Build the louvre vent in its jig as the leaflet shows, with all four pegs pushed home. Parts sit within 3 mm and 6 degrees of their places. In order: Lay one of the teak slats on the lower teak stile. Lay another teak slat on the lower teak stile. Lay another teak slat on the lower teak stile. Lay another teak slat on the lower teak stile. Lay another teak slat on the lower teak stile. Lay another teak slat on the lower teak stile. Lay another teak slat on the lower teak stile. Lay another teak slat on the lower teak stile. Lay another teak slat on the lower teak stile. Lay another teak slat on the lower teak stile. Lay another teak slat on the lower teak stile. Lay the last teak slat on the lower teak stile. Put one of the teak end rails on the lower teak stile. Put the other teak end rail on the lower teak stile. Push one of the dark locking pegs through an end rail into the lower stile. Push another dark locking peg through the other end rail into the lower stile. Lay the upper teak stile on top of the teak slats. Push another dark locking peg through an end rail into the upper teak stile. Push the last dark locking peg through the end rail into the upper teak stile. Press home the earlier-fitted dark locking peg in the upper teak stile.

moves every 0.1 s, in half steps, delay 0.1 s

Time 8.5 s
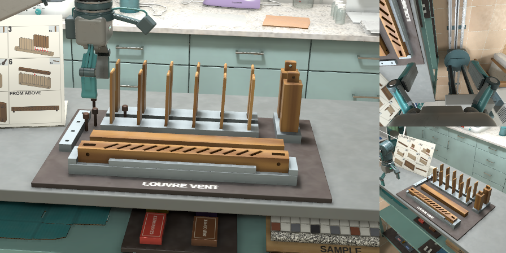C523 R461593515500600500491500400096e439545509

hold
R500494500
R500480500e500480500
R500462500e500462500
R500448500e500448500
R500448500e500448500
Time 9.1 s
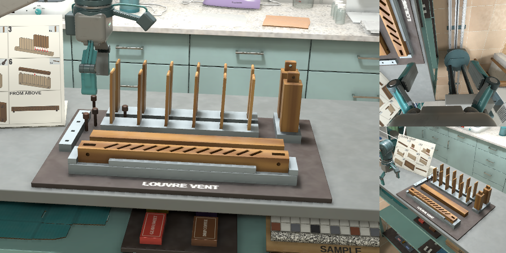C523 R461590515500600500491500400096e439543509

R500458500e500458500
hold
hold
hold
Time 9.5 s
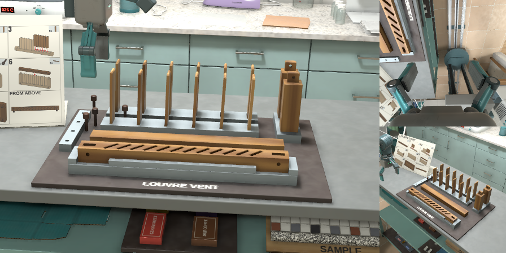C523 R461583515500600500491500400096e439536509

hold
hold
B505500500
B516500500
B530501500
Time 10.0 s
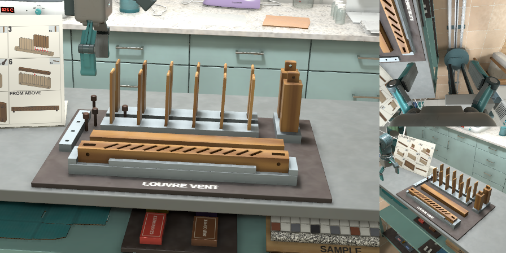C523 R461583515500600500491500400096e439535509

B543501500
B553500500
B560501500
B563502500
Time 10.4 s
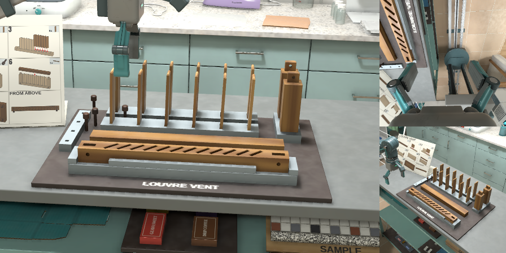C523 R478583514500600500492500400096e456535507

B563501500
B559500500
B553501500
B544501500
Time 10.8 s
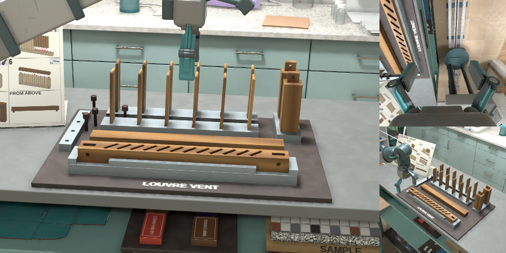C523 R508583512500600500491500400096e488535505

B533500500
B520500500
hold
hold
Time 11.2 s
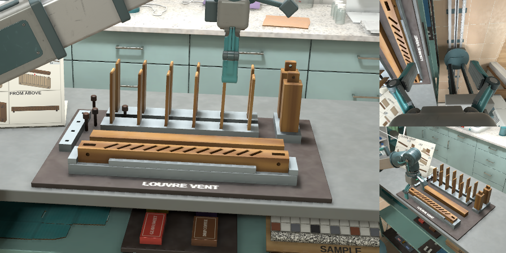C523 R520583511500600500491500400096e498535505

hold
hold
hold
hold
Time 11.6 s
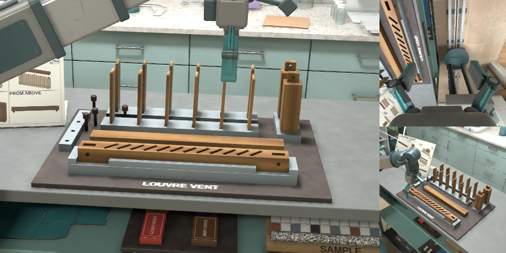C523 R519583511500600500491500400096e497535505

hold
hold
hold
hold
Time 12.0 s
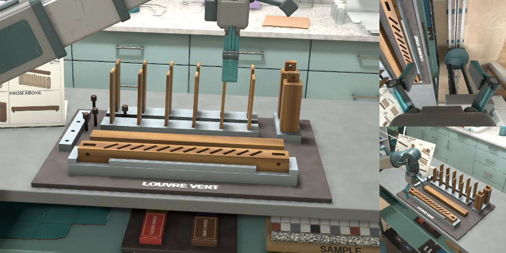C523 R519583511500600500491500400096e497535505

R488504521500492500460
R476508544500482500460
R456514576500470500460
R444518599500462500500
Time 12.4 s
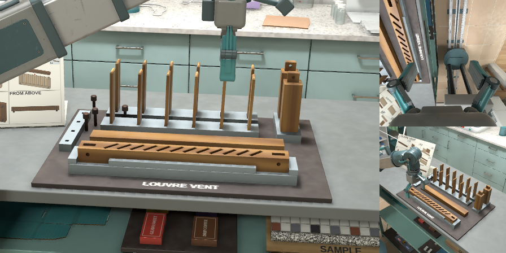C523 R517584516500600500499500400090e495536509

R435522614500456500460
R432522620500454500460
R432524622500452500462
R430524622502452500500
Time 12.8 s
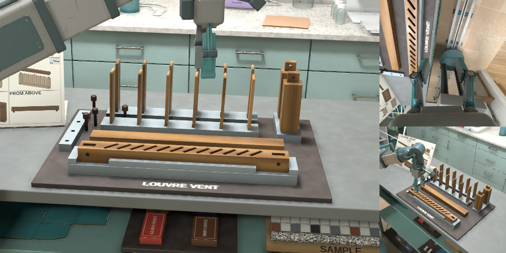C523 R508587532500600499520499402044e488539521

R430524622502452502500
R430522622502452502500
R430522622502452502500
R430522622502452500500
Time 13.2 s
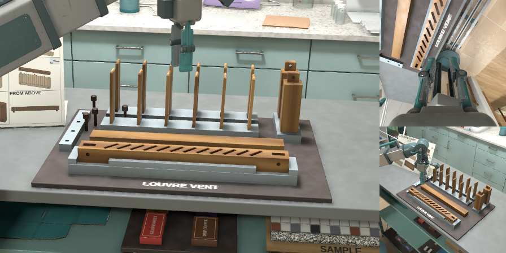C523 R497590552500600499545499411027e479542537

R430524622500452500500
R430524622500450500500
R430522624500450500500
R430522624502452502500
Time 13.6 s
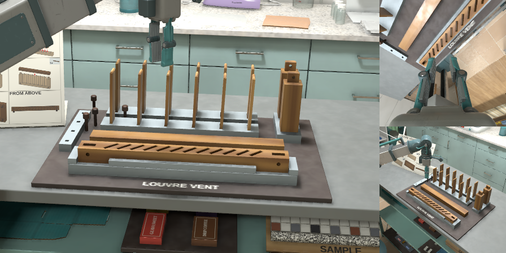C523 R486594571500600499567499426027e470545553

R430522624502452502500
R430524622502452502500
R430522622502452500500
R430522622502452500500
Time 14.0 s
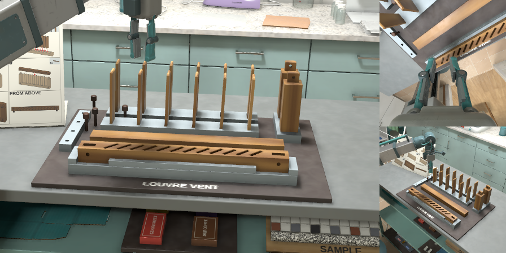C523 R475598591500600500584500446027e461548570

R430524622500452500500
R430524622500452502500
R432522622500452502500
R434522618502454500500
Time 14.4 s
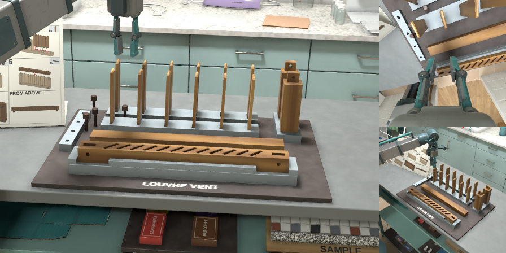C523 R464601610500600499595500470027e452550587

R442518601502460500500
R455514580502468500500
R470508551
hold
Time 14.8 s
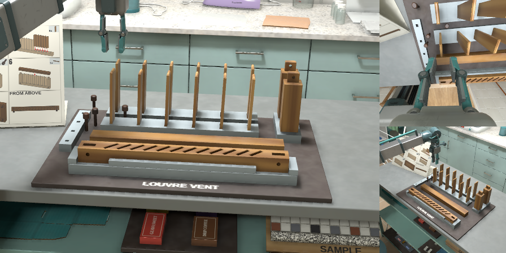C523 R456604626500600500600500491027e445553603

hold
hold
hold
R502526500
R502552500
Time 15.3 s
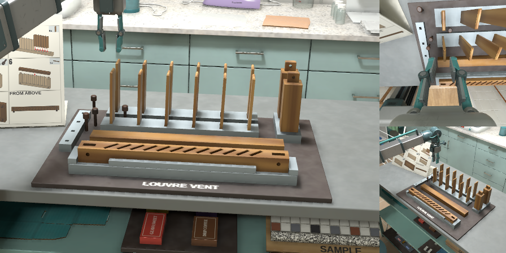C523 R454605628500600500600500493027e443553606

R502574500498498502500
R502582502
R502578502
R500566500500500500500
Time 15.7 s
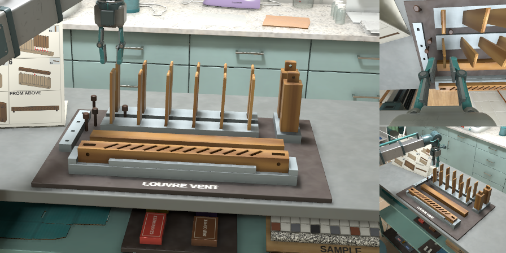C523 R455614628499600500600500494027e444561606

R500544500
hold
hold
hold
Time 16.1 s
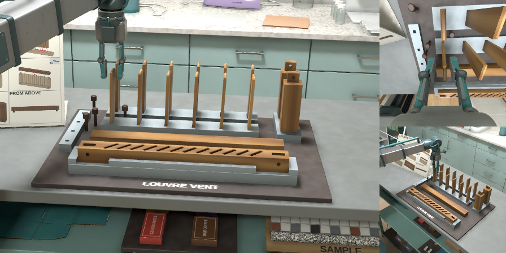C523 R455622628499600500600501494027e444568606

hold
hold
R500500500500500500472
hold
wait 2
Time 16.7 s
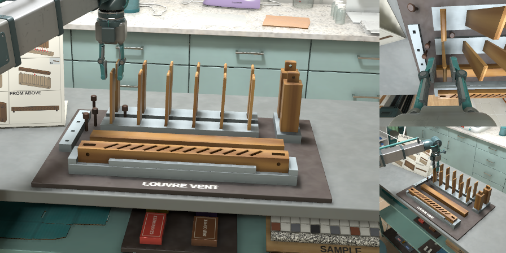C523 R455623628499600500600500494026e444569606

hold
hold
hold
hold
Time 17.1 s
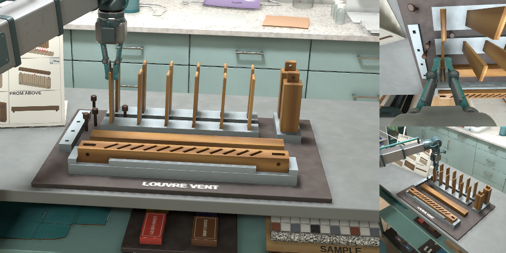C523 R455623628499600500600500494006e444569606

R500488500
R500464500
R500438498
R501418494500502500500
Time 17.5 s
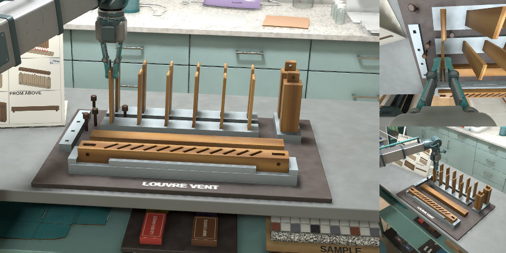C523 R455621628499600500600500494006e444567606

R506416481500508500500
R513428463500516500500
R519450440500526500500
R527470417500536502500
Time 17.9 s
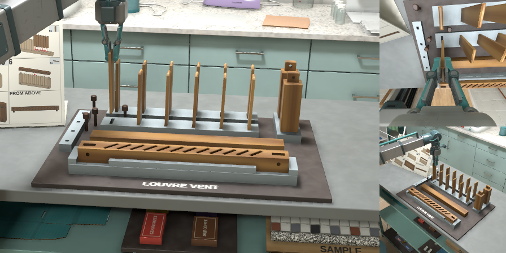C523 R455609626500600500600500490006e445557604

R532486401500544502500
R537494390500548502500
R536496386500548500500
R538496384500548500500
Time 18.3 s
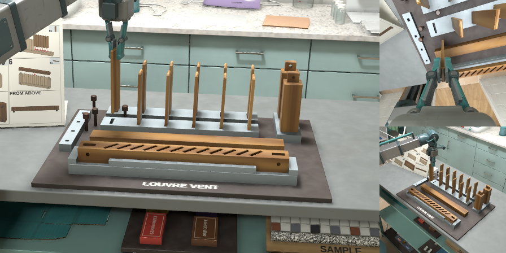C523 R460605612499600501595502469006e448554590

R538498384500548500500
R538498384500550502500
R534500387500548502500
R529500389500546502500
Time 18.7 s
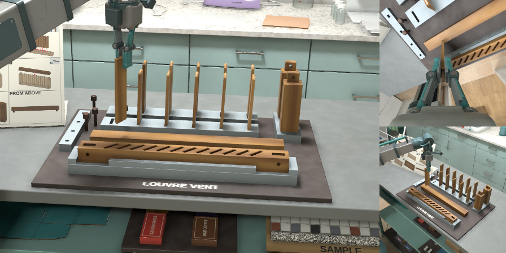C523 R466605593498600502584502445006e453554573

R513502396500540500500
R492506406498530500500
R473508422498520500500
R462510437
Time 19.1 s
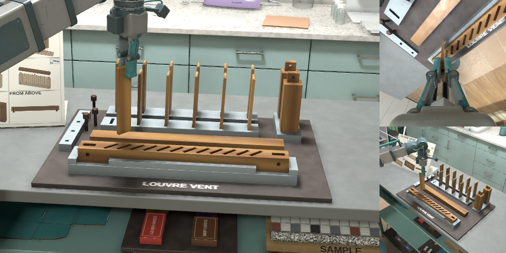C523 R469605577498600502569503428006e454555557

R466508457
R478506476
hold
hold
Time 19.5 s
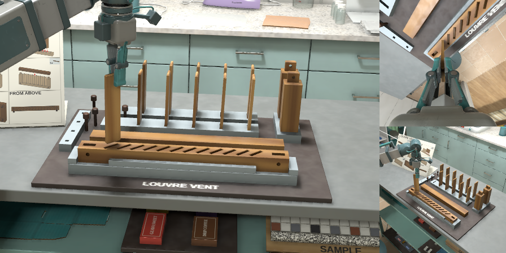C523 R464606568498600502566503425006e449556549

hold
hold
R500504498
R498508498
R498512498
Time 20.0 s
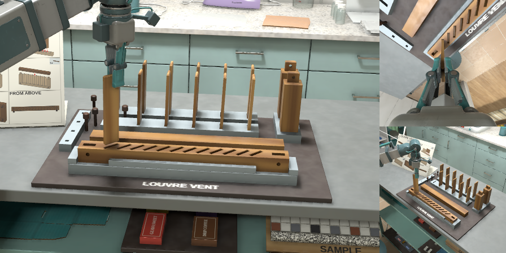C523 R463607568498600502566503425006e449556549

R498512500
R500514500
R500512500
R500514500
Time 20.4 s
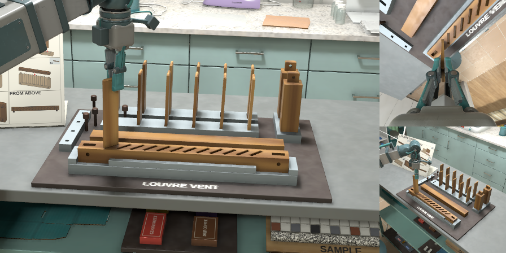C523 R463609568498600502566503425006e448558549

R500514500
R500514500
R500514500
R500514500
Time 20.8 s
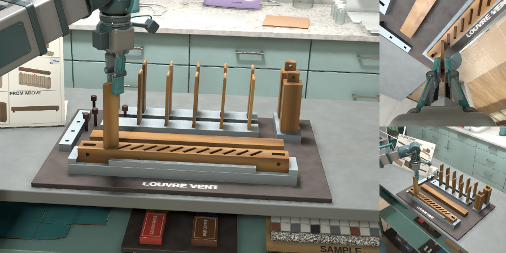C523 R463611568498600502566503425006e448560549

R500512500
R500508500
hold
hold
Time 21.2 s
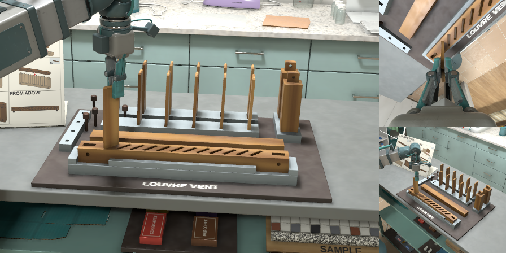C523 R463612568498600502566503425006e448561549

R500502500500500500522
hold
hold
hold
hold
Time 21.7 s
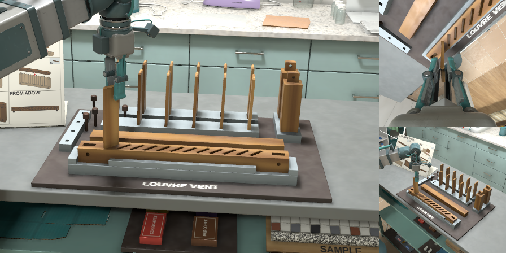C523 R463613568498600502566503425022e448562549

hold
R502498502
R515490515
R529482530500498500500
R536478547500492500500
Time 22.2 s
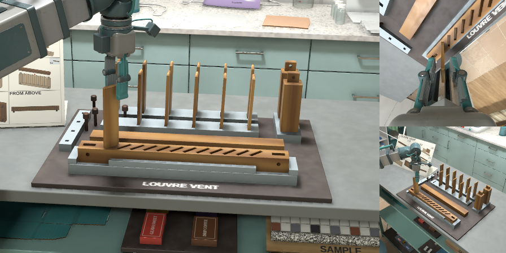C523 R464612569498600502566503425028e449561549

R533482561500486500500
R523490580500474498500
R514500597500464498500
R510506612500454498500
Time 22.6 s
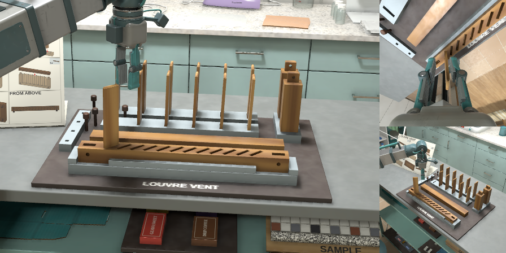C523 R469609579498600502572502431028e454558558

R508508618500450498500
R506508620500450498500
R506508622500450498500
R504508622500450498500
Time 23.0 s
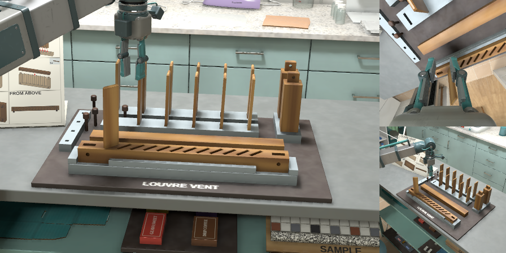C523 R470611597499600501588501452028e456559575

R506508622500448498500
R506510616500450500500
R505514608500454500500
R504530588500462500500
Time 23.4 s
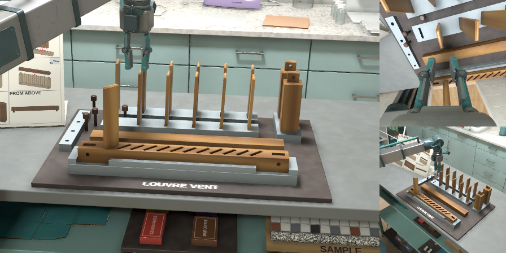C523 R471612616499600500598500478028e458559593

R501544564502472500500
R501554538
R502556518
R501540506
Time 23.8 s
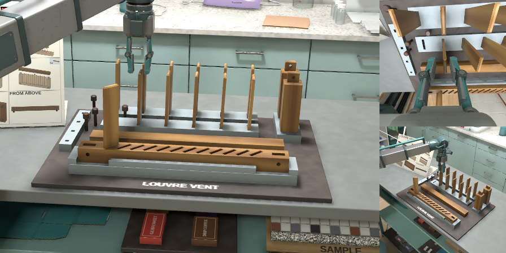C523 R472619626499600500600501493028e459564605

R500522502
hold
hold
hold
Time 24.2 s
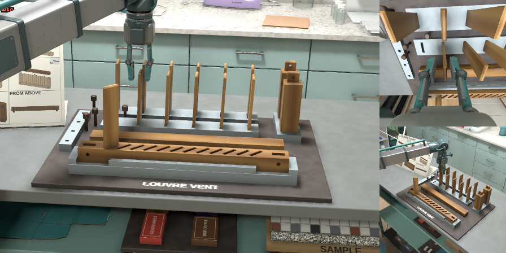C523 R472623627499600500600501493028e459568605

R500500500500500498472
hold
hold
hold
hold
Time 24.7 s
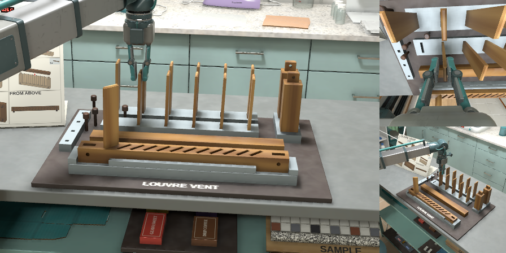C523 R472623627500600500600500493008e459569605

hold
R500496500
R500476500
R500452500
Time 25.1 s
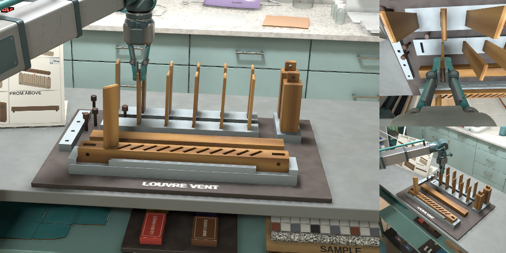C523 R472622627500600500600500493006e459568605

R500428496
R501416490500504502500
R504422474500512502500
R508438453500520502500
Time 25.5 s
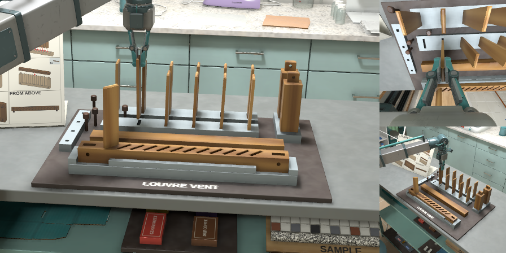C523 R472612626500600500600500492006e459560605

R510460427500532502500
R512478409500540500500
R513490395500546500500
R515496390498548500500
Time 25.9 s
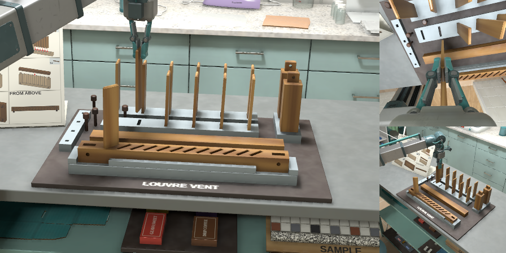C523 R473605615499600501597501476006e460554596

R517498388500548502500
R517498388500548502500
R516498386500548502500
R514498386500548502500
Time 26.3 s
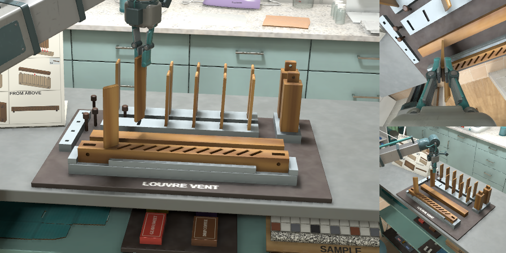C523 R476605597499600502587502451006e461554579

R510498387498548502500
R503500391498544500500
R488504401500536500500
R473508414500524500500
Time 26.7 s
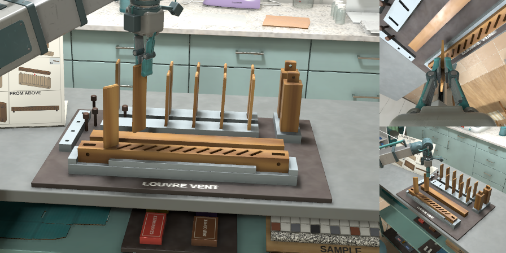C523 R477604579498600502572502431006e462554563

R462510431500514500500
R460510449
R471506468
R483504483
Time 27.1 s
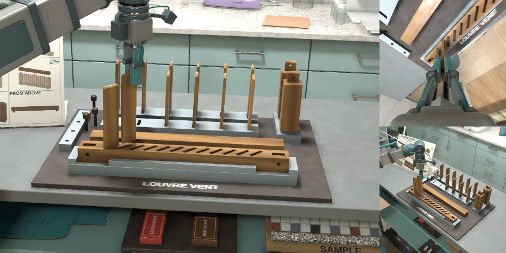C523 R472606569499600502566502425006e457555551

hold
hold
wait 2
R500504500
R500508500
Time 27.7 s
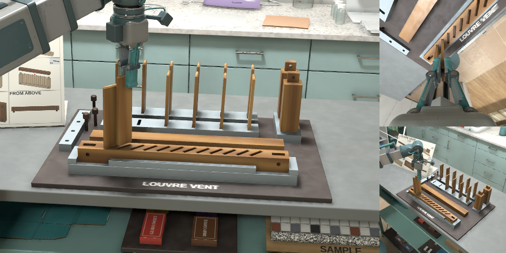C523 R470606567499600502566502425006e455556549

R500510500
R500512500
R500512500
R500514500
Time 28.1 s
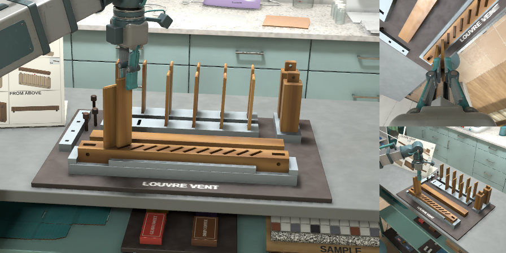C523 R470608567499600502566502425006e455557549

R500514500
R500514500
R500512500
R500512500
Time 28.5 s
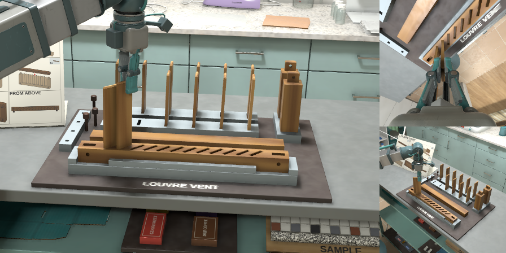C523 R470610567499600502566502425006e454559549

R500512500
R498512500
R500510500
hold
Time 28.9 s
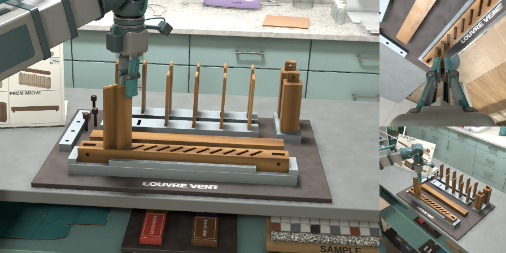C523 R470612567499600502566502425006e454561549

R500502500
hold
hold
R500500500500500500522
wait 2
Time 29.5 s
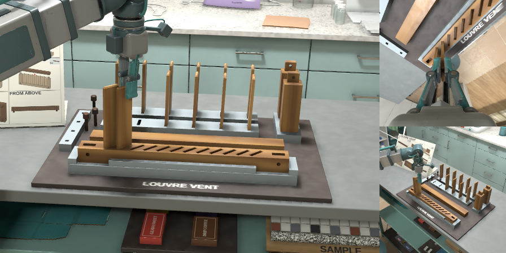C523 R470612567499600502566502425006e454561549

hold
hold
hold
R509496507
R522486520
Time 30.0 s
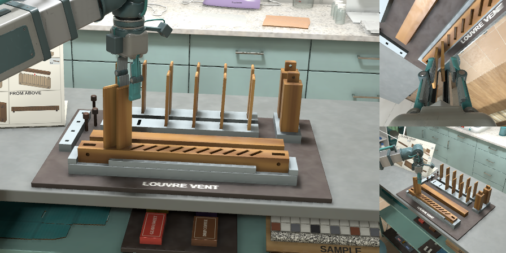C523 R470612567499600502566502425028e454561549

R535480539500496500500
R541480557500490500500
R540486573500480500500
R534496591500468500500
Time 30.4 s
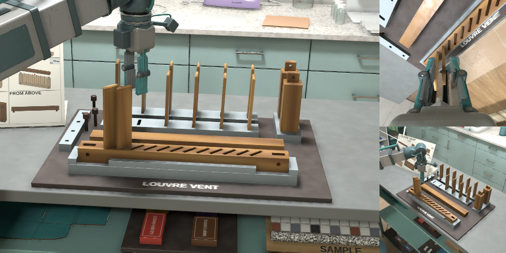C523 R475610572499600502567502426028e459559553

R531502604500458498500
R528508614500452498500
R528508618498450498500
R528510620498450498500
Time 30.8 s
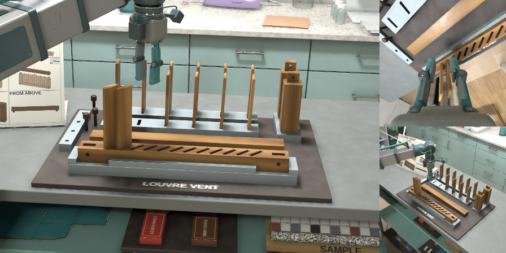C523 R480610587499600501580502441028e465558568

R530508620500448498500
R530508620500448498500
R528510616500450498500
R528512612500452500500
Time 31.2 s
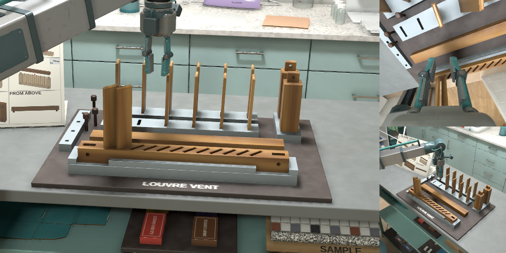C523 R485611606499600500594501465028e470559587

R522522598500458500500
R517536577500468500500
R510550549500480500500
R506558526
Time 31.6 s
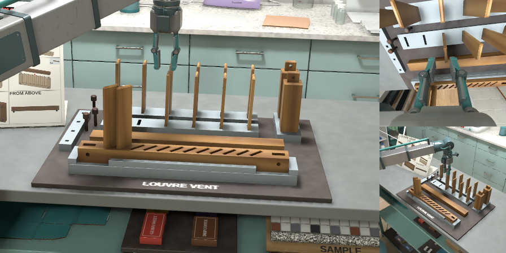C523 R489614622499600499599500488028e474561603

R503550512502494500500
hold
hold
R500504500
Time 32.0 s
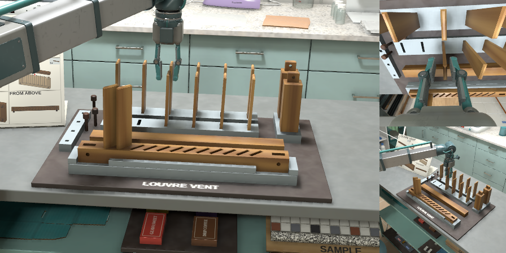C523 R489622626499600500600501493028e475568606

hold
hold
R500500500500500500472
hold
hold
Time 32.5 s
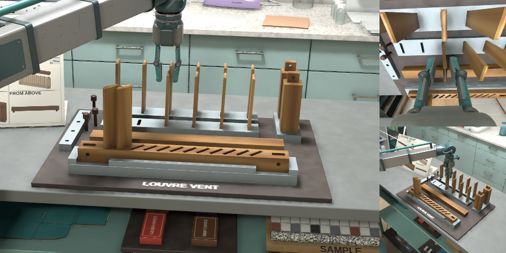C523 R489623626500600500600500494027e475568605

hold
hold
hold
hold
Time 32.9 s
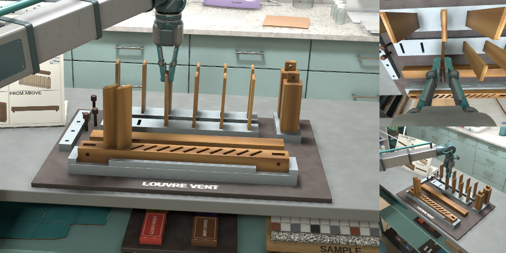C523 R489623626500600500600500494006e475568605

hold
R500488500
R500464500
R500438498500502500500
R499418494
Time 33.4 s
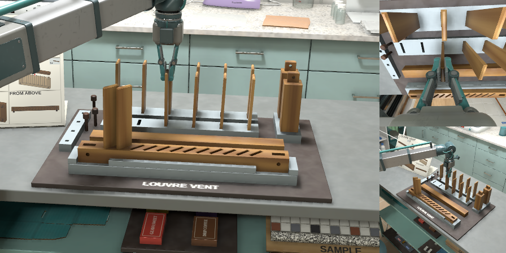C523 R489621626500600500600500494006e475567605

R498418482500508500500
R497428464500516500500
R497450440500528500500
R495470416500536500500
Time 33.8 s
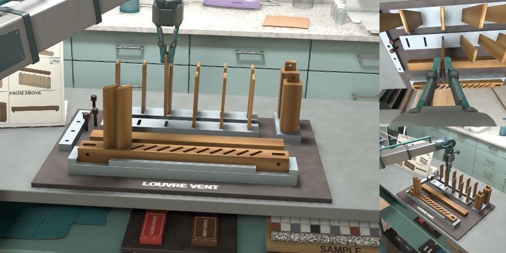C523 R489609623500600500600500490006e475556603

R495486400500544502500
R495492392500548502500
R495496390500548502500
R495498390500550502500
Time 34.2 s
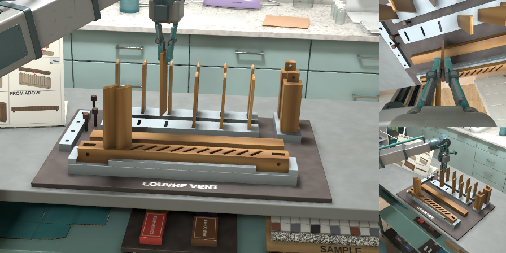C523 R488605609499600501595501469006e474553590

R495498390500548502500
R494498388500550502500
R490498388498548500500
R486500389498546500500
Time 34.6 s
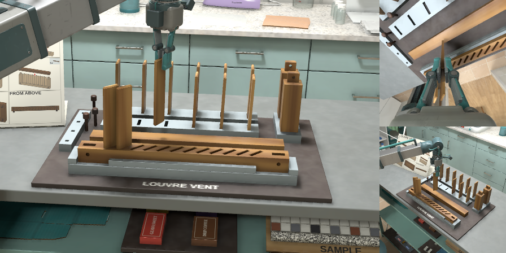C523 R488604592498600502583502445006e472553573

R477502396498540500500
R468506406500530502500
R459508423500518502500
R455510442500510500500
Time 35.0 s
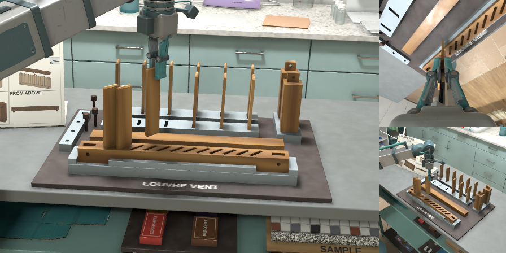C523 R485605575498600502569502427006e468554557

R463508461
R476506478
hold
hold
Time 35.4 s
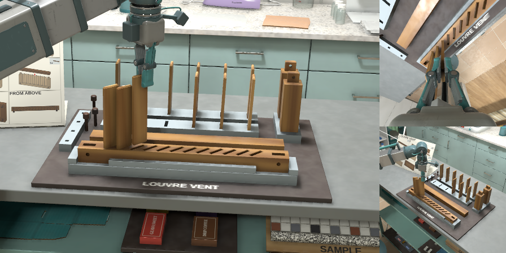C523 R478606567499600502565502424006e462556550

hold
hold
R498504500
R498508500500498502500
R498512500
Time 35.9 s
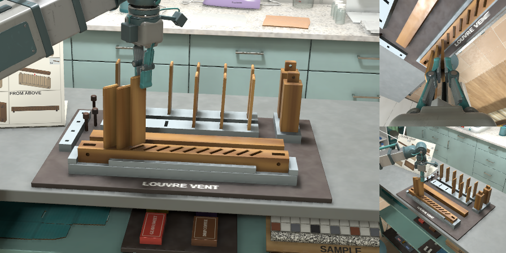C523 R478606567499600502565502424006e461556549

R498512500
R500512500
R500514500
R500514500
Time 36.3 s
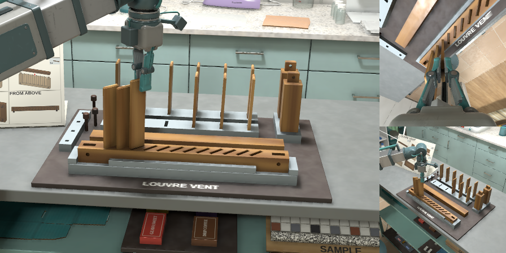C523 R478608567498600502566503425006e462557549

R500514500
R498514498
R498512500
R498512500
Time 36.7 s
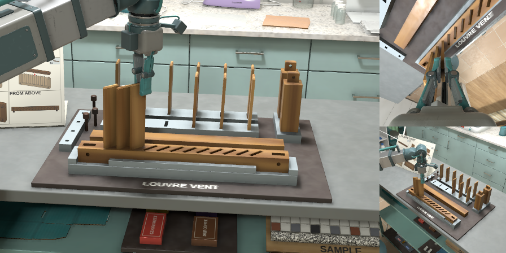C523 R478611567498600502566503425006e461559549

R498512500
R500510500
hold
hold
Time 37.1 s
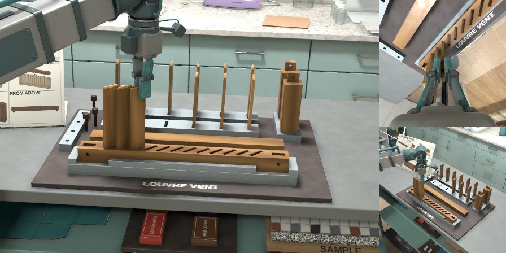C523 R478612567498600502566503425006e461561549

hold
R500500500500500500522
hold
hold
R500500500
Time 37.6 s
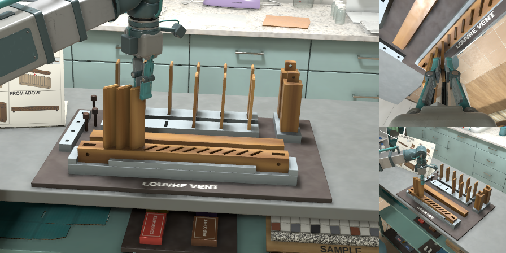C523 R478612567498600502566503425014e461561549

hold
hold
R502500502
R515492513
R530482528
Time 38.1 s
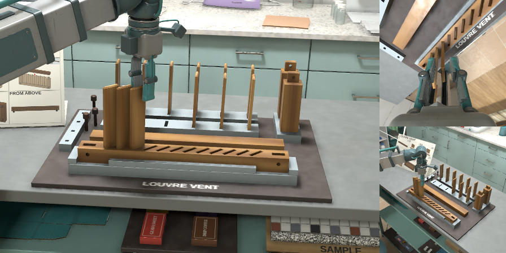C523 R478612567498600502566503425028e461561549

R544478550500492500500
R554482572500484500500
R558490595500472500500
R562498615500464498500
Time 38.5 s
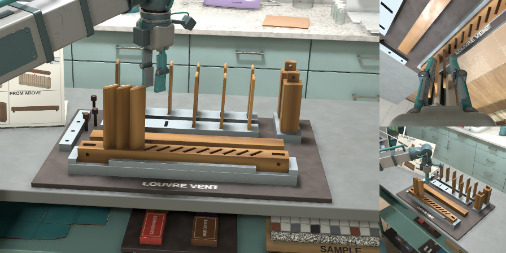C523 R486609577498600502571503430028e470558559

R563502625500456498500
R563506631500454498500
R563506631500452498500
R561506629500452498500
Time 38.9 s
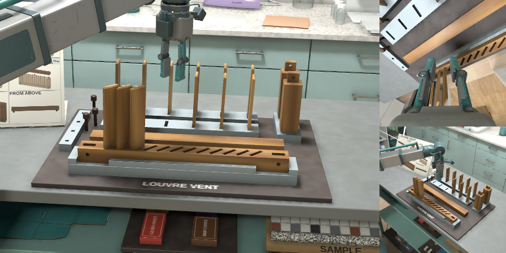C523 R494610594498600501584502446028e477558574

R554508620500450498500
R545510609500450498500
R536514593500450498500
R527518580500454498500
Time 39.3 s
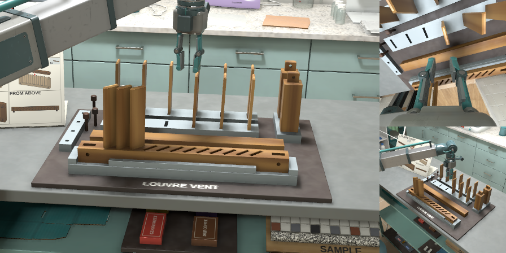C523 R503611613499600500596501470028e487558593

R519532563500460498500
R514546547500470498500
R510556527
R505556514
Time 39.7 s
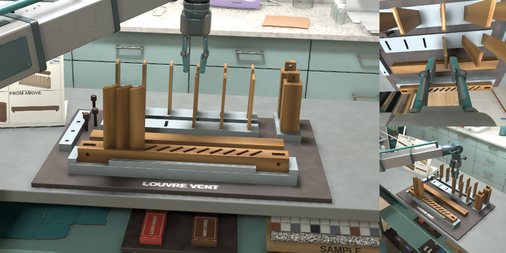C523 R506616623500600499600500491028e490562604

R501540506
R500524502
hold
R500502500
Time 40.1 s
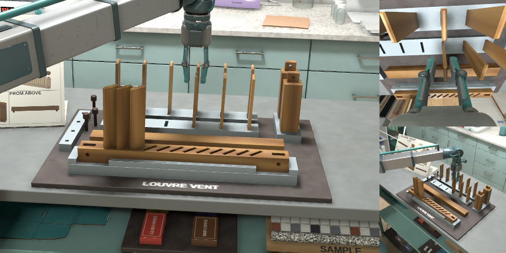C523 R507623624500600499600500493028e491568605

hold
hold
R500500500500498500472
hold
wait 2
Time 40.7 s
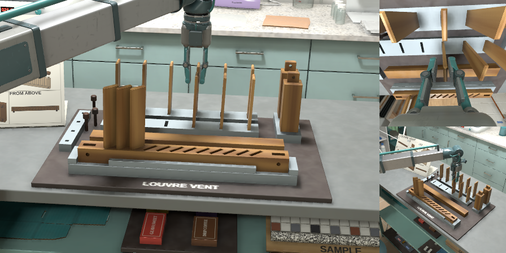C523 R507623624500600499600500494016e491568605

hold
hold
R500486500
R500464500
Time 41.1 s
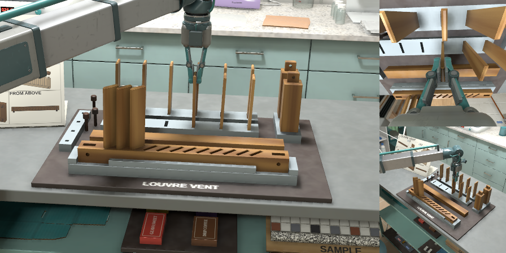C523 R507623624500600499600500494006e491568605

R500438498500502500500
R497418494
R494418482500508500500
R491428465500516502500
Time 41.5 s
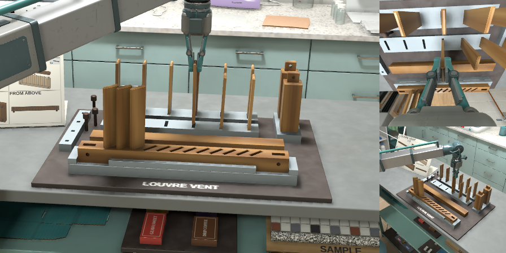C523 R507613624500600500600500493006e491562605

R485450441500528502500
R479470417500536502500
R476486402500544502500
R473494394500546502500
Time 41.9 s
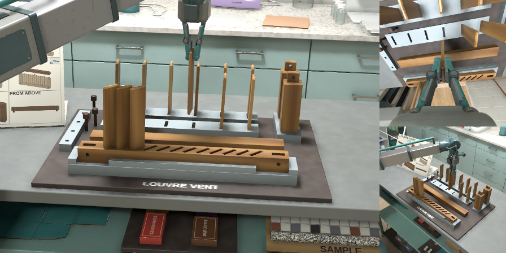C523 R504605614499600500598501479006e489553598

R471496390500548502500
R471496390500550502500
R471498390500550502500
R473498390500550502500
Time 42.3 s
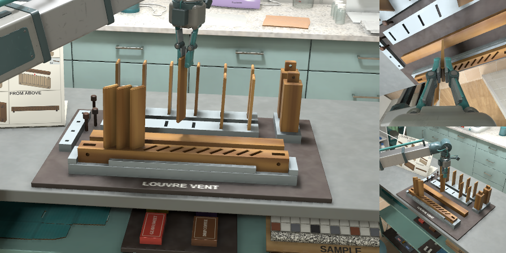C523 R500604597498600501589502454006e484553581

R471500390500548502500
R467500390500546502500
R459502397500538500500
R452504410500528500500
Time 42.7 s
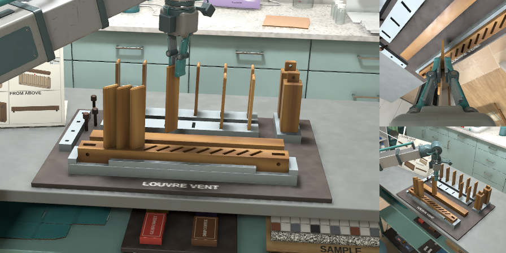C523 R495604580498600502574503432006e479553565

R452508426500518500500
R453510442
R463510461
R476506478
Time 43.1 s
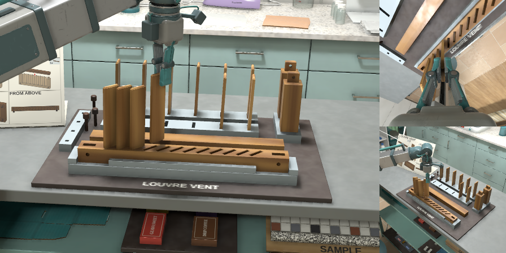C523 R487606568498600502566503425006e471555552

hold
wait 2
R498500500
R498504500
R498508498498500500500
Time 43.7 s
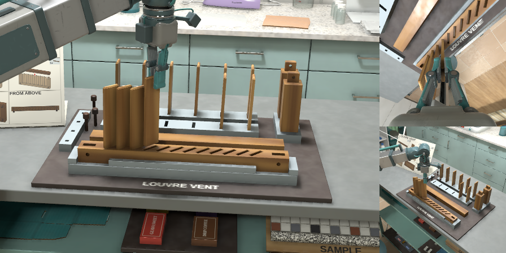C523 R485606566498600502566503425006e468555549

R498512498
R498514500
R498514500
R500514500
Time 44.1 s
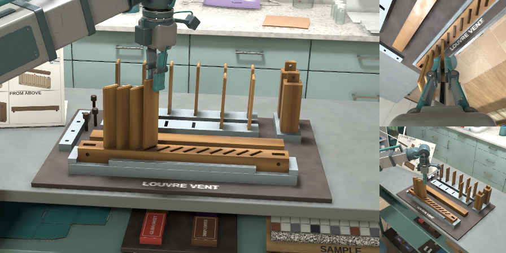C523 R485608566498600501566502425006e468557549

R500512500
R500512500
R498514500
R498514500
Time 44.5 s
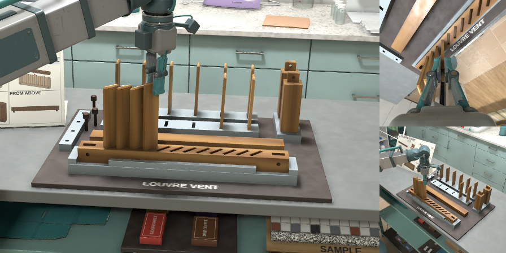C523 R485610566498600502566502425006e468559549

R500514500
R500514500
hold
hold
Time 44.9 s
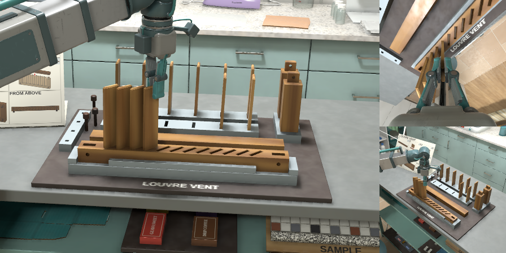C523 R485612566498600501566502425006e468560549

hold
R500502500500500502510
R500502500500502502509
hold
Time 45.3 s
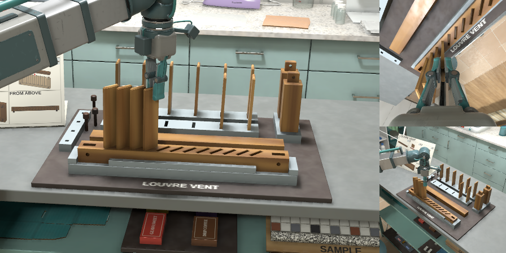C523 R485613566498600501566503425010e468561549

R500500500500500500500
R502498502
R513492511
R524484522
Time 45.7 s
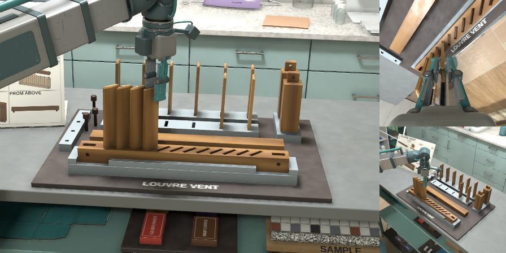C523 R485613567497600502566503425015e468561549

R533480529
R535478529
R524484522
hold
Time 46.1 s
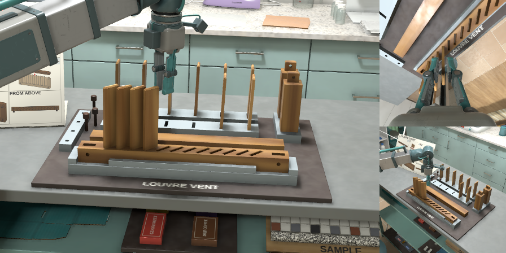C523 R490609571498600501566503425015e473558554

hold
hold
hold
R514502523500492500513
R528504548500482498500
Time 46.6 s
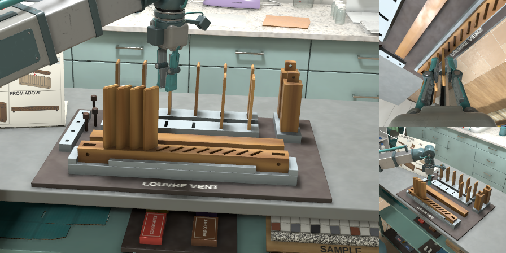C523 R491609572498600501566503425015e474558555

R545506580500470498500
R557508604500460498500
R566508619500454498500
R569508625500450498500
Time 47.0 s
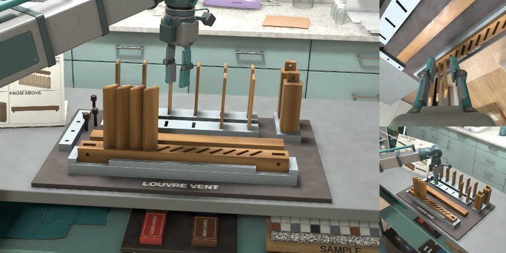C523 R497610584498600501577502437028e479558564

R569508629500450498500
R571508628500450498500
R571508628500450498500
R569508627500450498500
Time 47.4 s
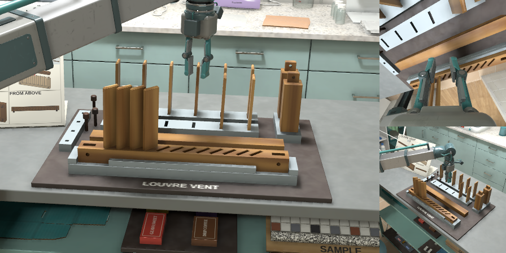C523 R509611604499600500592501460028e491558584

R564508613500454498500
R556508594500460498500
R551508560500468498500
R545512528502474498500
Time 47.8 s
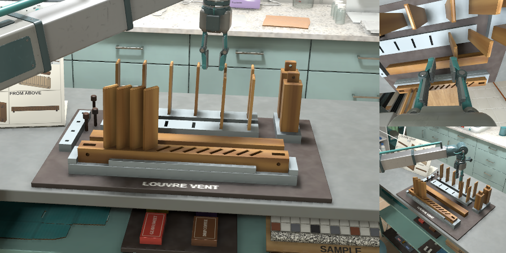C523 R519612621500600499599500483028e501559602

R535526507
R522540498502490500500
R510552499
R504554500
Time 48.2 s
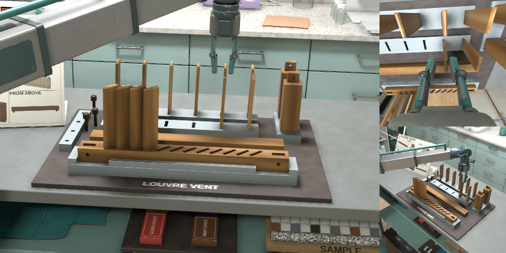C523 R524617623500600500600500493028e506562605

R502540500
R500522498
hold
hold
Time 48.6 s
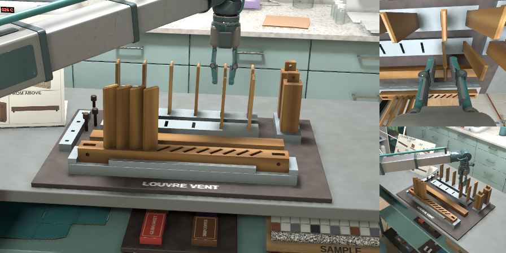C523 R524623623500600500600500493028e507568605

hold
R500500500500500500472
hold
hold
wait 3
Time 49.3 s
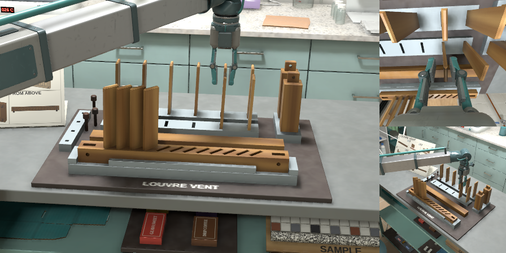C523 R524623623500600500600500493025e507568605

hold
hold
R500496500
R500476500
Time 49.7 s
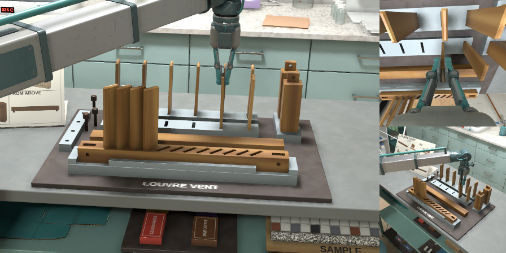C523 R524623623500600500600500493006e507568605

R500452500
R500428496500502500500
R495414490500504500500
R488422473500512500500
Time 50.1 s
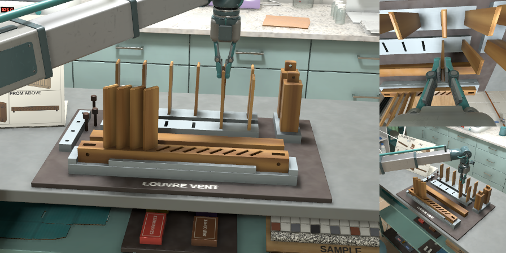C523 R524617623500600500600500493006e507563605

R478436454500520500500
R468460428500532502500
R458478411500540502500
R453490398500546502500
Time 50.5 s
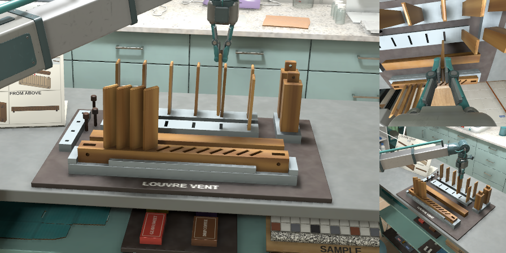C523 R521606617500600500599500484006e504554599

R449496394500548502500
R449498392500550502500
R450498390500550502500
R450498390500550502500
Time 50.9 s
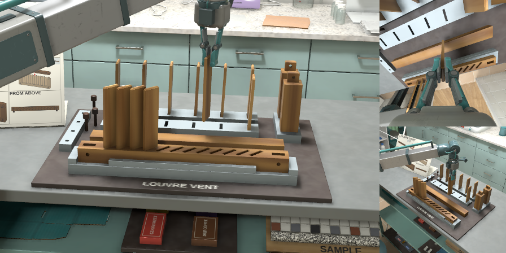C523 R514605601499600501591501459006e496553583

R448498390500550502500
R447500392500548502500
R445502394500544502500
R442504407500534502500
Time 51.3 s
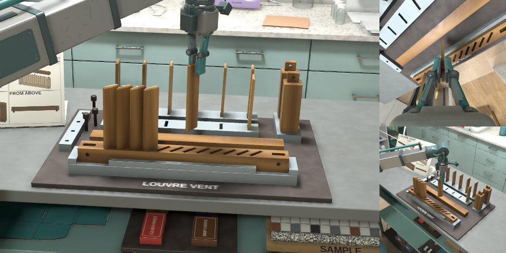C523 R506604583499600502577502436006e488553566

R441506419498522502500
R444508437498512502500
R452510452
R467508469500502500500
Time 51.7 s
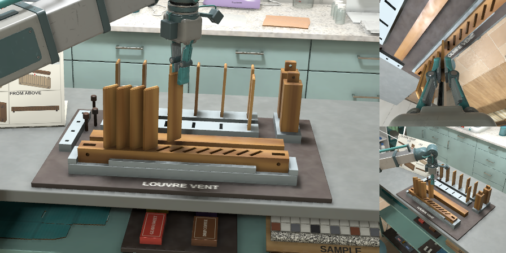C523 R497605570498600502566503425006e479554553

hold
hold
hold
hold
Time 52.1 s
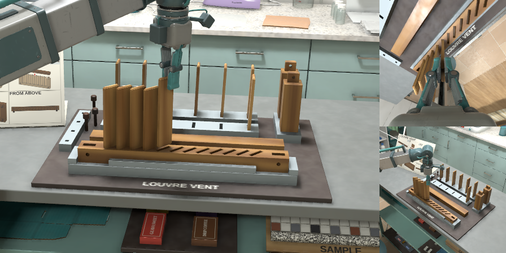C523 R492606566498600502566503425006e475555549

R500502500
R498506500
R498510500
R498512500
R498512500
R500514500
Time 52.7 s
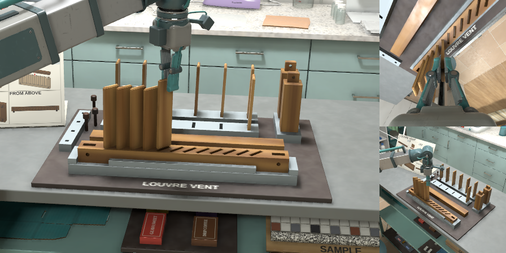C523 R492608566498600502566503425006e475556549

R500514500
R500514500
R500514500
R500514500
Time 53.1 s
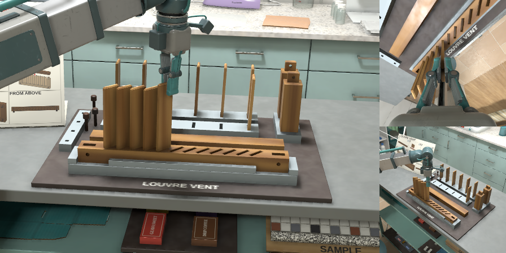C523 R492610566498600502566503425006e474558549

R500514500
R500514500
R500510500
R500506500
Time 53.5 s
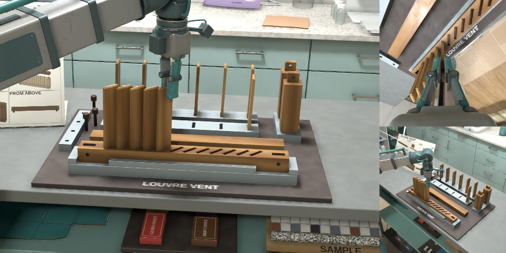C523 R492612566498600502566503425006e474560549

hold
hold
R500502500500500500522
hold
hold
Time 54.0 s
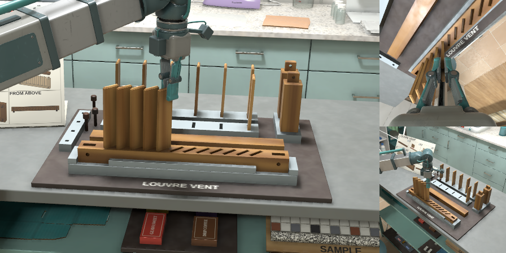C523 R492612566498600502566503425007e474561549

hold
hold
hold
R507496507
R522486518
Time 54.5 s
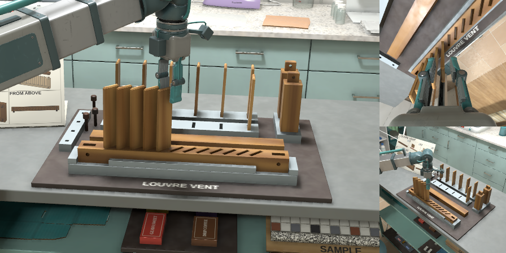C523 R492613566498600502566503425028e474561549

R537480537500496500500
R553480554500490500500
R564486573500482500500
R572494588500472500500
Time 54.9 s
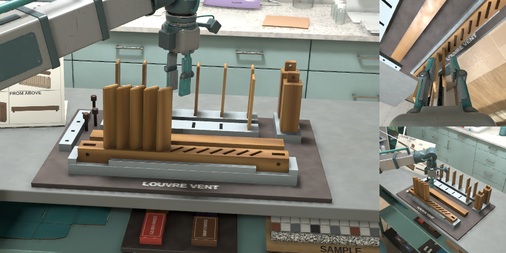C523 R498610572498600502568503427028e479559554

R579502602500464498500
R581506607500458498500
R584506609500456498500
R584508611500456498500
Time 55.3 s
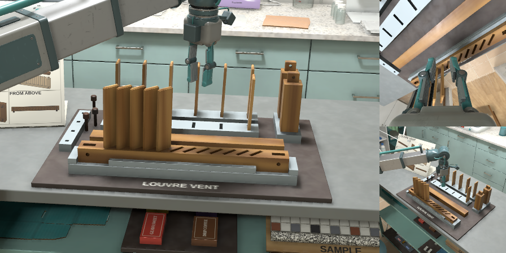C523 R510610587498600501581502441028e491558568

R584508611500456498500
R584508611500456498500
R584506611500456498500
R584508609500456498500
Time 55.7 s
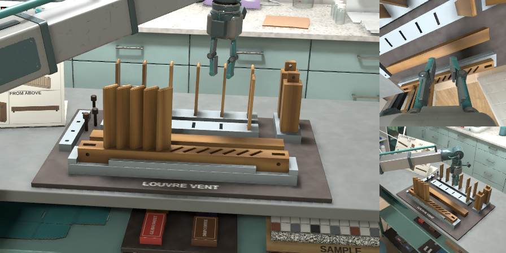C523 R523611605498600500592502462028e504558586

R577508602500460498500
R568508587500464498500
R557508559500470498500
R551510528500476498500
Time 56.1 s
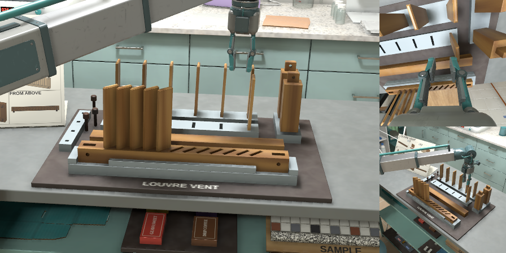C523 R535612620499600500599501483028e517559602

R541520507500482498500
R526534498
R514546497502494500500
R506554497
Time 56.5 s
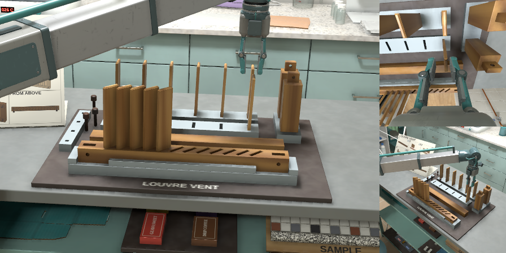C523 R541616622500600499600500492028e523561606

R502546498
R500530500
hold
hold
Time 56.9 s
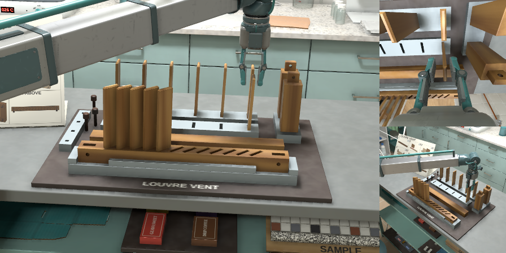C523 R542623622500600500600500493028e524568605

hold
hold
R500500500500500500472
hold
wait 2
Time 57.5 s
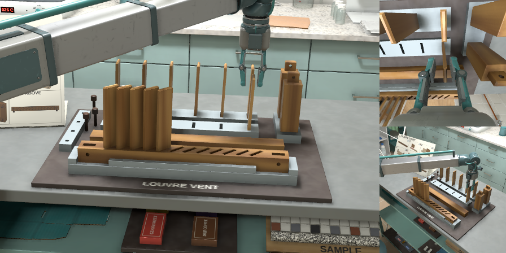C523 R542623622500600500600500493026e524568605

hold
hold
R500496500
R500476500
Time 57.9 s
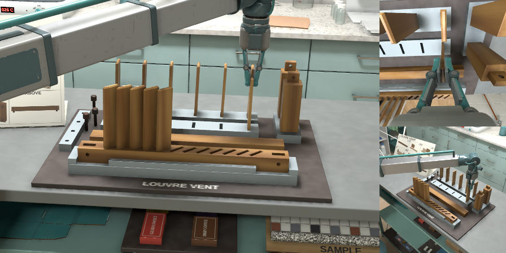C523 R542623622500600500600500493006e524568605

R500450498
R498426496
R493412491500504500500
R482420473498512500500
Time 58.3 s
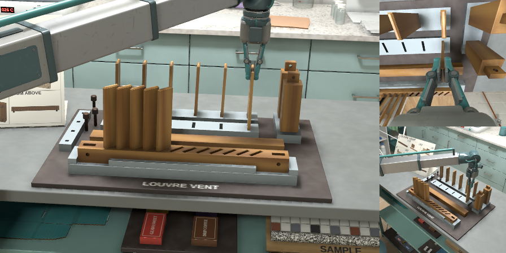C523 R542617622500600500600500493006e524563605

R470438454500520500500
R454460430500532500500
R440480411500540502500
R431490397500546502500
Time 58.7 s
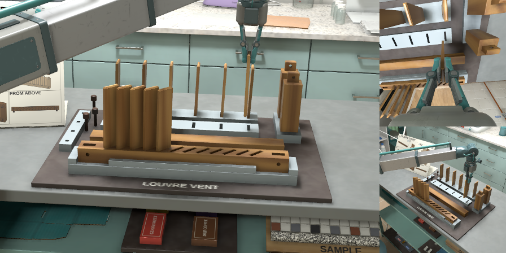C523 R538606616500600500599500484006e520554599

R427496394500548502500
R425498392500550502500
R425498392500550502500
R424498390500550502500
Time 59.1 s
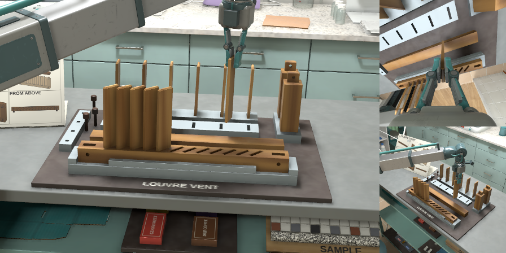C523 R527605600499600501591501460006e509553583

R426498390500550502500
R425498392500548502500
R425500398500544502500
R428504408500534502500
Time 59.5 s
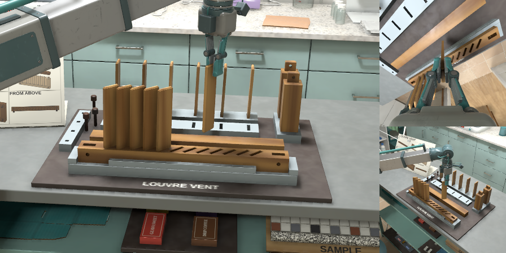C523 R515605583499600502577502436006e497553566

R433508421500522502500
R441510439
R450510452
R465506469498502500500
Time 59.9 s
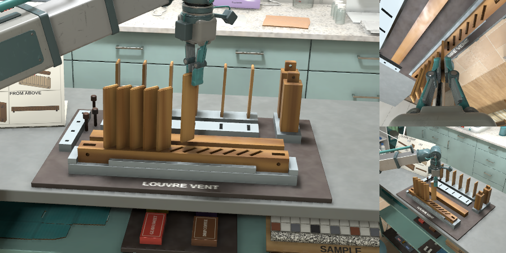C523 R504605569498600502566503425006e486554553

hold
R494502495
hold
hold
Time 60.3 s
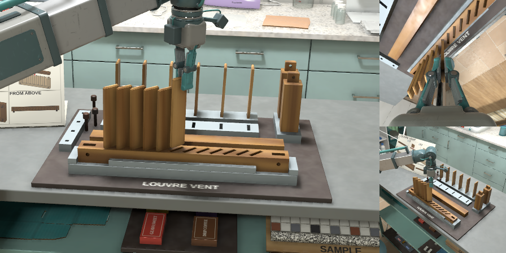C523 R500606565498600502566502425006e481555550

R500502500
R498506500
R498510500502500500500
R500512500
R500514500
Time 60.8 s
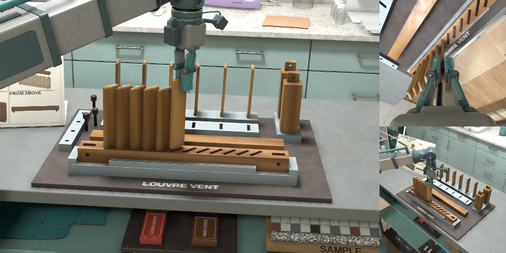C523 R500607565498600502566502425006e481556550

R500514500
R500514500
R500514500
R500514500
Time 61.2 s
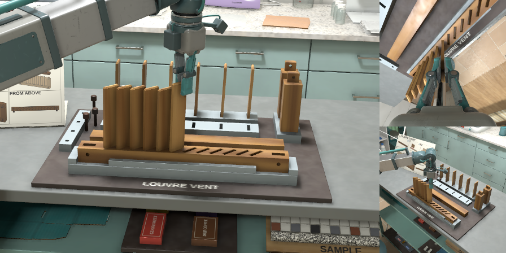C523 R500609566498600502566503425006e481558549

R500514500
R500514500
R500514500
R500510500
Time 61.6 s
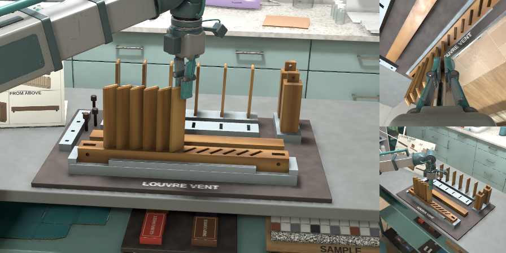C523 R500612566498600502566503425006e481560549

R500506500
hold
hold
R500502500500500500522
hold
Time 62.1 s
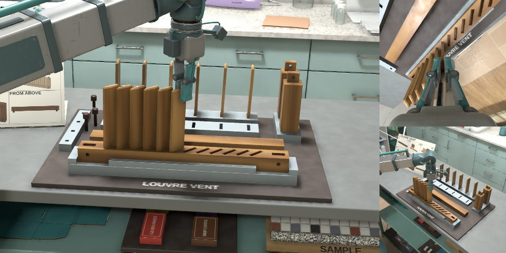C523 R500613566498600502566503425006e481561549

hold
hold
hold
hold
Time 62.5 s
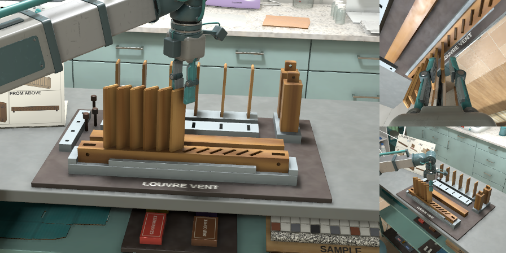C523 R500613565498600502566503425028e481561549

R509496507
R522486520
R529480534
R526478546500496500500
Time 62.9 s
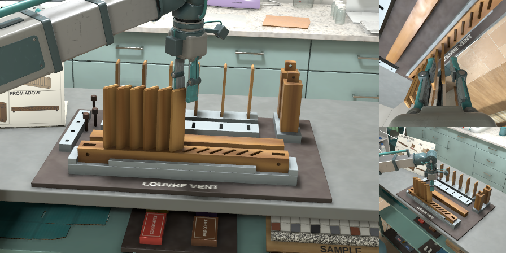C523 R501612567498600502566503425028e482560550

R507484560500492500500
R480490576500484500500
R456498594500478500500
R439502608500474498500
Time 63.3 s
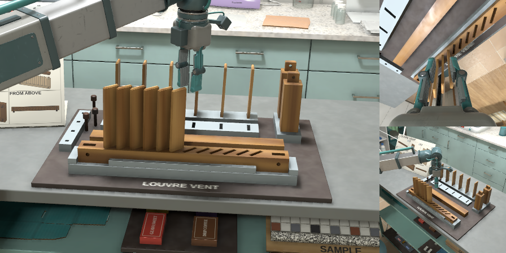C523 R502609577498600502570503428028e485558558

R430504616500472498500
R426502621500470498500
R426502621500470500500
R426504623500470500500
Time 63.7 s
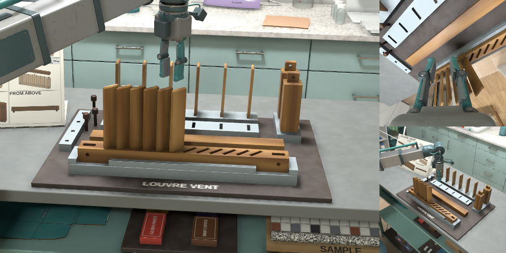C523 R491610595499600501580502440028e476558574

R426504623500470500500
R424504623500470500500
R424504621500468500500
R422506619500466500500
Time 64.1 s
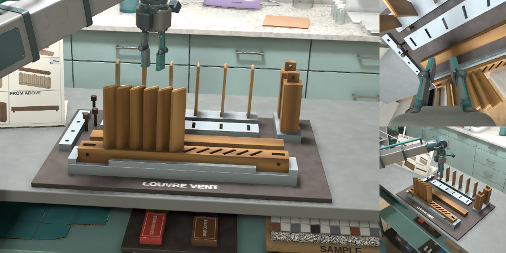C523 R480610614499600501589501454028e467558592

R420506619500462500500
R418508617500460500500
R419510611500458498500
R422514603500460498500
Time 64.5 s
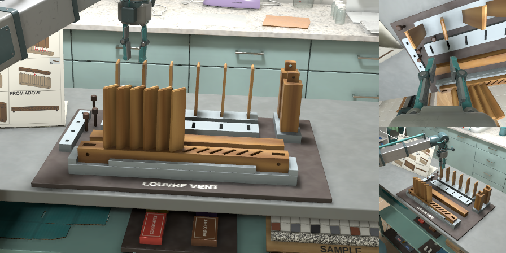C523 R467611633499600500596501473028e457559609

R433524586500464500500
R449538565500474500500
R469550539502484500500
R484556519502492500500
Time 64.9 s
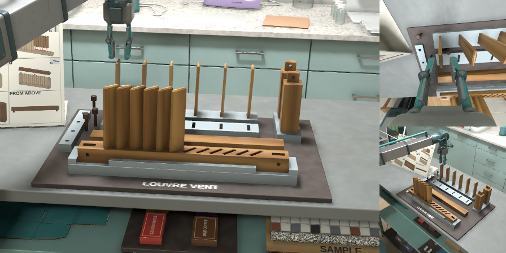C523 R457616646500600499600500491028e447561623

R495548506
hold
hold
R500504500
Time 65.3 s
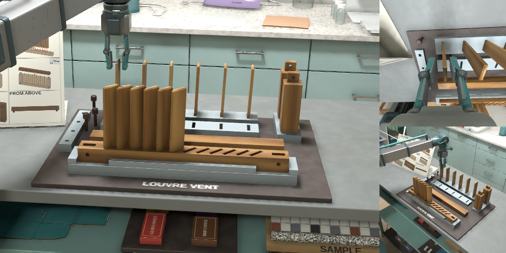C523 R456623648500600500600500493028e446568625

hold
hold
R500500500500500500472
hold
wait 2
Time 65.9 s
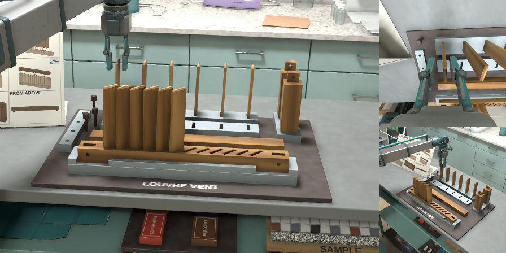C523 R456623648500600500600500493024e446569625

hold
hold
hold
hold
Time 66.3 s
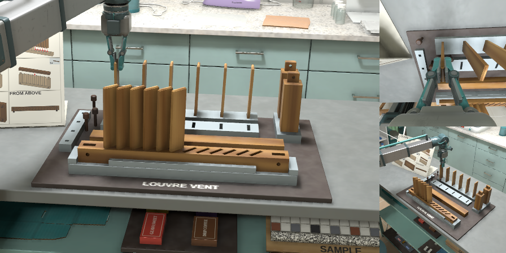C523 R456623648500600500600500493006e446569625

R500488500
R500464500
R502440500
R504420496
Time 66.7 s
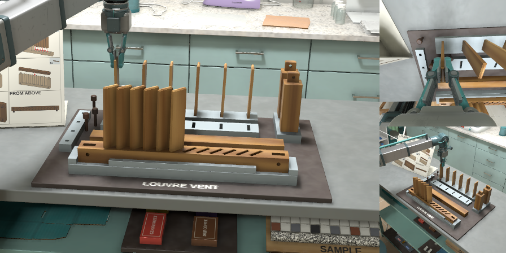C523 R456620648500600500600500493006e446567625

R511418487500504500500
R524428470500508500500
R542448446500516502500
R560470423500522502500
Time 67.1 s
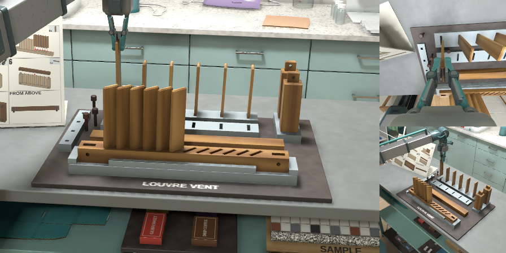C523 R458608645500600500600500491006e447557623

R574486405500528502500
R583494395500532500500
R587496390500534500500
R587498388500534500500
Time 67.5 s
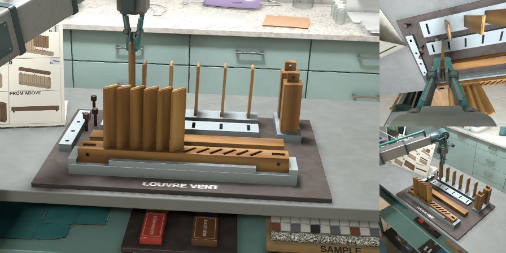C523 R469605631499600501597501476006e456553611

R589498388500534502500
R589498388498534502500
R589498388498534500500
R587498388498532500500
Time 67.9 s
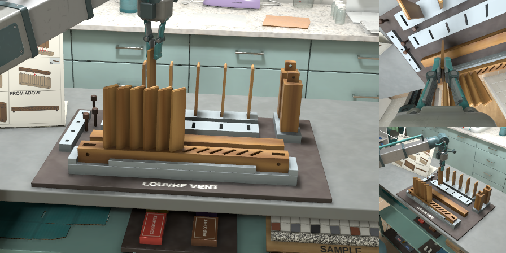C523 R483605613498600501591502458006e468553595

R587500388500532500500
R589500388500534500500
R589498388500534500500
R589498388500534500500
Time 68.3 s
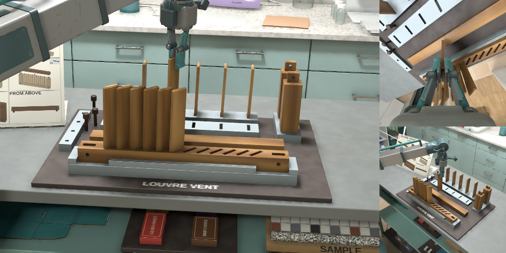C523 R497605595498600502582502443006e480553579

R583498391500532500500
R571500396500530500500
R548502404500524500500
R517506414500518500500
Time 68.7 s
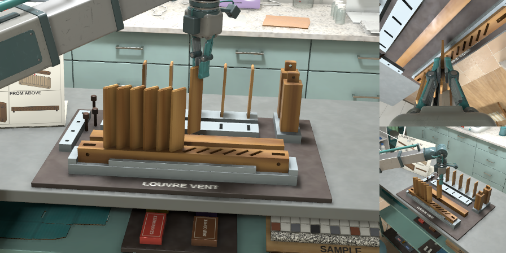C523 R510605578498600502571503429006e491553563

R488508427
R471510442498506500500
R469508461
R478506478
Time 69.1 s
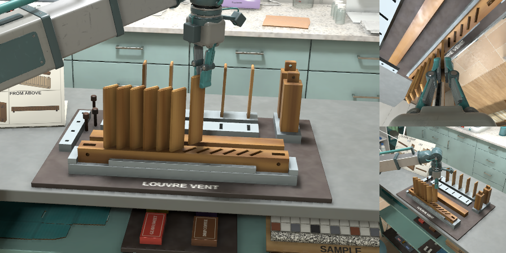C523 R509606567498600502566503425006e491554552

hold
hold
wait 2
R500502500
R500506498502500500500
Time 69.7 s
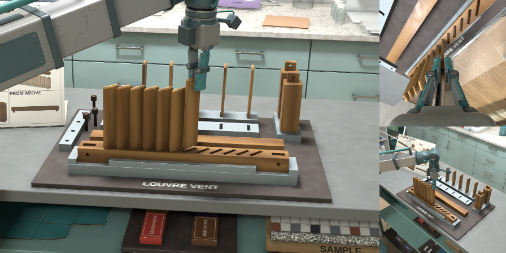C523 R507606565498600502566503425006e488555550

R500510498
R500512498
R500514500
R500514500
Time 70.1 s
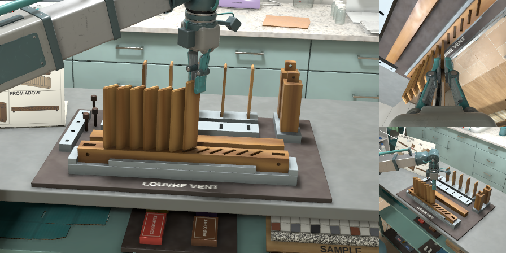C523 R507608565498600503566503425006e488556549

R498514500
R498514500
R498514500
R500514502
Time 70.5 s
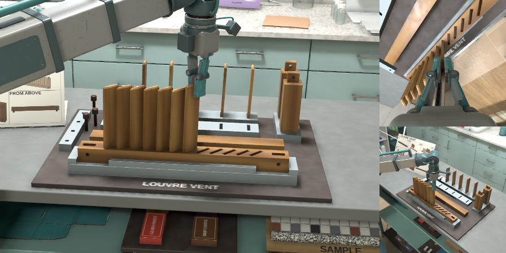C523 R506610565498600503566503425006e488558549

R500514502
R500514502
hold
R500506500
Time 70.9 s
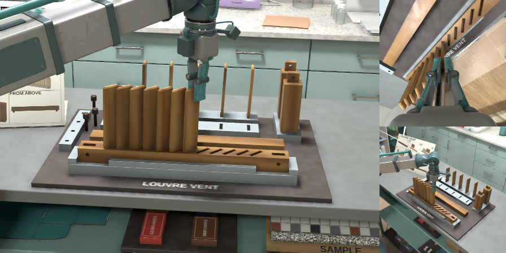C523 R507612565498600502566503425006e488560549

hold
R500502500
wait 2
R500502500500500500510
R500502500500500500509
hold
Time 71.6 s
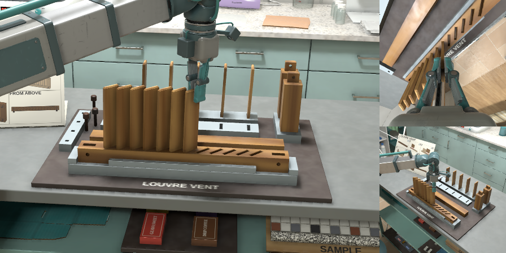C523 R506613565498600502566503425006e488561549

hold
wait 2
R506496505
R517488517
R528482526
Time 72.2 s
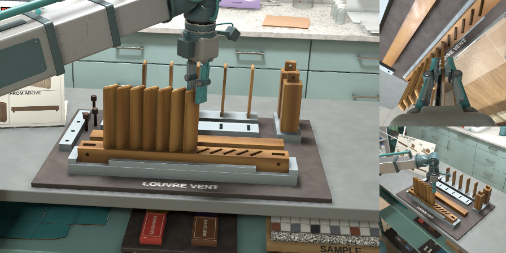C523 R507613565498600502566503425015e488561549

R535478531
R530482528
R520488518
hold
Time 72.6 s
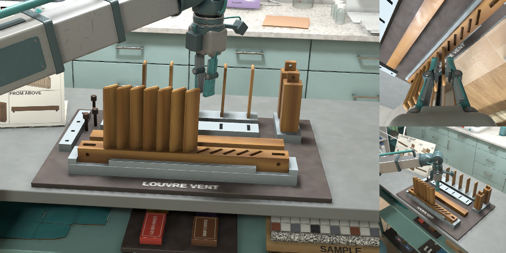C523 R511610569498600502566503425015e492558553

hold
R500498500
hold
hold
R490500521500496500513
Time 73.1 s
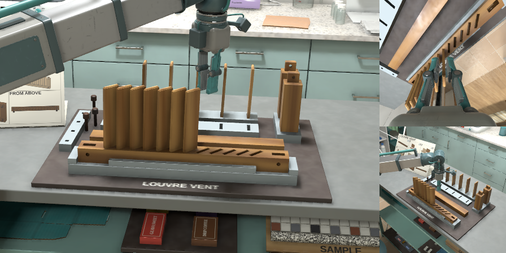C523 R512609570498600502566503425015e494557554

R478502548500488500500
R463502581500480500500
R451504605500474498500
R444504621500470498500
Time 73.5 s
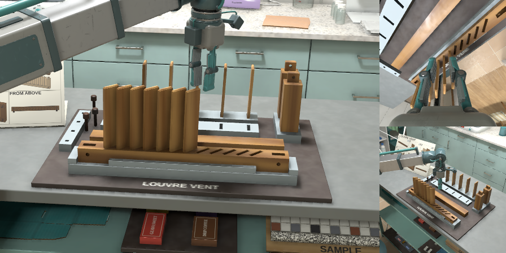C523 R509609578498600502571503429028e492557559

R439504628500468498500
R439504630500468500500
R437504630500468500500
R439504630500468500500
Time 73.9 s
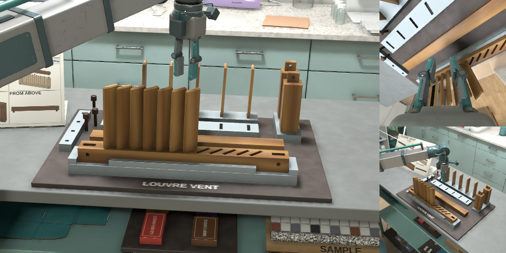C523 R500610598499600501582502442028e484558577

R437504630500468500500
R437504630500466500500
R435506628500464500500
R432508626500460498500
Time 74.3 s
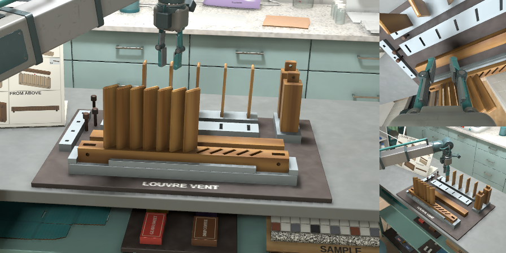C523 R490611618499600501591501458028e476558596

R428508625500456498500
R430512616500456498500
R435516604500458500500
R451532578500466500500
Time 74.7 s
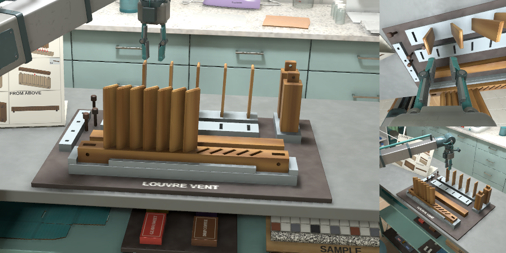C523 R479612638500600500598500480028e467559614

R467546555500476500500
R480556530
R491554515
R496540504
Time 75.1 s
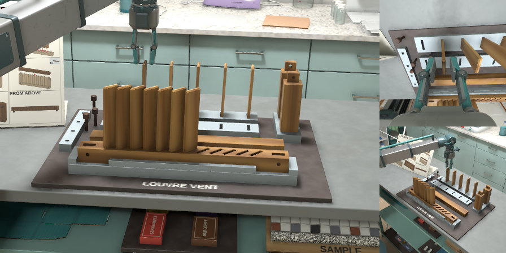C523 R474619646500600500600500493028e462564624

R498522502
hold
hold
hold
R500500500500500500472
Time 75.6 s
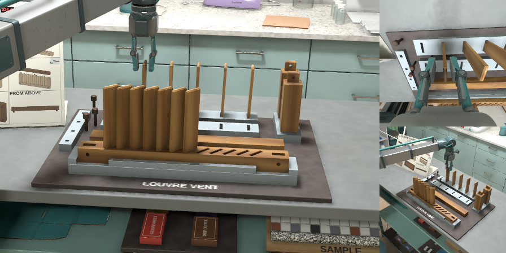C523 R473623647500600500600500493028e461568625

hold
hold
hold
hold
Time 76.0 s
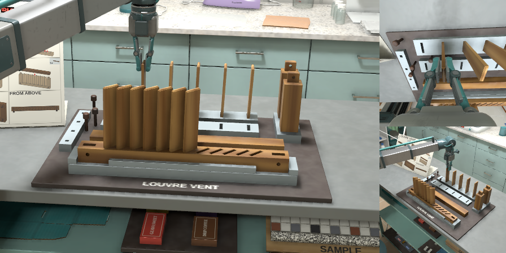C523 R473623647500600500600500493006e461568625

hold
R500496500
R500476500
R500450500
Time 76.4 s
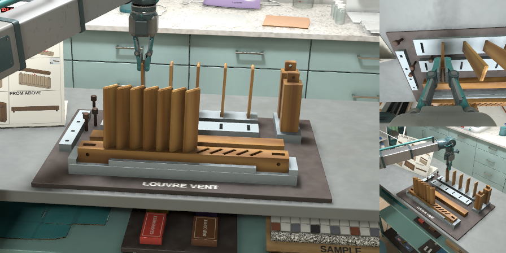C523 R473623647500600500600500493006e461568625

R502426496
R507414489500502500500
R518422472500508502500
R532438451500514502500
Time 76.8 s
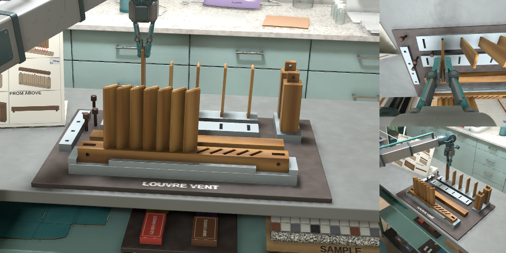C523 R474612646500600500600500493006e462560625

R550462423500524502500
R566480400500530500500
R575492387500534500500
R580496381500536500500
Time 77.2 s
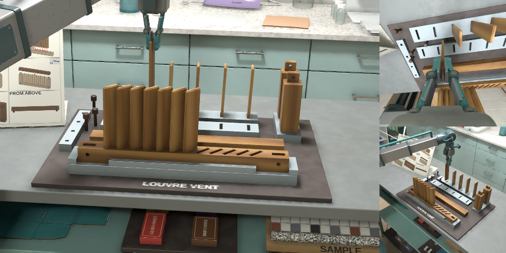C523 R481605634499600500598501480006e468553615

R582498379500538502500
R582498377500538502500
R582498377500536500500
R582498377500536500500
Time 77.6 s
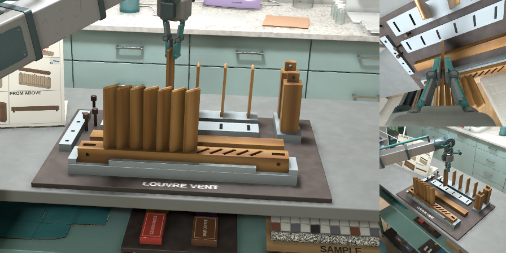C523 R494605615498600501592502461006e478553598

R580498377500536500500
R582498377500538500500
R582498377500538502500
R580500377500538502500
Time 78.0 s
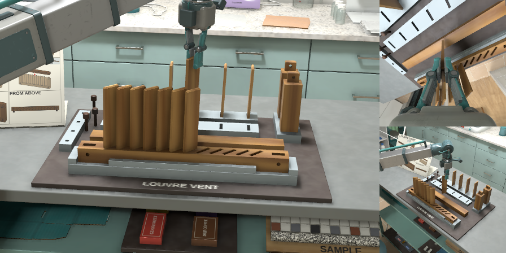C523 R507605596498600502582502443006e489553580

R572500381500534502500
R561502386500532500500
R532504399500524500500
R502508411498518500500
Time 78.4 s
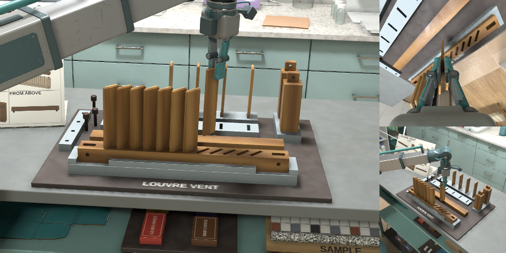C523 R518605577498600503570504429006e499553563

R478510430
R467510447
R473506466
R483504483
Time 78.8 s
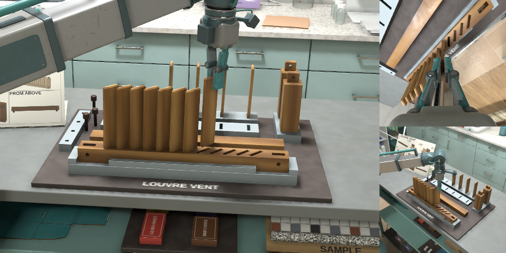C523 R516606566498600502566503425006e497554551

hold
hold
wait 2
R500504500
R500508500
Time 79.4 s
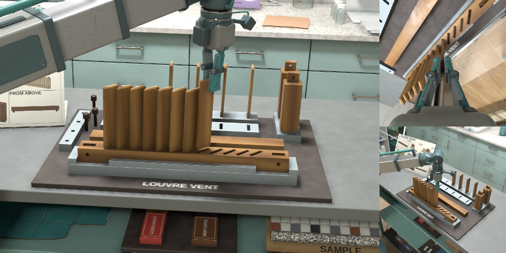C523 R514606565498600502566503425006e495555550

R500512500
R500514500
R500514500
R500514500
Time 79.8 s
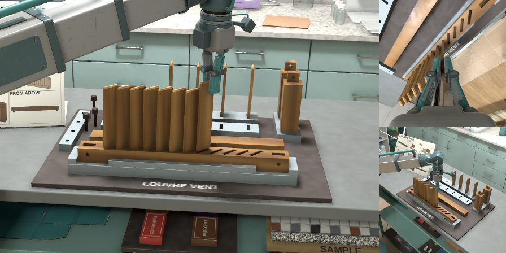C523 R514608565498600502566503425006e495556550

R500512500
R498512500
R498512500
R498514500
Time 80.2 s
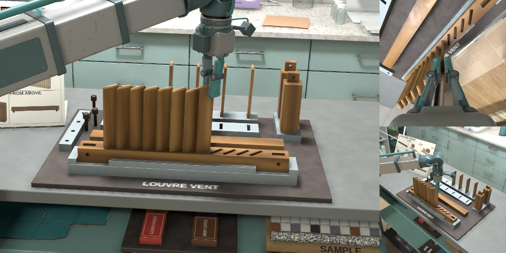C523 R514610565498600502566503425006e495558549

R500514500
R500514500
hold
hold
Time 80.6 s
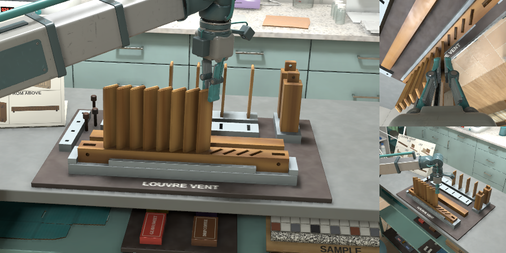C523 R514612565498600502566503425006e495560549

hold
R500504500500500500522
hold
hold
hold
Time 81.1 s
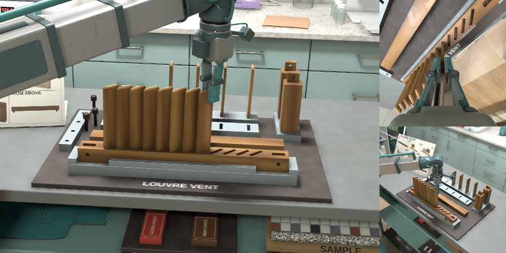C523 R514613564498600502566503425009e495560549

hold
hold
R502498504
R515490515
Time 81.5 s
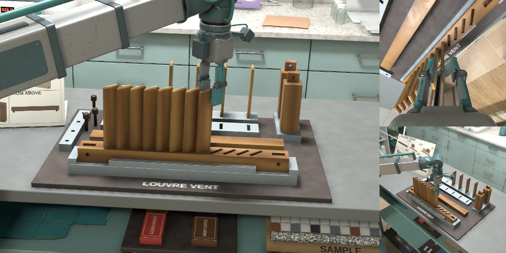C523 R514613565498600502566503425028e495561549

R528482528
R532478541500498500500
R523480556500494498500
R500488576500486498500
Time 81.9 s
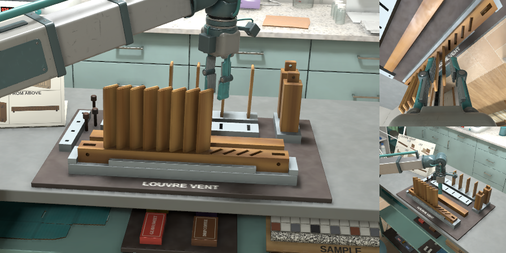C523 R518611569498600502566503425028e498559553

R480494598500478498500
R466500617500472498500
R459502628500468500500
R453504634500466500500
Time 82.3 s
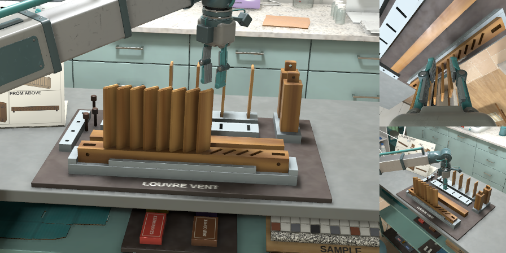C523 R515610584499600502574502433028e498557565

R451504635500466500500
R451504637500466498500
R451504637502466498500
R451504637502464498500
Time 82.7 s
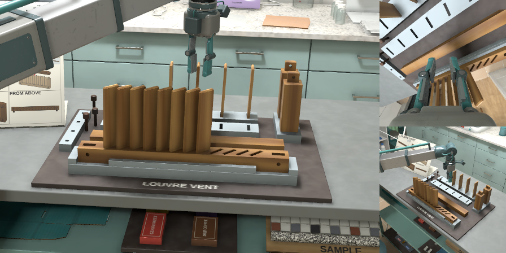C523 R508610605499600501585501448028e492558585

R449506635500462500500
R445506633500458500500
R443508629500456498500
R444512619500456498500
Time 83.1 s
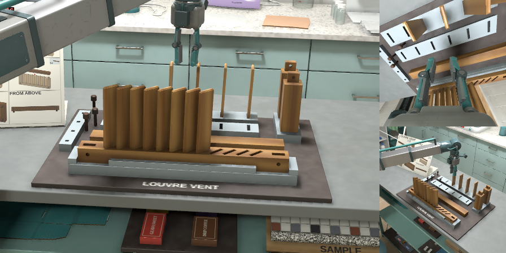C523 R500611627499600501595501467028e486558605

R449518605500458498500
R461532580500466500500
R471546555502476500500
R483554532502486500500
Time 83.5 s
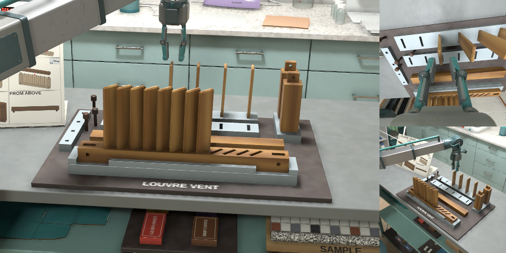C523 R492614643500600500599500488028e479560621

R491554515
R499540506
hold
R500508500
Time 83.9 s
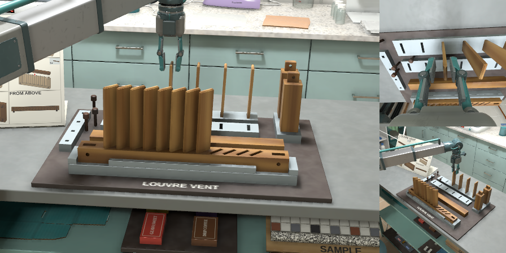C523 R491622645500600501600500493028e477567624

hold
hold
hold
R500500500500500500472
hold
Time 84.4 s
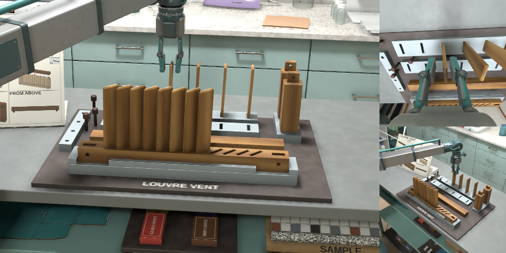C523 R491623645500600501600500493027e477568624

hold
hold
hold
hold
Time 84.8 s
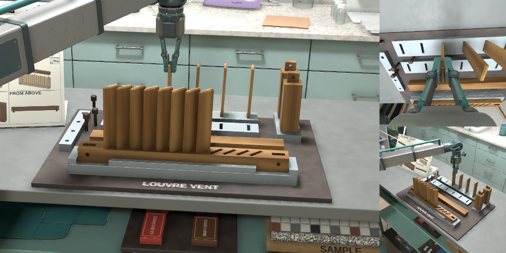C523 R491623645500600501600500493006e477568624

R500488500
R500466500
R502440498
R502420496
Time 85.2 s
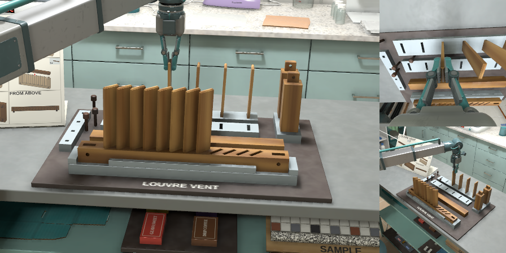C523 R491620645500600501600500493006e477567624

R509416485500504500500
R517428468500510502500
R531446443500518502500
R545470416500526502500
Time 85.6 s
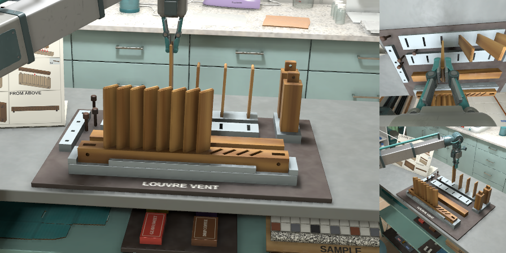C523 R492608643500600501599500490006e478556622

R555484395500532502500
R562494382500536500500
R564498376500536500500
R566498376498538500500
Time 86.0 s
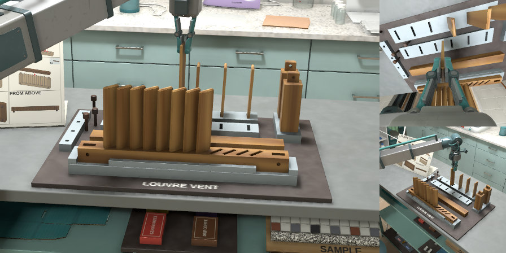C523 R501605627499600502596501473006e485553609

R568498374498538502500
R568498376500538502500
R568498376500538502500
R566498376500538500500
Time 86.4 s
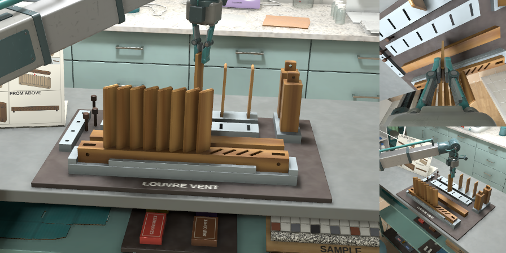C523 R511605607499600502589502454006e494553591

R566498376500538500500
R566498374500538500500
R562498376500536502500
R552500383500534502500
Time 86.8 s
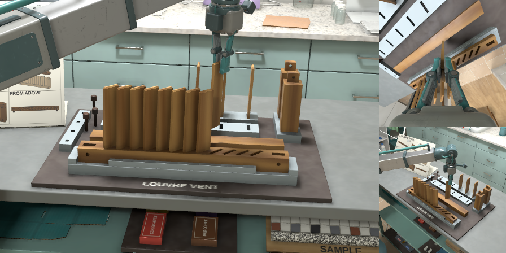C523 R522604587499600502577503437006e502553573

R533502393500528500500
R506506407500520500500
R481510423498512500500
R467510441
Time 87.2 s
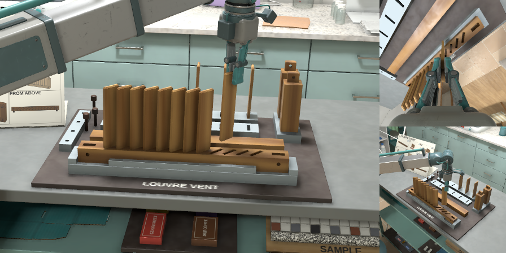C523 R526605571498600503567503426006e507553557

R466510459
hold
R489502489500500500500
hold
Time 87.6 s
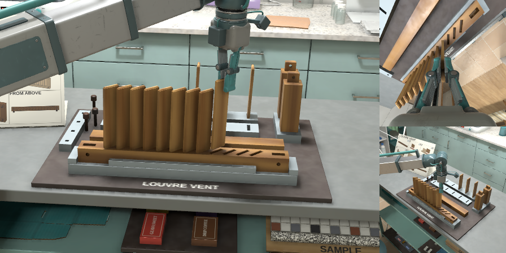C523 R522606564498600502566503425006e502555550

hold
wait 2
R498504502
R498510502
R496514500500502500500
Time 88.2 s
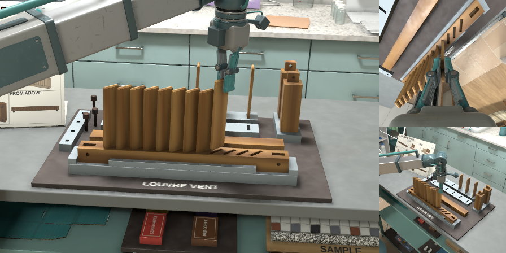C523 R522606564498600503566503425006e502555549

R498514500
R498514500
R500512500
R500514500
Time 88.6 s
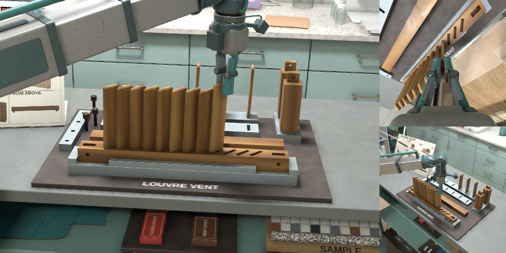C523 R521608564498600503565503424006e501557549

R500514500
R500514500
R500514500
R500514502
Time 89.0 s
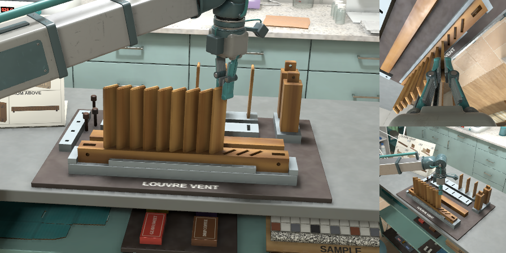C523 R521611564499600503565503424006e501558549

R500514500
hold
R498506500
hold
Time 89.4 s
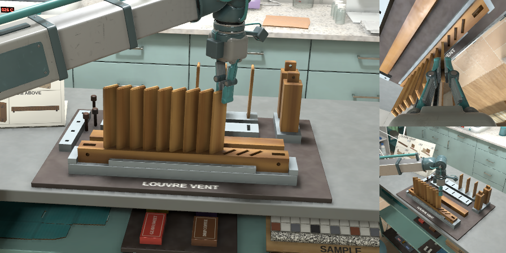C523 R521613564499600502565503424006e501560549

hold
R500500500
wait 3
R500500500500500500522
hold
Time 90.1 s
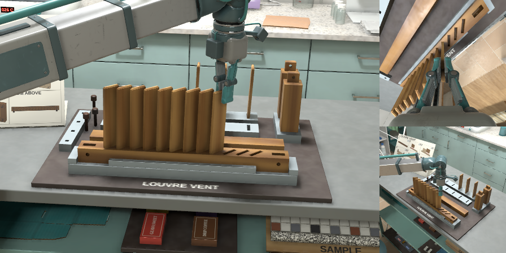C523 R521613564499600503565503424006e501560549

hold
hold
hold
hold
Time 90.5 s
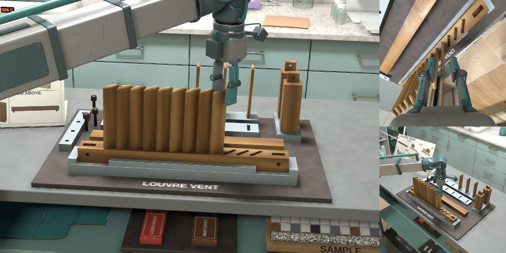C523 R521613564499600503565503424028e501560549

R506498505
R517492517
R529484532500498500500
R530482544500496500500
R521484558500490500500
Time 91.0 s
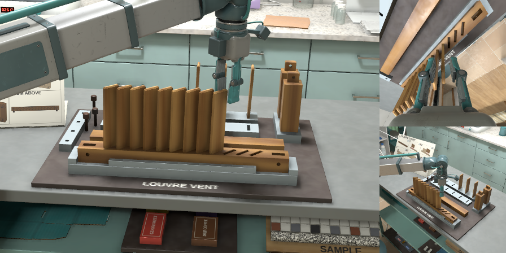C523 R523612566499600503565503424028e503559551

R503492580500482498500
R486498600500472498500
R474504619500466498500
R469506627500462500500
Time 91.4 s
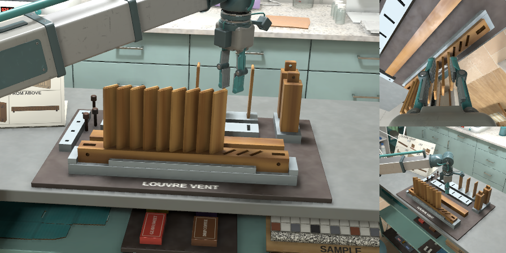C523 R525610577499600502571502430028e505557562

R467506631500460500500
R465506633500460500500
R465506635500460498500
R465506635500460498500
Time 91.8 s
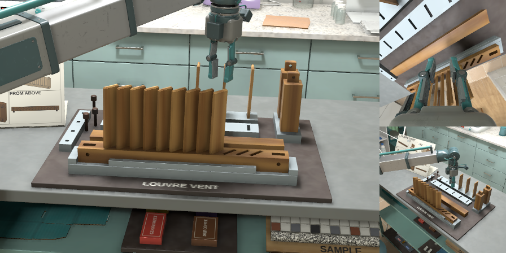C523 R520611597499600502585502447028e502558580

R465506635500458498500
R465506633500458500500
R465508633500458500500
R467508631500460500500
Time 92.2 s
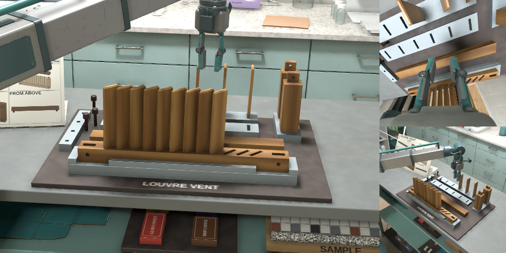C523 R515612619499600501594501467028e498559600

R468512621500464498500
R473518603500470498500
R478534576500478500500
R488546549500486500500
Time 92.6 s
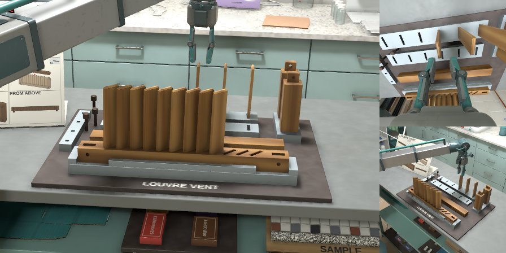C523 R510613638500600500599500487028e494560619

R494554527500492500500
R497550510
hold
R500516500
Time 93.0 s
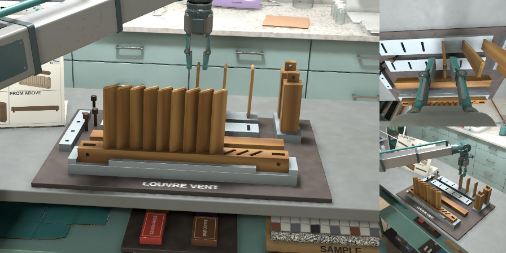C523 R508621644500600500600500493028e493567625

hold
hold
hold
hold
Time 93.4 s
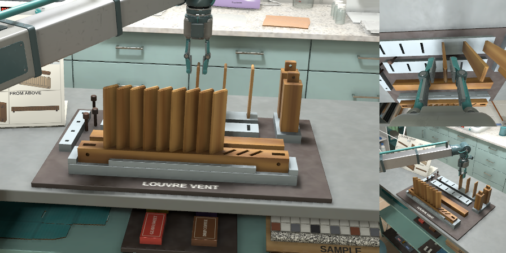C523 R508623644500600500600500493028e493568625

R500500500500500500472
hold
hold
hold
hold
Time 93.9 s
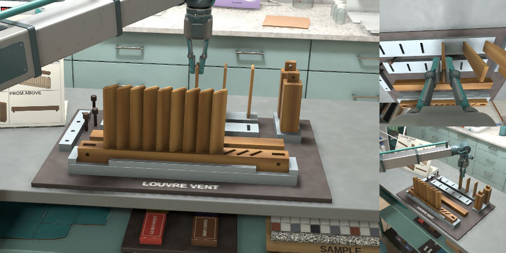C523 R508623644500600500600500493006e493568625

hold
R500490500
R500468500
R500442498
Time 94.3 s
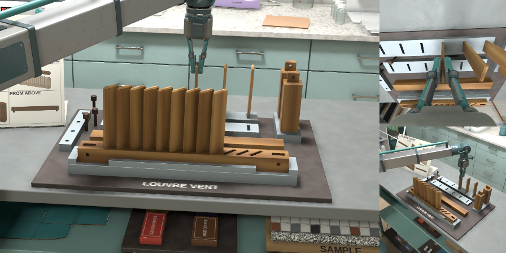C523 R508622644500600500600500493006e493568625

R501420494500502500500
R507414483500506500500
R515426463500512500500
R527444436500520502500
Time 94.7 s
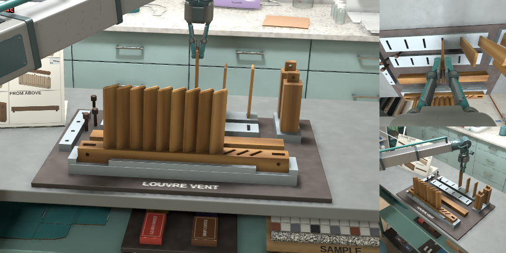C523 R509611643500600500600500492006e493559624

R536468407500528502500
R546484384500536502500
R551494369500540502500
R555496363500542502500
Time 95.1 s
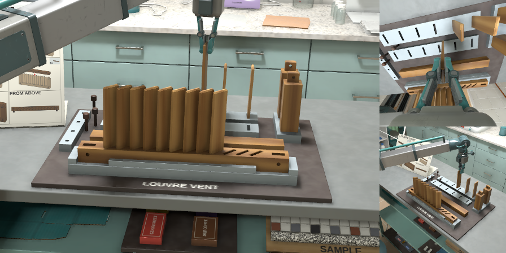C523 R514605629499600500597501476006e498553612

R555498363500542500500
R555498363500542500500
R555498363500542500500
R555498363500542502500
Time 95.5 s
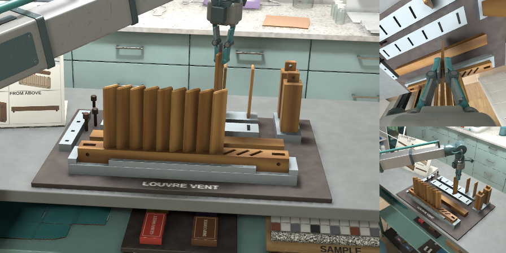C523 R523605607499600501589502455006e505553592

R554498361500542502500
R553498363500542502500
R547498368500540500500
R534500377500534500500
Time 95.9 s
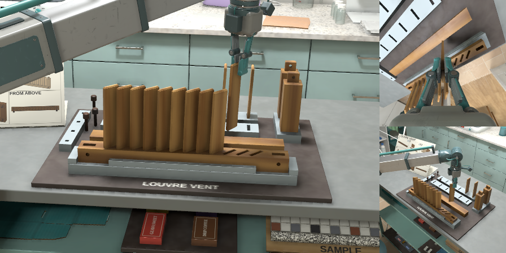C523 R531605585498600502576503436006e512553572

R509504391500526500500
R484508409498518500500
R468510430
R464510451
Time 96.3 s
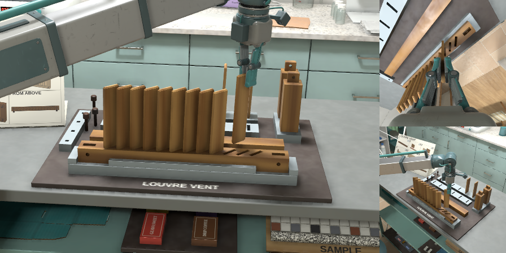C523 R533605569498600502566503425006e514553555

R473506470
R487504485
hold
hold
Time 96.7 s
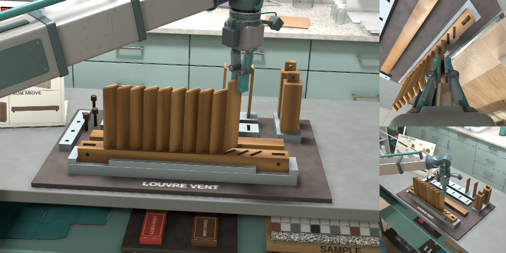C523 R529606564498600502566502425006e509555550

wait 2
R500504500
R498508500502500502500
R498512500
R498512500
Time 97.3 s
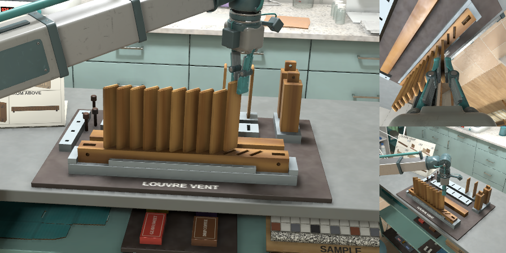C523 R529607564498600502566503425006e509555550

R500514502
R500514502
R500514500
R500514500
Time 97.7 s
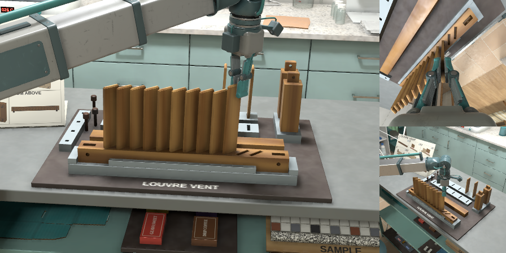C523 R529609564498600502566503425006e509557549

R500514500
R500514500
R500514502
R498514502
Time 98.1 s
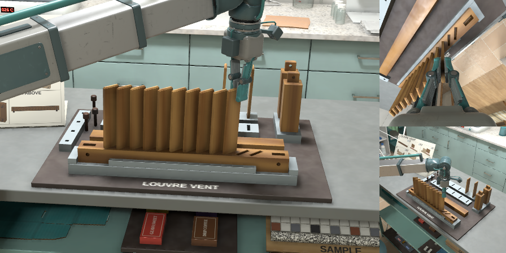C523 R529611564498600502566503425006e509559549

R498510502
hold
R500504500
hold
hold
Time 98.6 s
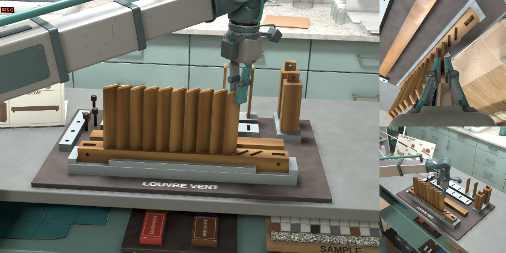C523 R529613564498600502566503425006e509560550

R500500500
hold
hold
hold
R500500500500500500522
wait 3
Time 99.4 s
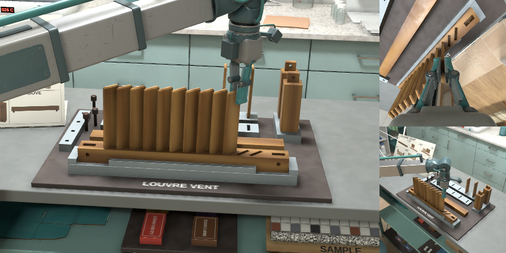C523 R529613564498600502566503425010e509560550

hold
hold
R504498504
R517492515
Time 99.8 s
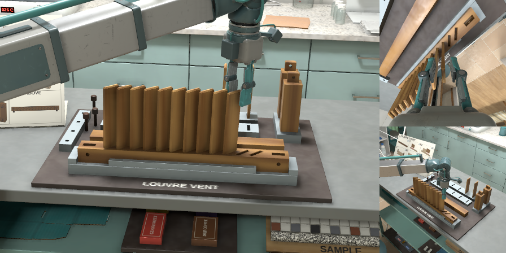C523 R529613564498600502566503425028e509560550

R529484530500498500500
R532482547500494500500
R526484566500488500500
R512492591500478500500
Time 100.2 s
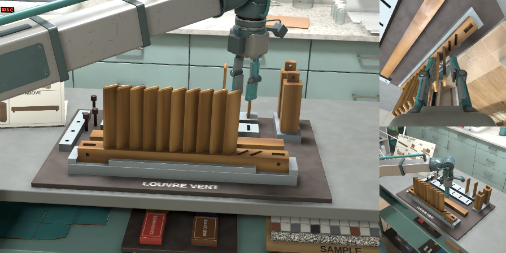C523 R532611569498600502567503426028e512558553

R498498615500468498500
R487504634500462498500
R484506642500458498500
R482506644500456498500
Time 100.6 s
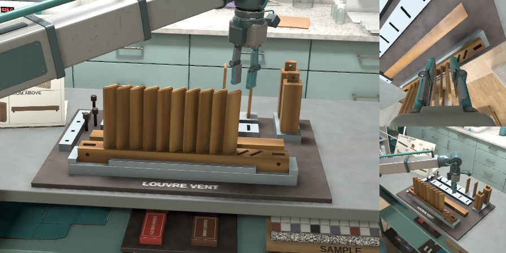C523 R533610586498600502578503438028e514557568

R482506646500454498500
R481506648500454498500
R481506648500454498500
R481508648500456498500
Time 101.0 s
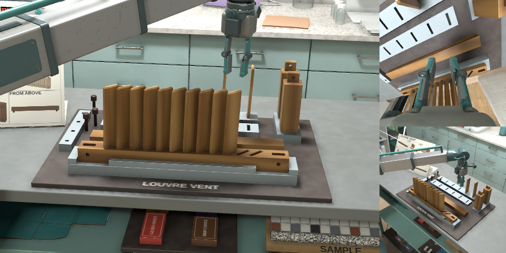C523 R530611609499600501591501459028e512558590

R482508646500456498500
R482510638500458500500
R483514626500462500500
R486528598500470500500
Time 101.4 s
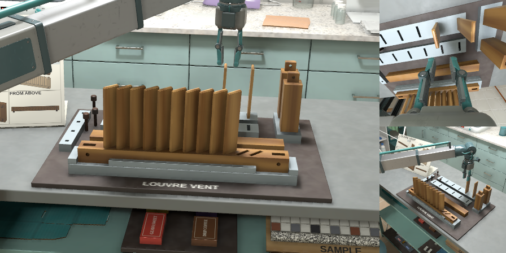C523 R527613632499600500598501482028e511559611

R492542567502480500500
R495554537502488500500
R498554518
R499540506
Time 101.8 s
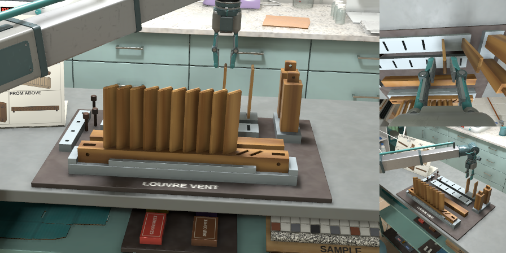C523 R526619643499600500600501493028e510564623

hold
hold
hold
hold
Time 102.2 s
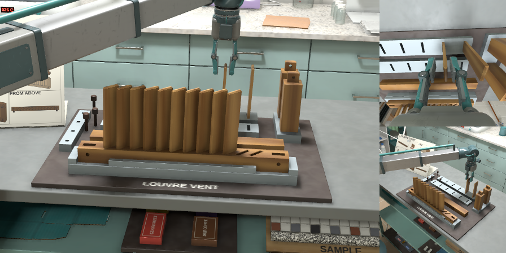C523 R525623643499600500600501494028e510568624

R500500500500500500472
hold
R500500500
hold
hold
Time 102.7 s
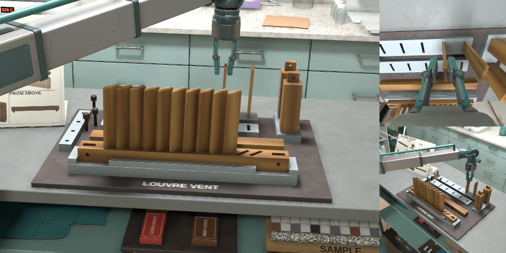C523 R525623643499600500600501494015e510568624

hold
hold
R500486500
R500462500
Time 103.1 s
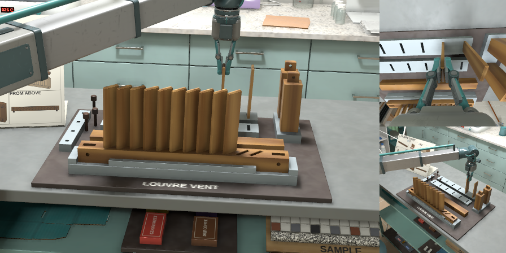C523 R525623643499600500600501494006e510568624

R502436498
R501416494500502500500
R506416479500506500500
R511430459500514500500
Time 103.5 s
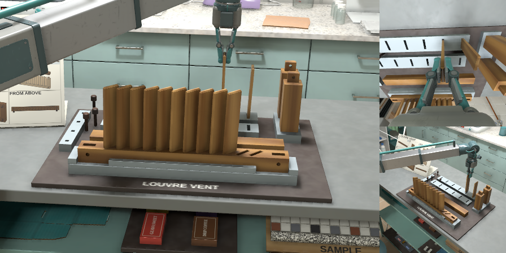C523 R526613643499600500600501493006e510561624

R518450430500522500500
R526472401500530500500
R532486381500538502500
R535494367500542502500
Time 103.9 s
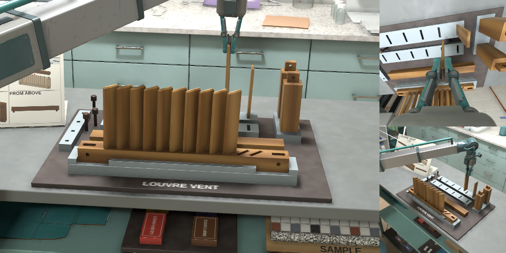C523 R529605631499600501598501481006e511553615

R534496363500542502500
R534498361498542500500
R536498360498544500500
R536498360500544500500
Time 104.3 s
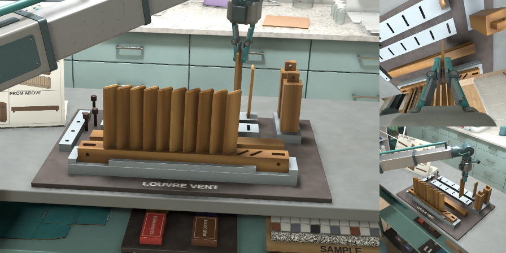C523 R534605610499600501591502459006e516552596

R536498362500544502500
R536498360500544502500
R532500363500542502500
R527500367500540500500
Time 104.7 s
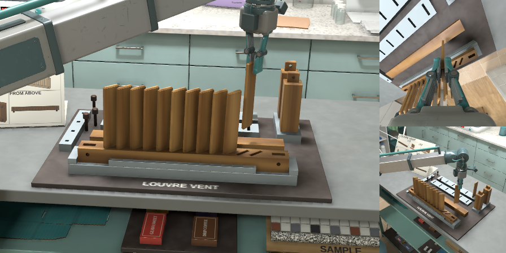C523 R540604588498600502579502438006e520552575

R510502381500532500500
R489506399498524500500
R471508420
R461510439
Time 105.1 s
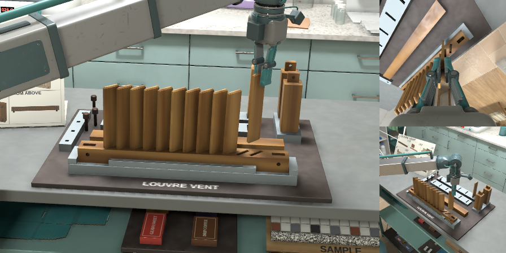C523 R541605570498600502567503426006e522553557

R466508459500502500500
R478506478
hold
hold
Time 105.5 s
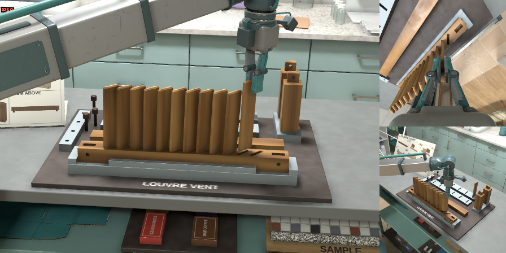C523 R536606563498600502566503425006e516554550

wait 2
R498502500
R498506498
R498510498
R498512498502500500500
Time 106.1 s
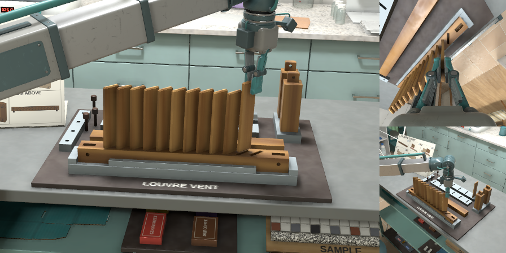C523 R536607563498600502566503425006e516555550

R498514500
R498514500
R500514500
R500514500
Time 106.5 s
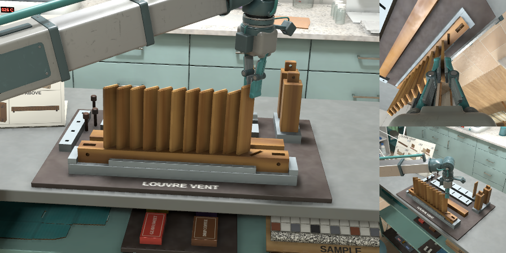C523 R536609563498600503566503425006e515556549

R500514500
R500514500
R500514500
R500514500
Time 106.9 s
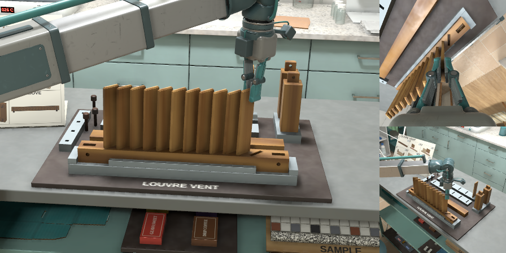C523 R536611563498600503566503425006e515558549

R500512500
hold
hold
R500504500500500500522
hold
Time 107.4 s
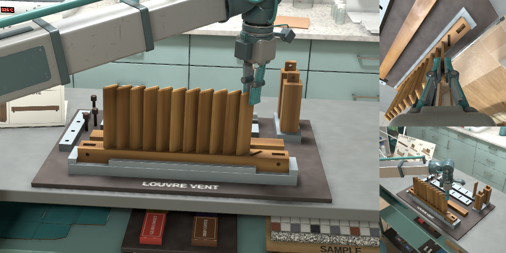C523 R535613563498600503566503425006e515560549

hold
hold
hold
hold
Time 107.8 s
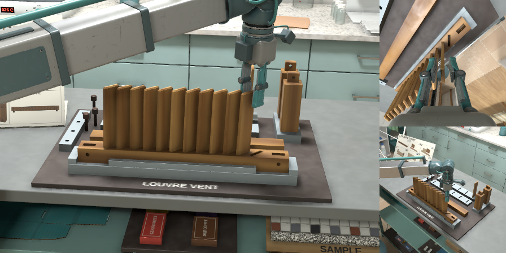C523 R536613563498600503566503425028e515560549

R504496504
R517488515
R529480530
R534480549500496500500
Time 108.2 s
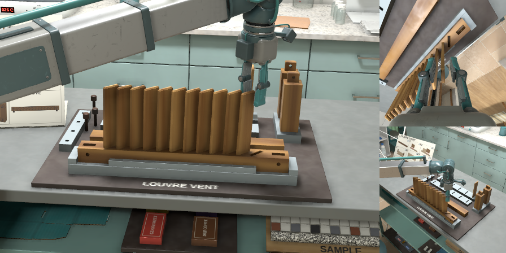C523 R537612564498600503566503425028e516560549

R532484568500488500500
R522492592498478500500
R512498615498468500500
R507504634498460498500
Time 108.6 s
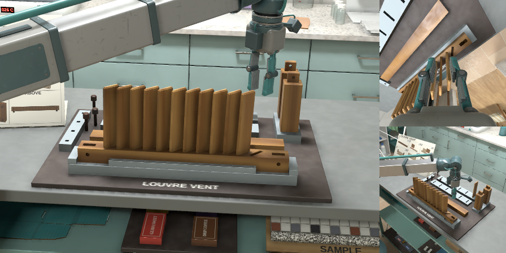C523 R541610575498600502571503430028e521557558

R504506642500456498500
R502506644500456498500
R502508646500456498500
R502508646500456498500
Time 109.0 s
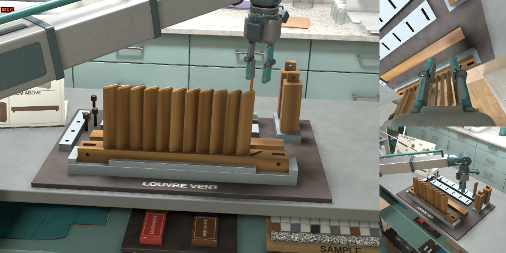C523 R542610597498600501585502448028e523557579

R503508648500454498500
R502508646500454498500
R500508644500456498500
R502508638500458498500
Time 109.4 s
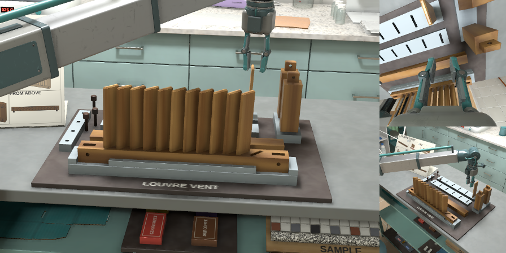C523 R543612620499600500596501470028e525558601

R503514624500462498500
R502528596500470500500
R501544564500480500500
R499556536
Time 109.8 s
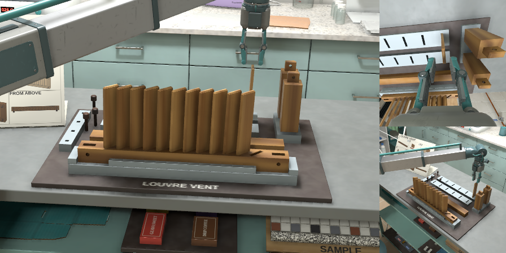C523 R543615639500600499599500490028e526560620

R499554516
R501538506
hold
hold
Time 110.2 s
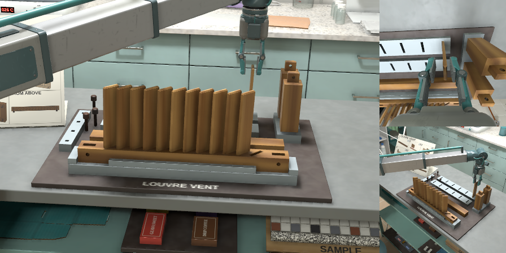C523 R543622642500600499600500493028e526567624

hold
hold
R500500500500500500472
hold
hold
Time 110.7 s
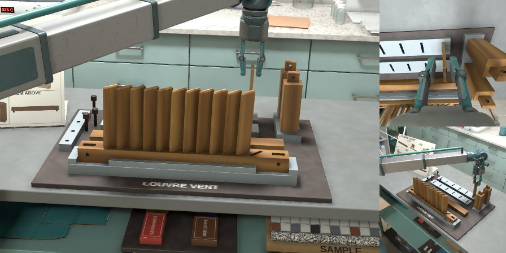C523 R543623642500600500600500493028e526568624

hold
hold
hold
hold
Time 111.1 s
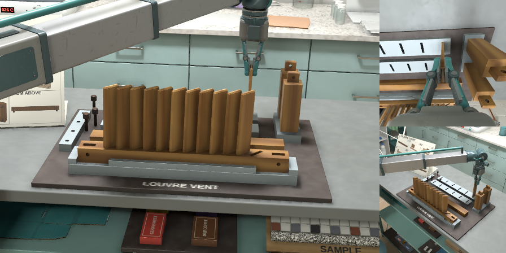C523 R543623642500600500600500493006e526568624

R500486500
R500464500
R500438498
R499420494
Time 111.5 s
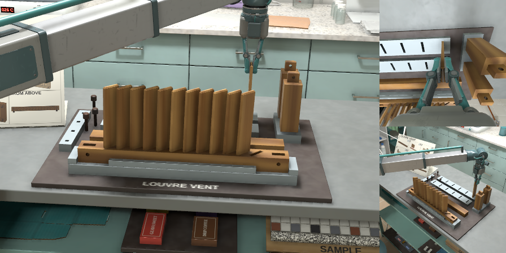C523 R543620642500600500600500493006e526566624

R502418480500506500500
R505428461500512500500
R508450433500522500500
R512468403500530502500
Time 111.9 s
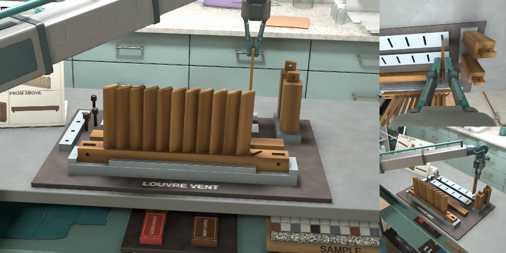C523 R543608638500600500599500489006e526556622

R514486380500536502500
R515494368500540502500
R516496362500542502500
R516496360500544502500
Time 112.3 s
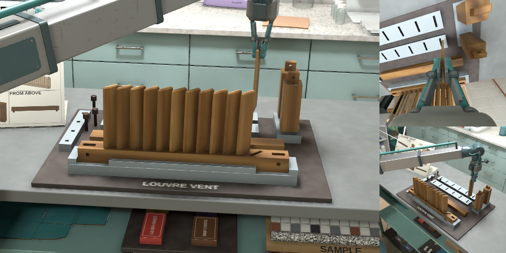C523 R546605620499600500595501470006e528552606

R516498360500544500500
R516498360500544500500
R516498360500544500500
R516498360500544502500
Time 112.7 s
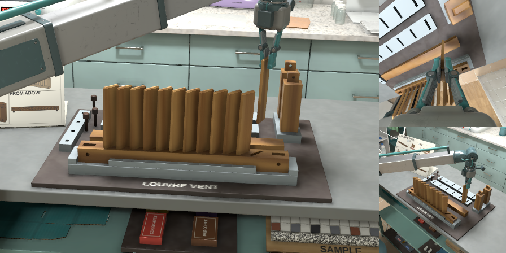C523 R548605598499600501586502448006e529552585

R512500362500542502500
R507502367500538502500
R494504382500532502500
R477506400500522500500
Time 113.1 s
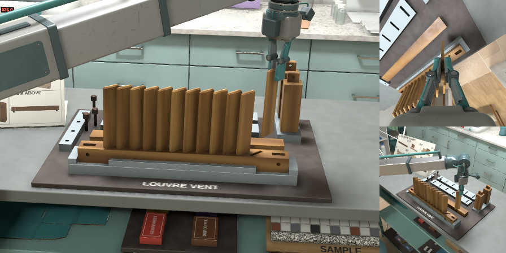C523 R550605574498600502570503429006e530553561

R465508423500514500500
R459510441
R467508461
hold
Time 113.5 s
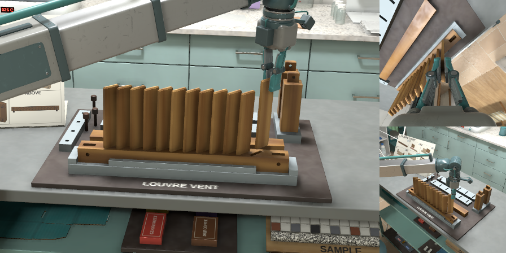C523 R545606564498600502566503425006e525554552

R489502491
R496500498
hold
hold
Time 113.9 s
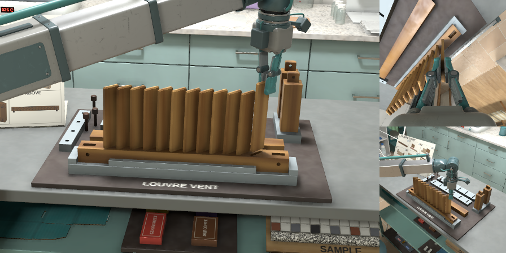C523 R543606562498600502566503425006e523554549

hold
R500504500
R500510502
R500512502498500500500
R500514502
R500514500
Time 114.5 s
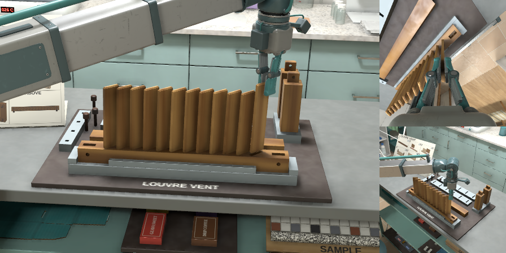C523 R543607563498600502566503425006e523555550

R500514500
R500514500
R500514500
R500514500
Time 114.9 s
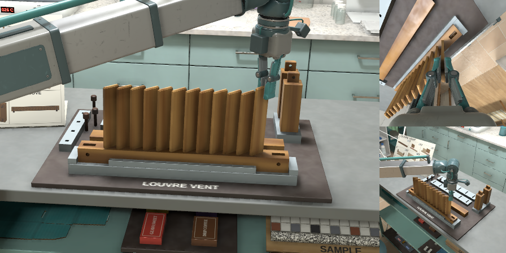C523 R543610563498600501566502425006e523557550

R500514500
R500514500
R500512500
hold
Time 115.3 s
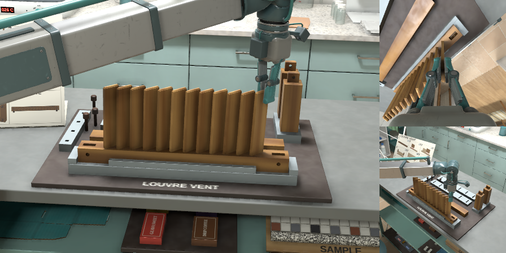C523 R543612563498600501566502425006e523559550

R500504500
hold
hold
R500504500500500500540
R500504500500500500540
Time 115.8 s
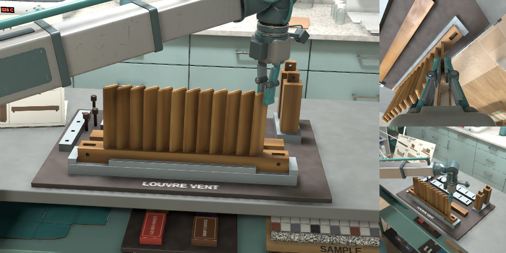C523 R543613563498600501566502425006e523560550

R500504500500500500540
R500500500500500500540
R500500500500500500538
hold
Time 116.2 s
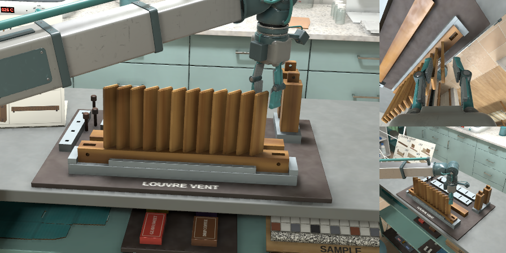C523 R543613563498600501566502425047e522560550

R500500500
hold
R502498504
R515488515
R530480528500498500500
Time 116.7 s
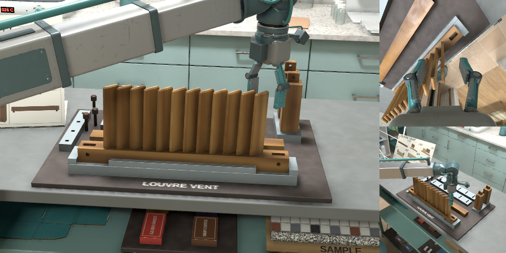C523 R543613563498600501566502425064e523560550

R537476539500490500500
R538476543500478500500
R532480547500460500500
R526482550500444498500
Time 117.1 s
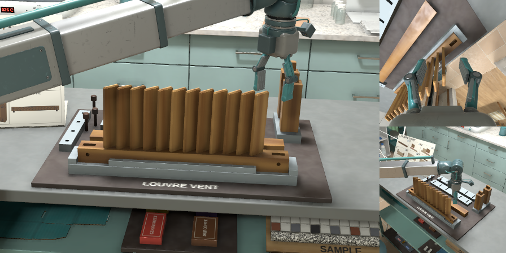C523 R548610568498600501569502428064e528557555

R523484552502430498500
R521484554502424498500
R519486557502422500500
R519486557500420500500
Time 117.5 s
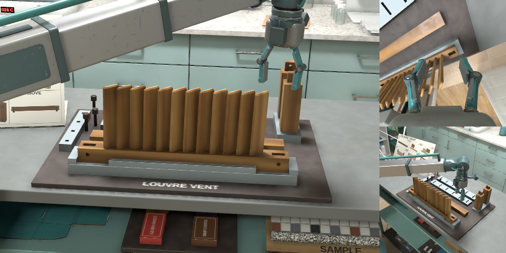C523 R552607576498600501589502455064e532555562

R521488556500420498500
R521490556500420498500
R521492556502420498500
R521496556502420498500
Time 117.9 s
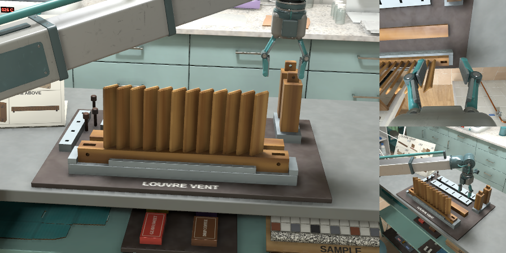C523 R555605585498600500600502497064e535553571

R521500556502420498500
R521504556500420498500
R519506557500420500500
R519510557500420500500
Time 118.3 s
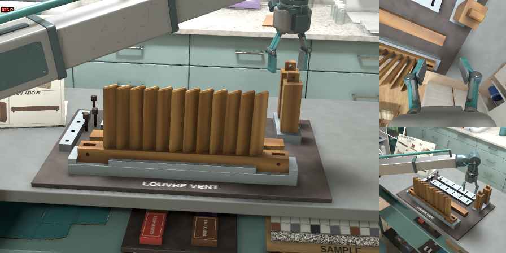C523 R558605593499600500592501539064e539552579

R519514557500420500500
R521516556502420498500
R521518556502420498500
R521518556502420498500
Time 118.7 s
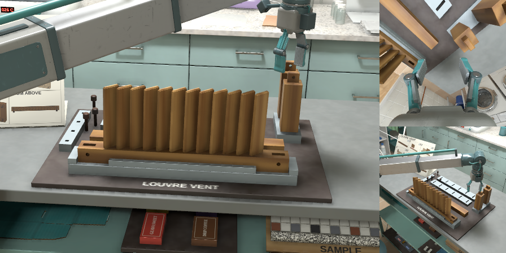C523 R561607602499600500567501575064e542554588

R519520557500422498500
R519518555500426498500
R516516547500436500500
R513512535502450500500
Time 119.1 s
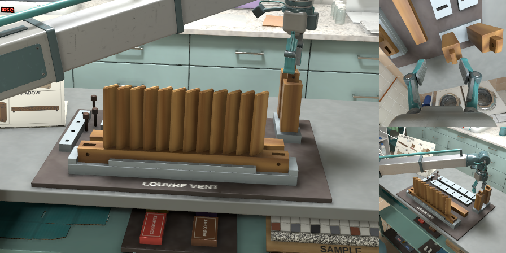C523 R564610611500600500529500596064e545556597

R508508521502468500500
hold
hold
R500500502
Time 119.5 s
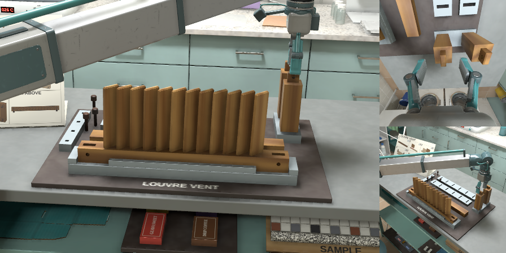C523 R566611616500600500508500600064e547558600

hold
hold
R500520500
R502542500498500500500
R502562498
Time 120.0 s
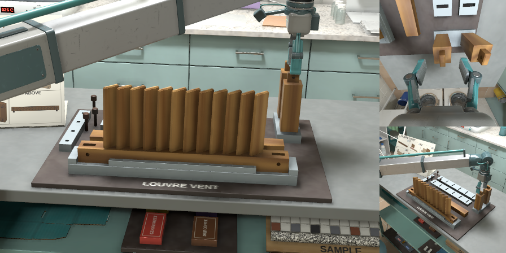C523 R566612616500600500507500600064e547558601

R502568500
R500568498
R500564500
R500562500
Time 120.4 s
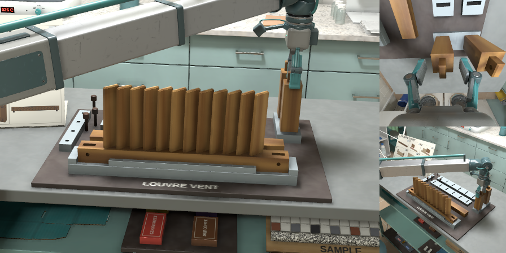C523 R566621616500600500507500600064e547567601

R500556500
R500538500
R498522500
hold
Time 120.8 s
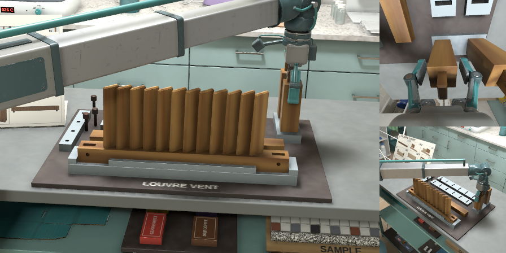C523 R566630616500600499507501600064e547575601

hold
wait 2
R500500500500500500460
R500500500500500500460
R500500500500500500460
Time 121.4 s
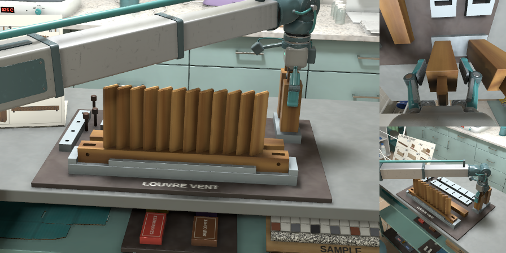C523 R566632616500600500507500600064e546576601

R500500500500500500460
R500500500500500500460
R500500500500500500460
R500500500500500500490
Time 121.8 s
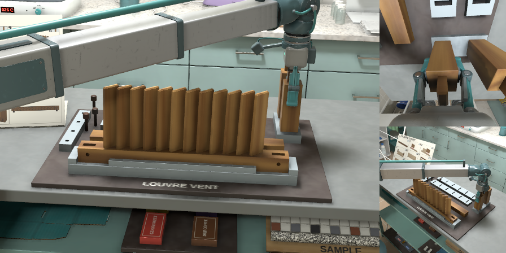C523 R566632616500600500507500600041e546576601

R500500500500500500490
R500488500500500500490
R500466500
R500442498
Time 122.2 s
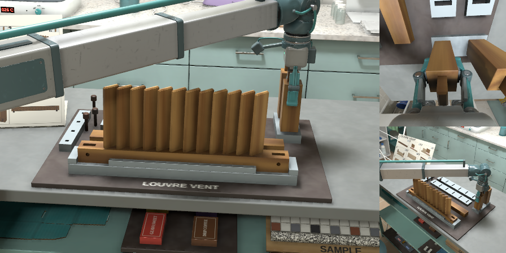C523 R566631616500600500507500600041e546576601

R499426492
R496426478
R492438457
R486454427
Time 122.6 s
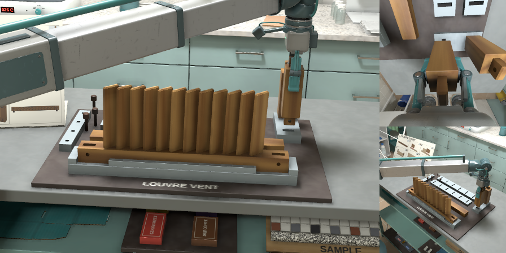C523 R566620614500600500507500600041e546567600

R481466399
R478472379
R475474370
R475476368
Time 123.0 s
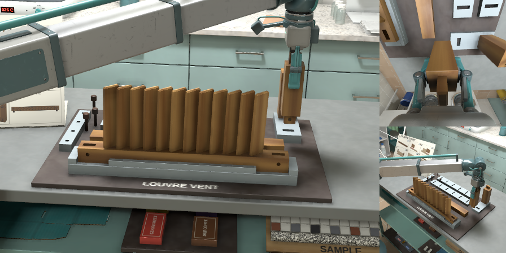C523 R563615599500600500507500600041e543561587

R474476366
R474476366500500500500
R473476368
R474484380
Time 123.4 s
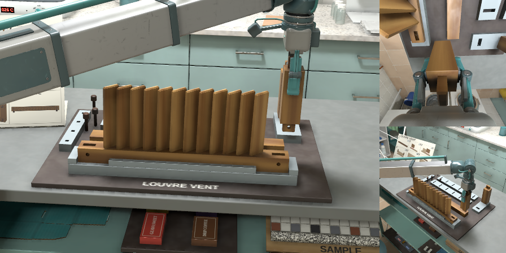C523 R559611578500600500507500600041e538558568

R471498400
R472514426
R470530454
R476534476
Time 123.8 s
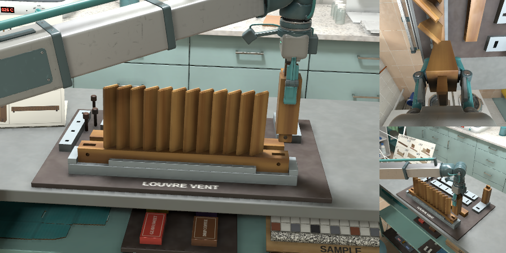C523 R555611562500600500507500600041e533558552

hold
R492512497
hold
hold
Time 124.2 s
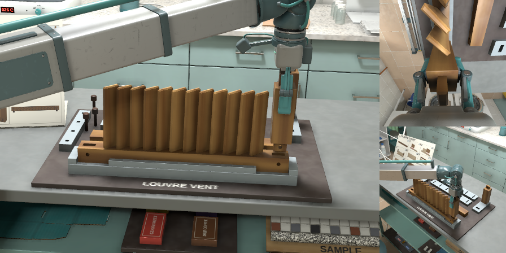C523 R552615560500600500507500600041e530562549

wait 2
R500502500
R500506500
R498510500
R498514500
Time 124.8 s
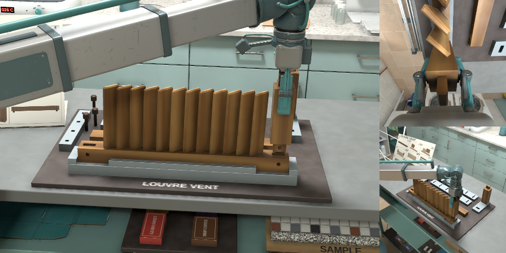C523 R552615560500600500507500600041e530562549

R498514500
R500514500
R500514500
R500514500
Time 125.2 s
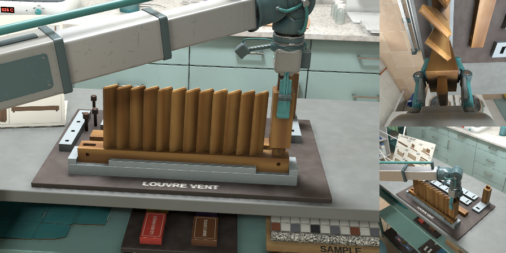C523 R552618560500600500507500600041e530564549

R500516500
R500516500
R500516500
R500514500
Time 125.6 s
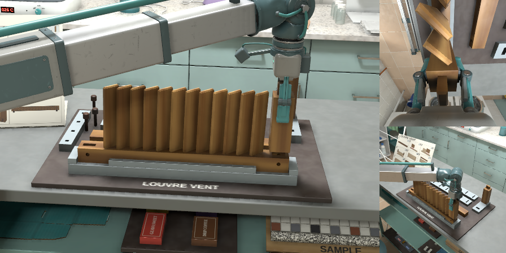C523 R552620560500600500507500600041e530566549

R500514500
R500514500
R500512500
hold
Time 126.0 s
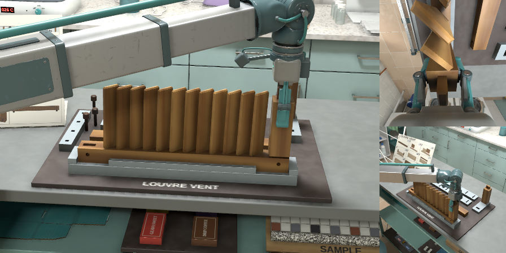C523 R552623560500600500507500600041e530568549

hold
R500504500500500502523
hold
hold
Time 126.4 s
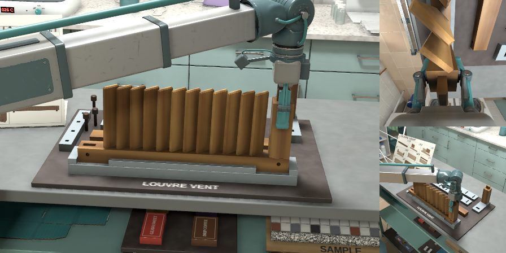C523 R552623560500600500507500600041e530569549

hold
hold
hold
R500496500
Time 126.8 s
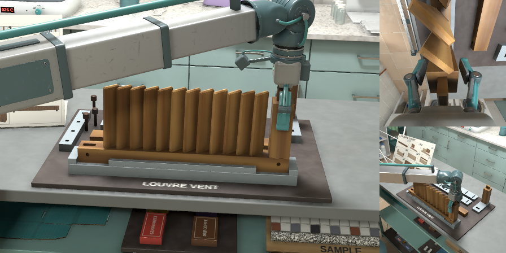C523 R552624560499600500507500600064e530569549

R500478500
R500454500
R500434500
R500422502
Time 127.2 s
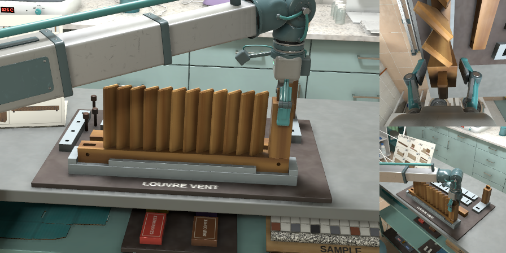C523 R552620560499600500507500600064e530567549

R503418512
R504412528
R510408551
R514402573
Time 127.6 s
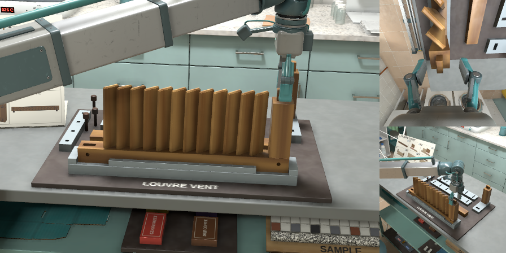C523 R552607563499600500507500600064e531556550

R520406593
R521416609
R525446622
R525478632
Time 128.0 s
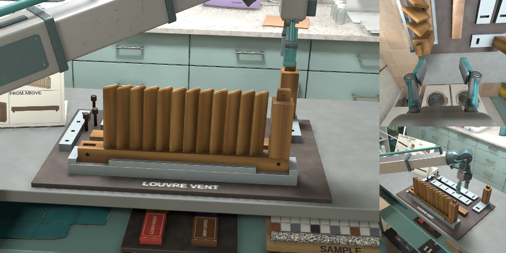C523 R555592577499600500507500600064e534543562

R528512636
R528536636
R528550634
R525556632
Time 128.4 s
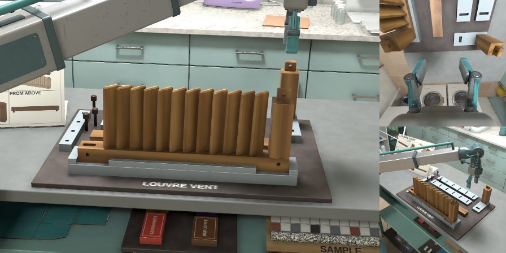C523 R560594598499600500507501600064e540541582

R527558632
R525558632
R527558632
R525556628
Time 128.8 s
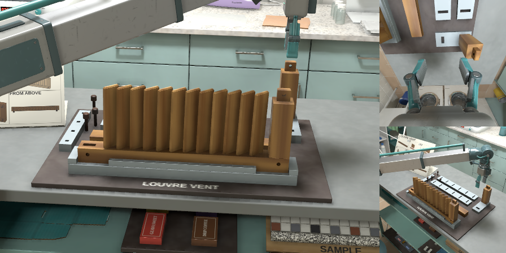C523 R564603619499600500507501600064e545549601

R521548611
R517540587
R511524553
R506512528
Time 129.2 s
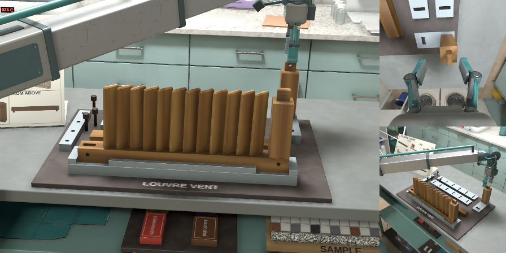C523 R567610636499600500507501600064e549556619

hold
hold
hold
hold
R500522500502500498500
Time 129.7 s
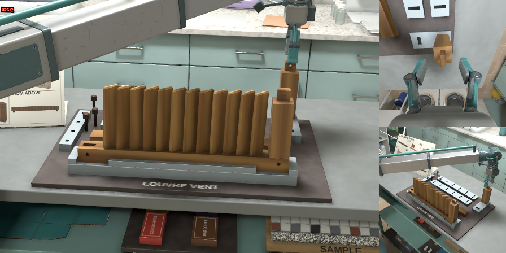C523 R568611638499600500507500600064e550557622

R500544500
R500562500
R500568500
R500566500
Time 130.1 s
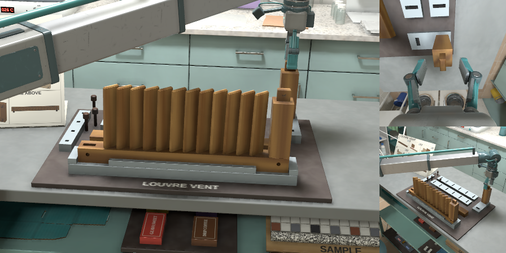C523 R568616638500600501507499600064e549562622

R500564500
R500562500
R500554500
R500538500
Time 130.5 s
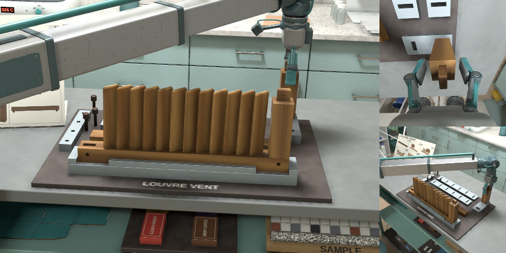C523 R568627638500600501507499600064e549571621

hold
hold
R500502500
hold
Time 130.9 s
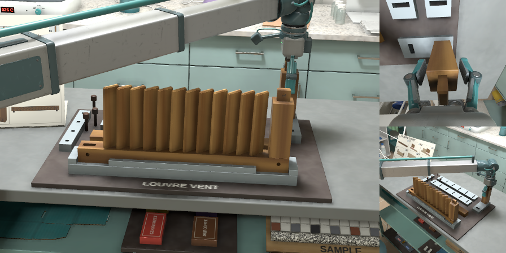C523 R568631638500600501507499600064e549576621

hold
R500500500500500500460
R500500500500500500460
R500500500500500500460
R500500500500500500460
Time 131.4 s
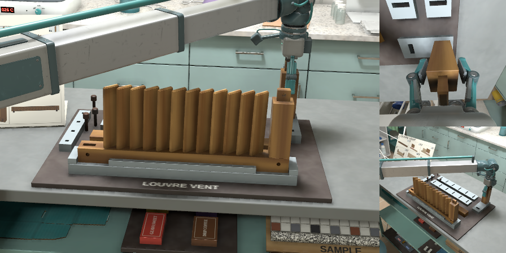C523 R568631638500600501507499600053e549576621

R500500500500500500460
R500500500500500500490
R500500500500500500490
R500500500500500500490
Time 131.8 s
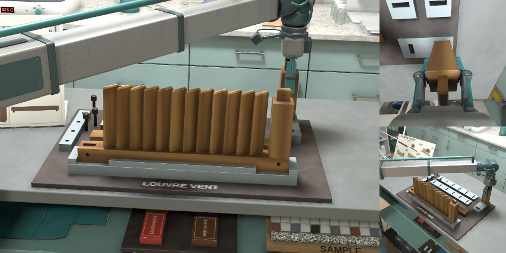C523 R568631638500600501507499600041e549576621

R500488500
R500464500
R496438498
R492422495
R475426486
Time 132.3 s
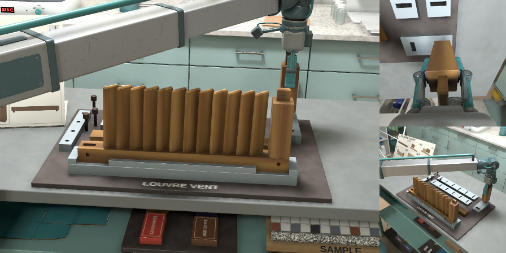C523 R568626638500600501507499600041e549572621

R452440476
R422458460
R397470449
R382476440
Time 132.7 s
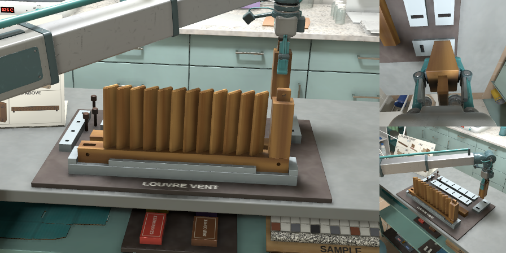C523 R560617634500600501507499600041e543563618

R374478436
R372478435
R370478435
R370478435
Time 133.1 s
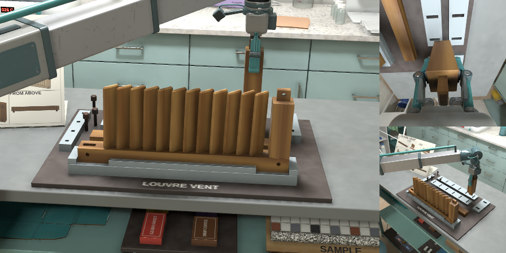C523 R540613624501600501507499600041e524560608

R370478435
R370478433498500500500
R370480433
R370480435
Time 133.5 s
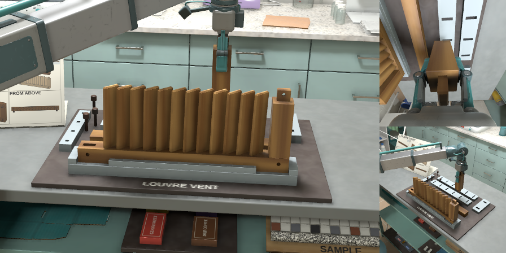C523 R520610614501600500507499600041e505557597

R370478435
R370478435
R370480435
R370480435
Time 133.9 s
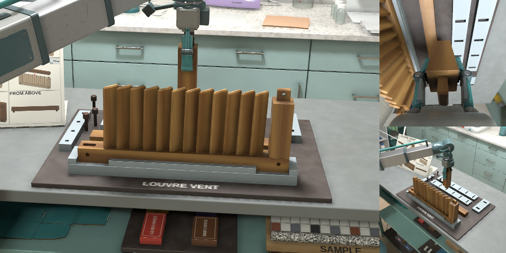C523 R499607604501600500507500600041e485555587

R370478433
R370480433
R372482431
R373490429
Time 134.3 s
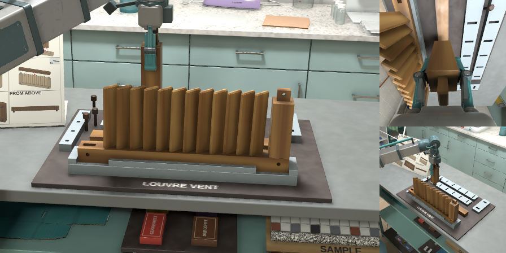C523 R479604593501600500507500600041e465553576

R377498422
R382510416
R390520409
R404530412
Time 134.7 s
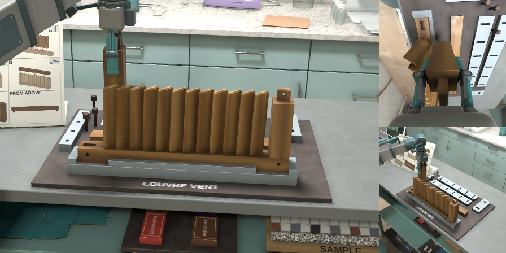C523 R459604581501600500507500600041e447553564

R425540422
R453546440
R481554462
R498546478
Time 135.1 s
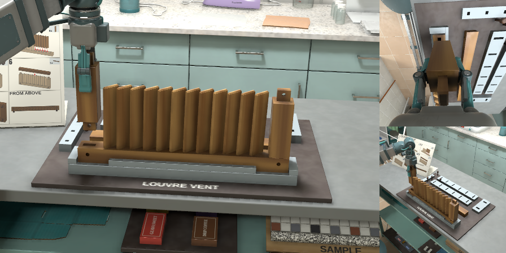C523 R448610569501600500507500600041e434559551

R505530490
hold
hold
R500500500
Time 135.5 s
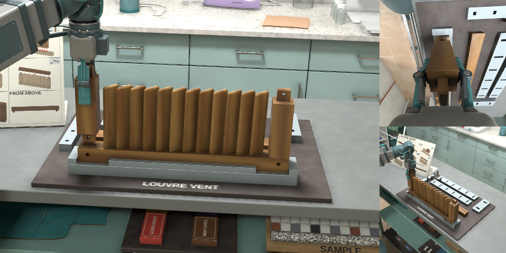C523 R448615567500600500507500600041e434564548

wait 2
R500502500500498500500
R500506500
R500510500502498502500
R500512500
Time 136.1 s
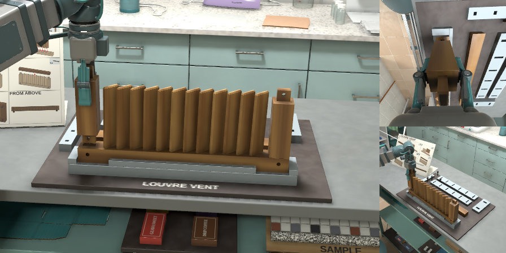C523 R448616567500600500506500600041e434564548

R500514500
R500514500
R500514500
R500514500
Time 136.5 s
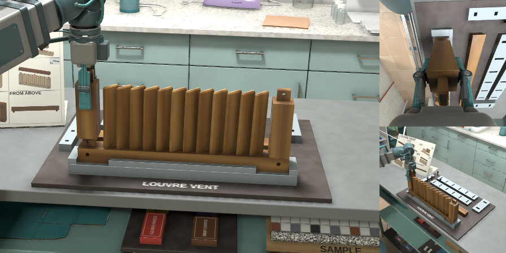C523 R448618568500600501506499600041e434566547

R500514500
R500514500
R500514500
R500516500
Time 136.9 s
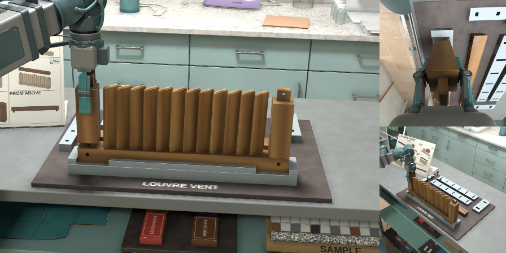C523 R448620567500600501506499600041e434568547

R500516500
R500516500
R500512500
hold
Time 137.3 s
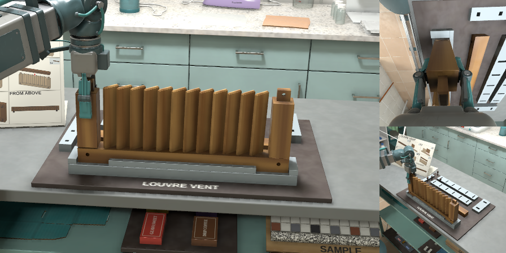C523 R448623568500600501506499600041e434570547

hold
hold
R500502500500500500510
R500502500500500500509
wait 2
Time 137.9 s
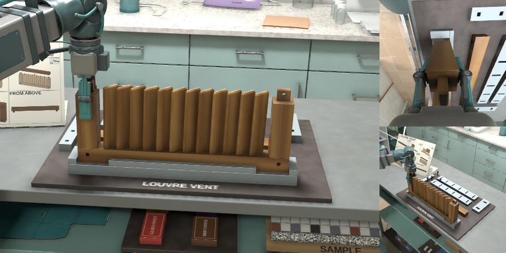C523 R448623567500600501506499600042e434571547

hold
hold
R500490500
R500470500
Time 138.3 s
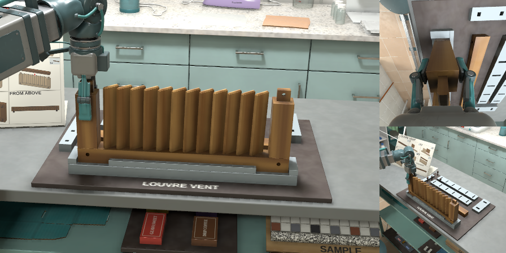C523 R448623567500600501506499600050e434571547

R500450500
R500436500
R500432500
R500434498
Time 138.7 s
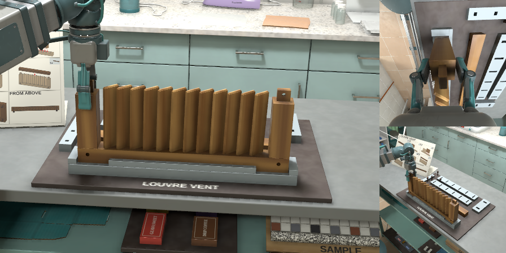C523 R448616568500600501506499600050e434566547

R500448500
R500468498
hold
hold
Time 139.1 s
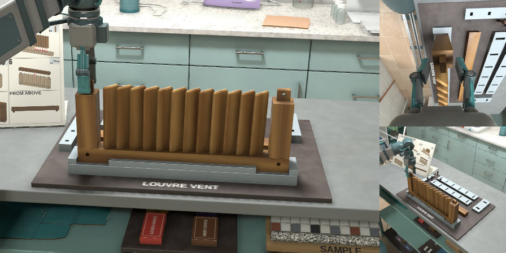C523 R448608567500600501506499600050e434558547

hold
hold
R502476502500502500480
R504454504502506502500
R505436514504514504500
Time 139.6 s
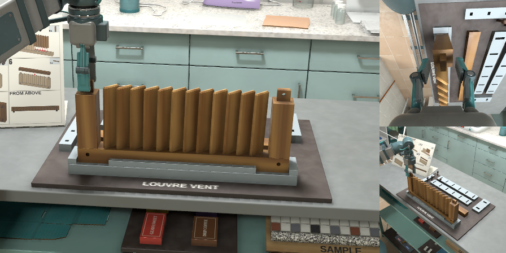C523 R448606567500600501506499600046e434558547

R504436526507522507500
R500456550511534511500
R496484571515542513500
R490518593517552517500
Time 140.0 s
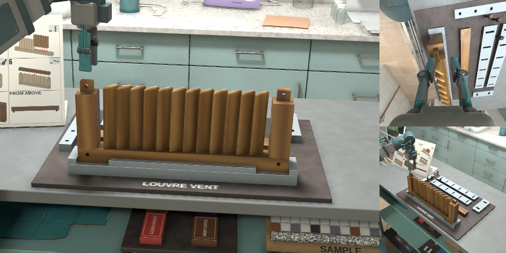C523 R449597572496600505519495598030e437550550

R485542608520558518500
R484560616520560518500
R482566620522562518500
R482570620522562518500
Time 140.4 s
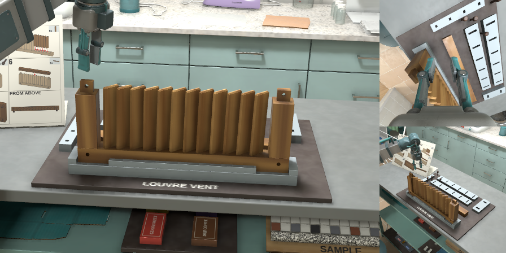C523 R447604589491598517548489587030e439554558

R480570622522564520500
R482570622522564520500
R482570622522564518500
R482570620522562518500
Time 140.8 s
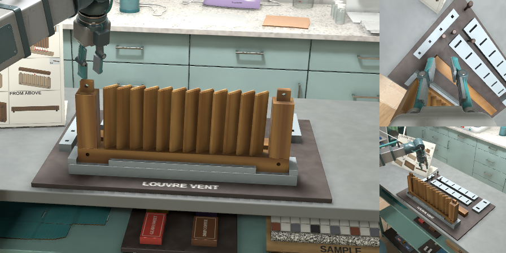C523 R444615608489594531576487564030e438564568

R482572620522562518500
R482572620522562518500
R484572620522562518500
R484570620522562518500
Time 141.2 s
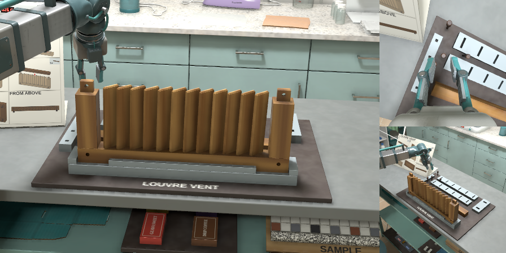C523 R441626627493589545594490534030e434576578

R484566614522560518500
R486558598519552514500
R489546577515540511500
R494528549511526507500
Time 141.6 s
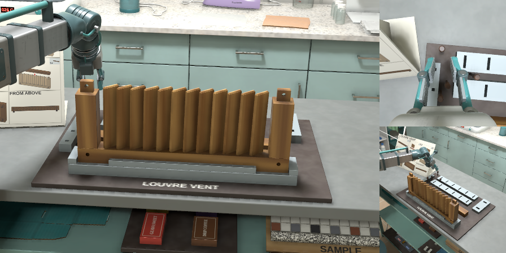C523 R439636644501584555600497502030e429587589

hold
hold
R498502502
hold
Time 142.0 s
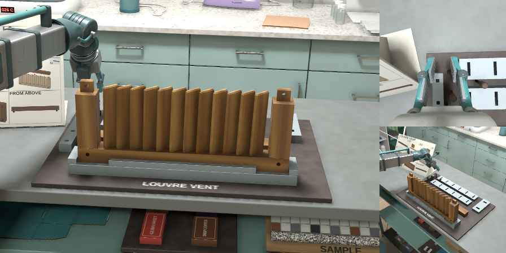C523 R439638648504582557600500494030e427591593

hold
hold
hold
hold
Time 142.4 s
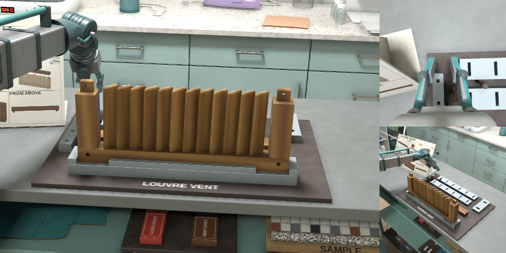C523 R438639649504582558600500494030e427591593

hold
hold
R504500474500508500500
R509500445500518500500
R512500409500530500500
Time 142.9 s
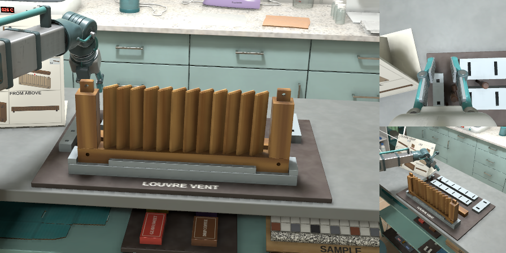C523 R438639648504582557600500493030e427591592

R516500386500538500500
R515500388500536500500
R512500407500530500500
R507500441498520500500
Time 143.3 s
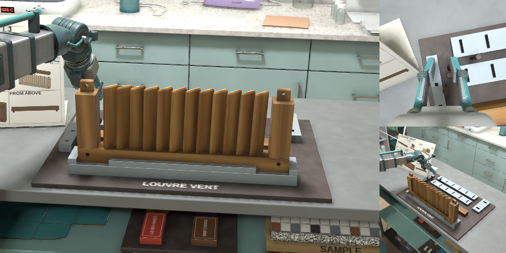C523 R441639633514582556597500476030e423591578

R503502470
hold
hold
hold
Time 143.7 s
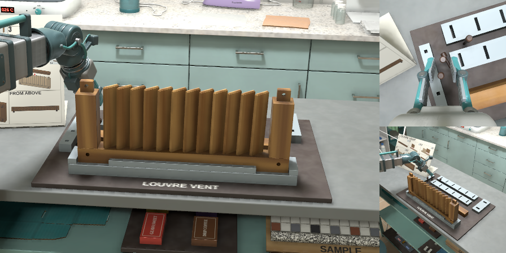C523 R442639625518582554595500468030e421591571

hold
R503512510
R508526517
R510536525502500500500
R508536525
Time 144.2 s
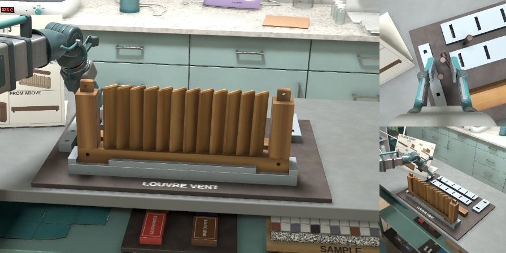C523 R442640626519582554595500468030e422592572

R506526518
hold
hold
hold
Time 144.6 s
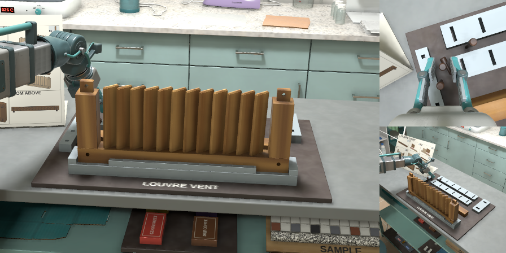C523 R443645629519582555595500468030e423597575

hold
R500500500500500500483
hold
hold
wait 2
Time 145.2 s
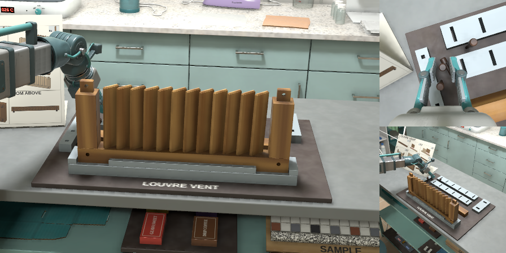C523 R443645629519582555595500468022e423597575

hold
R500490500
R500472500
R500458504
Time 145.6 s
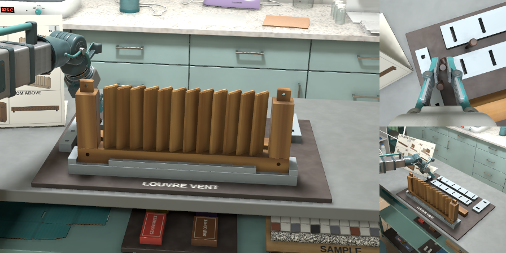C523 R443645629519582555595500468015e423596575

R501454512
R502464524
R504480542
R504504544
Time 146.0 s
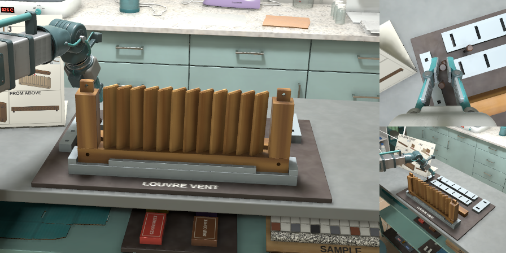C523 R443638631519582555595500468015e423591577

R503524534
R502538520
R501542508
R500536504
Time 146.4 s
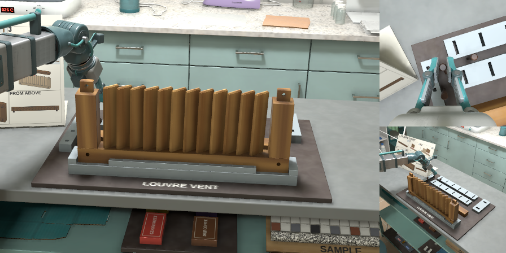C523 R444641637519582555595500468015e424593582

R503524506
R503512510
R505504512
R505502514
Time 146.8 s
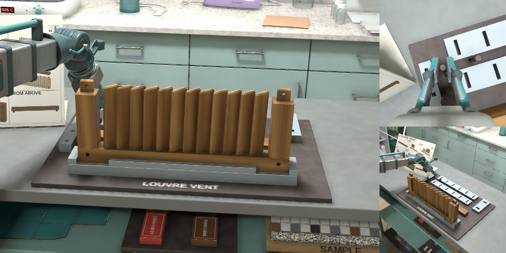C523 R444645638519582555595500468015e424597583

R505502514
R505502514
R505504514
R503504514
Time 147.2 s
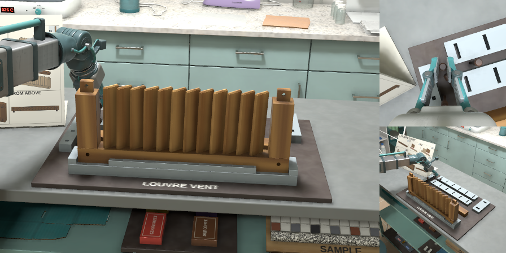C523 R445645640519582555595500468015e425597585

R503504514
R503504512
R505504512
R505504512
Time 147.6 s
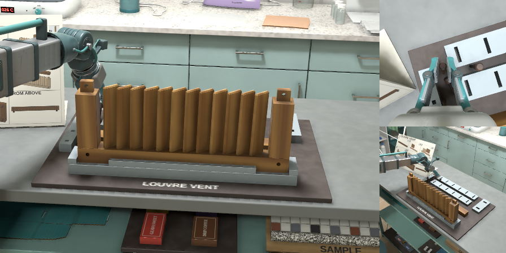C523 R445646642519582555595500468015e425597587

R505504514
R505506514
R503506512
R503506510
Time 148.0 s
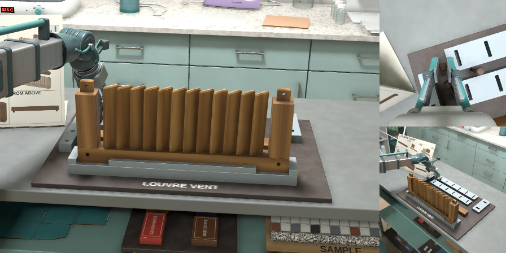C523 R446647644519582555595500468015e426598589

hold
R502490502
R500466500
R505444492498504502500
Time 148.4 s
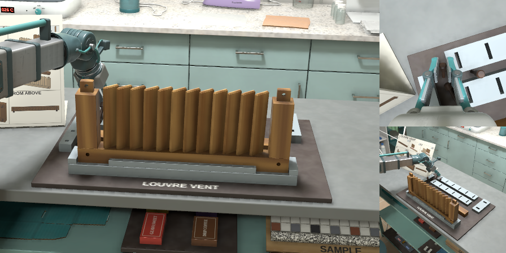C523 R446647645519582555595500468015e426598590

R514430479499512506500
R528428455497524512500
R546432430496538520500
R558436409494548527500
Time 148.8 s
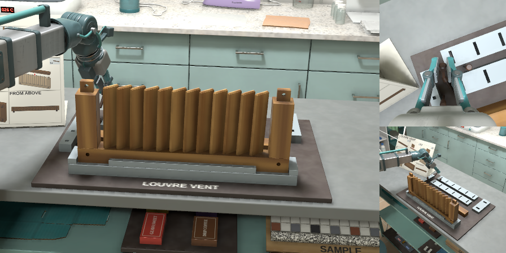C523 R449636641519583552592503460015e427590589

R568438398492556529500
R571438394493558531500
R573440389493560531500
R571440390493560533500
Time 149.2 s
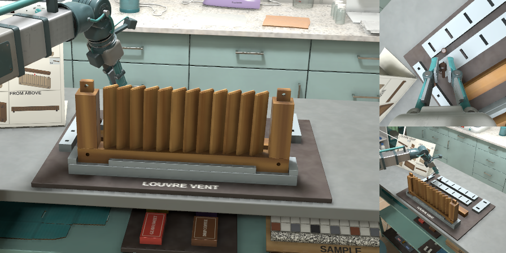C523 R459626625520588543575515435015e435579579

R571440390493562533500
R571440390493562533500
R571440390491560531500
R573440389491560531500
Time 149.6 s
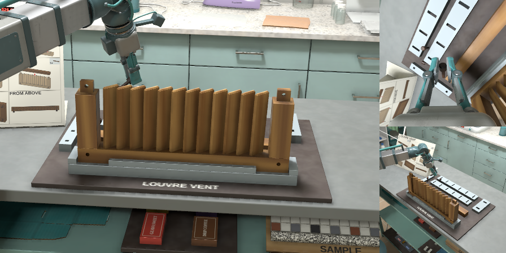C523 R471617607517593534546523414015e445569569

R573440389491560531500
R575442389493562533500
R577446389493562533500
R579456389493562533500
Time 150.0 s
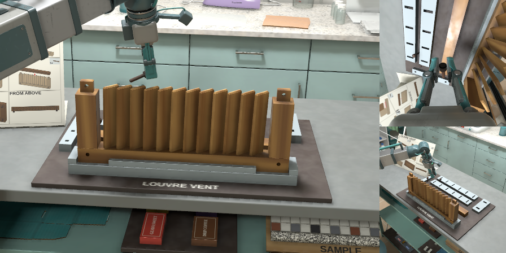C523 R482607590510596526511525404015e458559559

R583464389491564535500
R587474388491564535500
R591484390491564535500
R595492392491564535500
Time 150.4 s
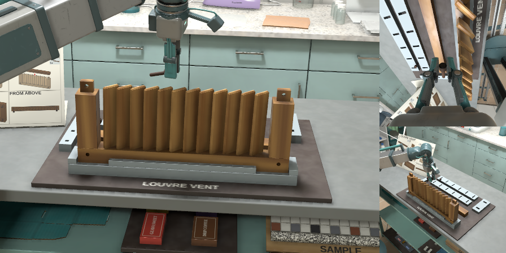C523 R495602572499598520474519406015e474553547

R597502393491564535500
R599508395491564535500
R600514397491564533500
R602520403491566535500
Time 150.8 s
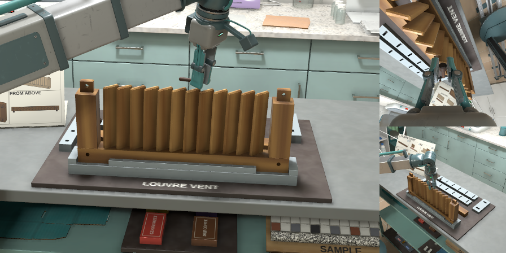C523 R510602555487597518440507420015e494552535

R607530409491566535500
R610540422491566535500
R613554436491566535500
R597552456492554529500
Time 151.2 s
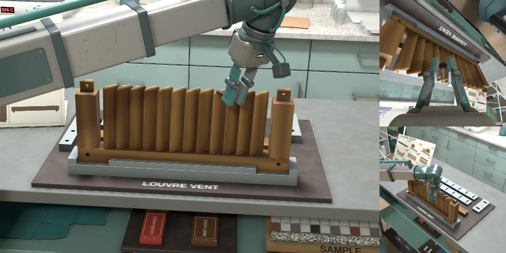C523 R527606542475595521416490447015e515556522

R564536474496536518500
hold
R508506497498506502500
hold
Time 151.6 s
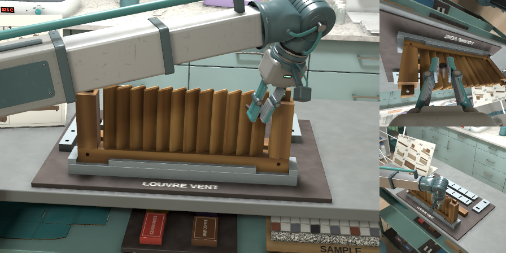C523 R537612537470592524409479465015e530563516

hold
hold
R534528499499516508500
R568556498496534518500
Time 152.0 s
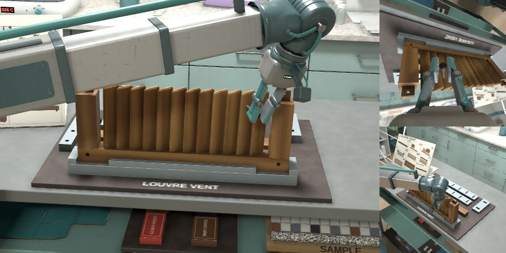C523 R537612537470592524409479465015e530563517

R597582502494546525500
R603594507494550527500
R593592512494548525500
R577588511496542522500
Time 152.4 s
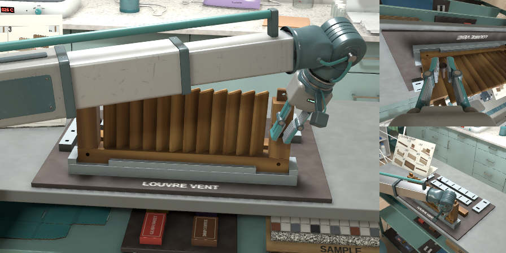C523 R553626538464589530407465491015e549577515

R547582510497532516500
R515576509497522510500
R484568505499512506500
R468560505
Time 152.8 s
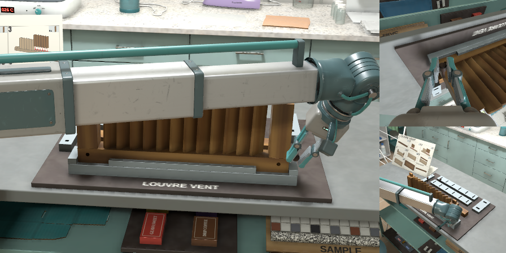C523 R558637539462586533409458504015e556587514

R462552503
R462546503
R472532502
hold
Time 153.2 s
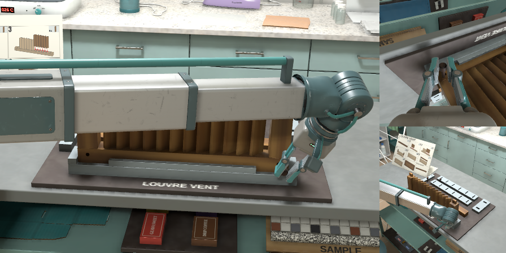C523 R552646540462586534410457506015e551595514

hold
hold
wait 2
R500498502496500500500
R501496506492500501500
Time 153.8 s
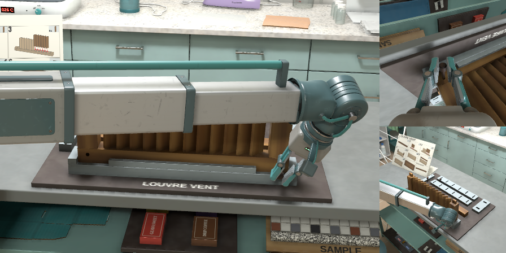C523 R551647540462586534410457506015e549597514

R501496510
R501498512
R501500514
R501500514
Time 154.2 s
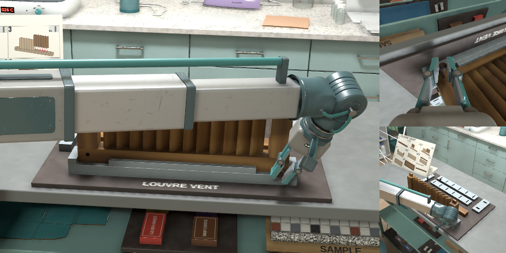C523 R551647542461587531410457507015e549596517

R501500516
R501500516
R501500516
R501500516
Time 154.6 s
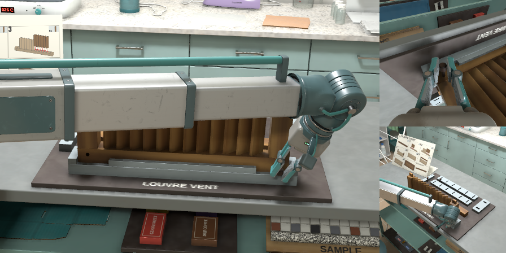C523 R552647544461587531410457507015e549596519

R501500516
R501500516
R501500516
R499500516
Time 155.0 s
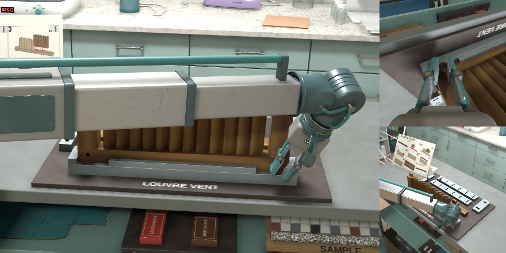C523 R552647546461587531410457507015e550596521

R499500516
R501500516
R501500516
R501500516
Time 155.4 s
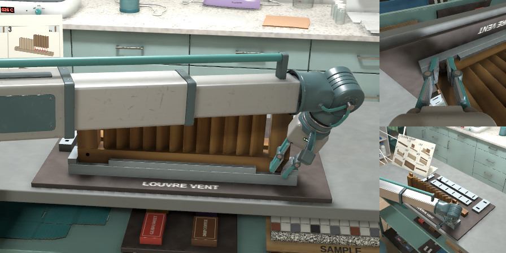C523 R552647549461587531410457507015e550596524

R501500512
hold
hold
R500500502500500500506
hold
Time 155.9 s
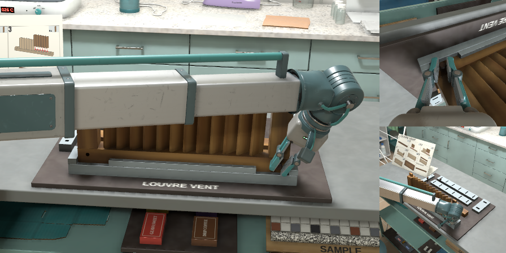C523 R552647551461587531410457507015e550596525

hold
hold
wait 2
R500498500
R505484494
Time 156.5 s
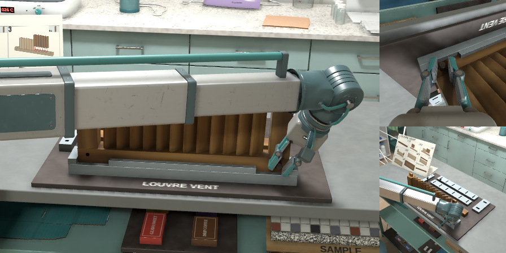C523 R552647551461587531410457507021e550596526

R511464485
R510446479
R508438479
R503452486
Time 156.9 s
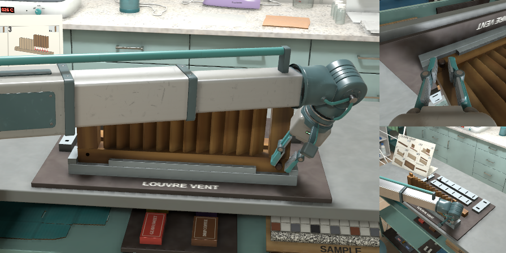C523 R553642549461587531410457507021e551592524

R501470494
hold
hold
hold
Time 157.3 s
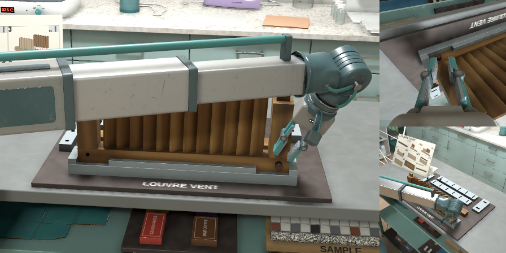C523 R553636548461587531410457507021e552587523

R510478497495490492509
R522454494491478485500
R534422495486464475500
R538400499481452467500
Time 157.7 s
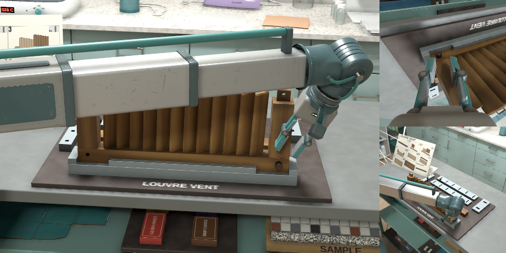C523 R555632547464589526408462503030e552584524

R531384507479446462500
R517376517476442458500
R502374526476442458500
R489380535476442458500
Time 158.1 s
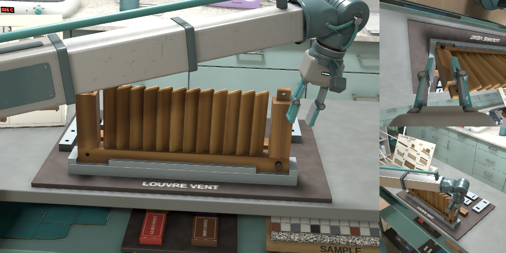C523 R560614548478597507404480478030e550565534

R480398548476444460500
R475420560477446462500
R473456579479446462500
R472488593479448464500
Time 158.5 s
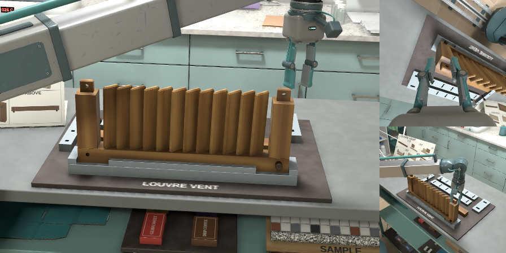C523 R557599556500600491413496451030e537548548

R465524601481454467500
R454550600484462473500
R444572593488472481500
R435586582493482487500
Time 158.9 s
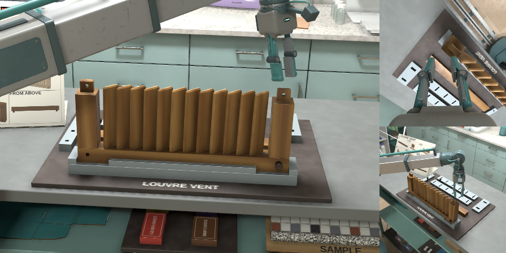C523 R551602571520597483427504432030e521551565

R430592574497490492500
R428596570500494496500
R428598570500494496500
R430598568
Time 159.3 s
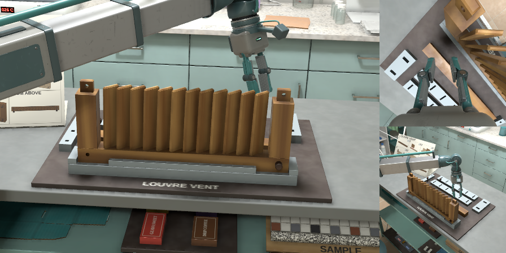C523 R541617583526595483432505427030e508564576

R430598568498494496500
R431594566
R441582557500496498500
R452564544500496498500
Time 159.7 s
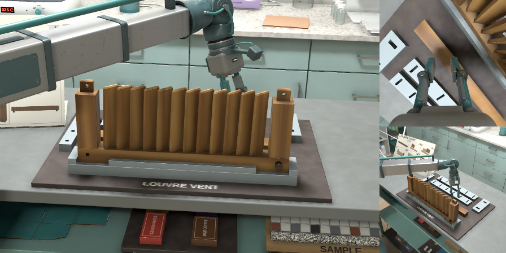C523 R530632594528594482434506425030e497578585

R470540529
hold
hold
hold
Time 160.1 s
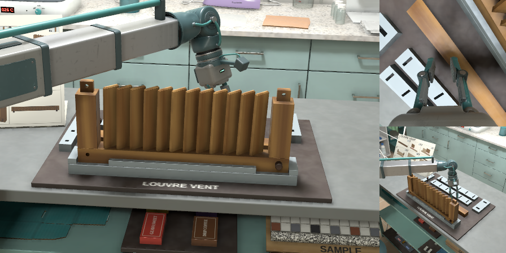C523 R525638598529594482435506424030e491585590

hold
hold
B494500500
B484500500
B472500500
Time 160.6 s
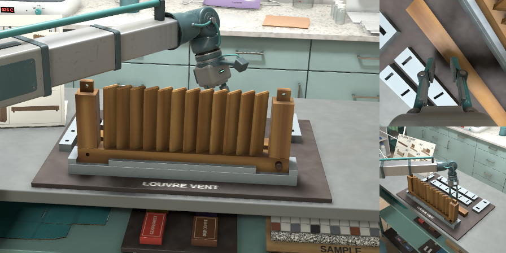C523 R524639599529594483435506424030e490585590

B461499500
B452499500
B445500500
B439499500
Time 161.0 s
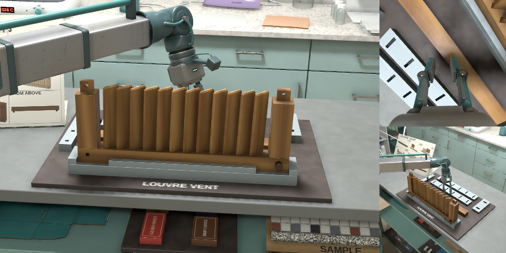C523 R506639600529594483435506424030e475585591

B435498500
B433499500
B433500500
B435499500
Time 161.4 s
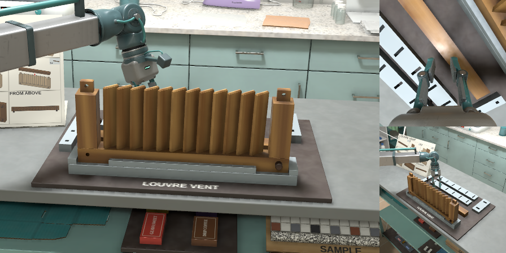C523 R478638602529594483435506424030e448585593

B439498500
B446499500
B454500500
B463500500
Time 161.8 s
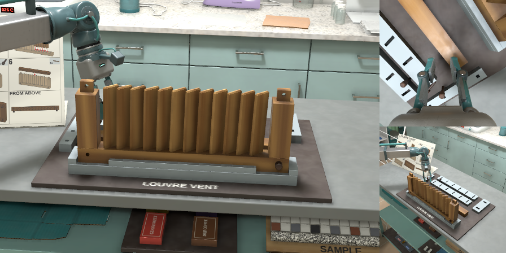C523 R453638603530594483435506424030e422585595

B473499500
B484499500
hold
hold
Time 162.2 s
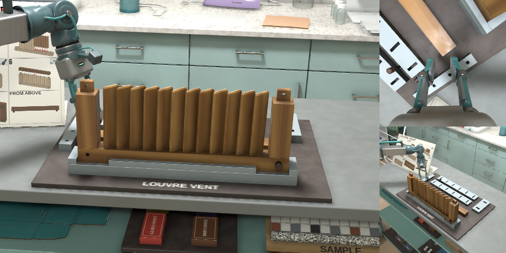C523 R442638604530594483435506424030e409585596

hold
hold
hold
R500500500
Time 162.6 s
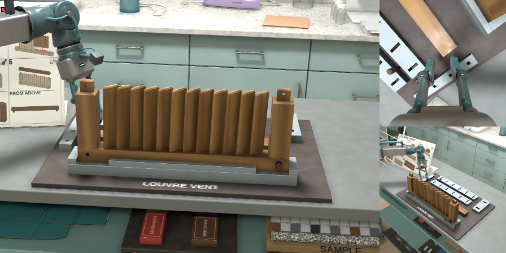C523 R443638604529594483435506424030e409585596

hold
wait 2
R495500508498494496500
R490500519493488493500
R483500534489480489500
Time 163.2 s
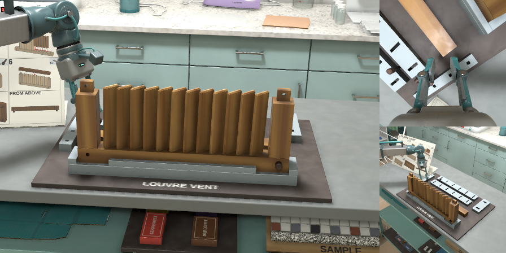C523 R443638604530594483436506424030e409585596

R478502544487474485500
R474502550485470483500
R473502555482466481500
R473500555482466481500
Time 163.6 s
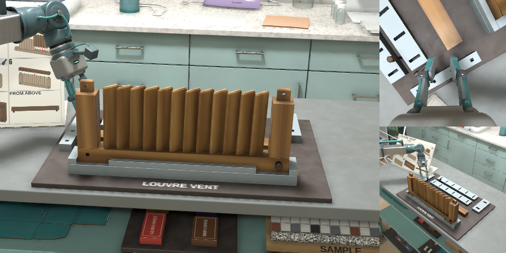C523 R439639611540590481448505415030e399588604

R475500554484468481500
R478500546487472485500
R483500536489478487500
R488500523
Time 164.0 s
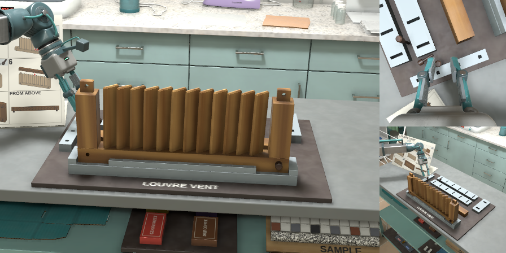C523 R436639619550584481462502407030e393590609

hold
hold
hold
hold
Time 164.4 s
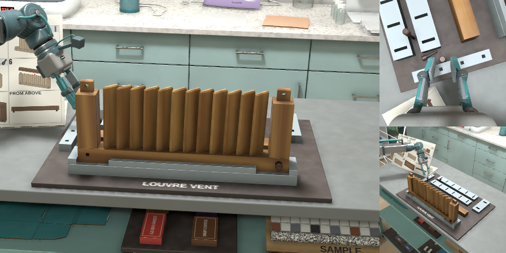C523 R434639621554582481468500405030e389591611

R510514497
R520528494
R527538492
R527538492
R520526494
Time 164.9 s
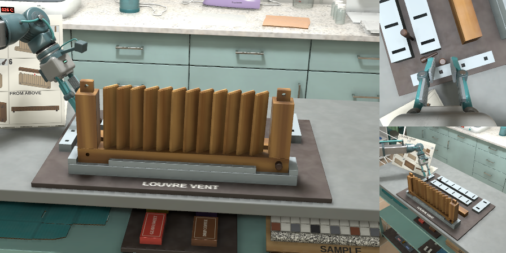C523 R437642621554582481468500405030e391594611

R510514497
hold
hold
hold
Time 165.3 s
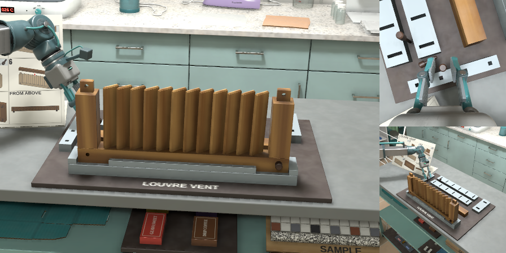C523 R439645620554582481468500405030e393597610

R500500500500500500483
hold
hold
hold
hold
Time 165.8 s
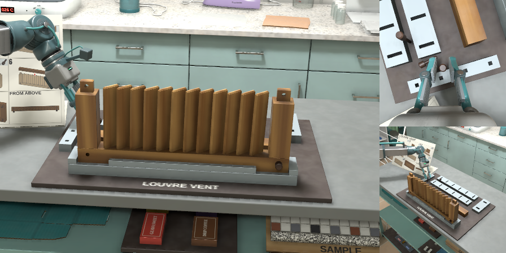C523 R439645620554582481468500405018e393597610

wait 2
R504502500
R508502497
R512502497
R514502495
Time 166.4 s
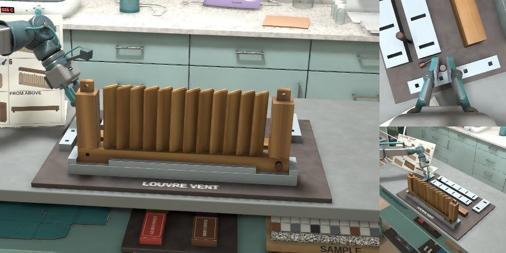C523 R439645620554582481468500405015e394597610

R514502495
R514502495
R514504495
R514504495
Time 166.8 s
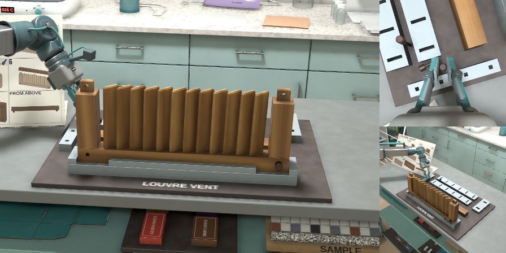C523 R441645619554582482468500405015e396597610

R514504495
R514504495
R514504497
R512504497
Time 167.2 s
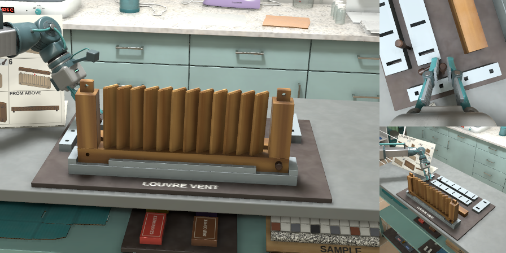C523 R443646618554582481468500405015e397598609

R512504497
R512504495
R512504495
R512506497
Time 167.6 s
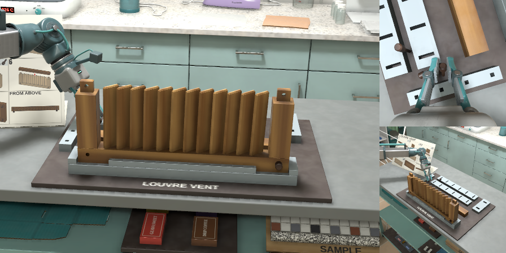C523 R445647618554582481468500405015e399598609

hold
R506500499
R502476498
R498454496502502500500
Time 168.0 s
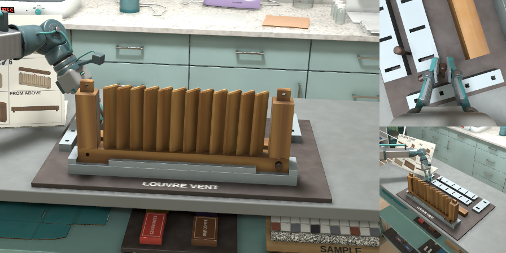C523 R447647618554582481468500405015e400599609

R489442483508506501500
R477444466514514503500
R459458437527526506500
R440474413539538507500
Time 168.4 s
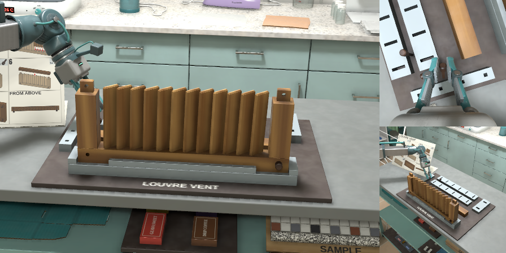C523 R446640616553583483465503406015e400592606

R431484392549548508500
R427488378555552509500
R439492371557556511500
R454494365559556511500
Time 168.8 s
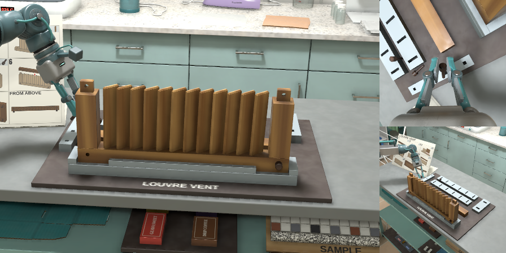C523 R436636600547588491445522420015e393586586

R476494362559558511500
R496496358559558511500
R512496356559558511500
R522498356557556509500
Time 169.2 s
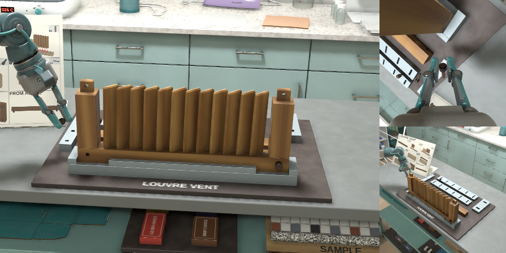C523 R430635579541591507422539451015e388584558

R526498361555554509500
R529502371551550508500
R535516399541540507500
R542530428526528504500
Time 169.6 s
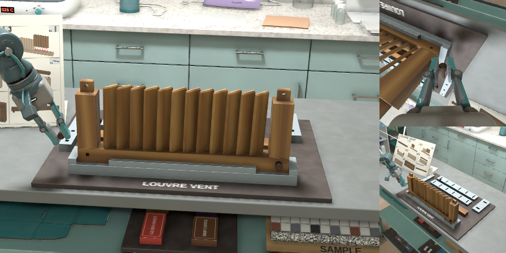C523 R434635557541588523411544489015e390585531

R547544458514516503500
R548552478
R545552490
R540548497
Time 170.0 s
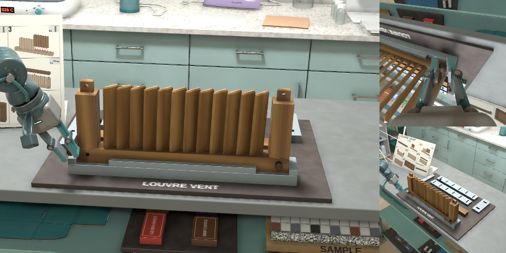C523 R441641548542586528410542506015e394591521

R528534498
hold
hold
hold
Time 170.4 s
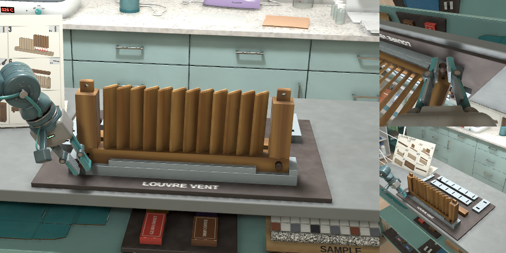C523 R446647547542586528409542506015e399596521

hold
R500498502
R500496504498502500500
R499496508
R499496512498504500500
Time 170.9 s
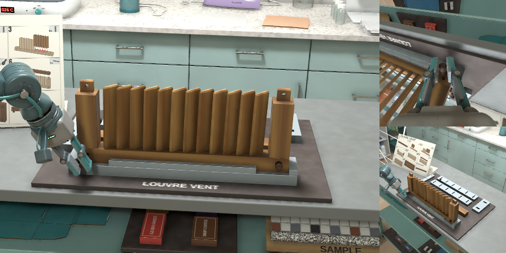C523 R446647547542586528410542506015e400596521

R499498514498502500500
R501500514
R501500514
R501500516
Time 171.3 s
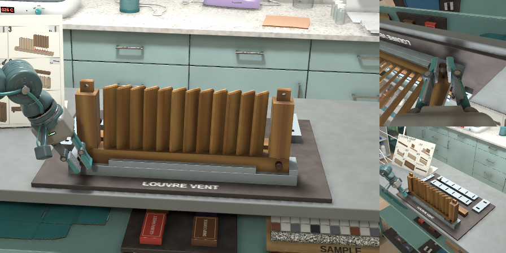C523 R446647549542587526410542507015e400596523

R501500516
R501500516
R501500514
R501500514
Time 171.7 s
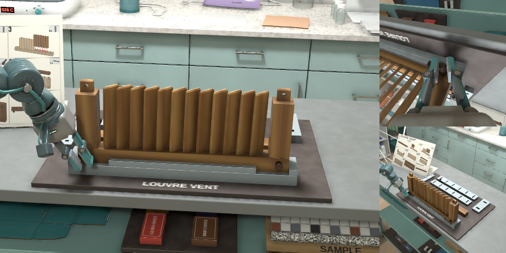C523 R446647552542587526410542507015e400596526

R501500514
R501500514
R501500514
R501500514
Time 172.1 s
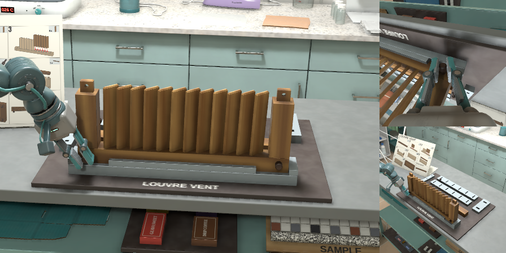C523 R447647554542587526410542507015e400596527

R501500514
R501500514
R501500514
R501500514
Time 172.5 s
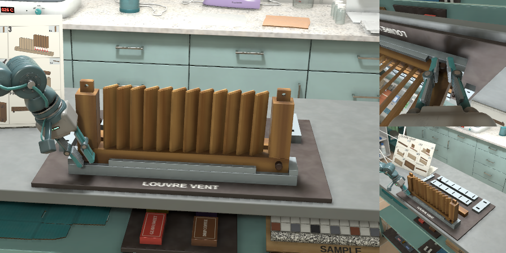C523 R447647556542587526410542507015e401596530

R501500512
hold
hold
hold
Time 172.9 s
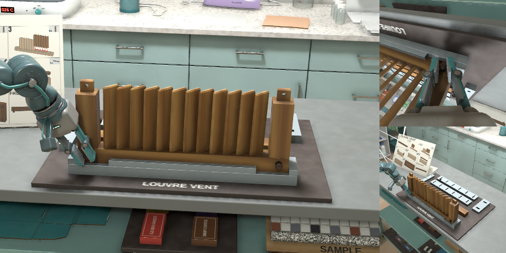C523 R447647558542587526410542506015e401596531

R500500502500500500506
hold
hold
hold
hold
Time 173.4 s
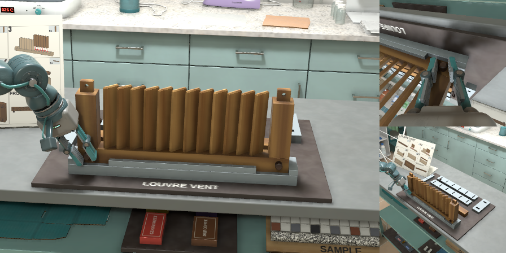C523 R447647558542587526410542506021e401596531

hold
R496490496
R489470487
R484452481
R486440481
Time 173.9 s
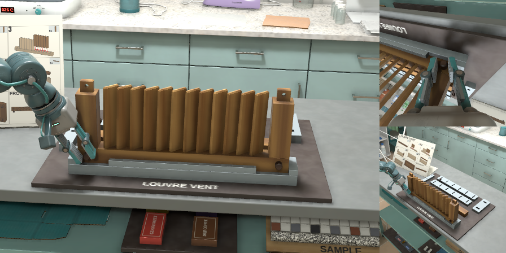C523 R446644557542587526410542506021e400594531

R493446487
R497466492
hold
hold
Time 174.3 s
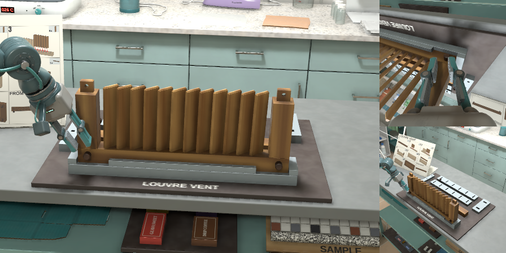C523 R445637555542587526410542507021e398588528

R500498500
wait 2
R506476496500498500540
R511450493498494500540
R519416488496488500540
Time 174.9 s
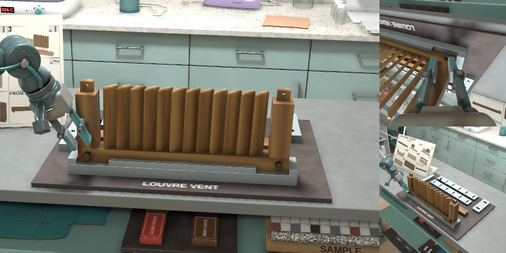C523 R445636555542587526410542506021e399586528

R525390490494482501540
R534376499490474503532
R541374513486466503500
R553380532482456506500
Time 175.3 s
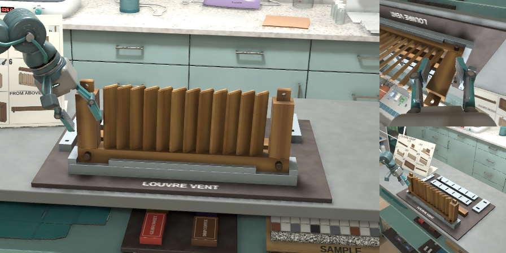C523 R448621553540588527409542498058e403574527

R561392553480448506500
R569410574478438506500
R574428590476434506500
R577452598474430506500
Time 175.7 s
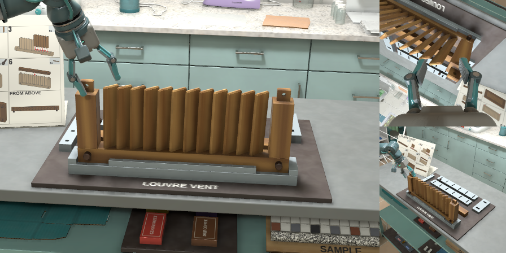C523 R457603560530592527412538470063e418556534

R581474599472428506500
R584504593473428508500
R588532587475430508500
R586564571476438506500
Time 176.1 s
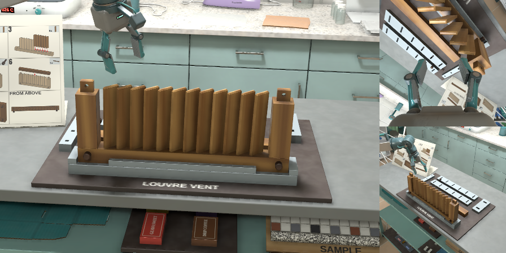C523 R469597575517596522430527434063e438549551

R581588557480444506500
R574606544482450506500
R571614538484454505500
R569618532484458503500
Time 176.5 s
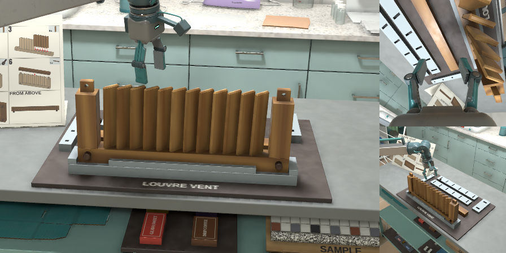C523 R483609585507599514454516412063e457557565

R569618530484458503500
R569618530484460503500
R567614528486460503500
R558598525488466503500
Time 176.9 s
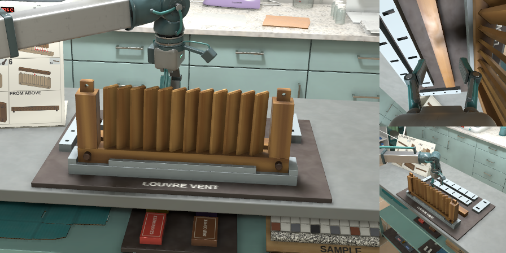C523 R493628590502600507476507403063e471573574

R544578518490474501500
R527548512494484501500
hold
hold
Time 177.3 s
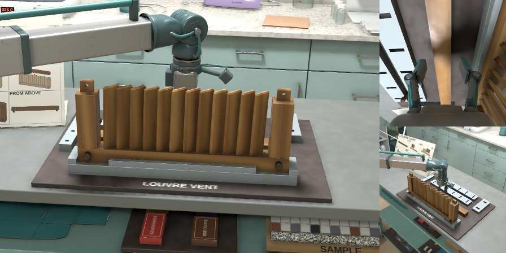C523 R501641594500600501492501400063e480585581

hold
hold
R502516500
R502530500498500500500
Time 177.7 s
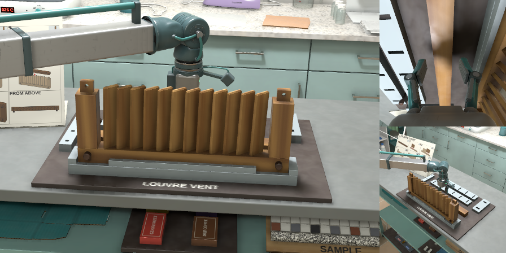C523 R502642594500600501493501400063e480586581

R502544500
R500548500
R500546500
R500538500
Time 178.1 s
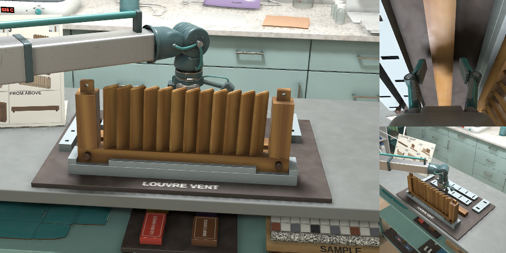C523 R502649594500600500493500400063e481591582

R500526500
hold
hold
R500502500
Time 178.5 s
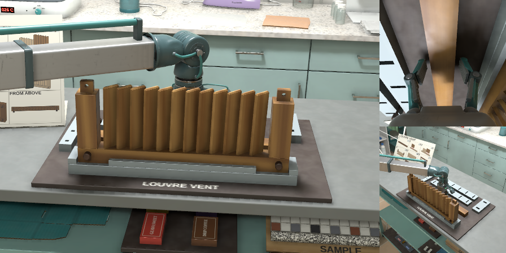C523 R502653594500600500493500400063e481595582

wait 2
R500500500500500500460
R500500500500500500460
R500500500500500500460
hold
R500500500500500500460
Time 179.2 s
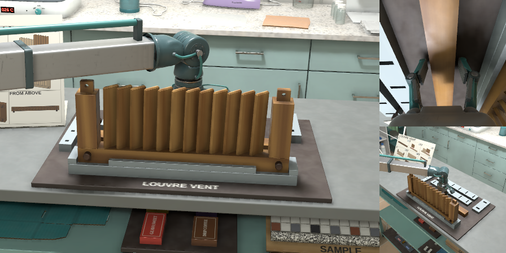C523 R502653594500600500493500400055e481595582

R500500500500500500460
R500500500500500500490
R500500500500500500490
R500486500500500500490
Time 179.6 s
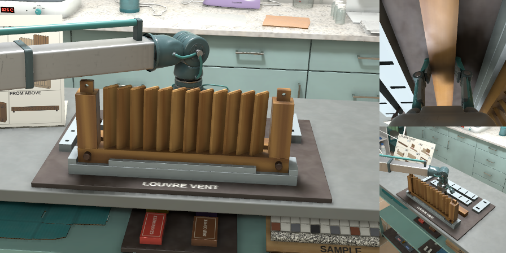C523 R502653594500600500493500400041e481595582

R500462500
R500432498
R497406494
R497386484
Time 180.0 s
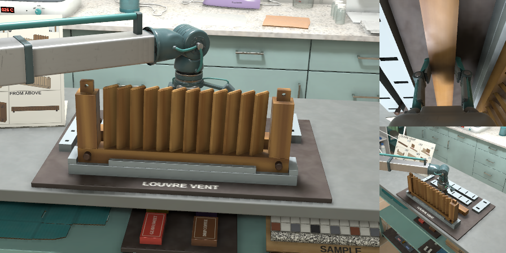C523 R502647594500600500493500400041e481592582

R493374468
R492366455
R489362447
R489360443
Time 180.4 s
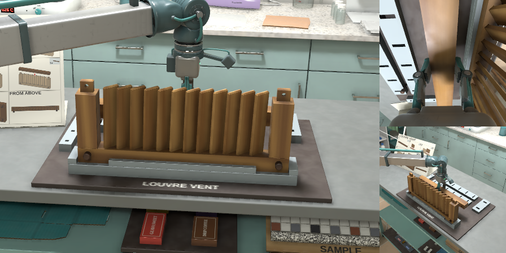C523 R501628589500600500493500400041e480575578

R489360443500498500500
R491368441
R493380436
R496404428
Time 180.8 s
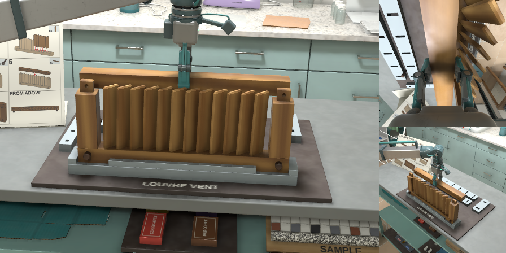C523 R500607580500600500494500400041e478556570

R501434418
R503466419
R505496435
R503510460
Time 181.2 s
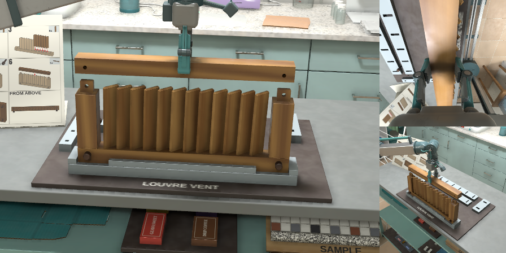C523 R500597568500600500494500400041e478545559

hold
hold
hold
hold
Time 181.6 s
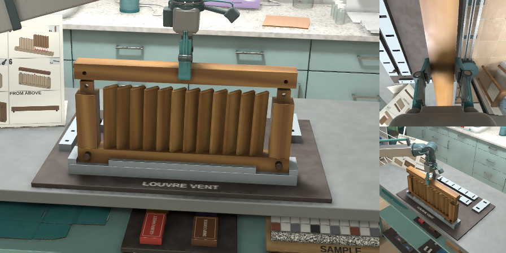C523 R500599564500600500494500400041e478547554

hold
R500500500
R500502500
R500504500500502500500
R500506500
R500508498
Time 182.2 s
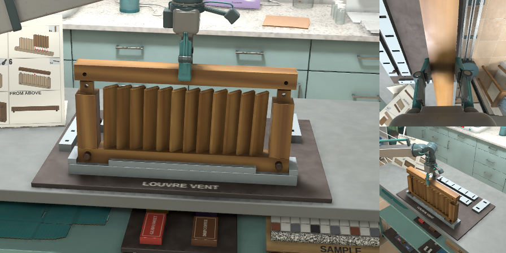C523 R500600564500600500493500400041e478547554

R500508498
R500508500
R498508500
R498506500
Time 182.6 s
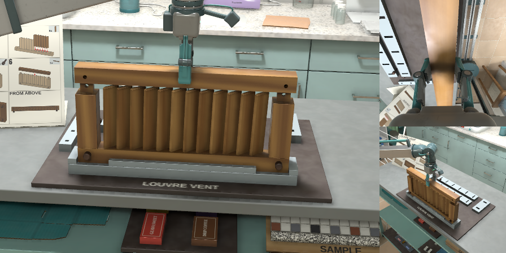C523 R500601564500600500493500400041e478549554

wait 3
R500498500
hold
hold
R502498498
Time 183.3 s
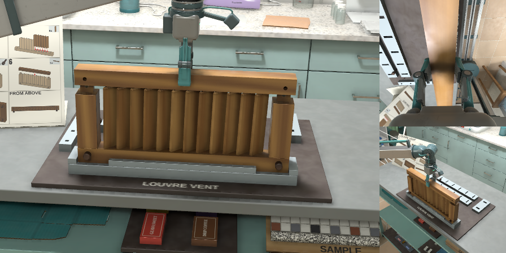C523 R500602564500600500493500400041e478550554

R504498496
R505498494
hold
R502500496
R500502498
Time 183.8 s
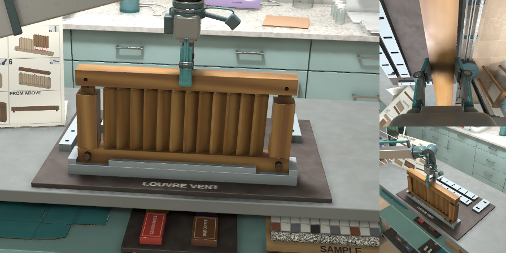C523 R501602563500600500493500400041e478550554

R500506498
R500506500
R500506500
hold
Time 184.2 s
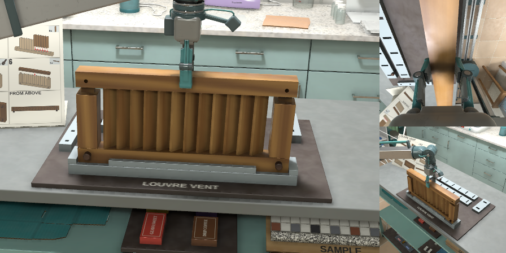C523 R501603563500600500493500400041e478551554

hold
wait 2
R500500500
R498504502
R498508502
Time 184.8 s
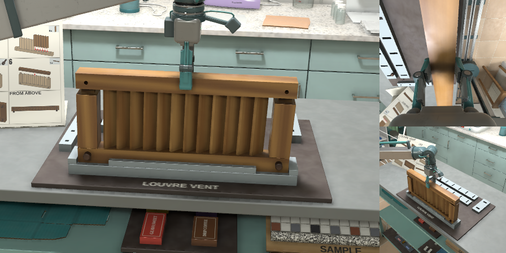C523 R501604563500600500493500400041e478551554

R496510504
R496510502
R496510502
R498510502
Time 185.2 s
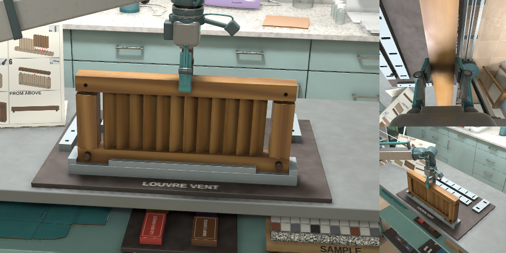C523 R501606564500600500493500400041e478553554

R500510502
R500508500
hold
hold
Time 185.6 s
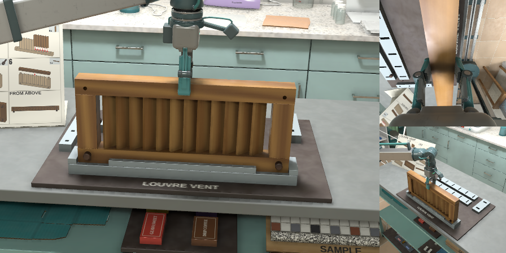C523 R500607564500600500493500400041e478554554

R500498500
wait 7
R500500500500500500518
hold
hold
hold
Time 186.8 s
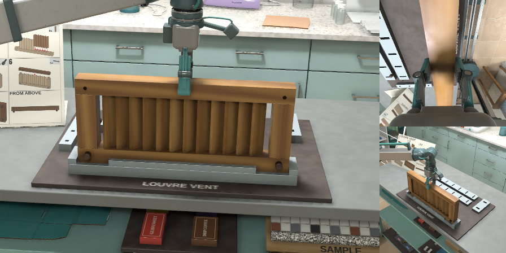C523 R500607564500600500493500400046e478554554

hold
hold
R500496500
R500480500
R500460502
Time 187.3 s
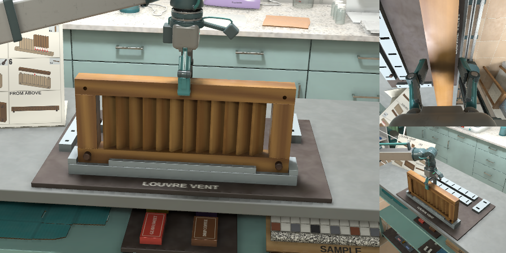C523 R500607564500600500493500400060e478554554

R496446504
R489442513
R474456530
R456472554
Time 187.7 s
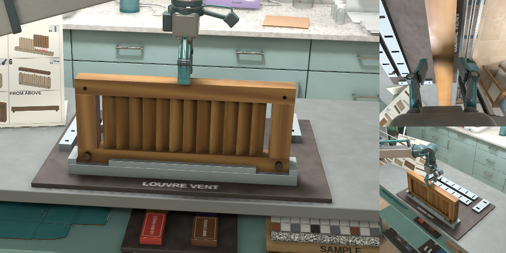C523 R500600565500600500493500400060e477548555

R434484578
R420492595500498500500
R411502604
R409516606
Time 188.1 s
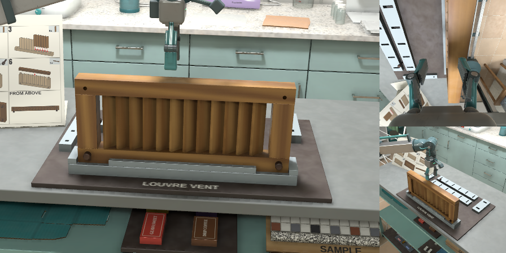C523 R491596575500600500493500400060e470545564

R409534604
R412554600
R417572591
R423588585
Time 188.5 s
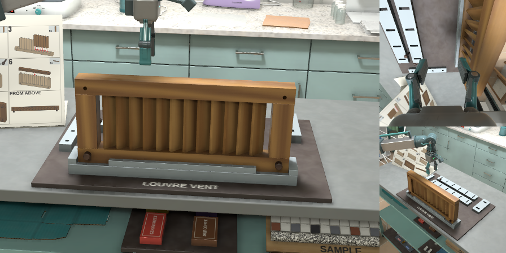C523 R477601591500600499494499400060e456549578

R428598578
R430602576
R430604574
R432604574
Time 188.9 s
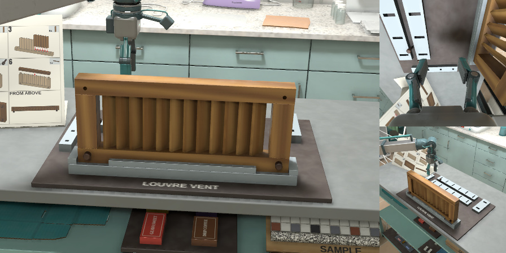C523 R465615604500600499494499400060e446561590

R430606574
R432606574502500500500
R432606572
R436600570
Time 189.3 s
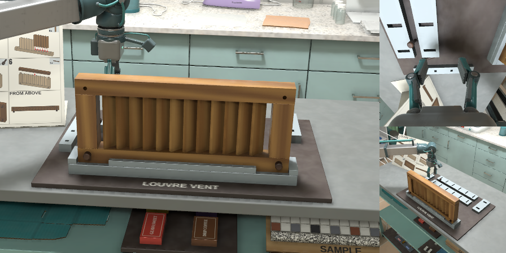C523 R455632616500600499494499400060e436576600

R445584559
R456566548
R474540528
R485522515
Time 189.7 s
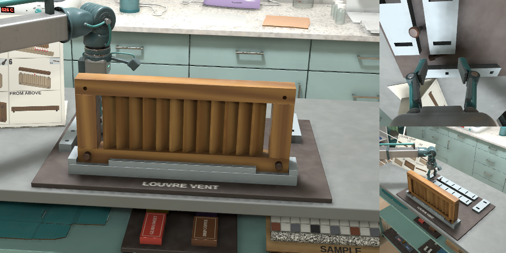C523 R446646626500600500494500400060e428589608

hold
hold
R500500500
hold
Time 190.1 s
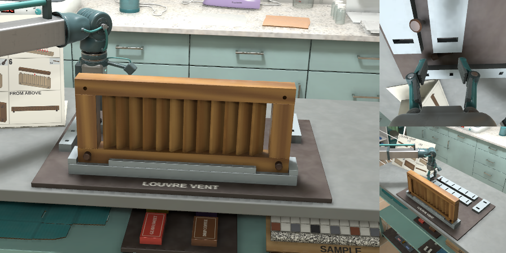C523 R444649628500600500494500400060e426591610

R500504500
R502516500
R502530500
R502540500
R502540500
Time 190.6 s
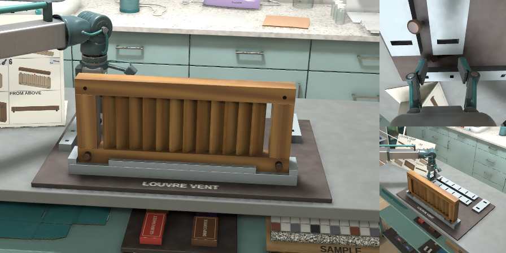C523 R444651628500600500494500400060e426593610

R500530500
hold
hold
hold
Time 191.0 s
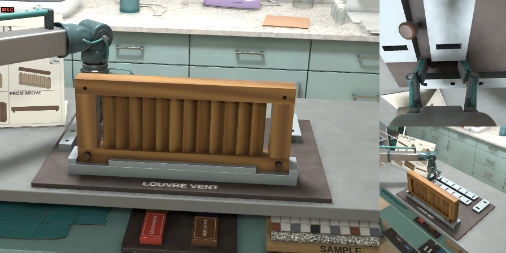C523 R444656628500600500494500400060e427597610

hold
R500500500500500500460
R500500500500500500460
R500500500500500500460
hold
R500500500500500500460
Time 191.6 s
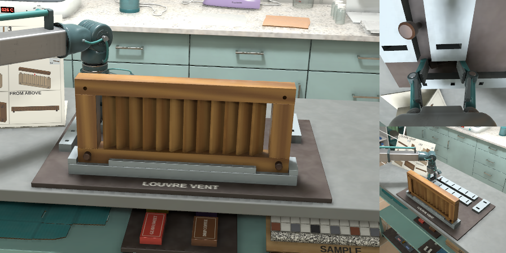C523 R444656628500600500494500400050e427598610

R500500500500500500490
R500496500500500500490
R500480498500500500490
R497466490
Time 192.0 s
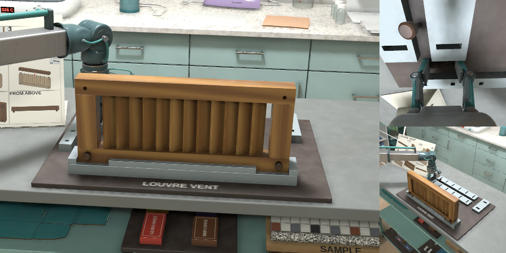C523 R444656628500600500494500400049e427597610

R491460471
R485464447
R485476423
R492488408500498502500
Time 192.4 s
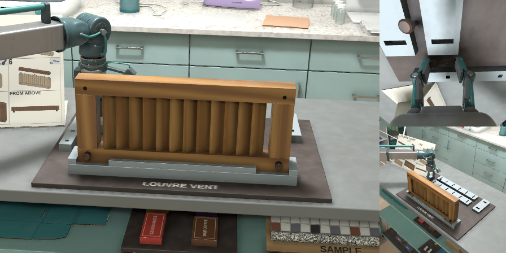C523 R443650624500600500494500400049e425593607

R506502405
R518512410
R520522430
R518530450
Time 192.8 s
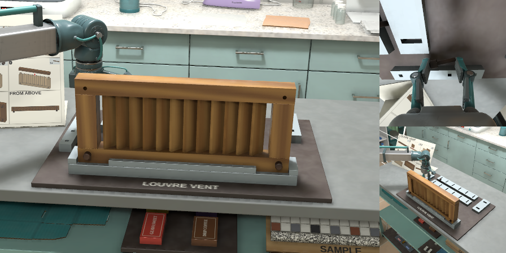C523 R443650610499600501495501400049e425592593

R510534473
R505532488
R501522494
hold
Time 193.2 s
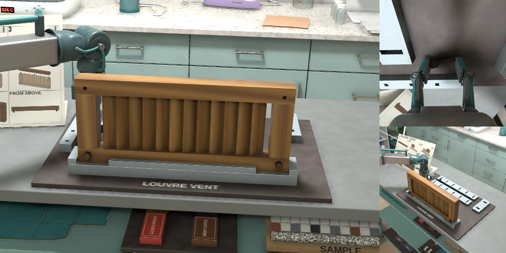C523 R445654604499600500495500400049e427596588

hold
hold
R500500500500500498510
R500500500500500498508
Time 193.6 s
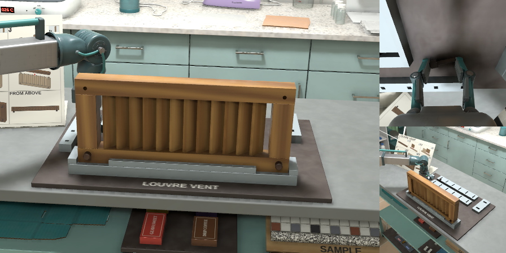C523 R445656604499600500495500400049e427597587

hold
R500500502500500500500
hold
R500494500
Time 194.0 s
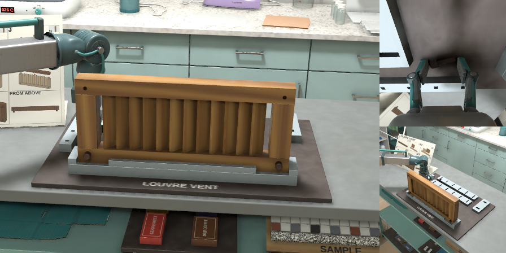C523 R445656604500600500495500400057e426597587

R500482500
R500472500
R500468500
R500472500
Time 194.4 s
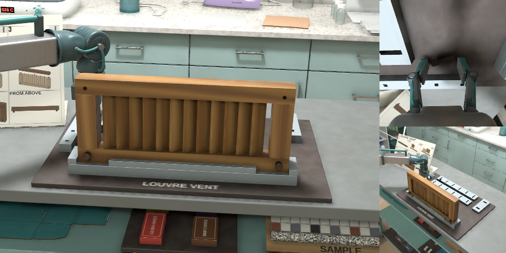C523 R445653604500600500495500400057e426596587

hold
hold
hold
hold
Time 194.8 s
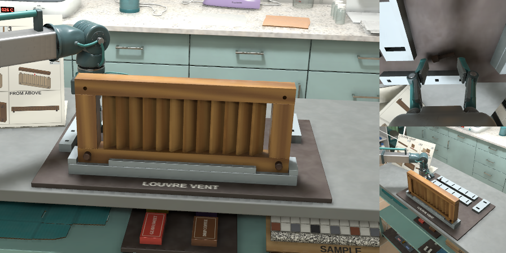C523 R445650604500600500495500400057e426593587

R500500502500486500473
R500498504500470500500
R501498506500450500500
R501496508500436500500
R499496510500426500500
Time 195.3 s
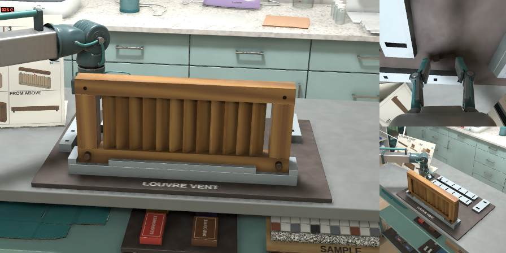C523 R445650604500600500507500400044e426592588

R499496510500422500500
R499496512500420500500
R501496510500420500500
R501496512500420500500
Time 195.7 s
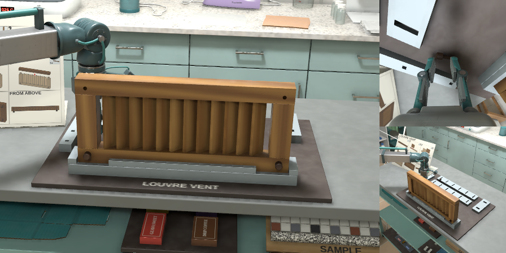C523 R445650606500600500547500412030e426592589

R501496510500420500500
R499496510500420500500
R499496510500420500500
R499496510500420500500
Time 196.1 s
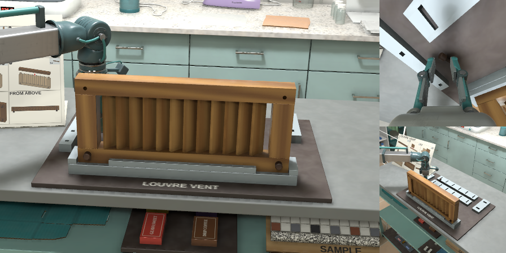C523 R445649607500600500580500440030e427591591

R499496512500420500500
R501496512500420500500
R501496510500422500500
R501496508500432500500
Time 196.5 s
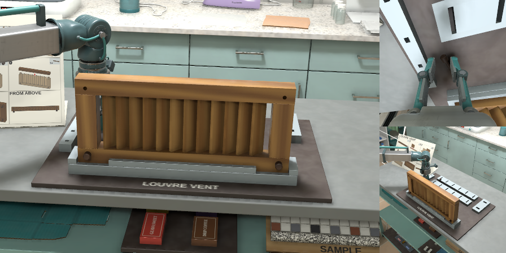C523 R445648609500600500598500479030e427591593

R501496506500446500500
R500498504500466500500
hold
hold
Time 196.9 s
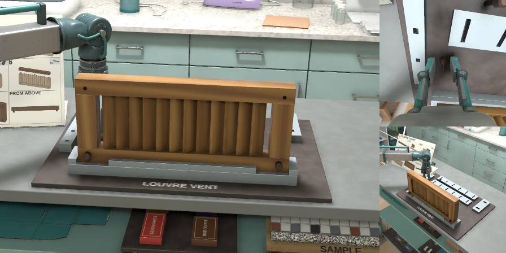C523 R445648610500600499599500511030e427590594

hold
hold
hold
R500516500498502498500
R500530500
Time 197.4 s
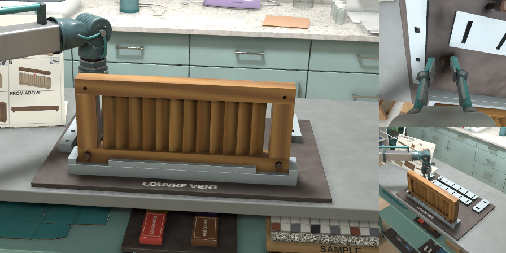C523 R445648610500600499599500514030e427590594

R500542500
R500542498
R500532498
hold
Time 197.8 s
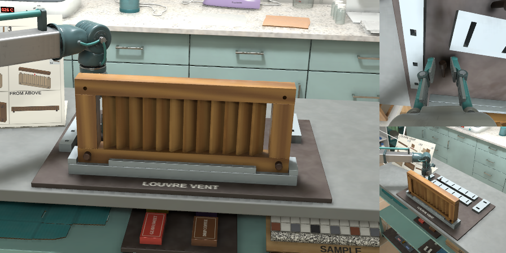C523 R445653610500600499599500513030e427595594

hold
hold
hold
R500500500500500500483
hold
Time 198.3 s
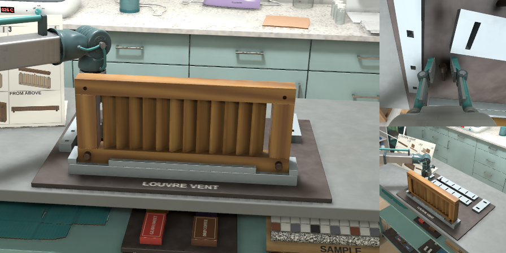C523 R445655610500600498599500513030e426597594

hold
hold
hold
hold
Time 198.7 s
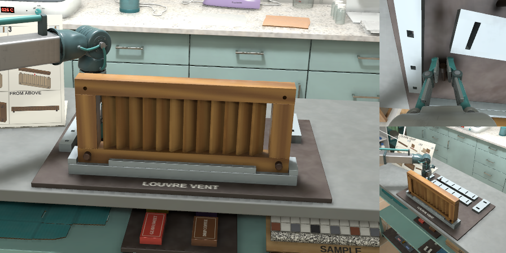C523 R445655610500600498599500513015e426597594

R500496500
R500478500
R498454498500502500500
R493430487500514500500
R487416471502528498500
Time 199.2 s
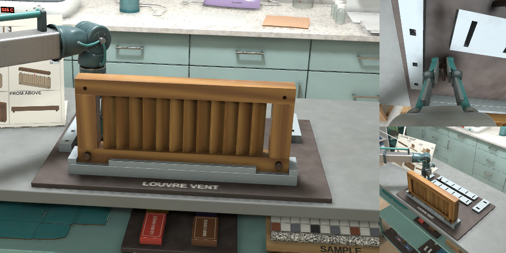C523 R445651610500600498599500513015e426595594

R478414452504548498500
R470414436506562497500
R466418427508572497500
R465420423510576497500
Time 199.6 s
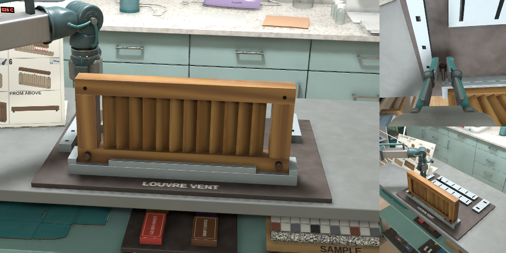C523 R442638603502600500599498487015e423583588

R465422421510578497500
R467422421510578499500
R469424420512578499500
R473426420512578501500
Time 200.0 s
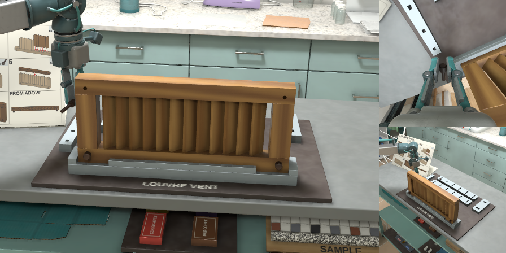C523 R436625590504600505585499448015e415572574

R479430419512578501500
R483434419512578501500
R487440419510578501500
R491442418512580503500
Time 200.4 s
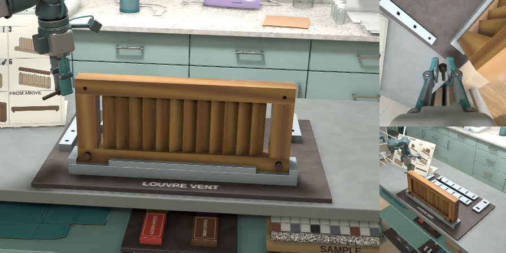C523 R433614578507599509556504417015e410563559

R497446420512580503500
R501448420512580503500
R503454421512578505500
R506458425513578507500
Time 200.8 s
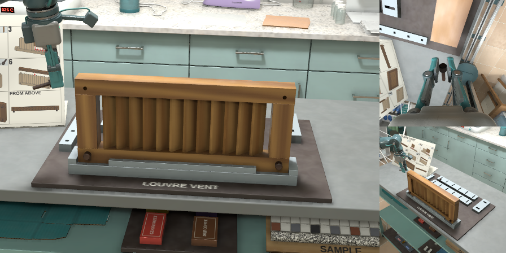C523 R432605565511599512515511402015e406556546

R508464433511578507500
R513470441511578509500
R516476450511578509500
R516482456509578511500
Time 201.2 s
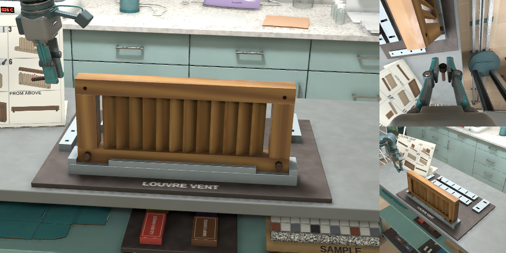C523 R434600554512598514473517405015e406551536

R519490466509578513500
R522498474507578515500
R527506484508576517500
R529510489506576518500
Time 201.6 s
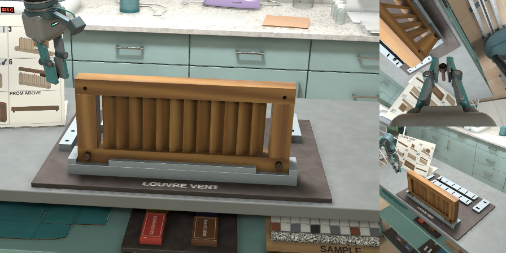C523 R437598549511598514435518426015e408549531

R530514493506576520500
R528514498504578520500
R528516498504578520500
R530516497504576518500
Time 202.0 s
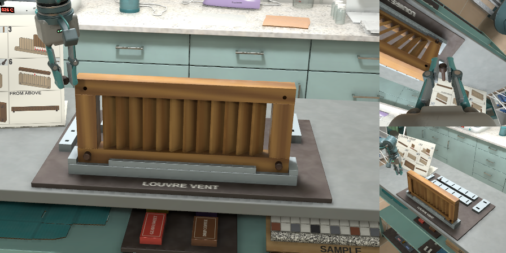C523 R441600548506599513409511459015e415550530

R528518498501570516500
R524522496501562514500
R518532498501548512500
R512542499501532508500
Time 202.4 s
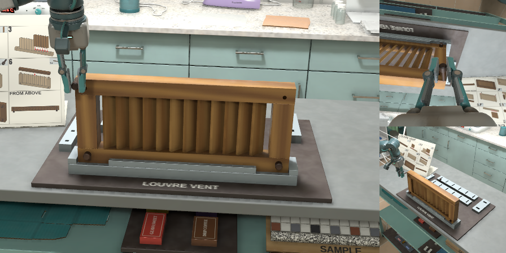C523 R446603548502599513400503496015e421552531

R506534499
R502522500
hold
hold
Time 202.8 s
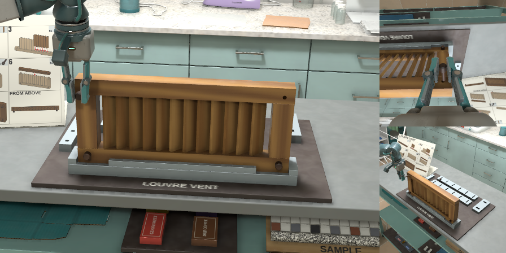C523 R447608547501599513400500506015e424557530

hold
hold
R502498502500502500500
R502498504
R503498508502504500500
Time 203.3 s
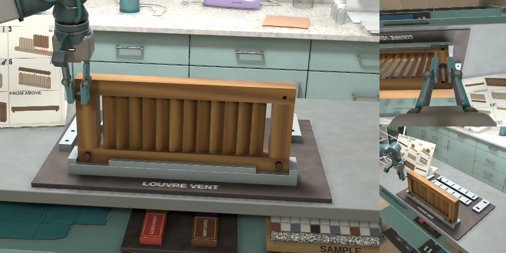C523 R447608547501599513400500507015e424557530

R503498510
R501498512
R501498512
R501500510
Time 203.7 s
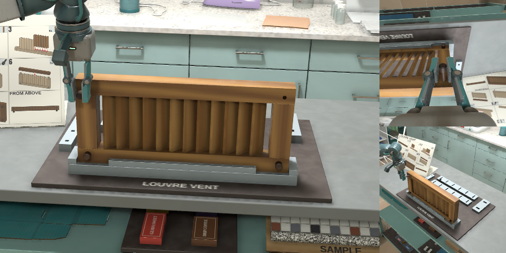C523 R447608549501599513400500508015e424557531

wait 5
R502500500
hold
R500498500
hold
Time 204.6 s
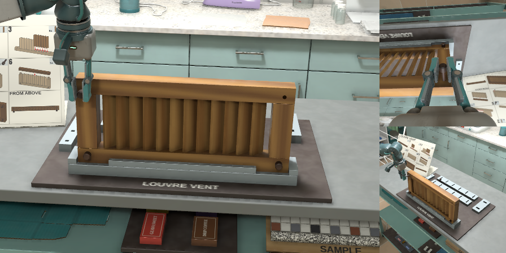C523 R447608550501599513400500508015e424557532

R498500502
hold
R498502502
R500502502
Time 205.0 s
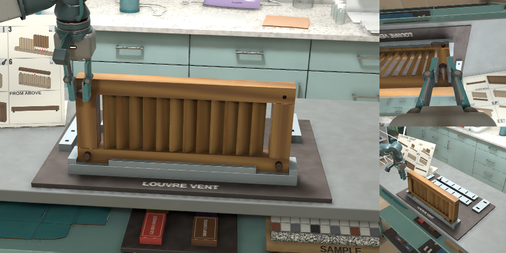C523 R447608550501599513400500508015e424557532

hold
hold
R500498502
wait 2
R500500500
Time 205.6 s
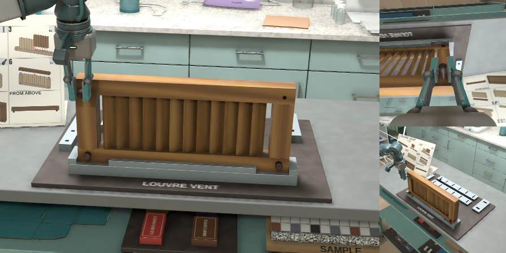C523 R447608550501599514400500508015e424557533

hold
R500500504
R501500508
R501500512
R501500514
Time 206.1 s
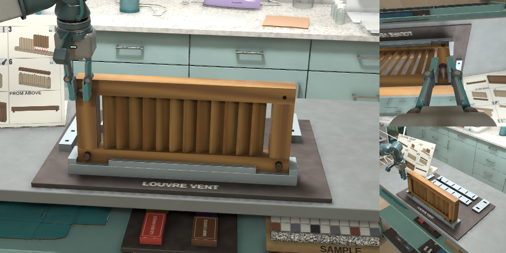C523 R447608551501599513400500508015e424557533

R501500514
R501500516
R501500516
R501500516
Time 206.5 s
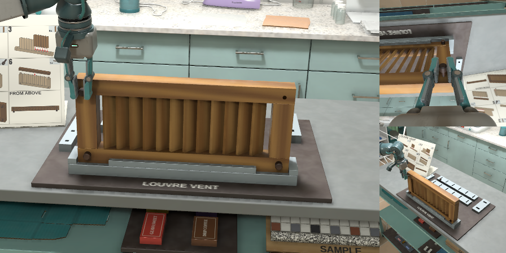C523 R447608553501599513400500508015e424557535

R501500514
R501500514
R501500514
R501500516
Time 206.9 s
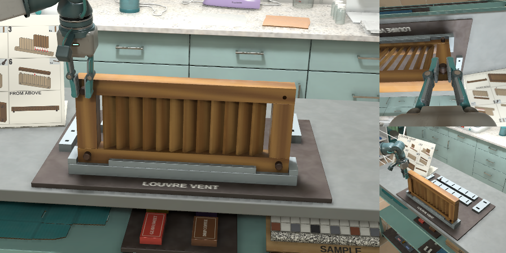C523 R447608556501599513400500508015e425557537

R501500516
R501500514
R501500510
R500500498
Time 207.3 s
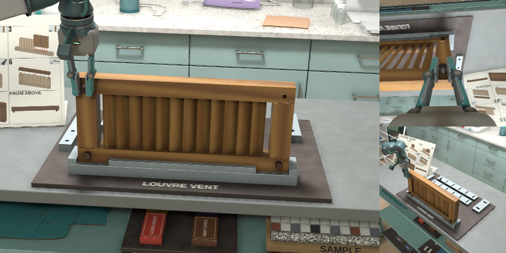C523 R448608558501599513400500508015e425557539

hold
hold
hold
hold
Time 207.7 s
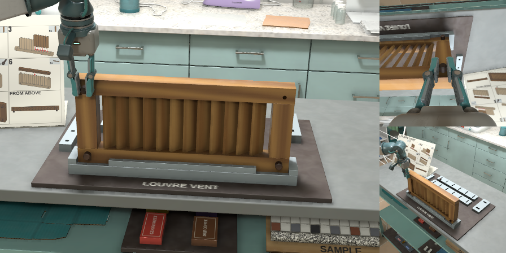C523 R448608557501599514400500508015e425557539

hold
R500500498500500500515
hold
hold
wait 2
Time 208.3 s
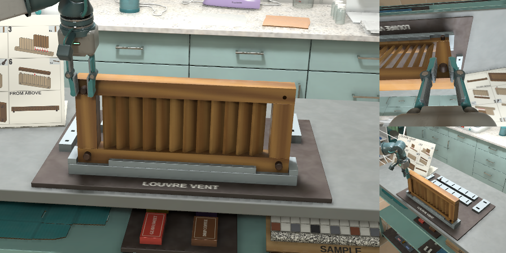C523 R448608557501599514400500508028e425557539

hold
R500490498
R499468492
R499448488
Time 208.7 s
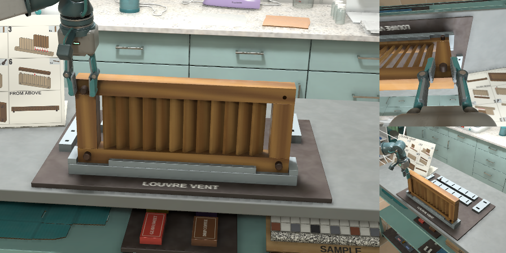C523 R448607557501599514400500508030e425557539

R499436492498496498500
R501438510496488496500
R506448542489474491500
R510460573483458485500
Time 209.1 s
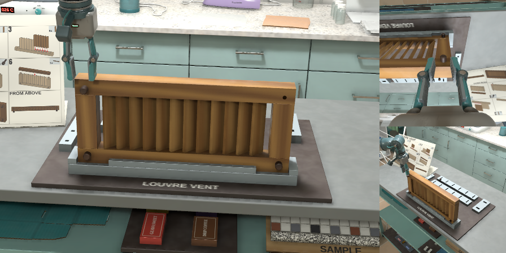C523 R448598557502599512400502505030e425549538

R513472603476444480500
R514490619472436476500
R515518627472432474500
R515548627472432474500
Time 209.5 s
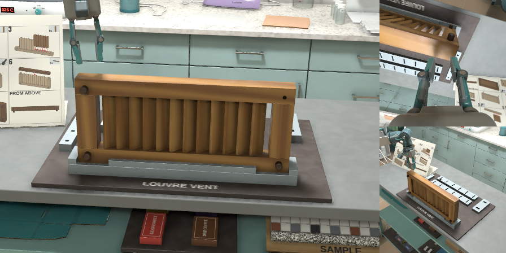C523 R450594572511599502404511475030e424544555

R517570623472432476500
R514584619472434476500
R514590617474436476500
R514592617474438476500
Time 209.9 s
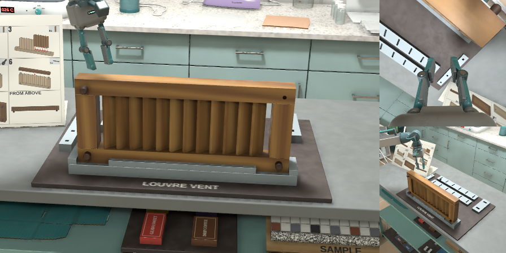C523 R452605591525597493421515440030e420553577

R514592617474438476500
R514592619474436476500
R514592619474436478500
R514592617476436478500
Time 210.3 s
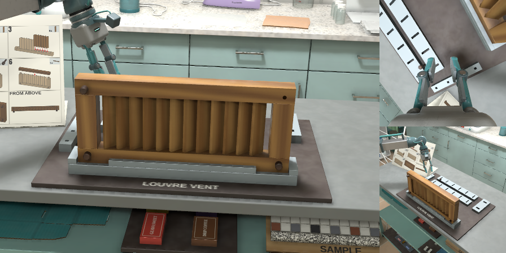C523 R455619610540591490448513415030e415568596

R514592617476438478500
R511586609478442478500
R510572593480450482500
R508554568485464487500
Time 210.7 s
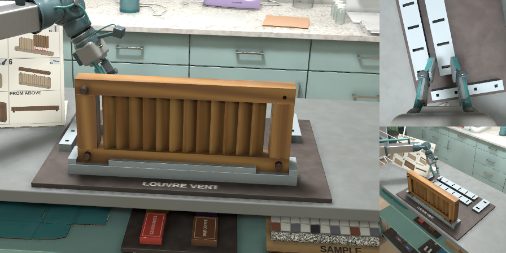C523 R457633628553585493480505402030e411584611

R505530538491478493500
R502514518
hold
hold
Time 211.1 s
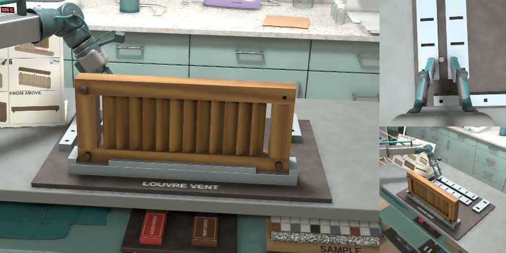C523 R458639635557582496493500400030e410591617

hold
R510514501
R518528502
R526538502
R526538502
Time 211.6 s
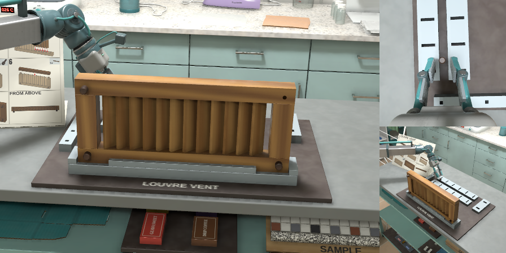C523 R459640635557582496493500400030e411593618

R518528500
hold
hold
hold
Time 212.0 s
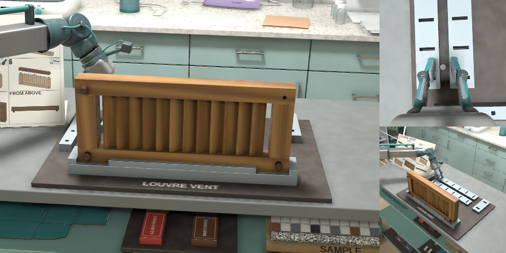C523 R462645635557582496493500400030e414597618

hold
R500500500500500500483
hold
hold
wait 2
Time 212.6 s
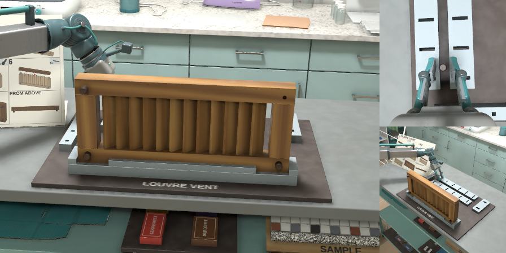C523 R462645635557582496493500400023e414597618

hold
R504500500
R508502499
R514502499
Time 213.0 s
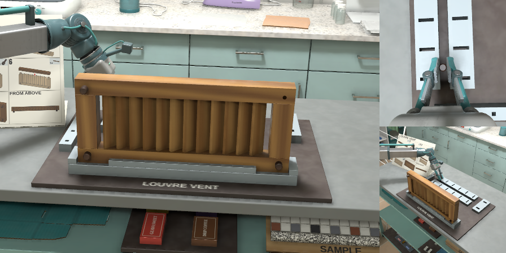C523 R462645635557582496493500400015e414597618

R516502499
R518502498
R518504498
R518504498
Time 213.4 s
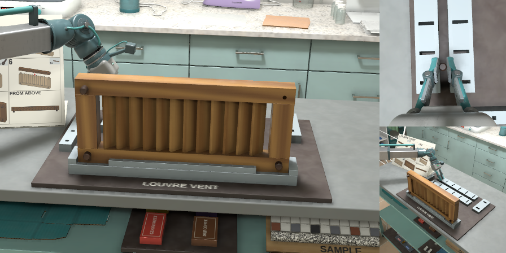C523 R465645635557582496493500400015e416597618

R518504498
R518504498
R516506499
R516506499
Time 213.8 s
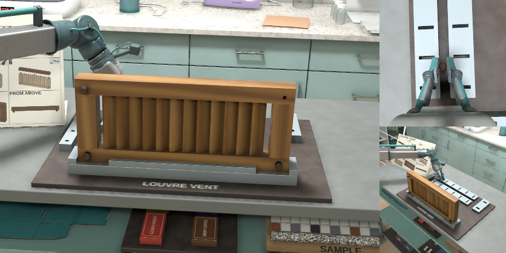C523 R467646635557582496493500400015e418598618

R516506501
R516508501
R514508501
R514510499
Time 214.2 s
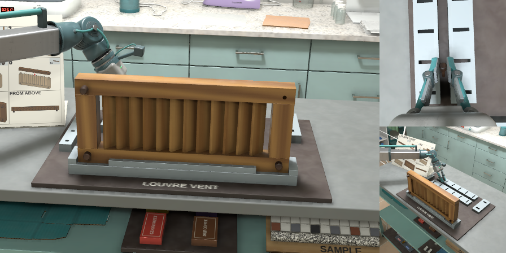C523 R470647634557582496493500400015e421599618

R514510499
R512508499
hold
R504490500
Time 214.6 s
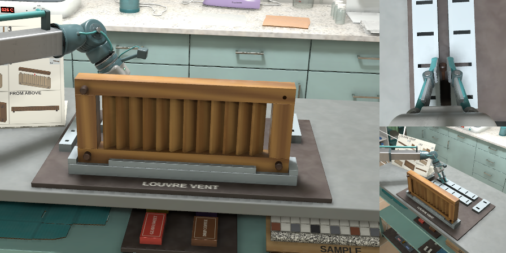C523 R472648634557582496493500400015e423600618

R502468500
R505444492502504500500
R514430481504510502500
R531426459508518505500
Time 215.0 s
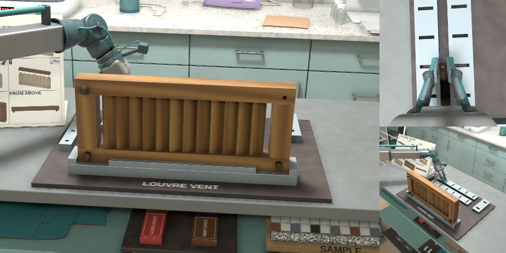C523 R473643634557582496492501400015e423597618

R549428438515528509500
R563432418519538510500
R570432408521544512500
R576434403523546512500
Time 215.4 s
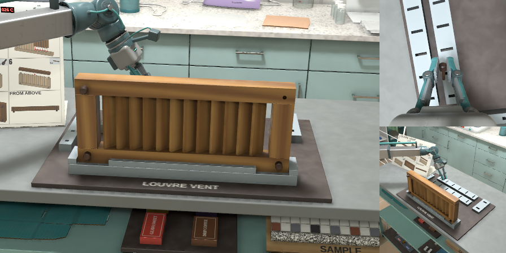C523 R480632624553585494477508403015e430585611

R576434401523546512500
R576434401523546512500
R578434401523546512500
R578434401523546512500
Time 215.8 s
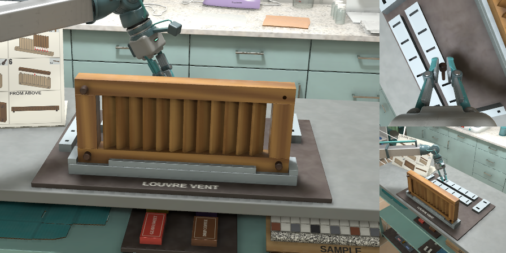C523 R492622609545589493453517414015e445574599

R578434401523548512500
R578434401523548512500
R576432401523548514500
R576432401523546514500
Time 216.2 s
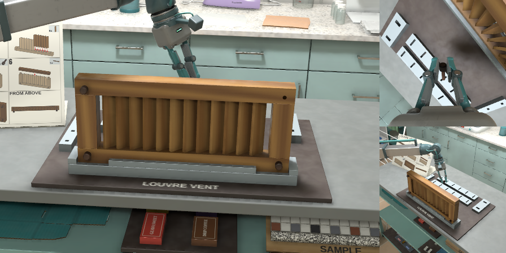C523 R504611593537593494431523431015e460563585

R578434401523546514500
R578434401523546512500
R578434401523546512500
R578432401523546512500
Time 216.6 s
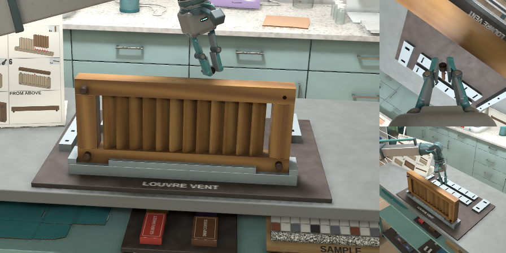C523 R516601578529596498415525454015e476552570

R576432401523546512500
R578434401523546512500
R578436401523546512500
R578450405521544512500
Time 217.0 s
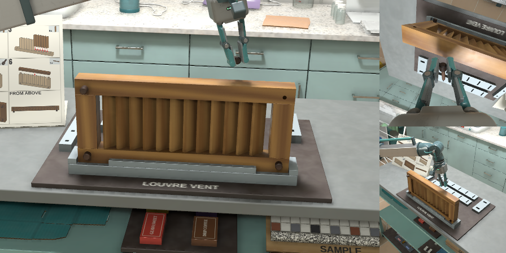C523 R528590562523597504405523480015e491541553

R577472411519538510500
R574506421515530509500
R568546432510520505500
R563580442506512503500
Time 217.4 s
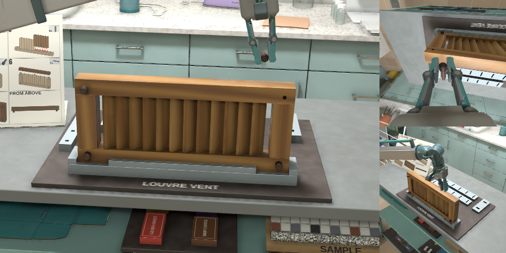C523 R540586549519598509402518502015e505536538

R556602455
R547604466
R530592479
R517568489
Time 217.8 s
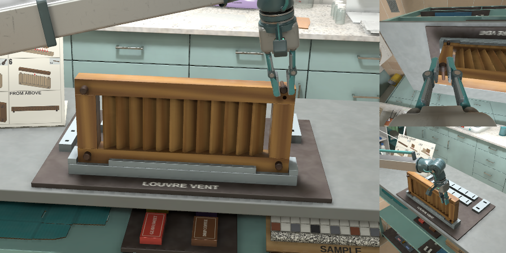C523 R549601541518598511402517506015e514548530

R505540494
hold
R500506498
hold
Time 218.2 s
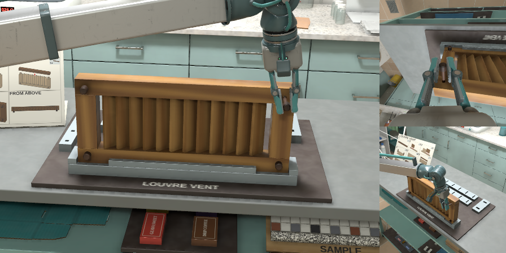C523 R550608540518598511402517506015e516556528

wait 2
R500498502
R501496506502502500500
R501494508
R501494510
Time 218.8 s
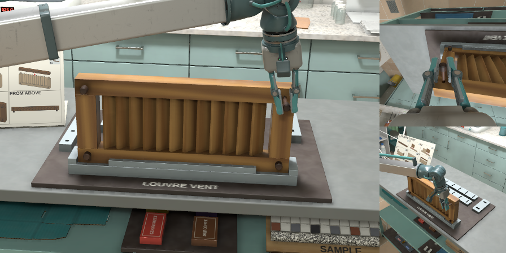C523 R550608540518598511402517506015e516556529

R499496512
R499498512
R501498510
hold
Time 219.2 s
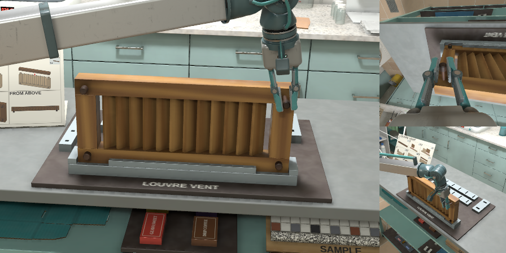C523 R550607542518598511402517507015e516555530

R500500504
hold
R500500502
hold
hold
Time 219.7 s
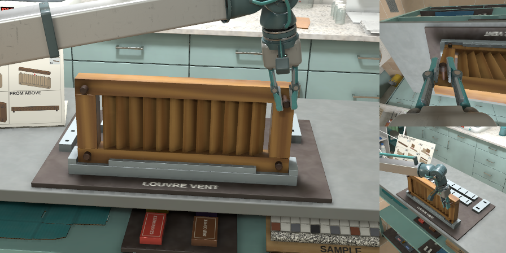C523 R550607543518598511402517507015e516555530

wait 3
R500498502
hold
R498498502
R498500502
R498502502
R500502502
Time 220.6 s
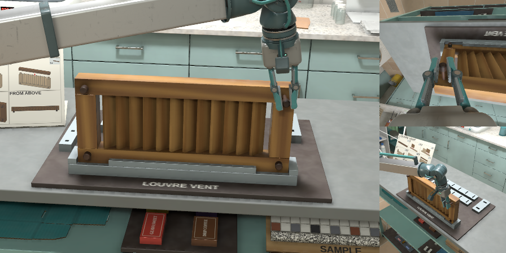C523 R550607543518598511402517507015e516555531

hold
hold
R500500500
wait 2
R500500504
R501500508
R501500512
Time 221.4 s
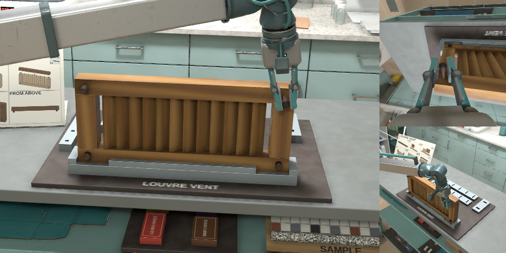C523 R550607543518598511402517507015e516555531

R501500514
R501500514
R501500514
R501500514
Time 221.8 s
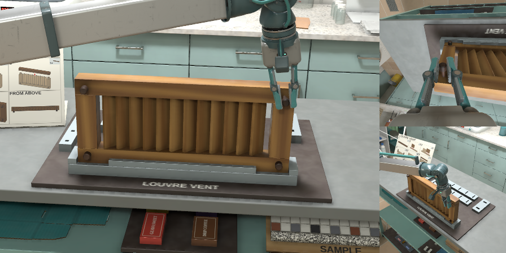C523 R550607545518598511402517507015e516555533

R501500514
R501498516
R501498516
R501498514
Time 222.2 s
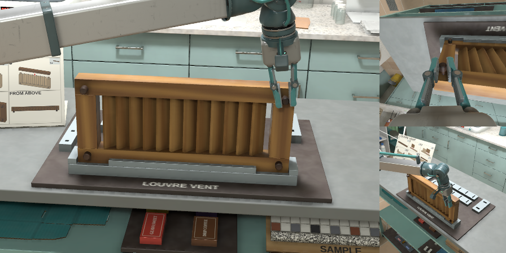C523 R551608548518598511402517507015e516555535

R501500514
R501500514
R499500516
hold
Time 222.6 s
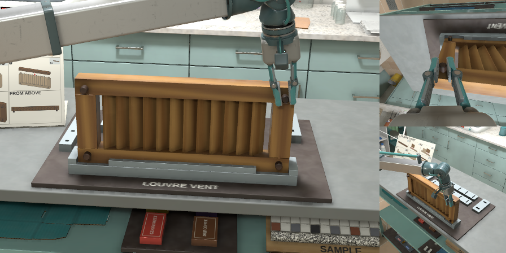C523 R551607550518598511402517507015e517555537

R501500510
hold
R500500500
hold
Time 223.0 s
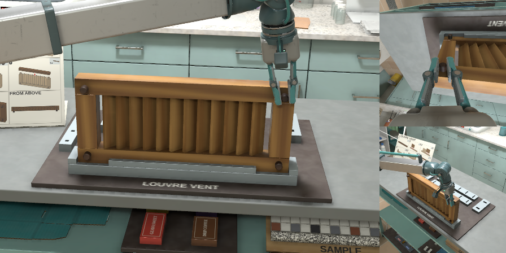C523 R551608552518598511402517507015e517555538

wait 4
R500498500
R500498502
R500498504
hold
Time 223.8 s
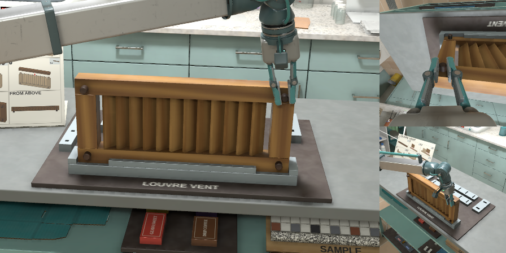C523 R551608551518598511402517507015e517555538

hold
hold
R500498502500500500506
hold
hold
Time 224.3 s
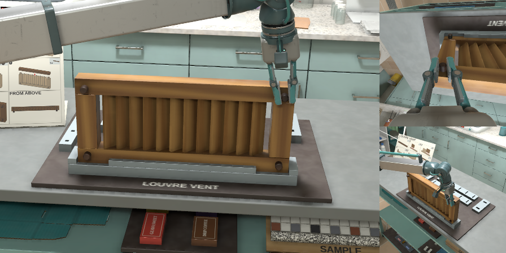C523 R551607552518598511402517507016e517555539

hold
R500498498
R495480492
R493458485
R492440481
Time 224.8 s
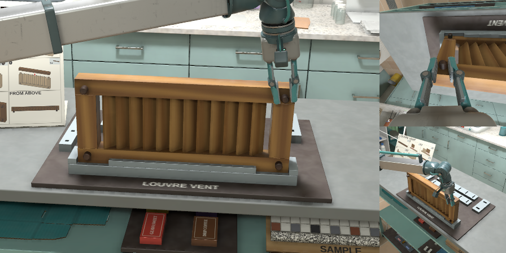C523 R551607552518598511402517507021e517554539

R494438482
R499454488
hold
hold
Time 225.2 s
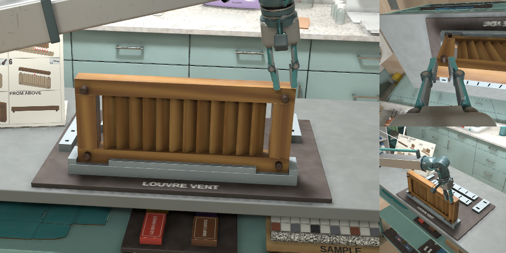C523 R550598549518598511402517507021e516547536

hold
R500500500
hold
R496500500500500500540
R474500504498490500540
R447502509496478500540
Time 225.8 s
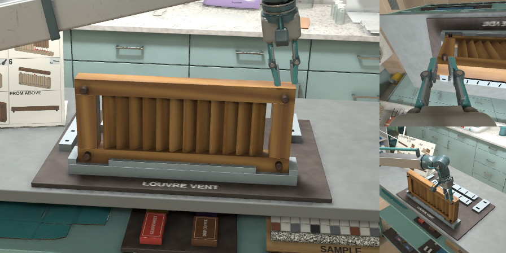C523 R550596549518598511402517507021e516545536

R411502516494462503540
R385502520492450503540
R368502523492442503531
R360502524492438503500
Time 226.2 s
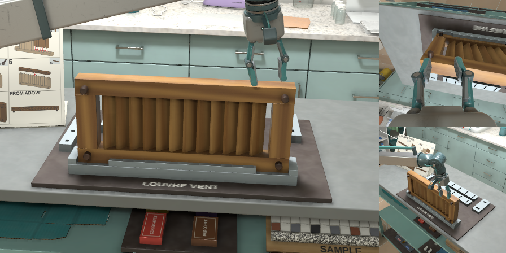C523 R539597551515598511402517491052e506545537

R357502522490438503500
R357502522490438503500
R358500524490436503500
R356500524490436503500
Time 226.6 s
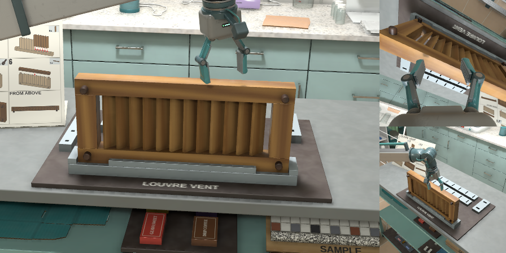C523 R517597554511599511410514458070e487546540

R357500522490436503500
R355502522490438503500
R357502522490438503500
R356504524490438503500
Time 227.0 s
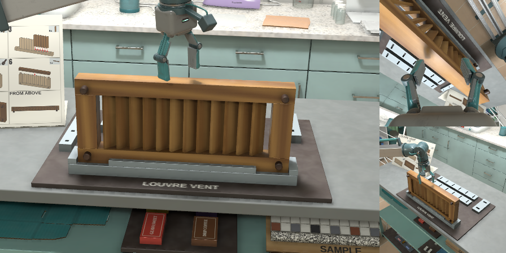C523 R494597558506599508430510429070e468546544

R357502522490436503500
R357502522490436503500
R359502522490438505500
R363502522492440505500
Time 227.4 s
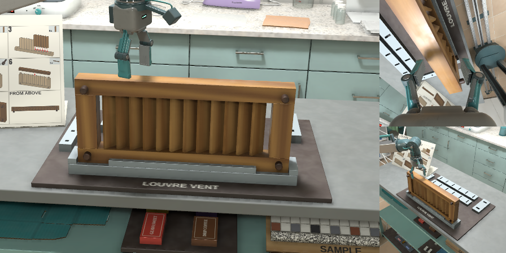C523 R472597562503600505459505409070e448546549

R383510518492450503500
R409520514494460503500
R443534509496474502500
R468548507
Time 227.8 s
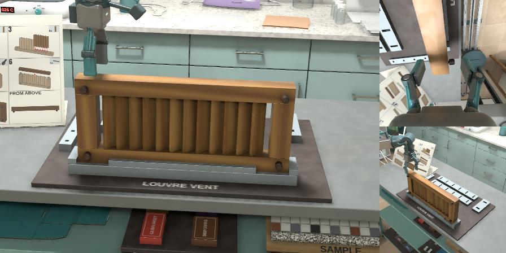C523 R452599565501600501487501401070e431548552

R486554503
R494552503500498500500
R498538500
hold
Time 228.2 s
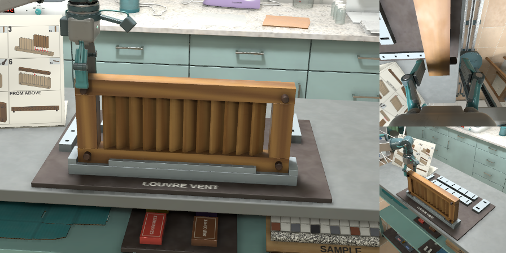C523 R448606566500600500493500400070e427554553

R500508500
hold
hold
hold
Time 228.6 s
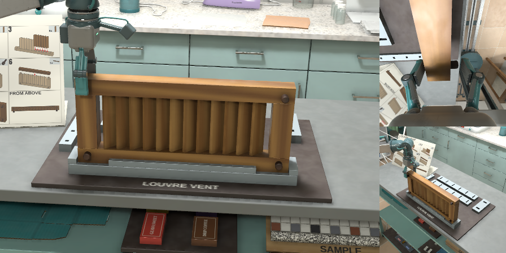C523 R448609566500600500493500400070e427557553

R500500500500500500482
hold
R500500502
hold
hold
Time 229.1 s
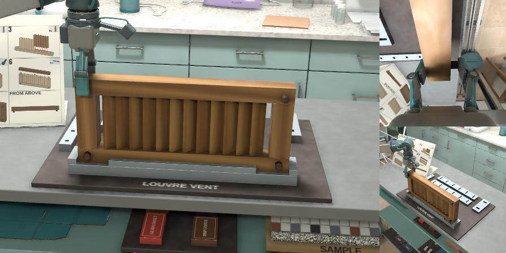C523 R448609566500600500493500400055e427557553

hold
R500500500
hold
R500500500500500500506
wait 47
R500500500500500500514
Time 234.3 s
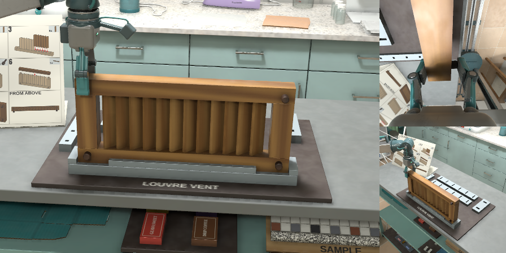C523 R448609566500600499493499400055e427557554

hold
hold
hold
hold
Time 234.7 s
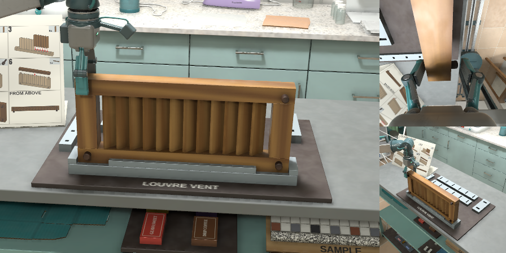C523 R448609566500600499493499400069e427557554

hold
R500488500
R500468500
R498446500
R492430501
R476426502
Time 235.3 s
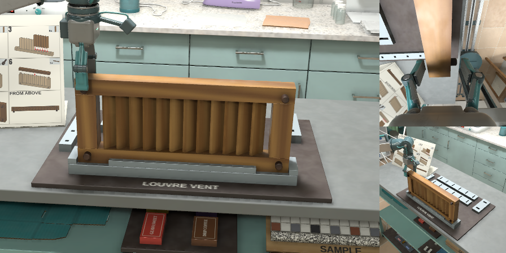C523 R448605566500600499493499400069e427553554

R454428502
R432430504
R416430505
R414434505
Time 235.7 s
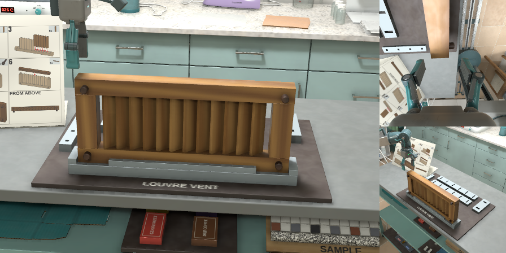C523 R442594566500600499493499400069e422544554

R422442505
R444458503
R466476501
hold
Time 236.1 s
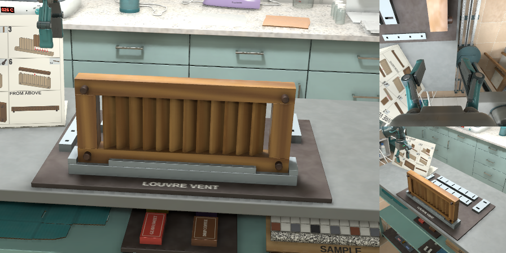C523 R430584567500600499493499400069e411536554

hold
hold
hold
hold
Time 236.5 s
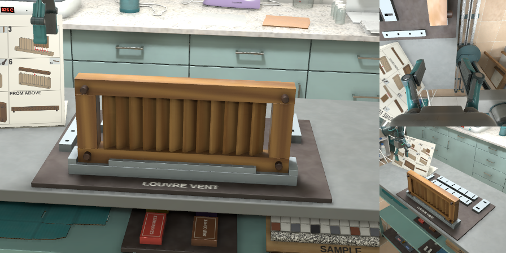C523 R428583567500600499493499400069e409535554

hold
hold
hold
hold
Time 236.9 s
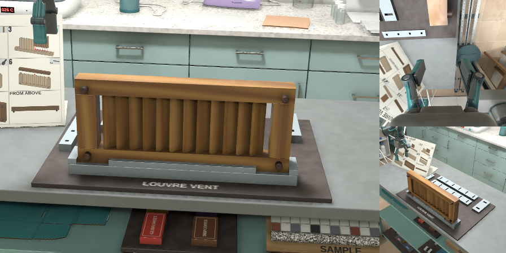C523 R428583567500600499493499400069e409535554

hold
hold
hold
hold
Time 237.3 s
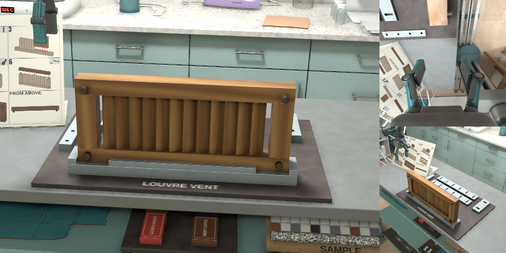C523 R428583567500600499493499400069e409535554

done
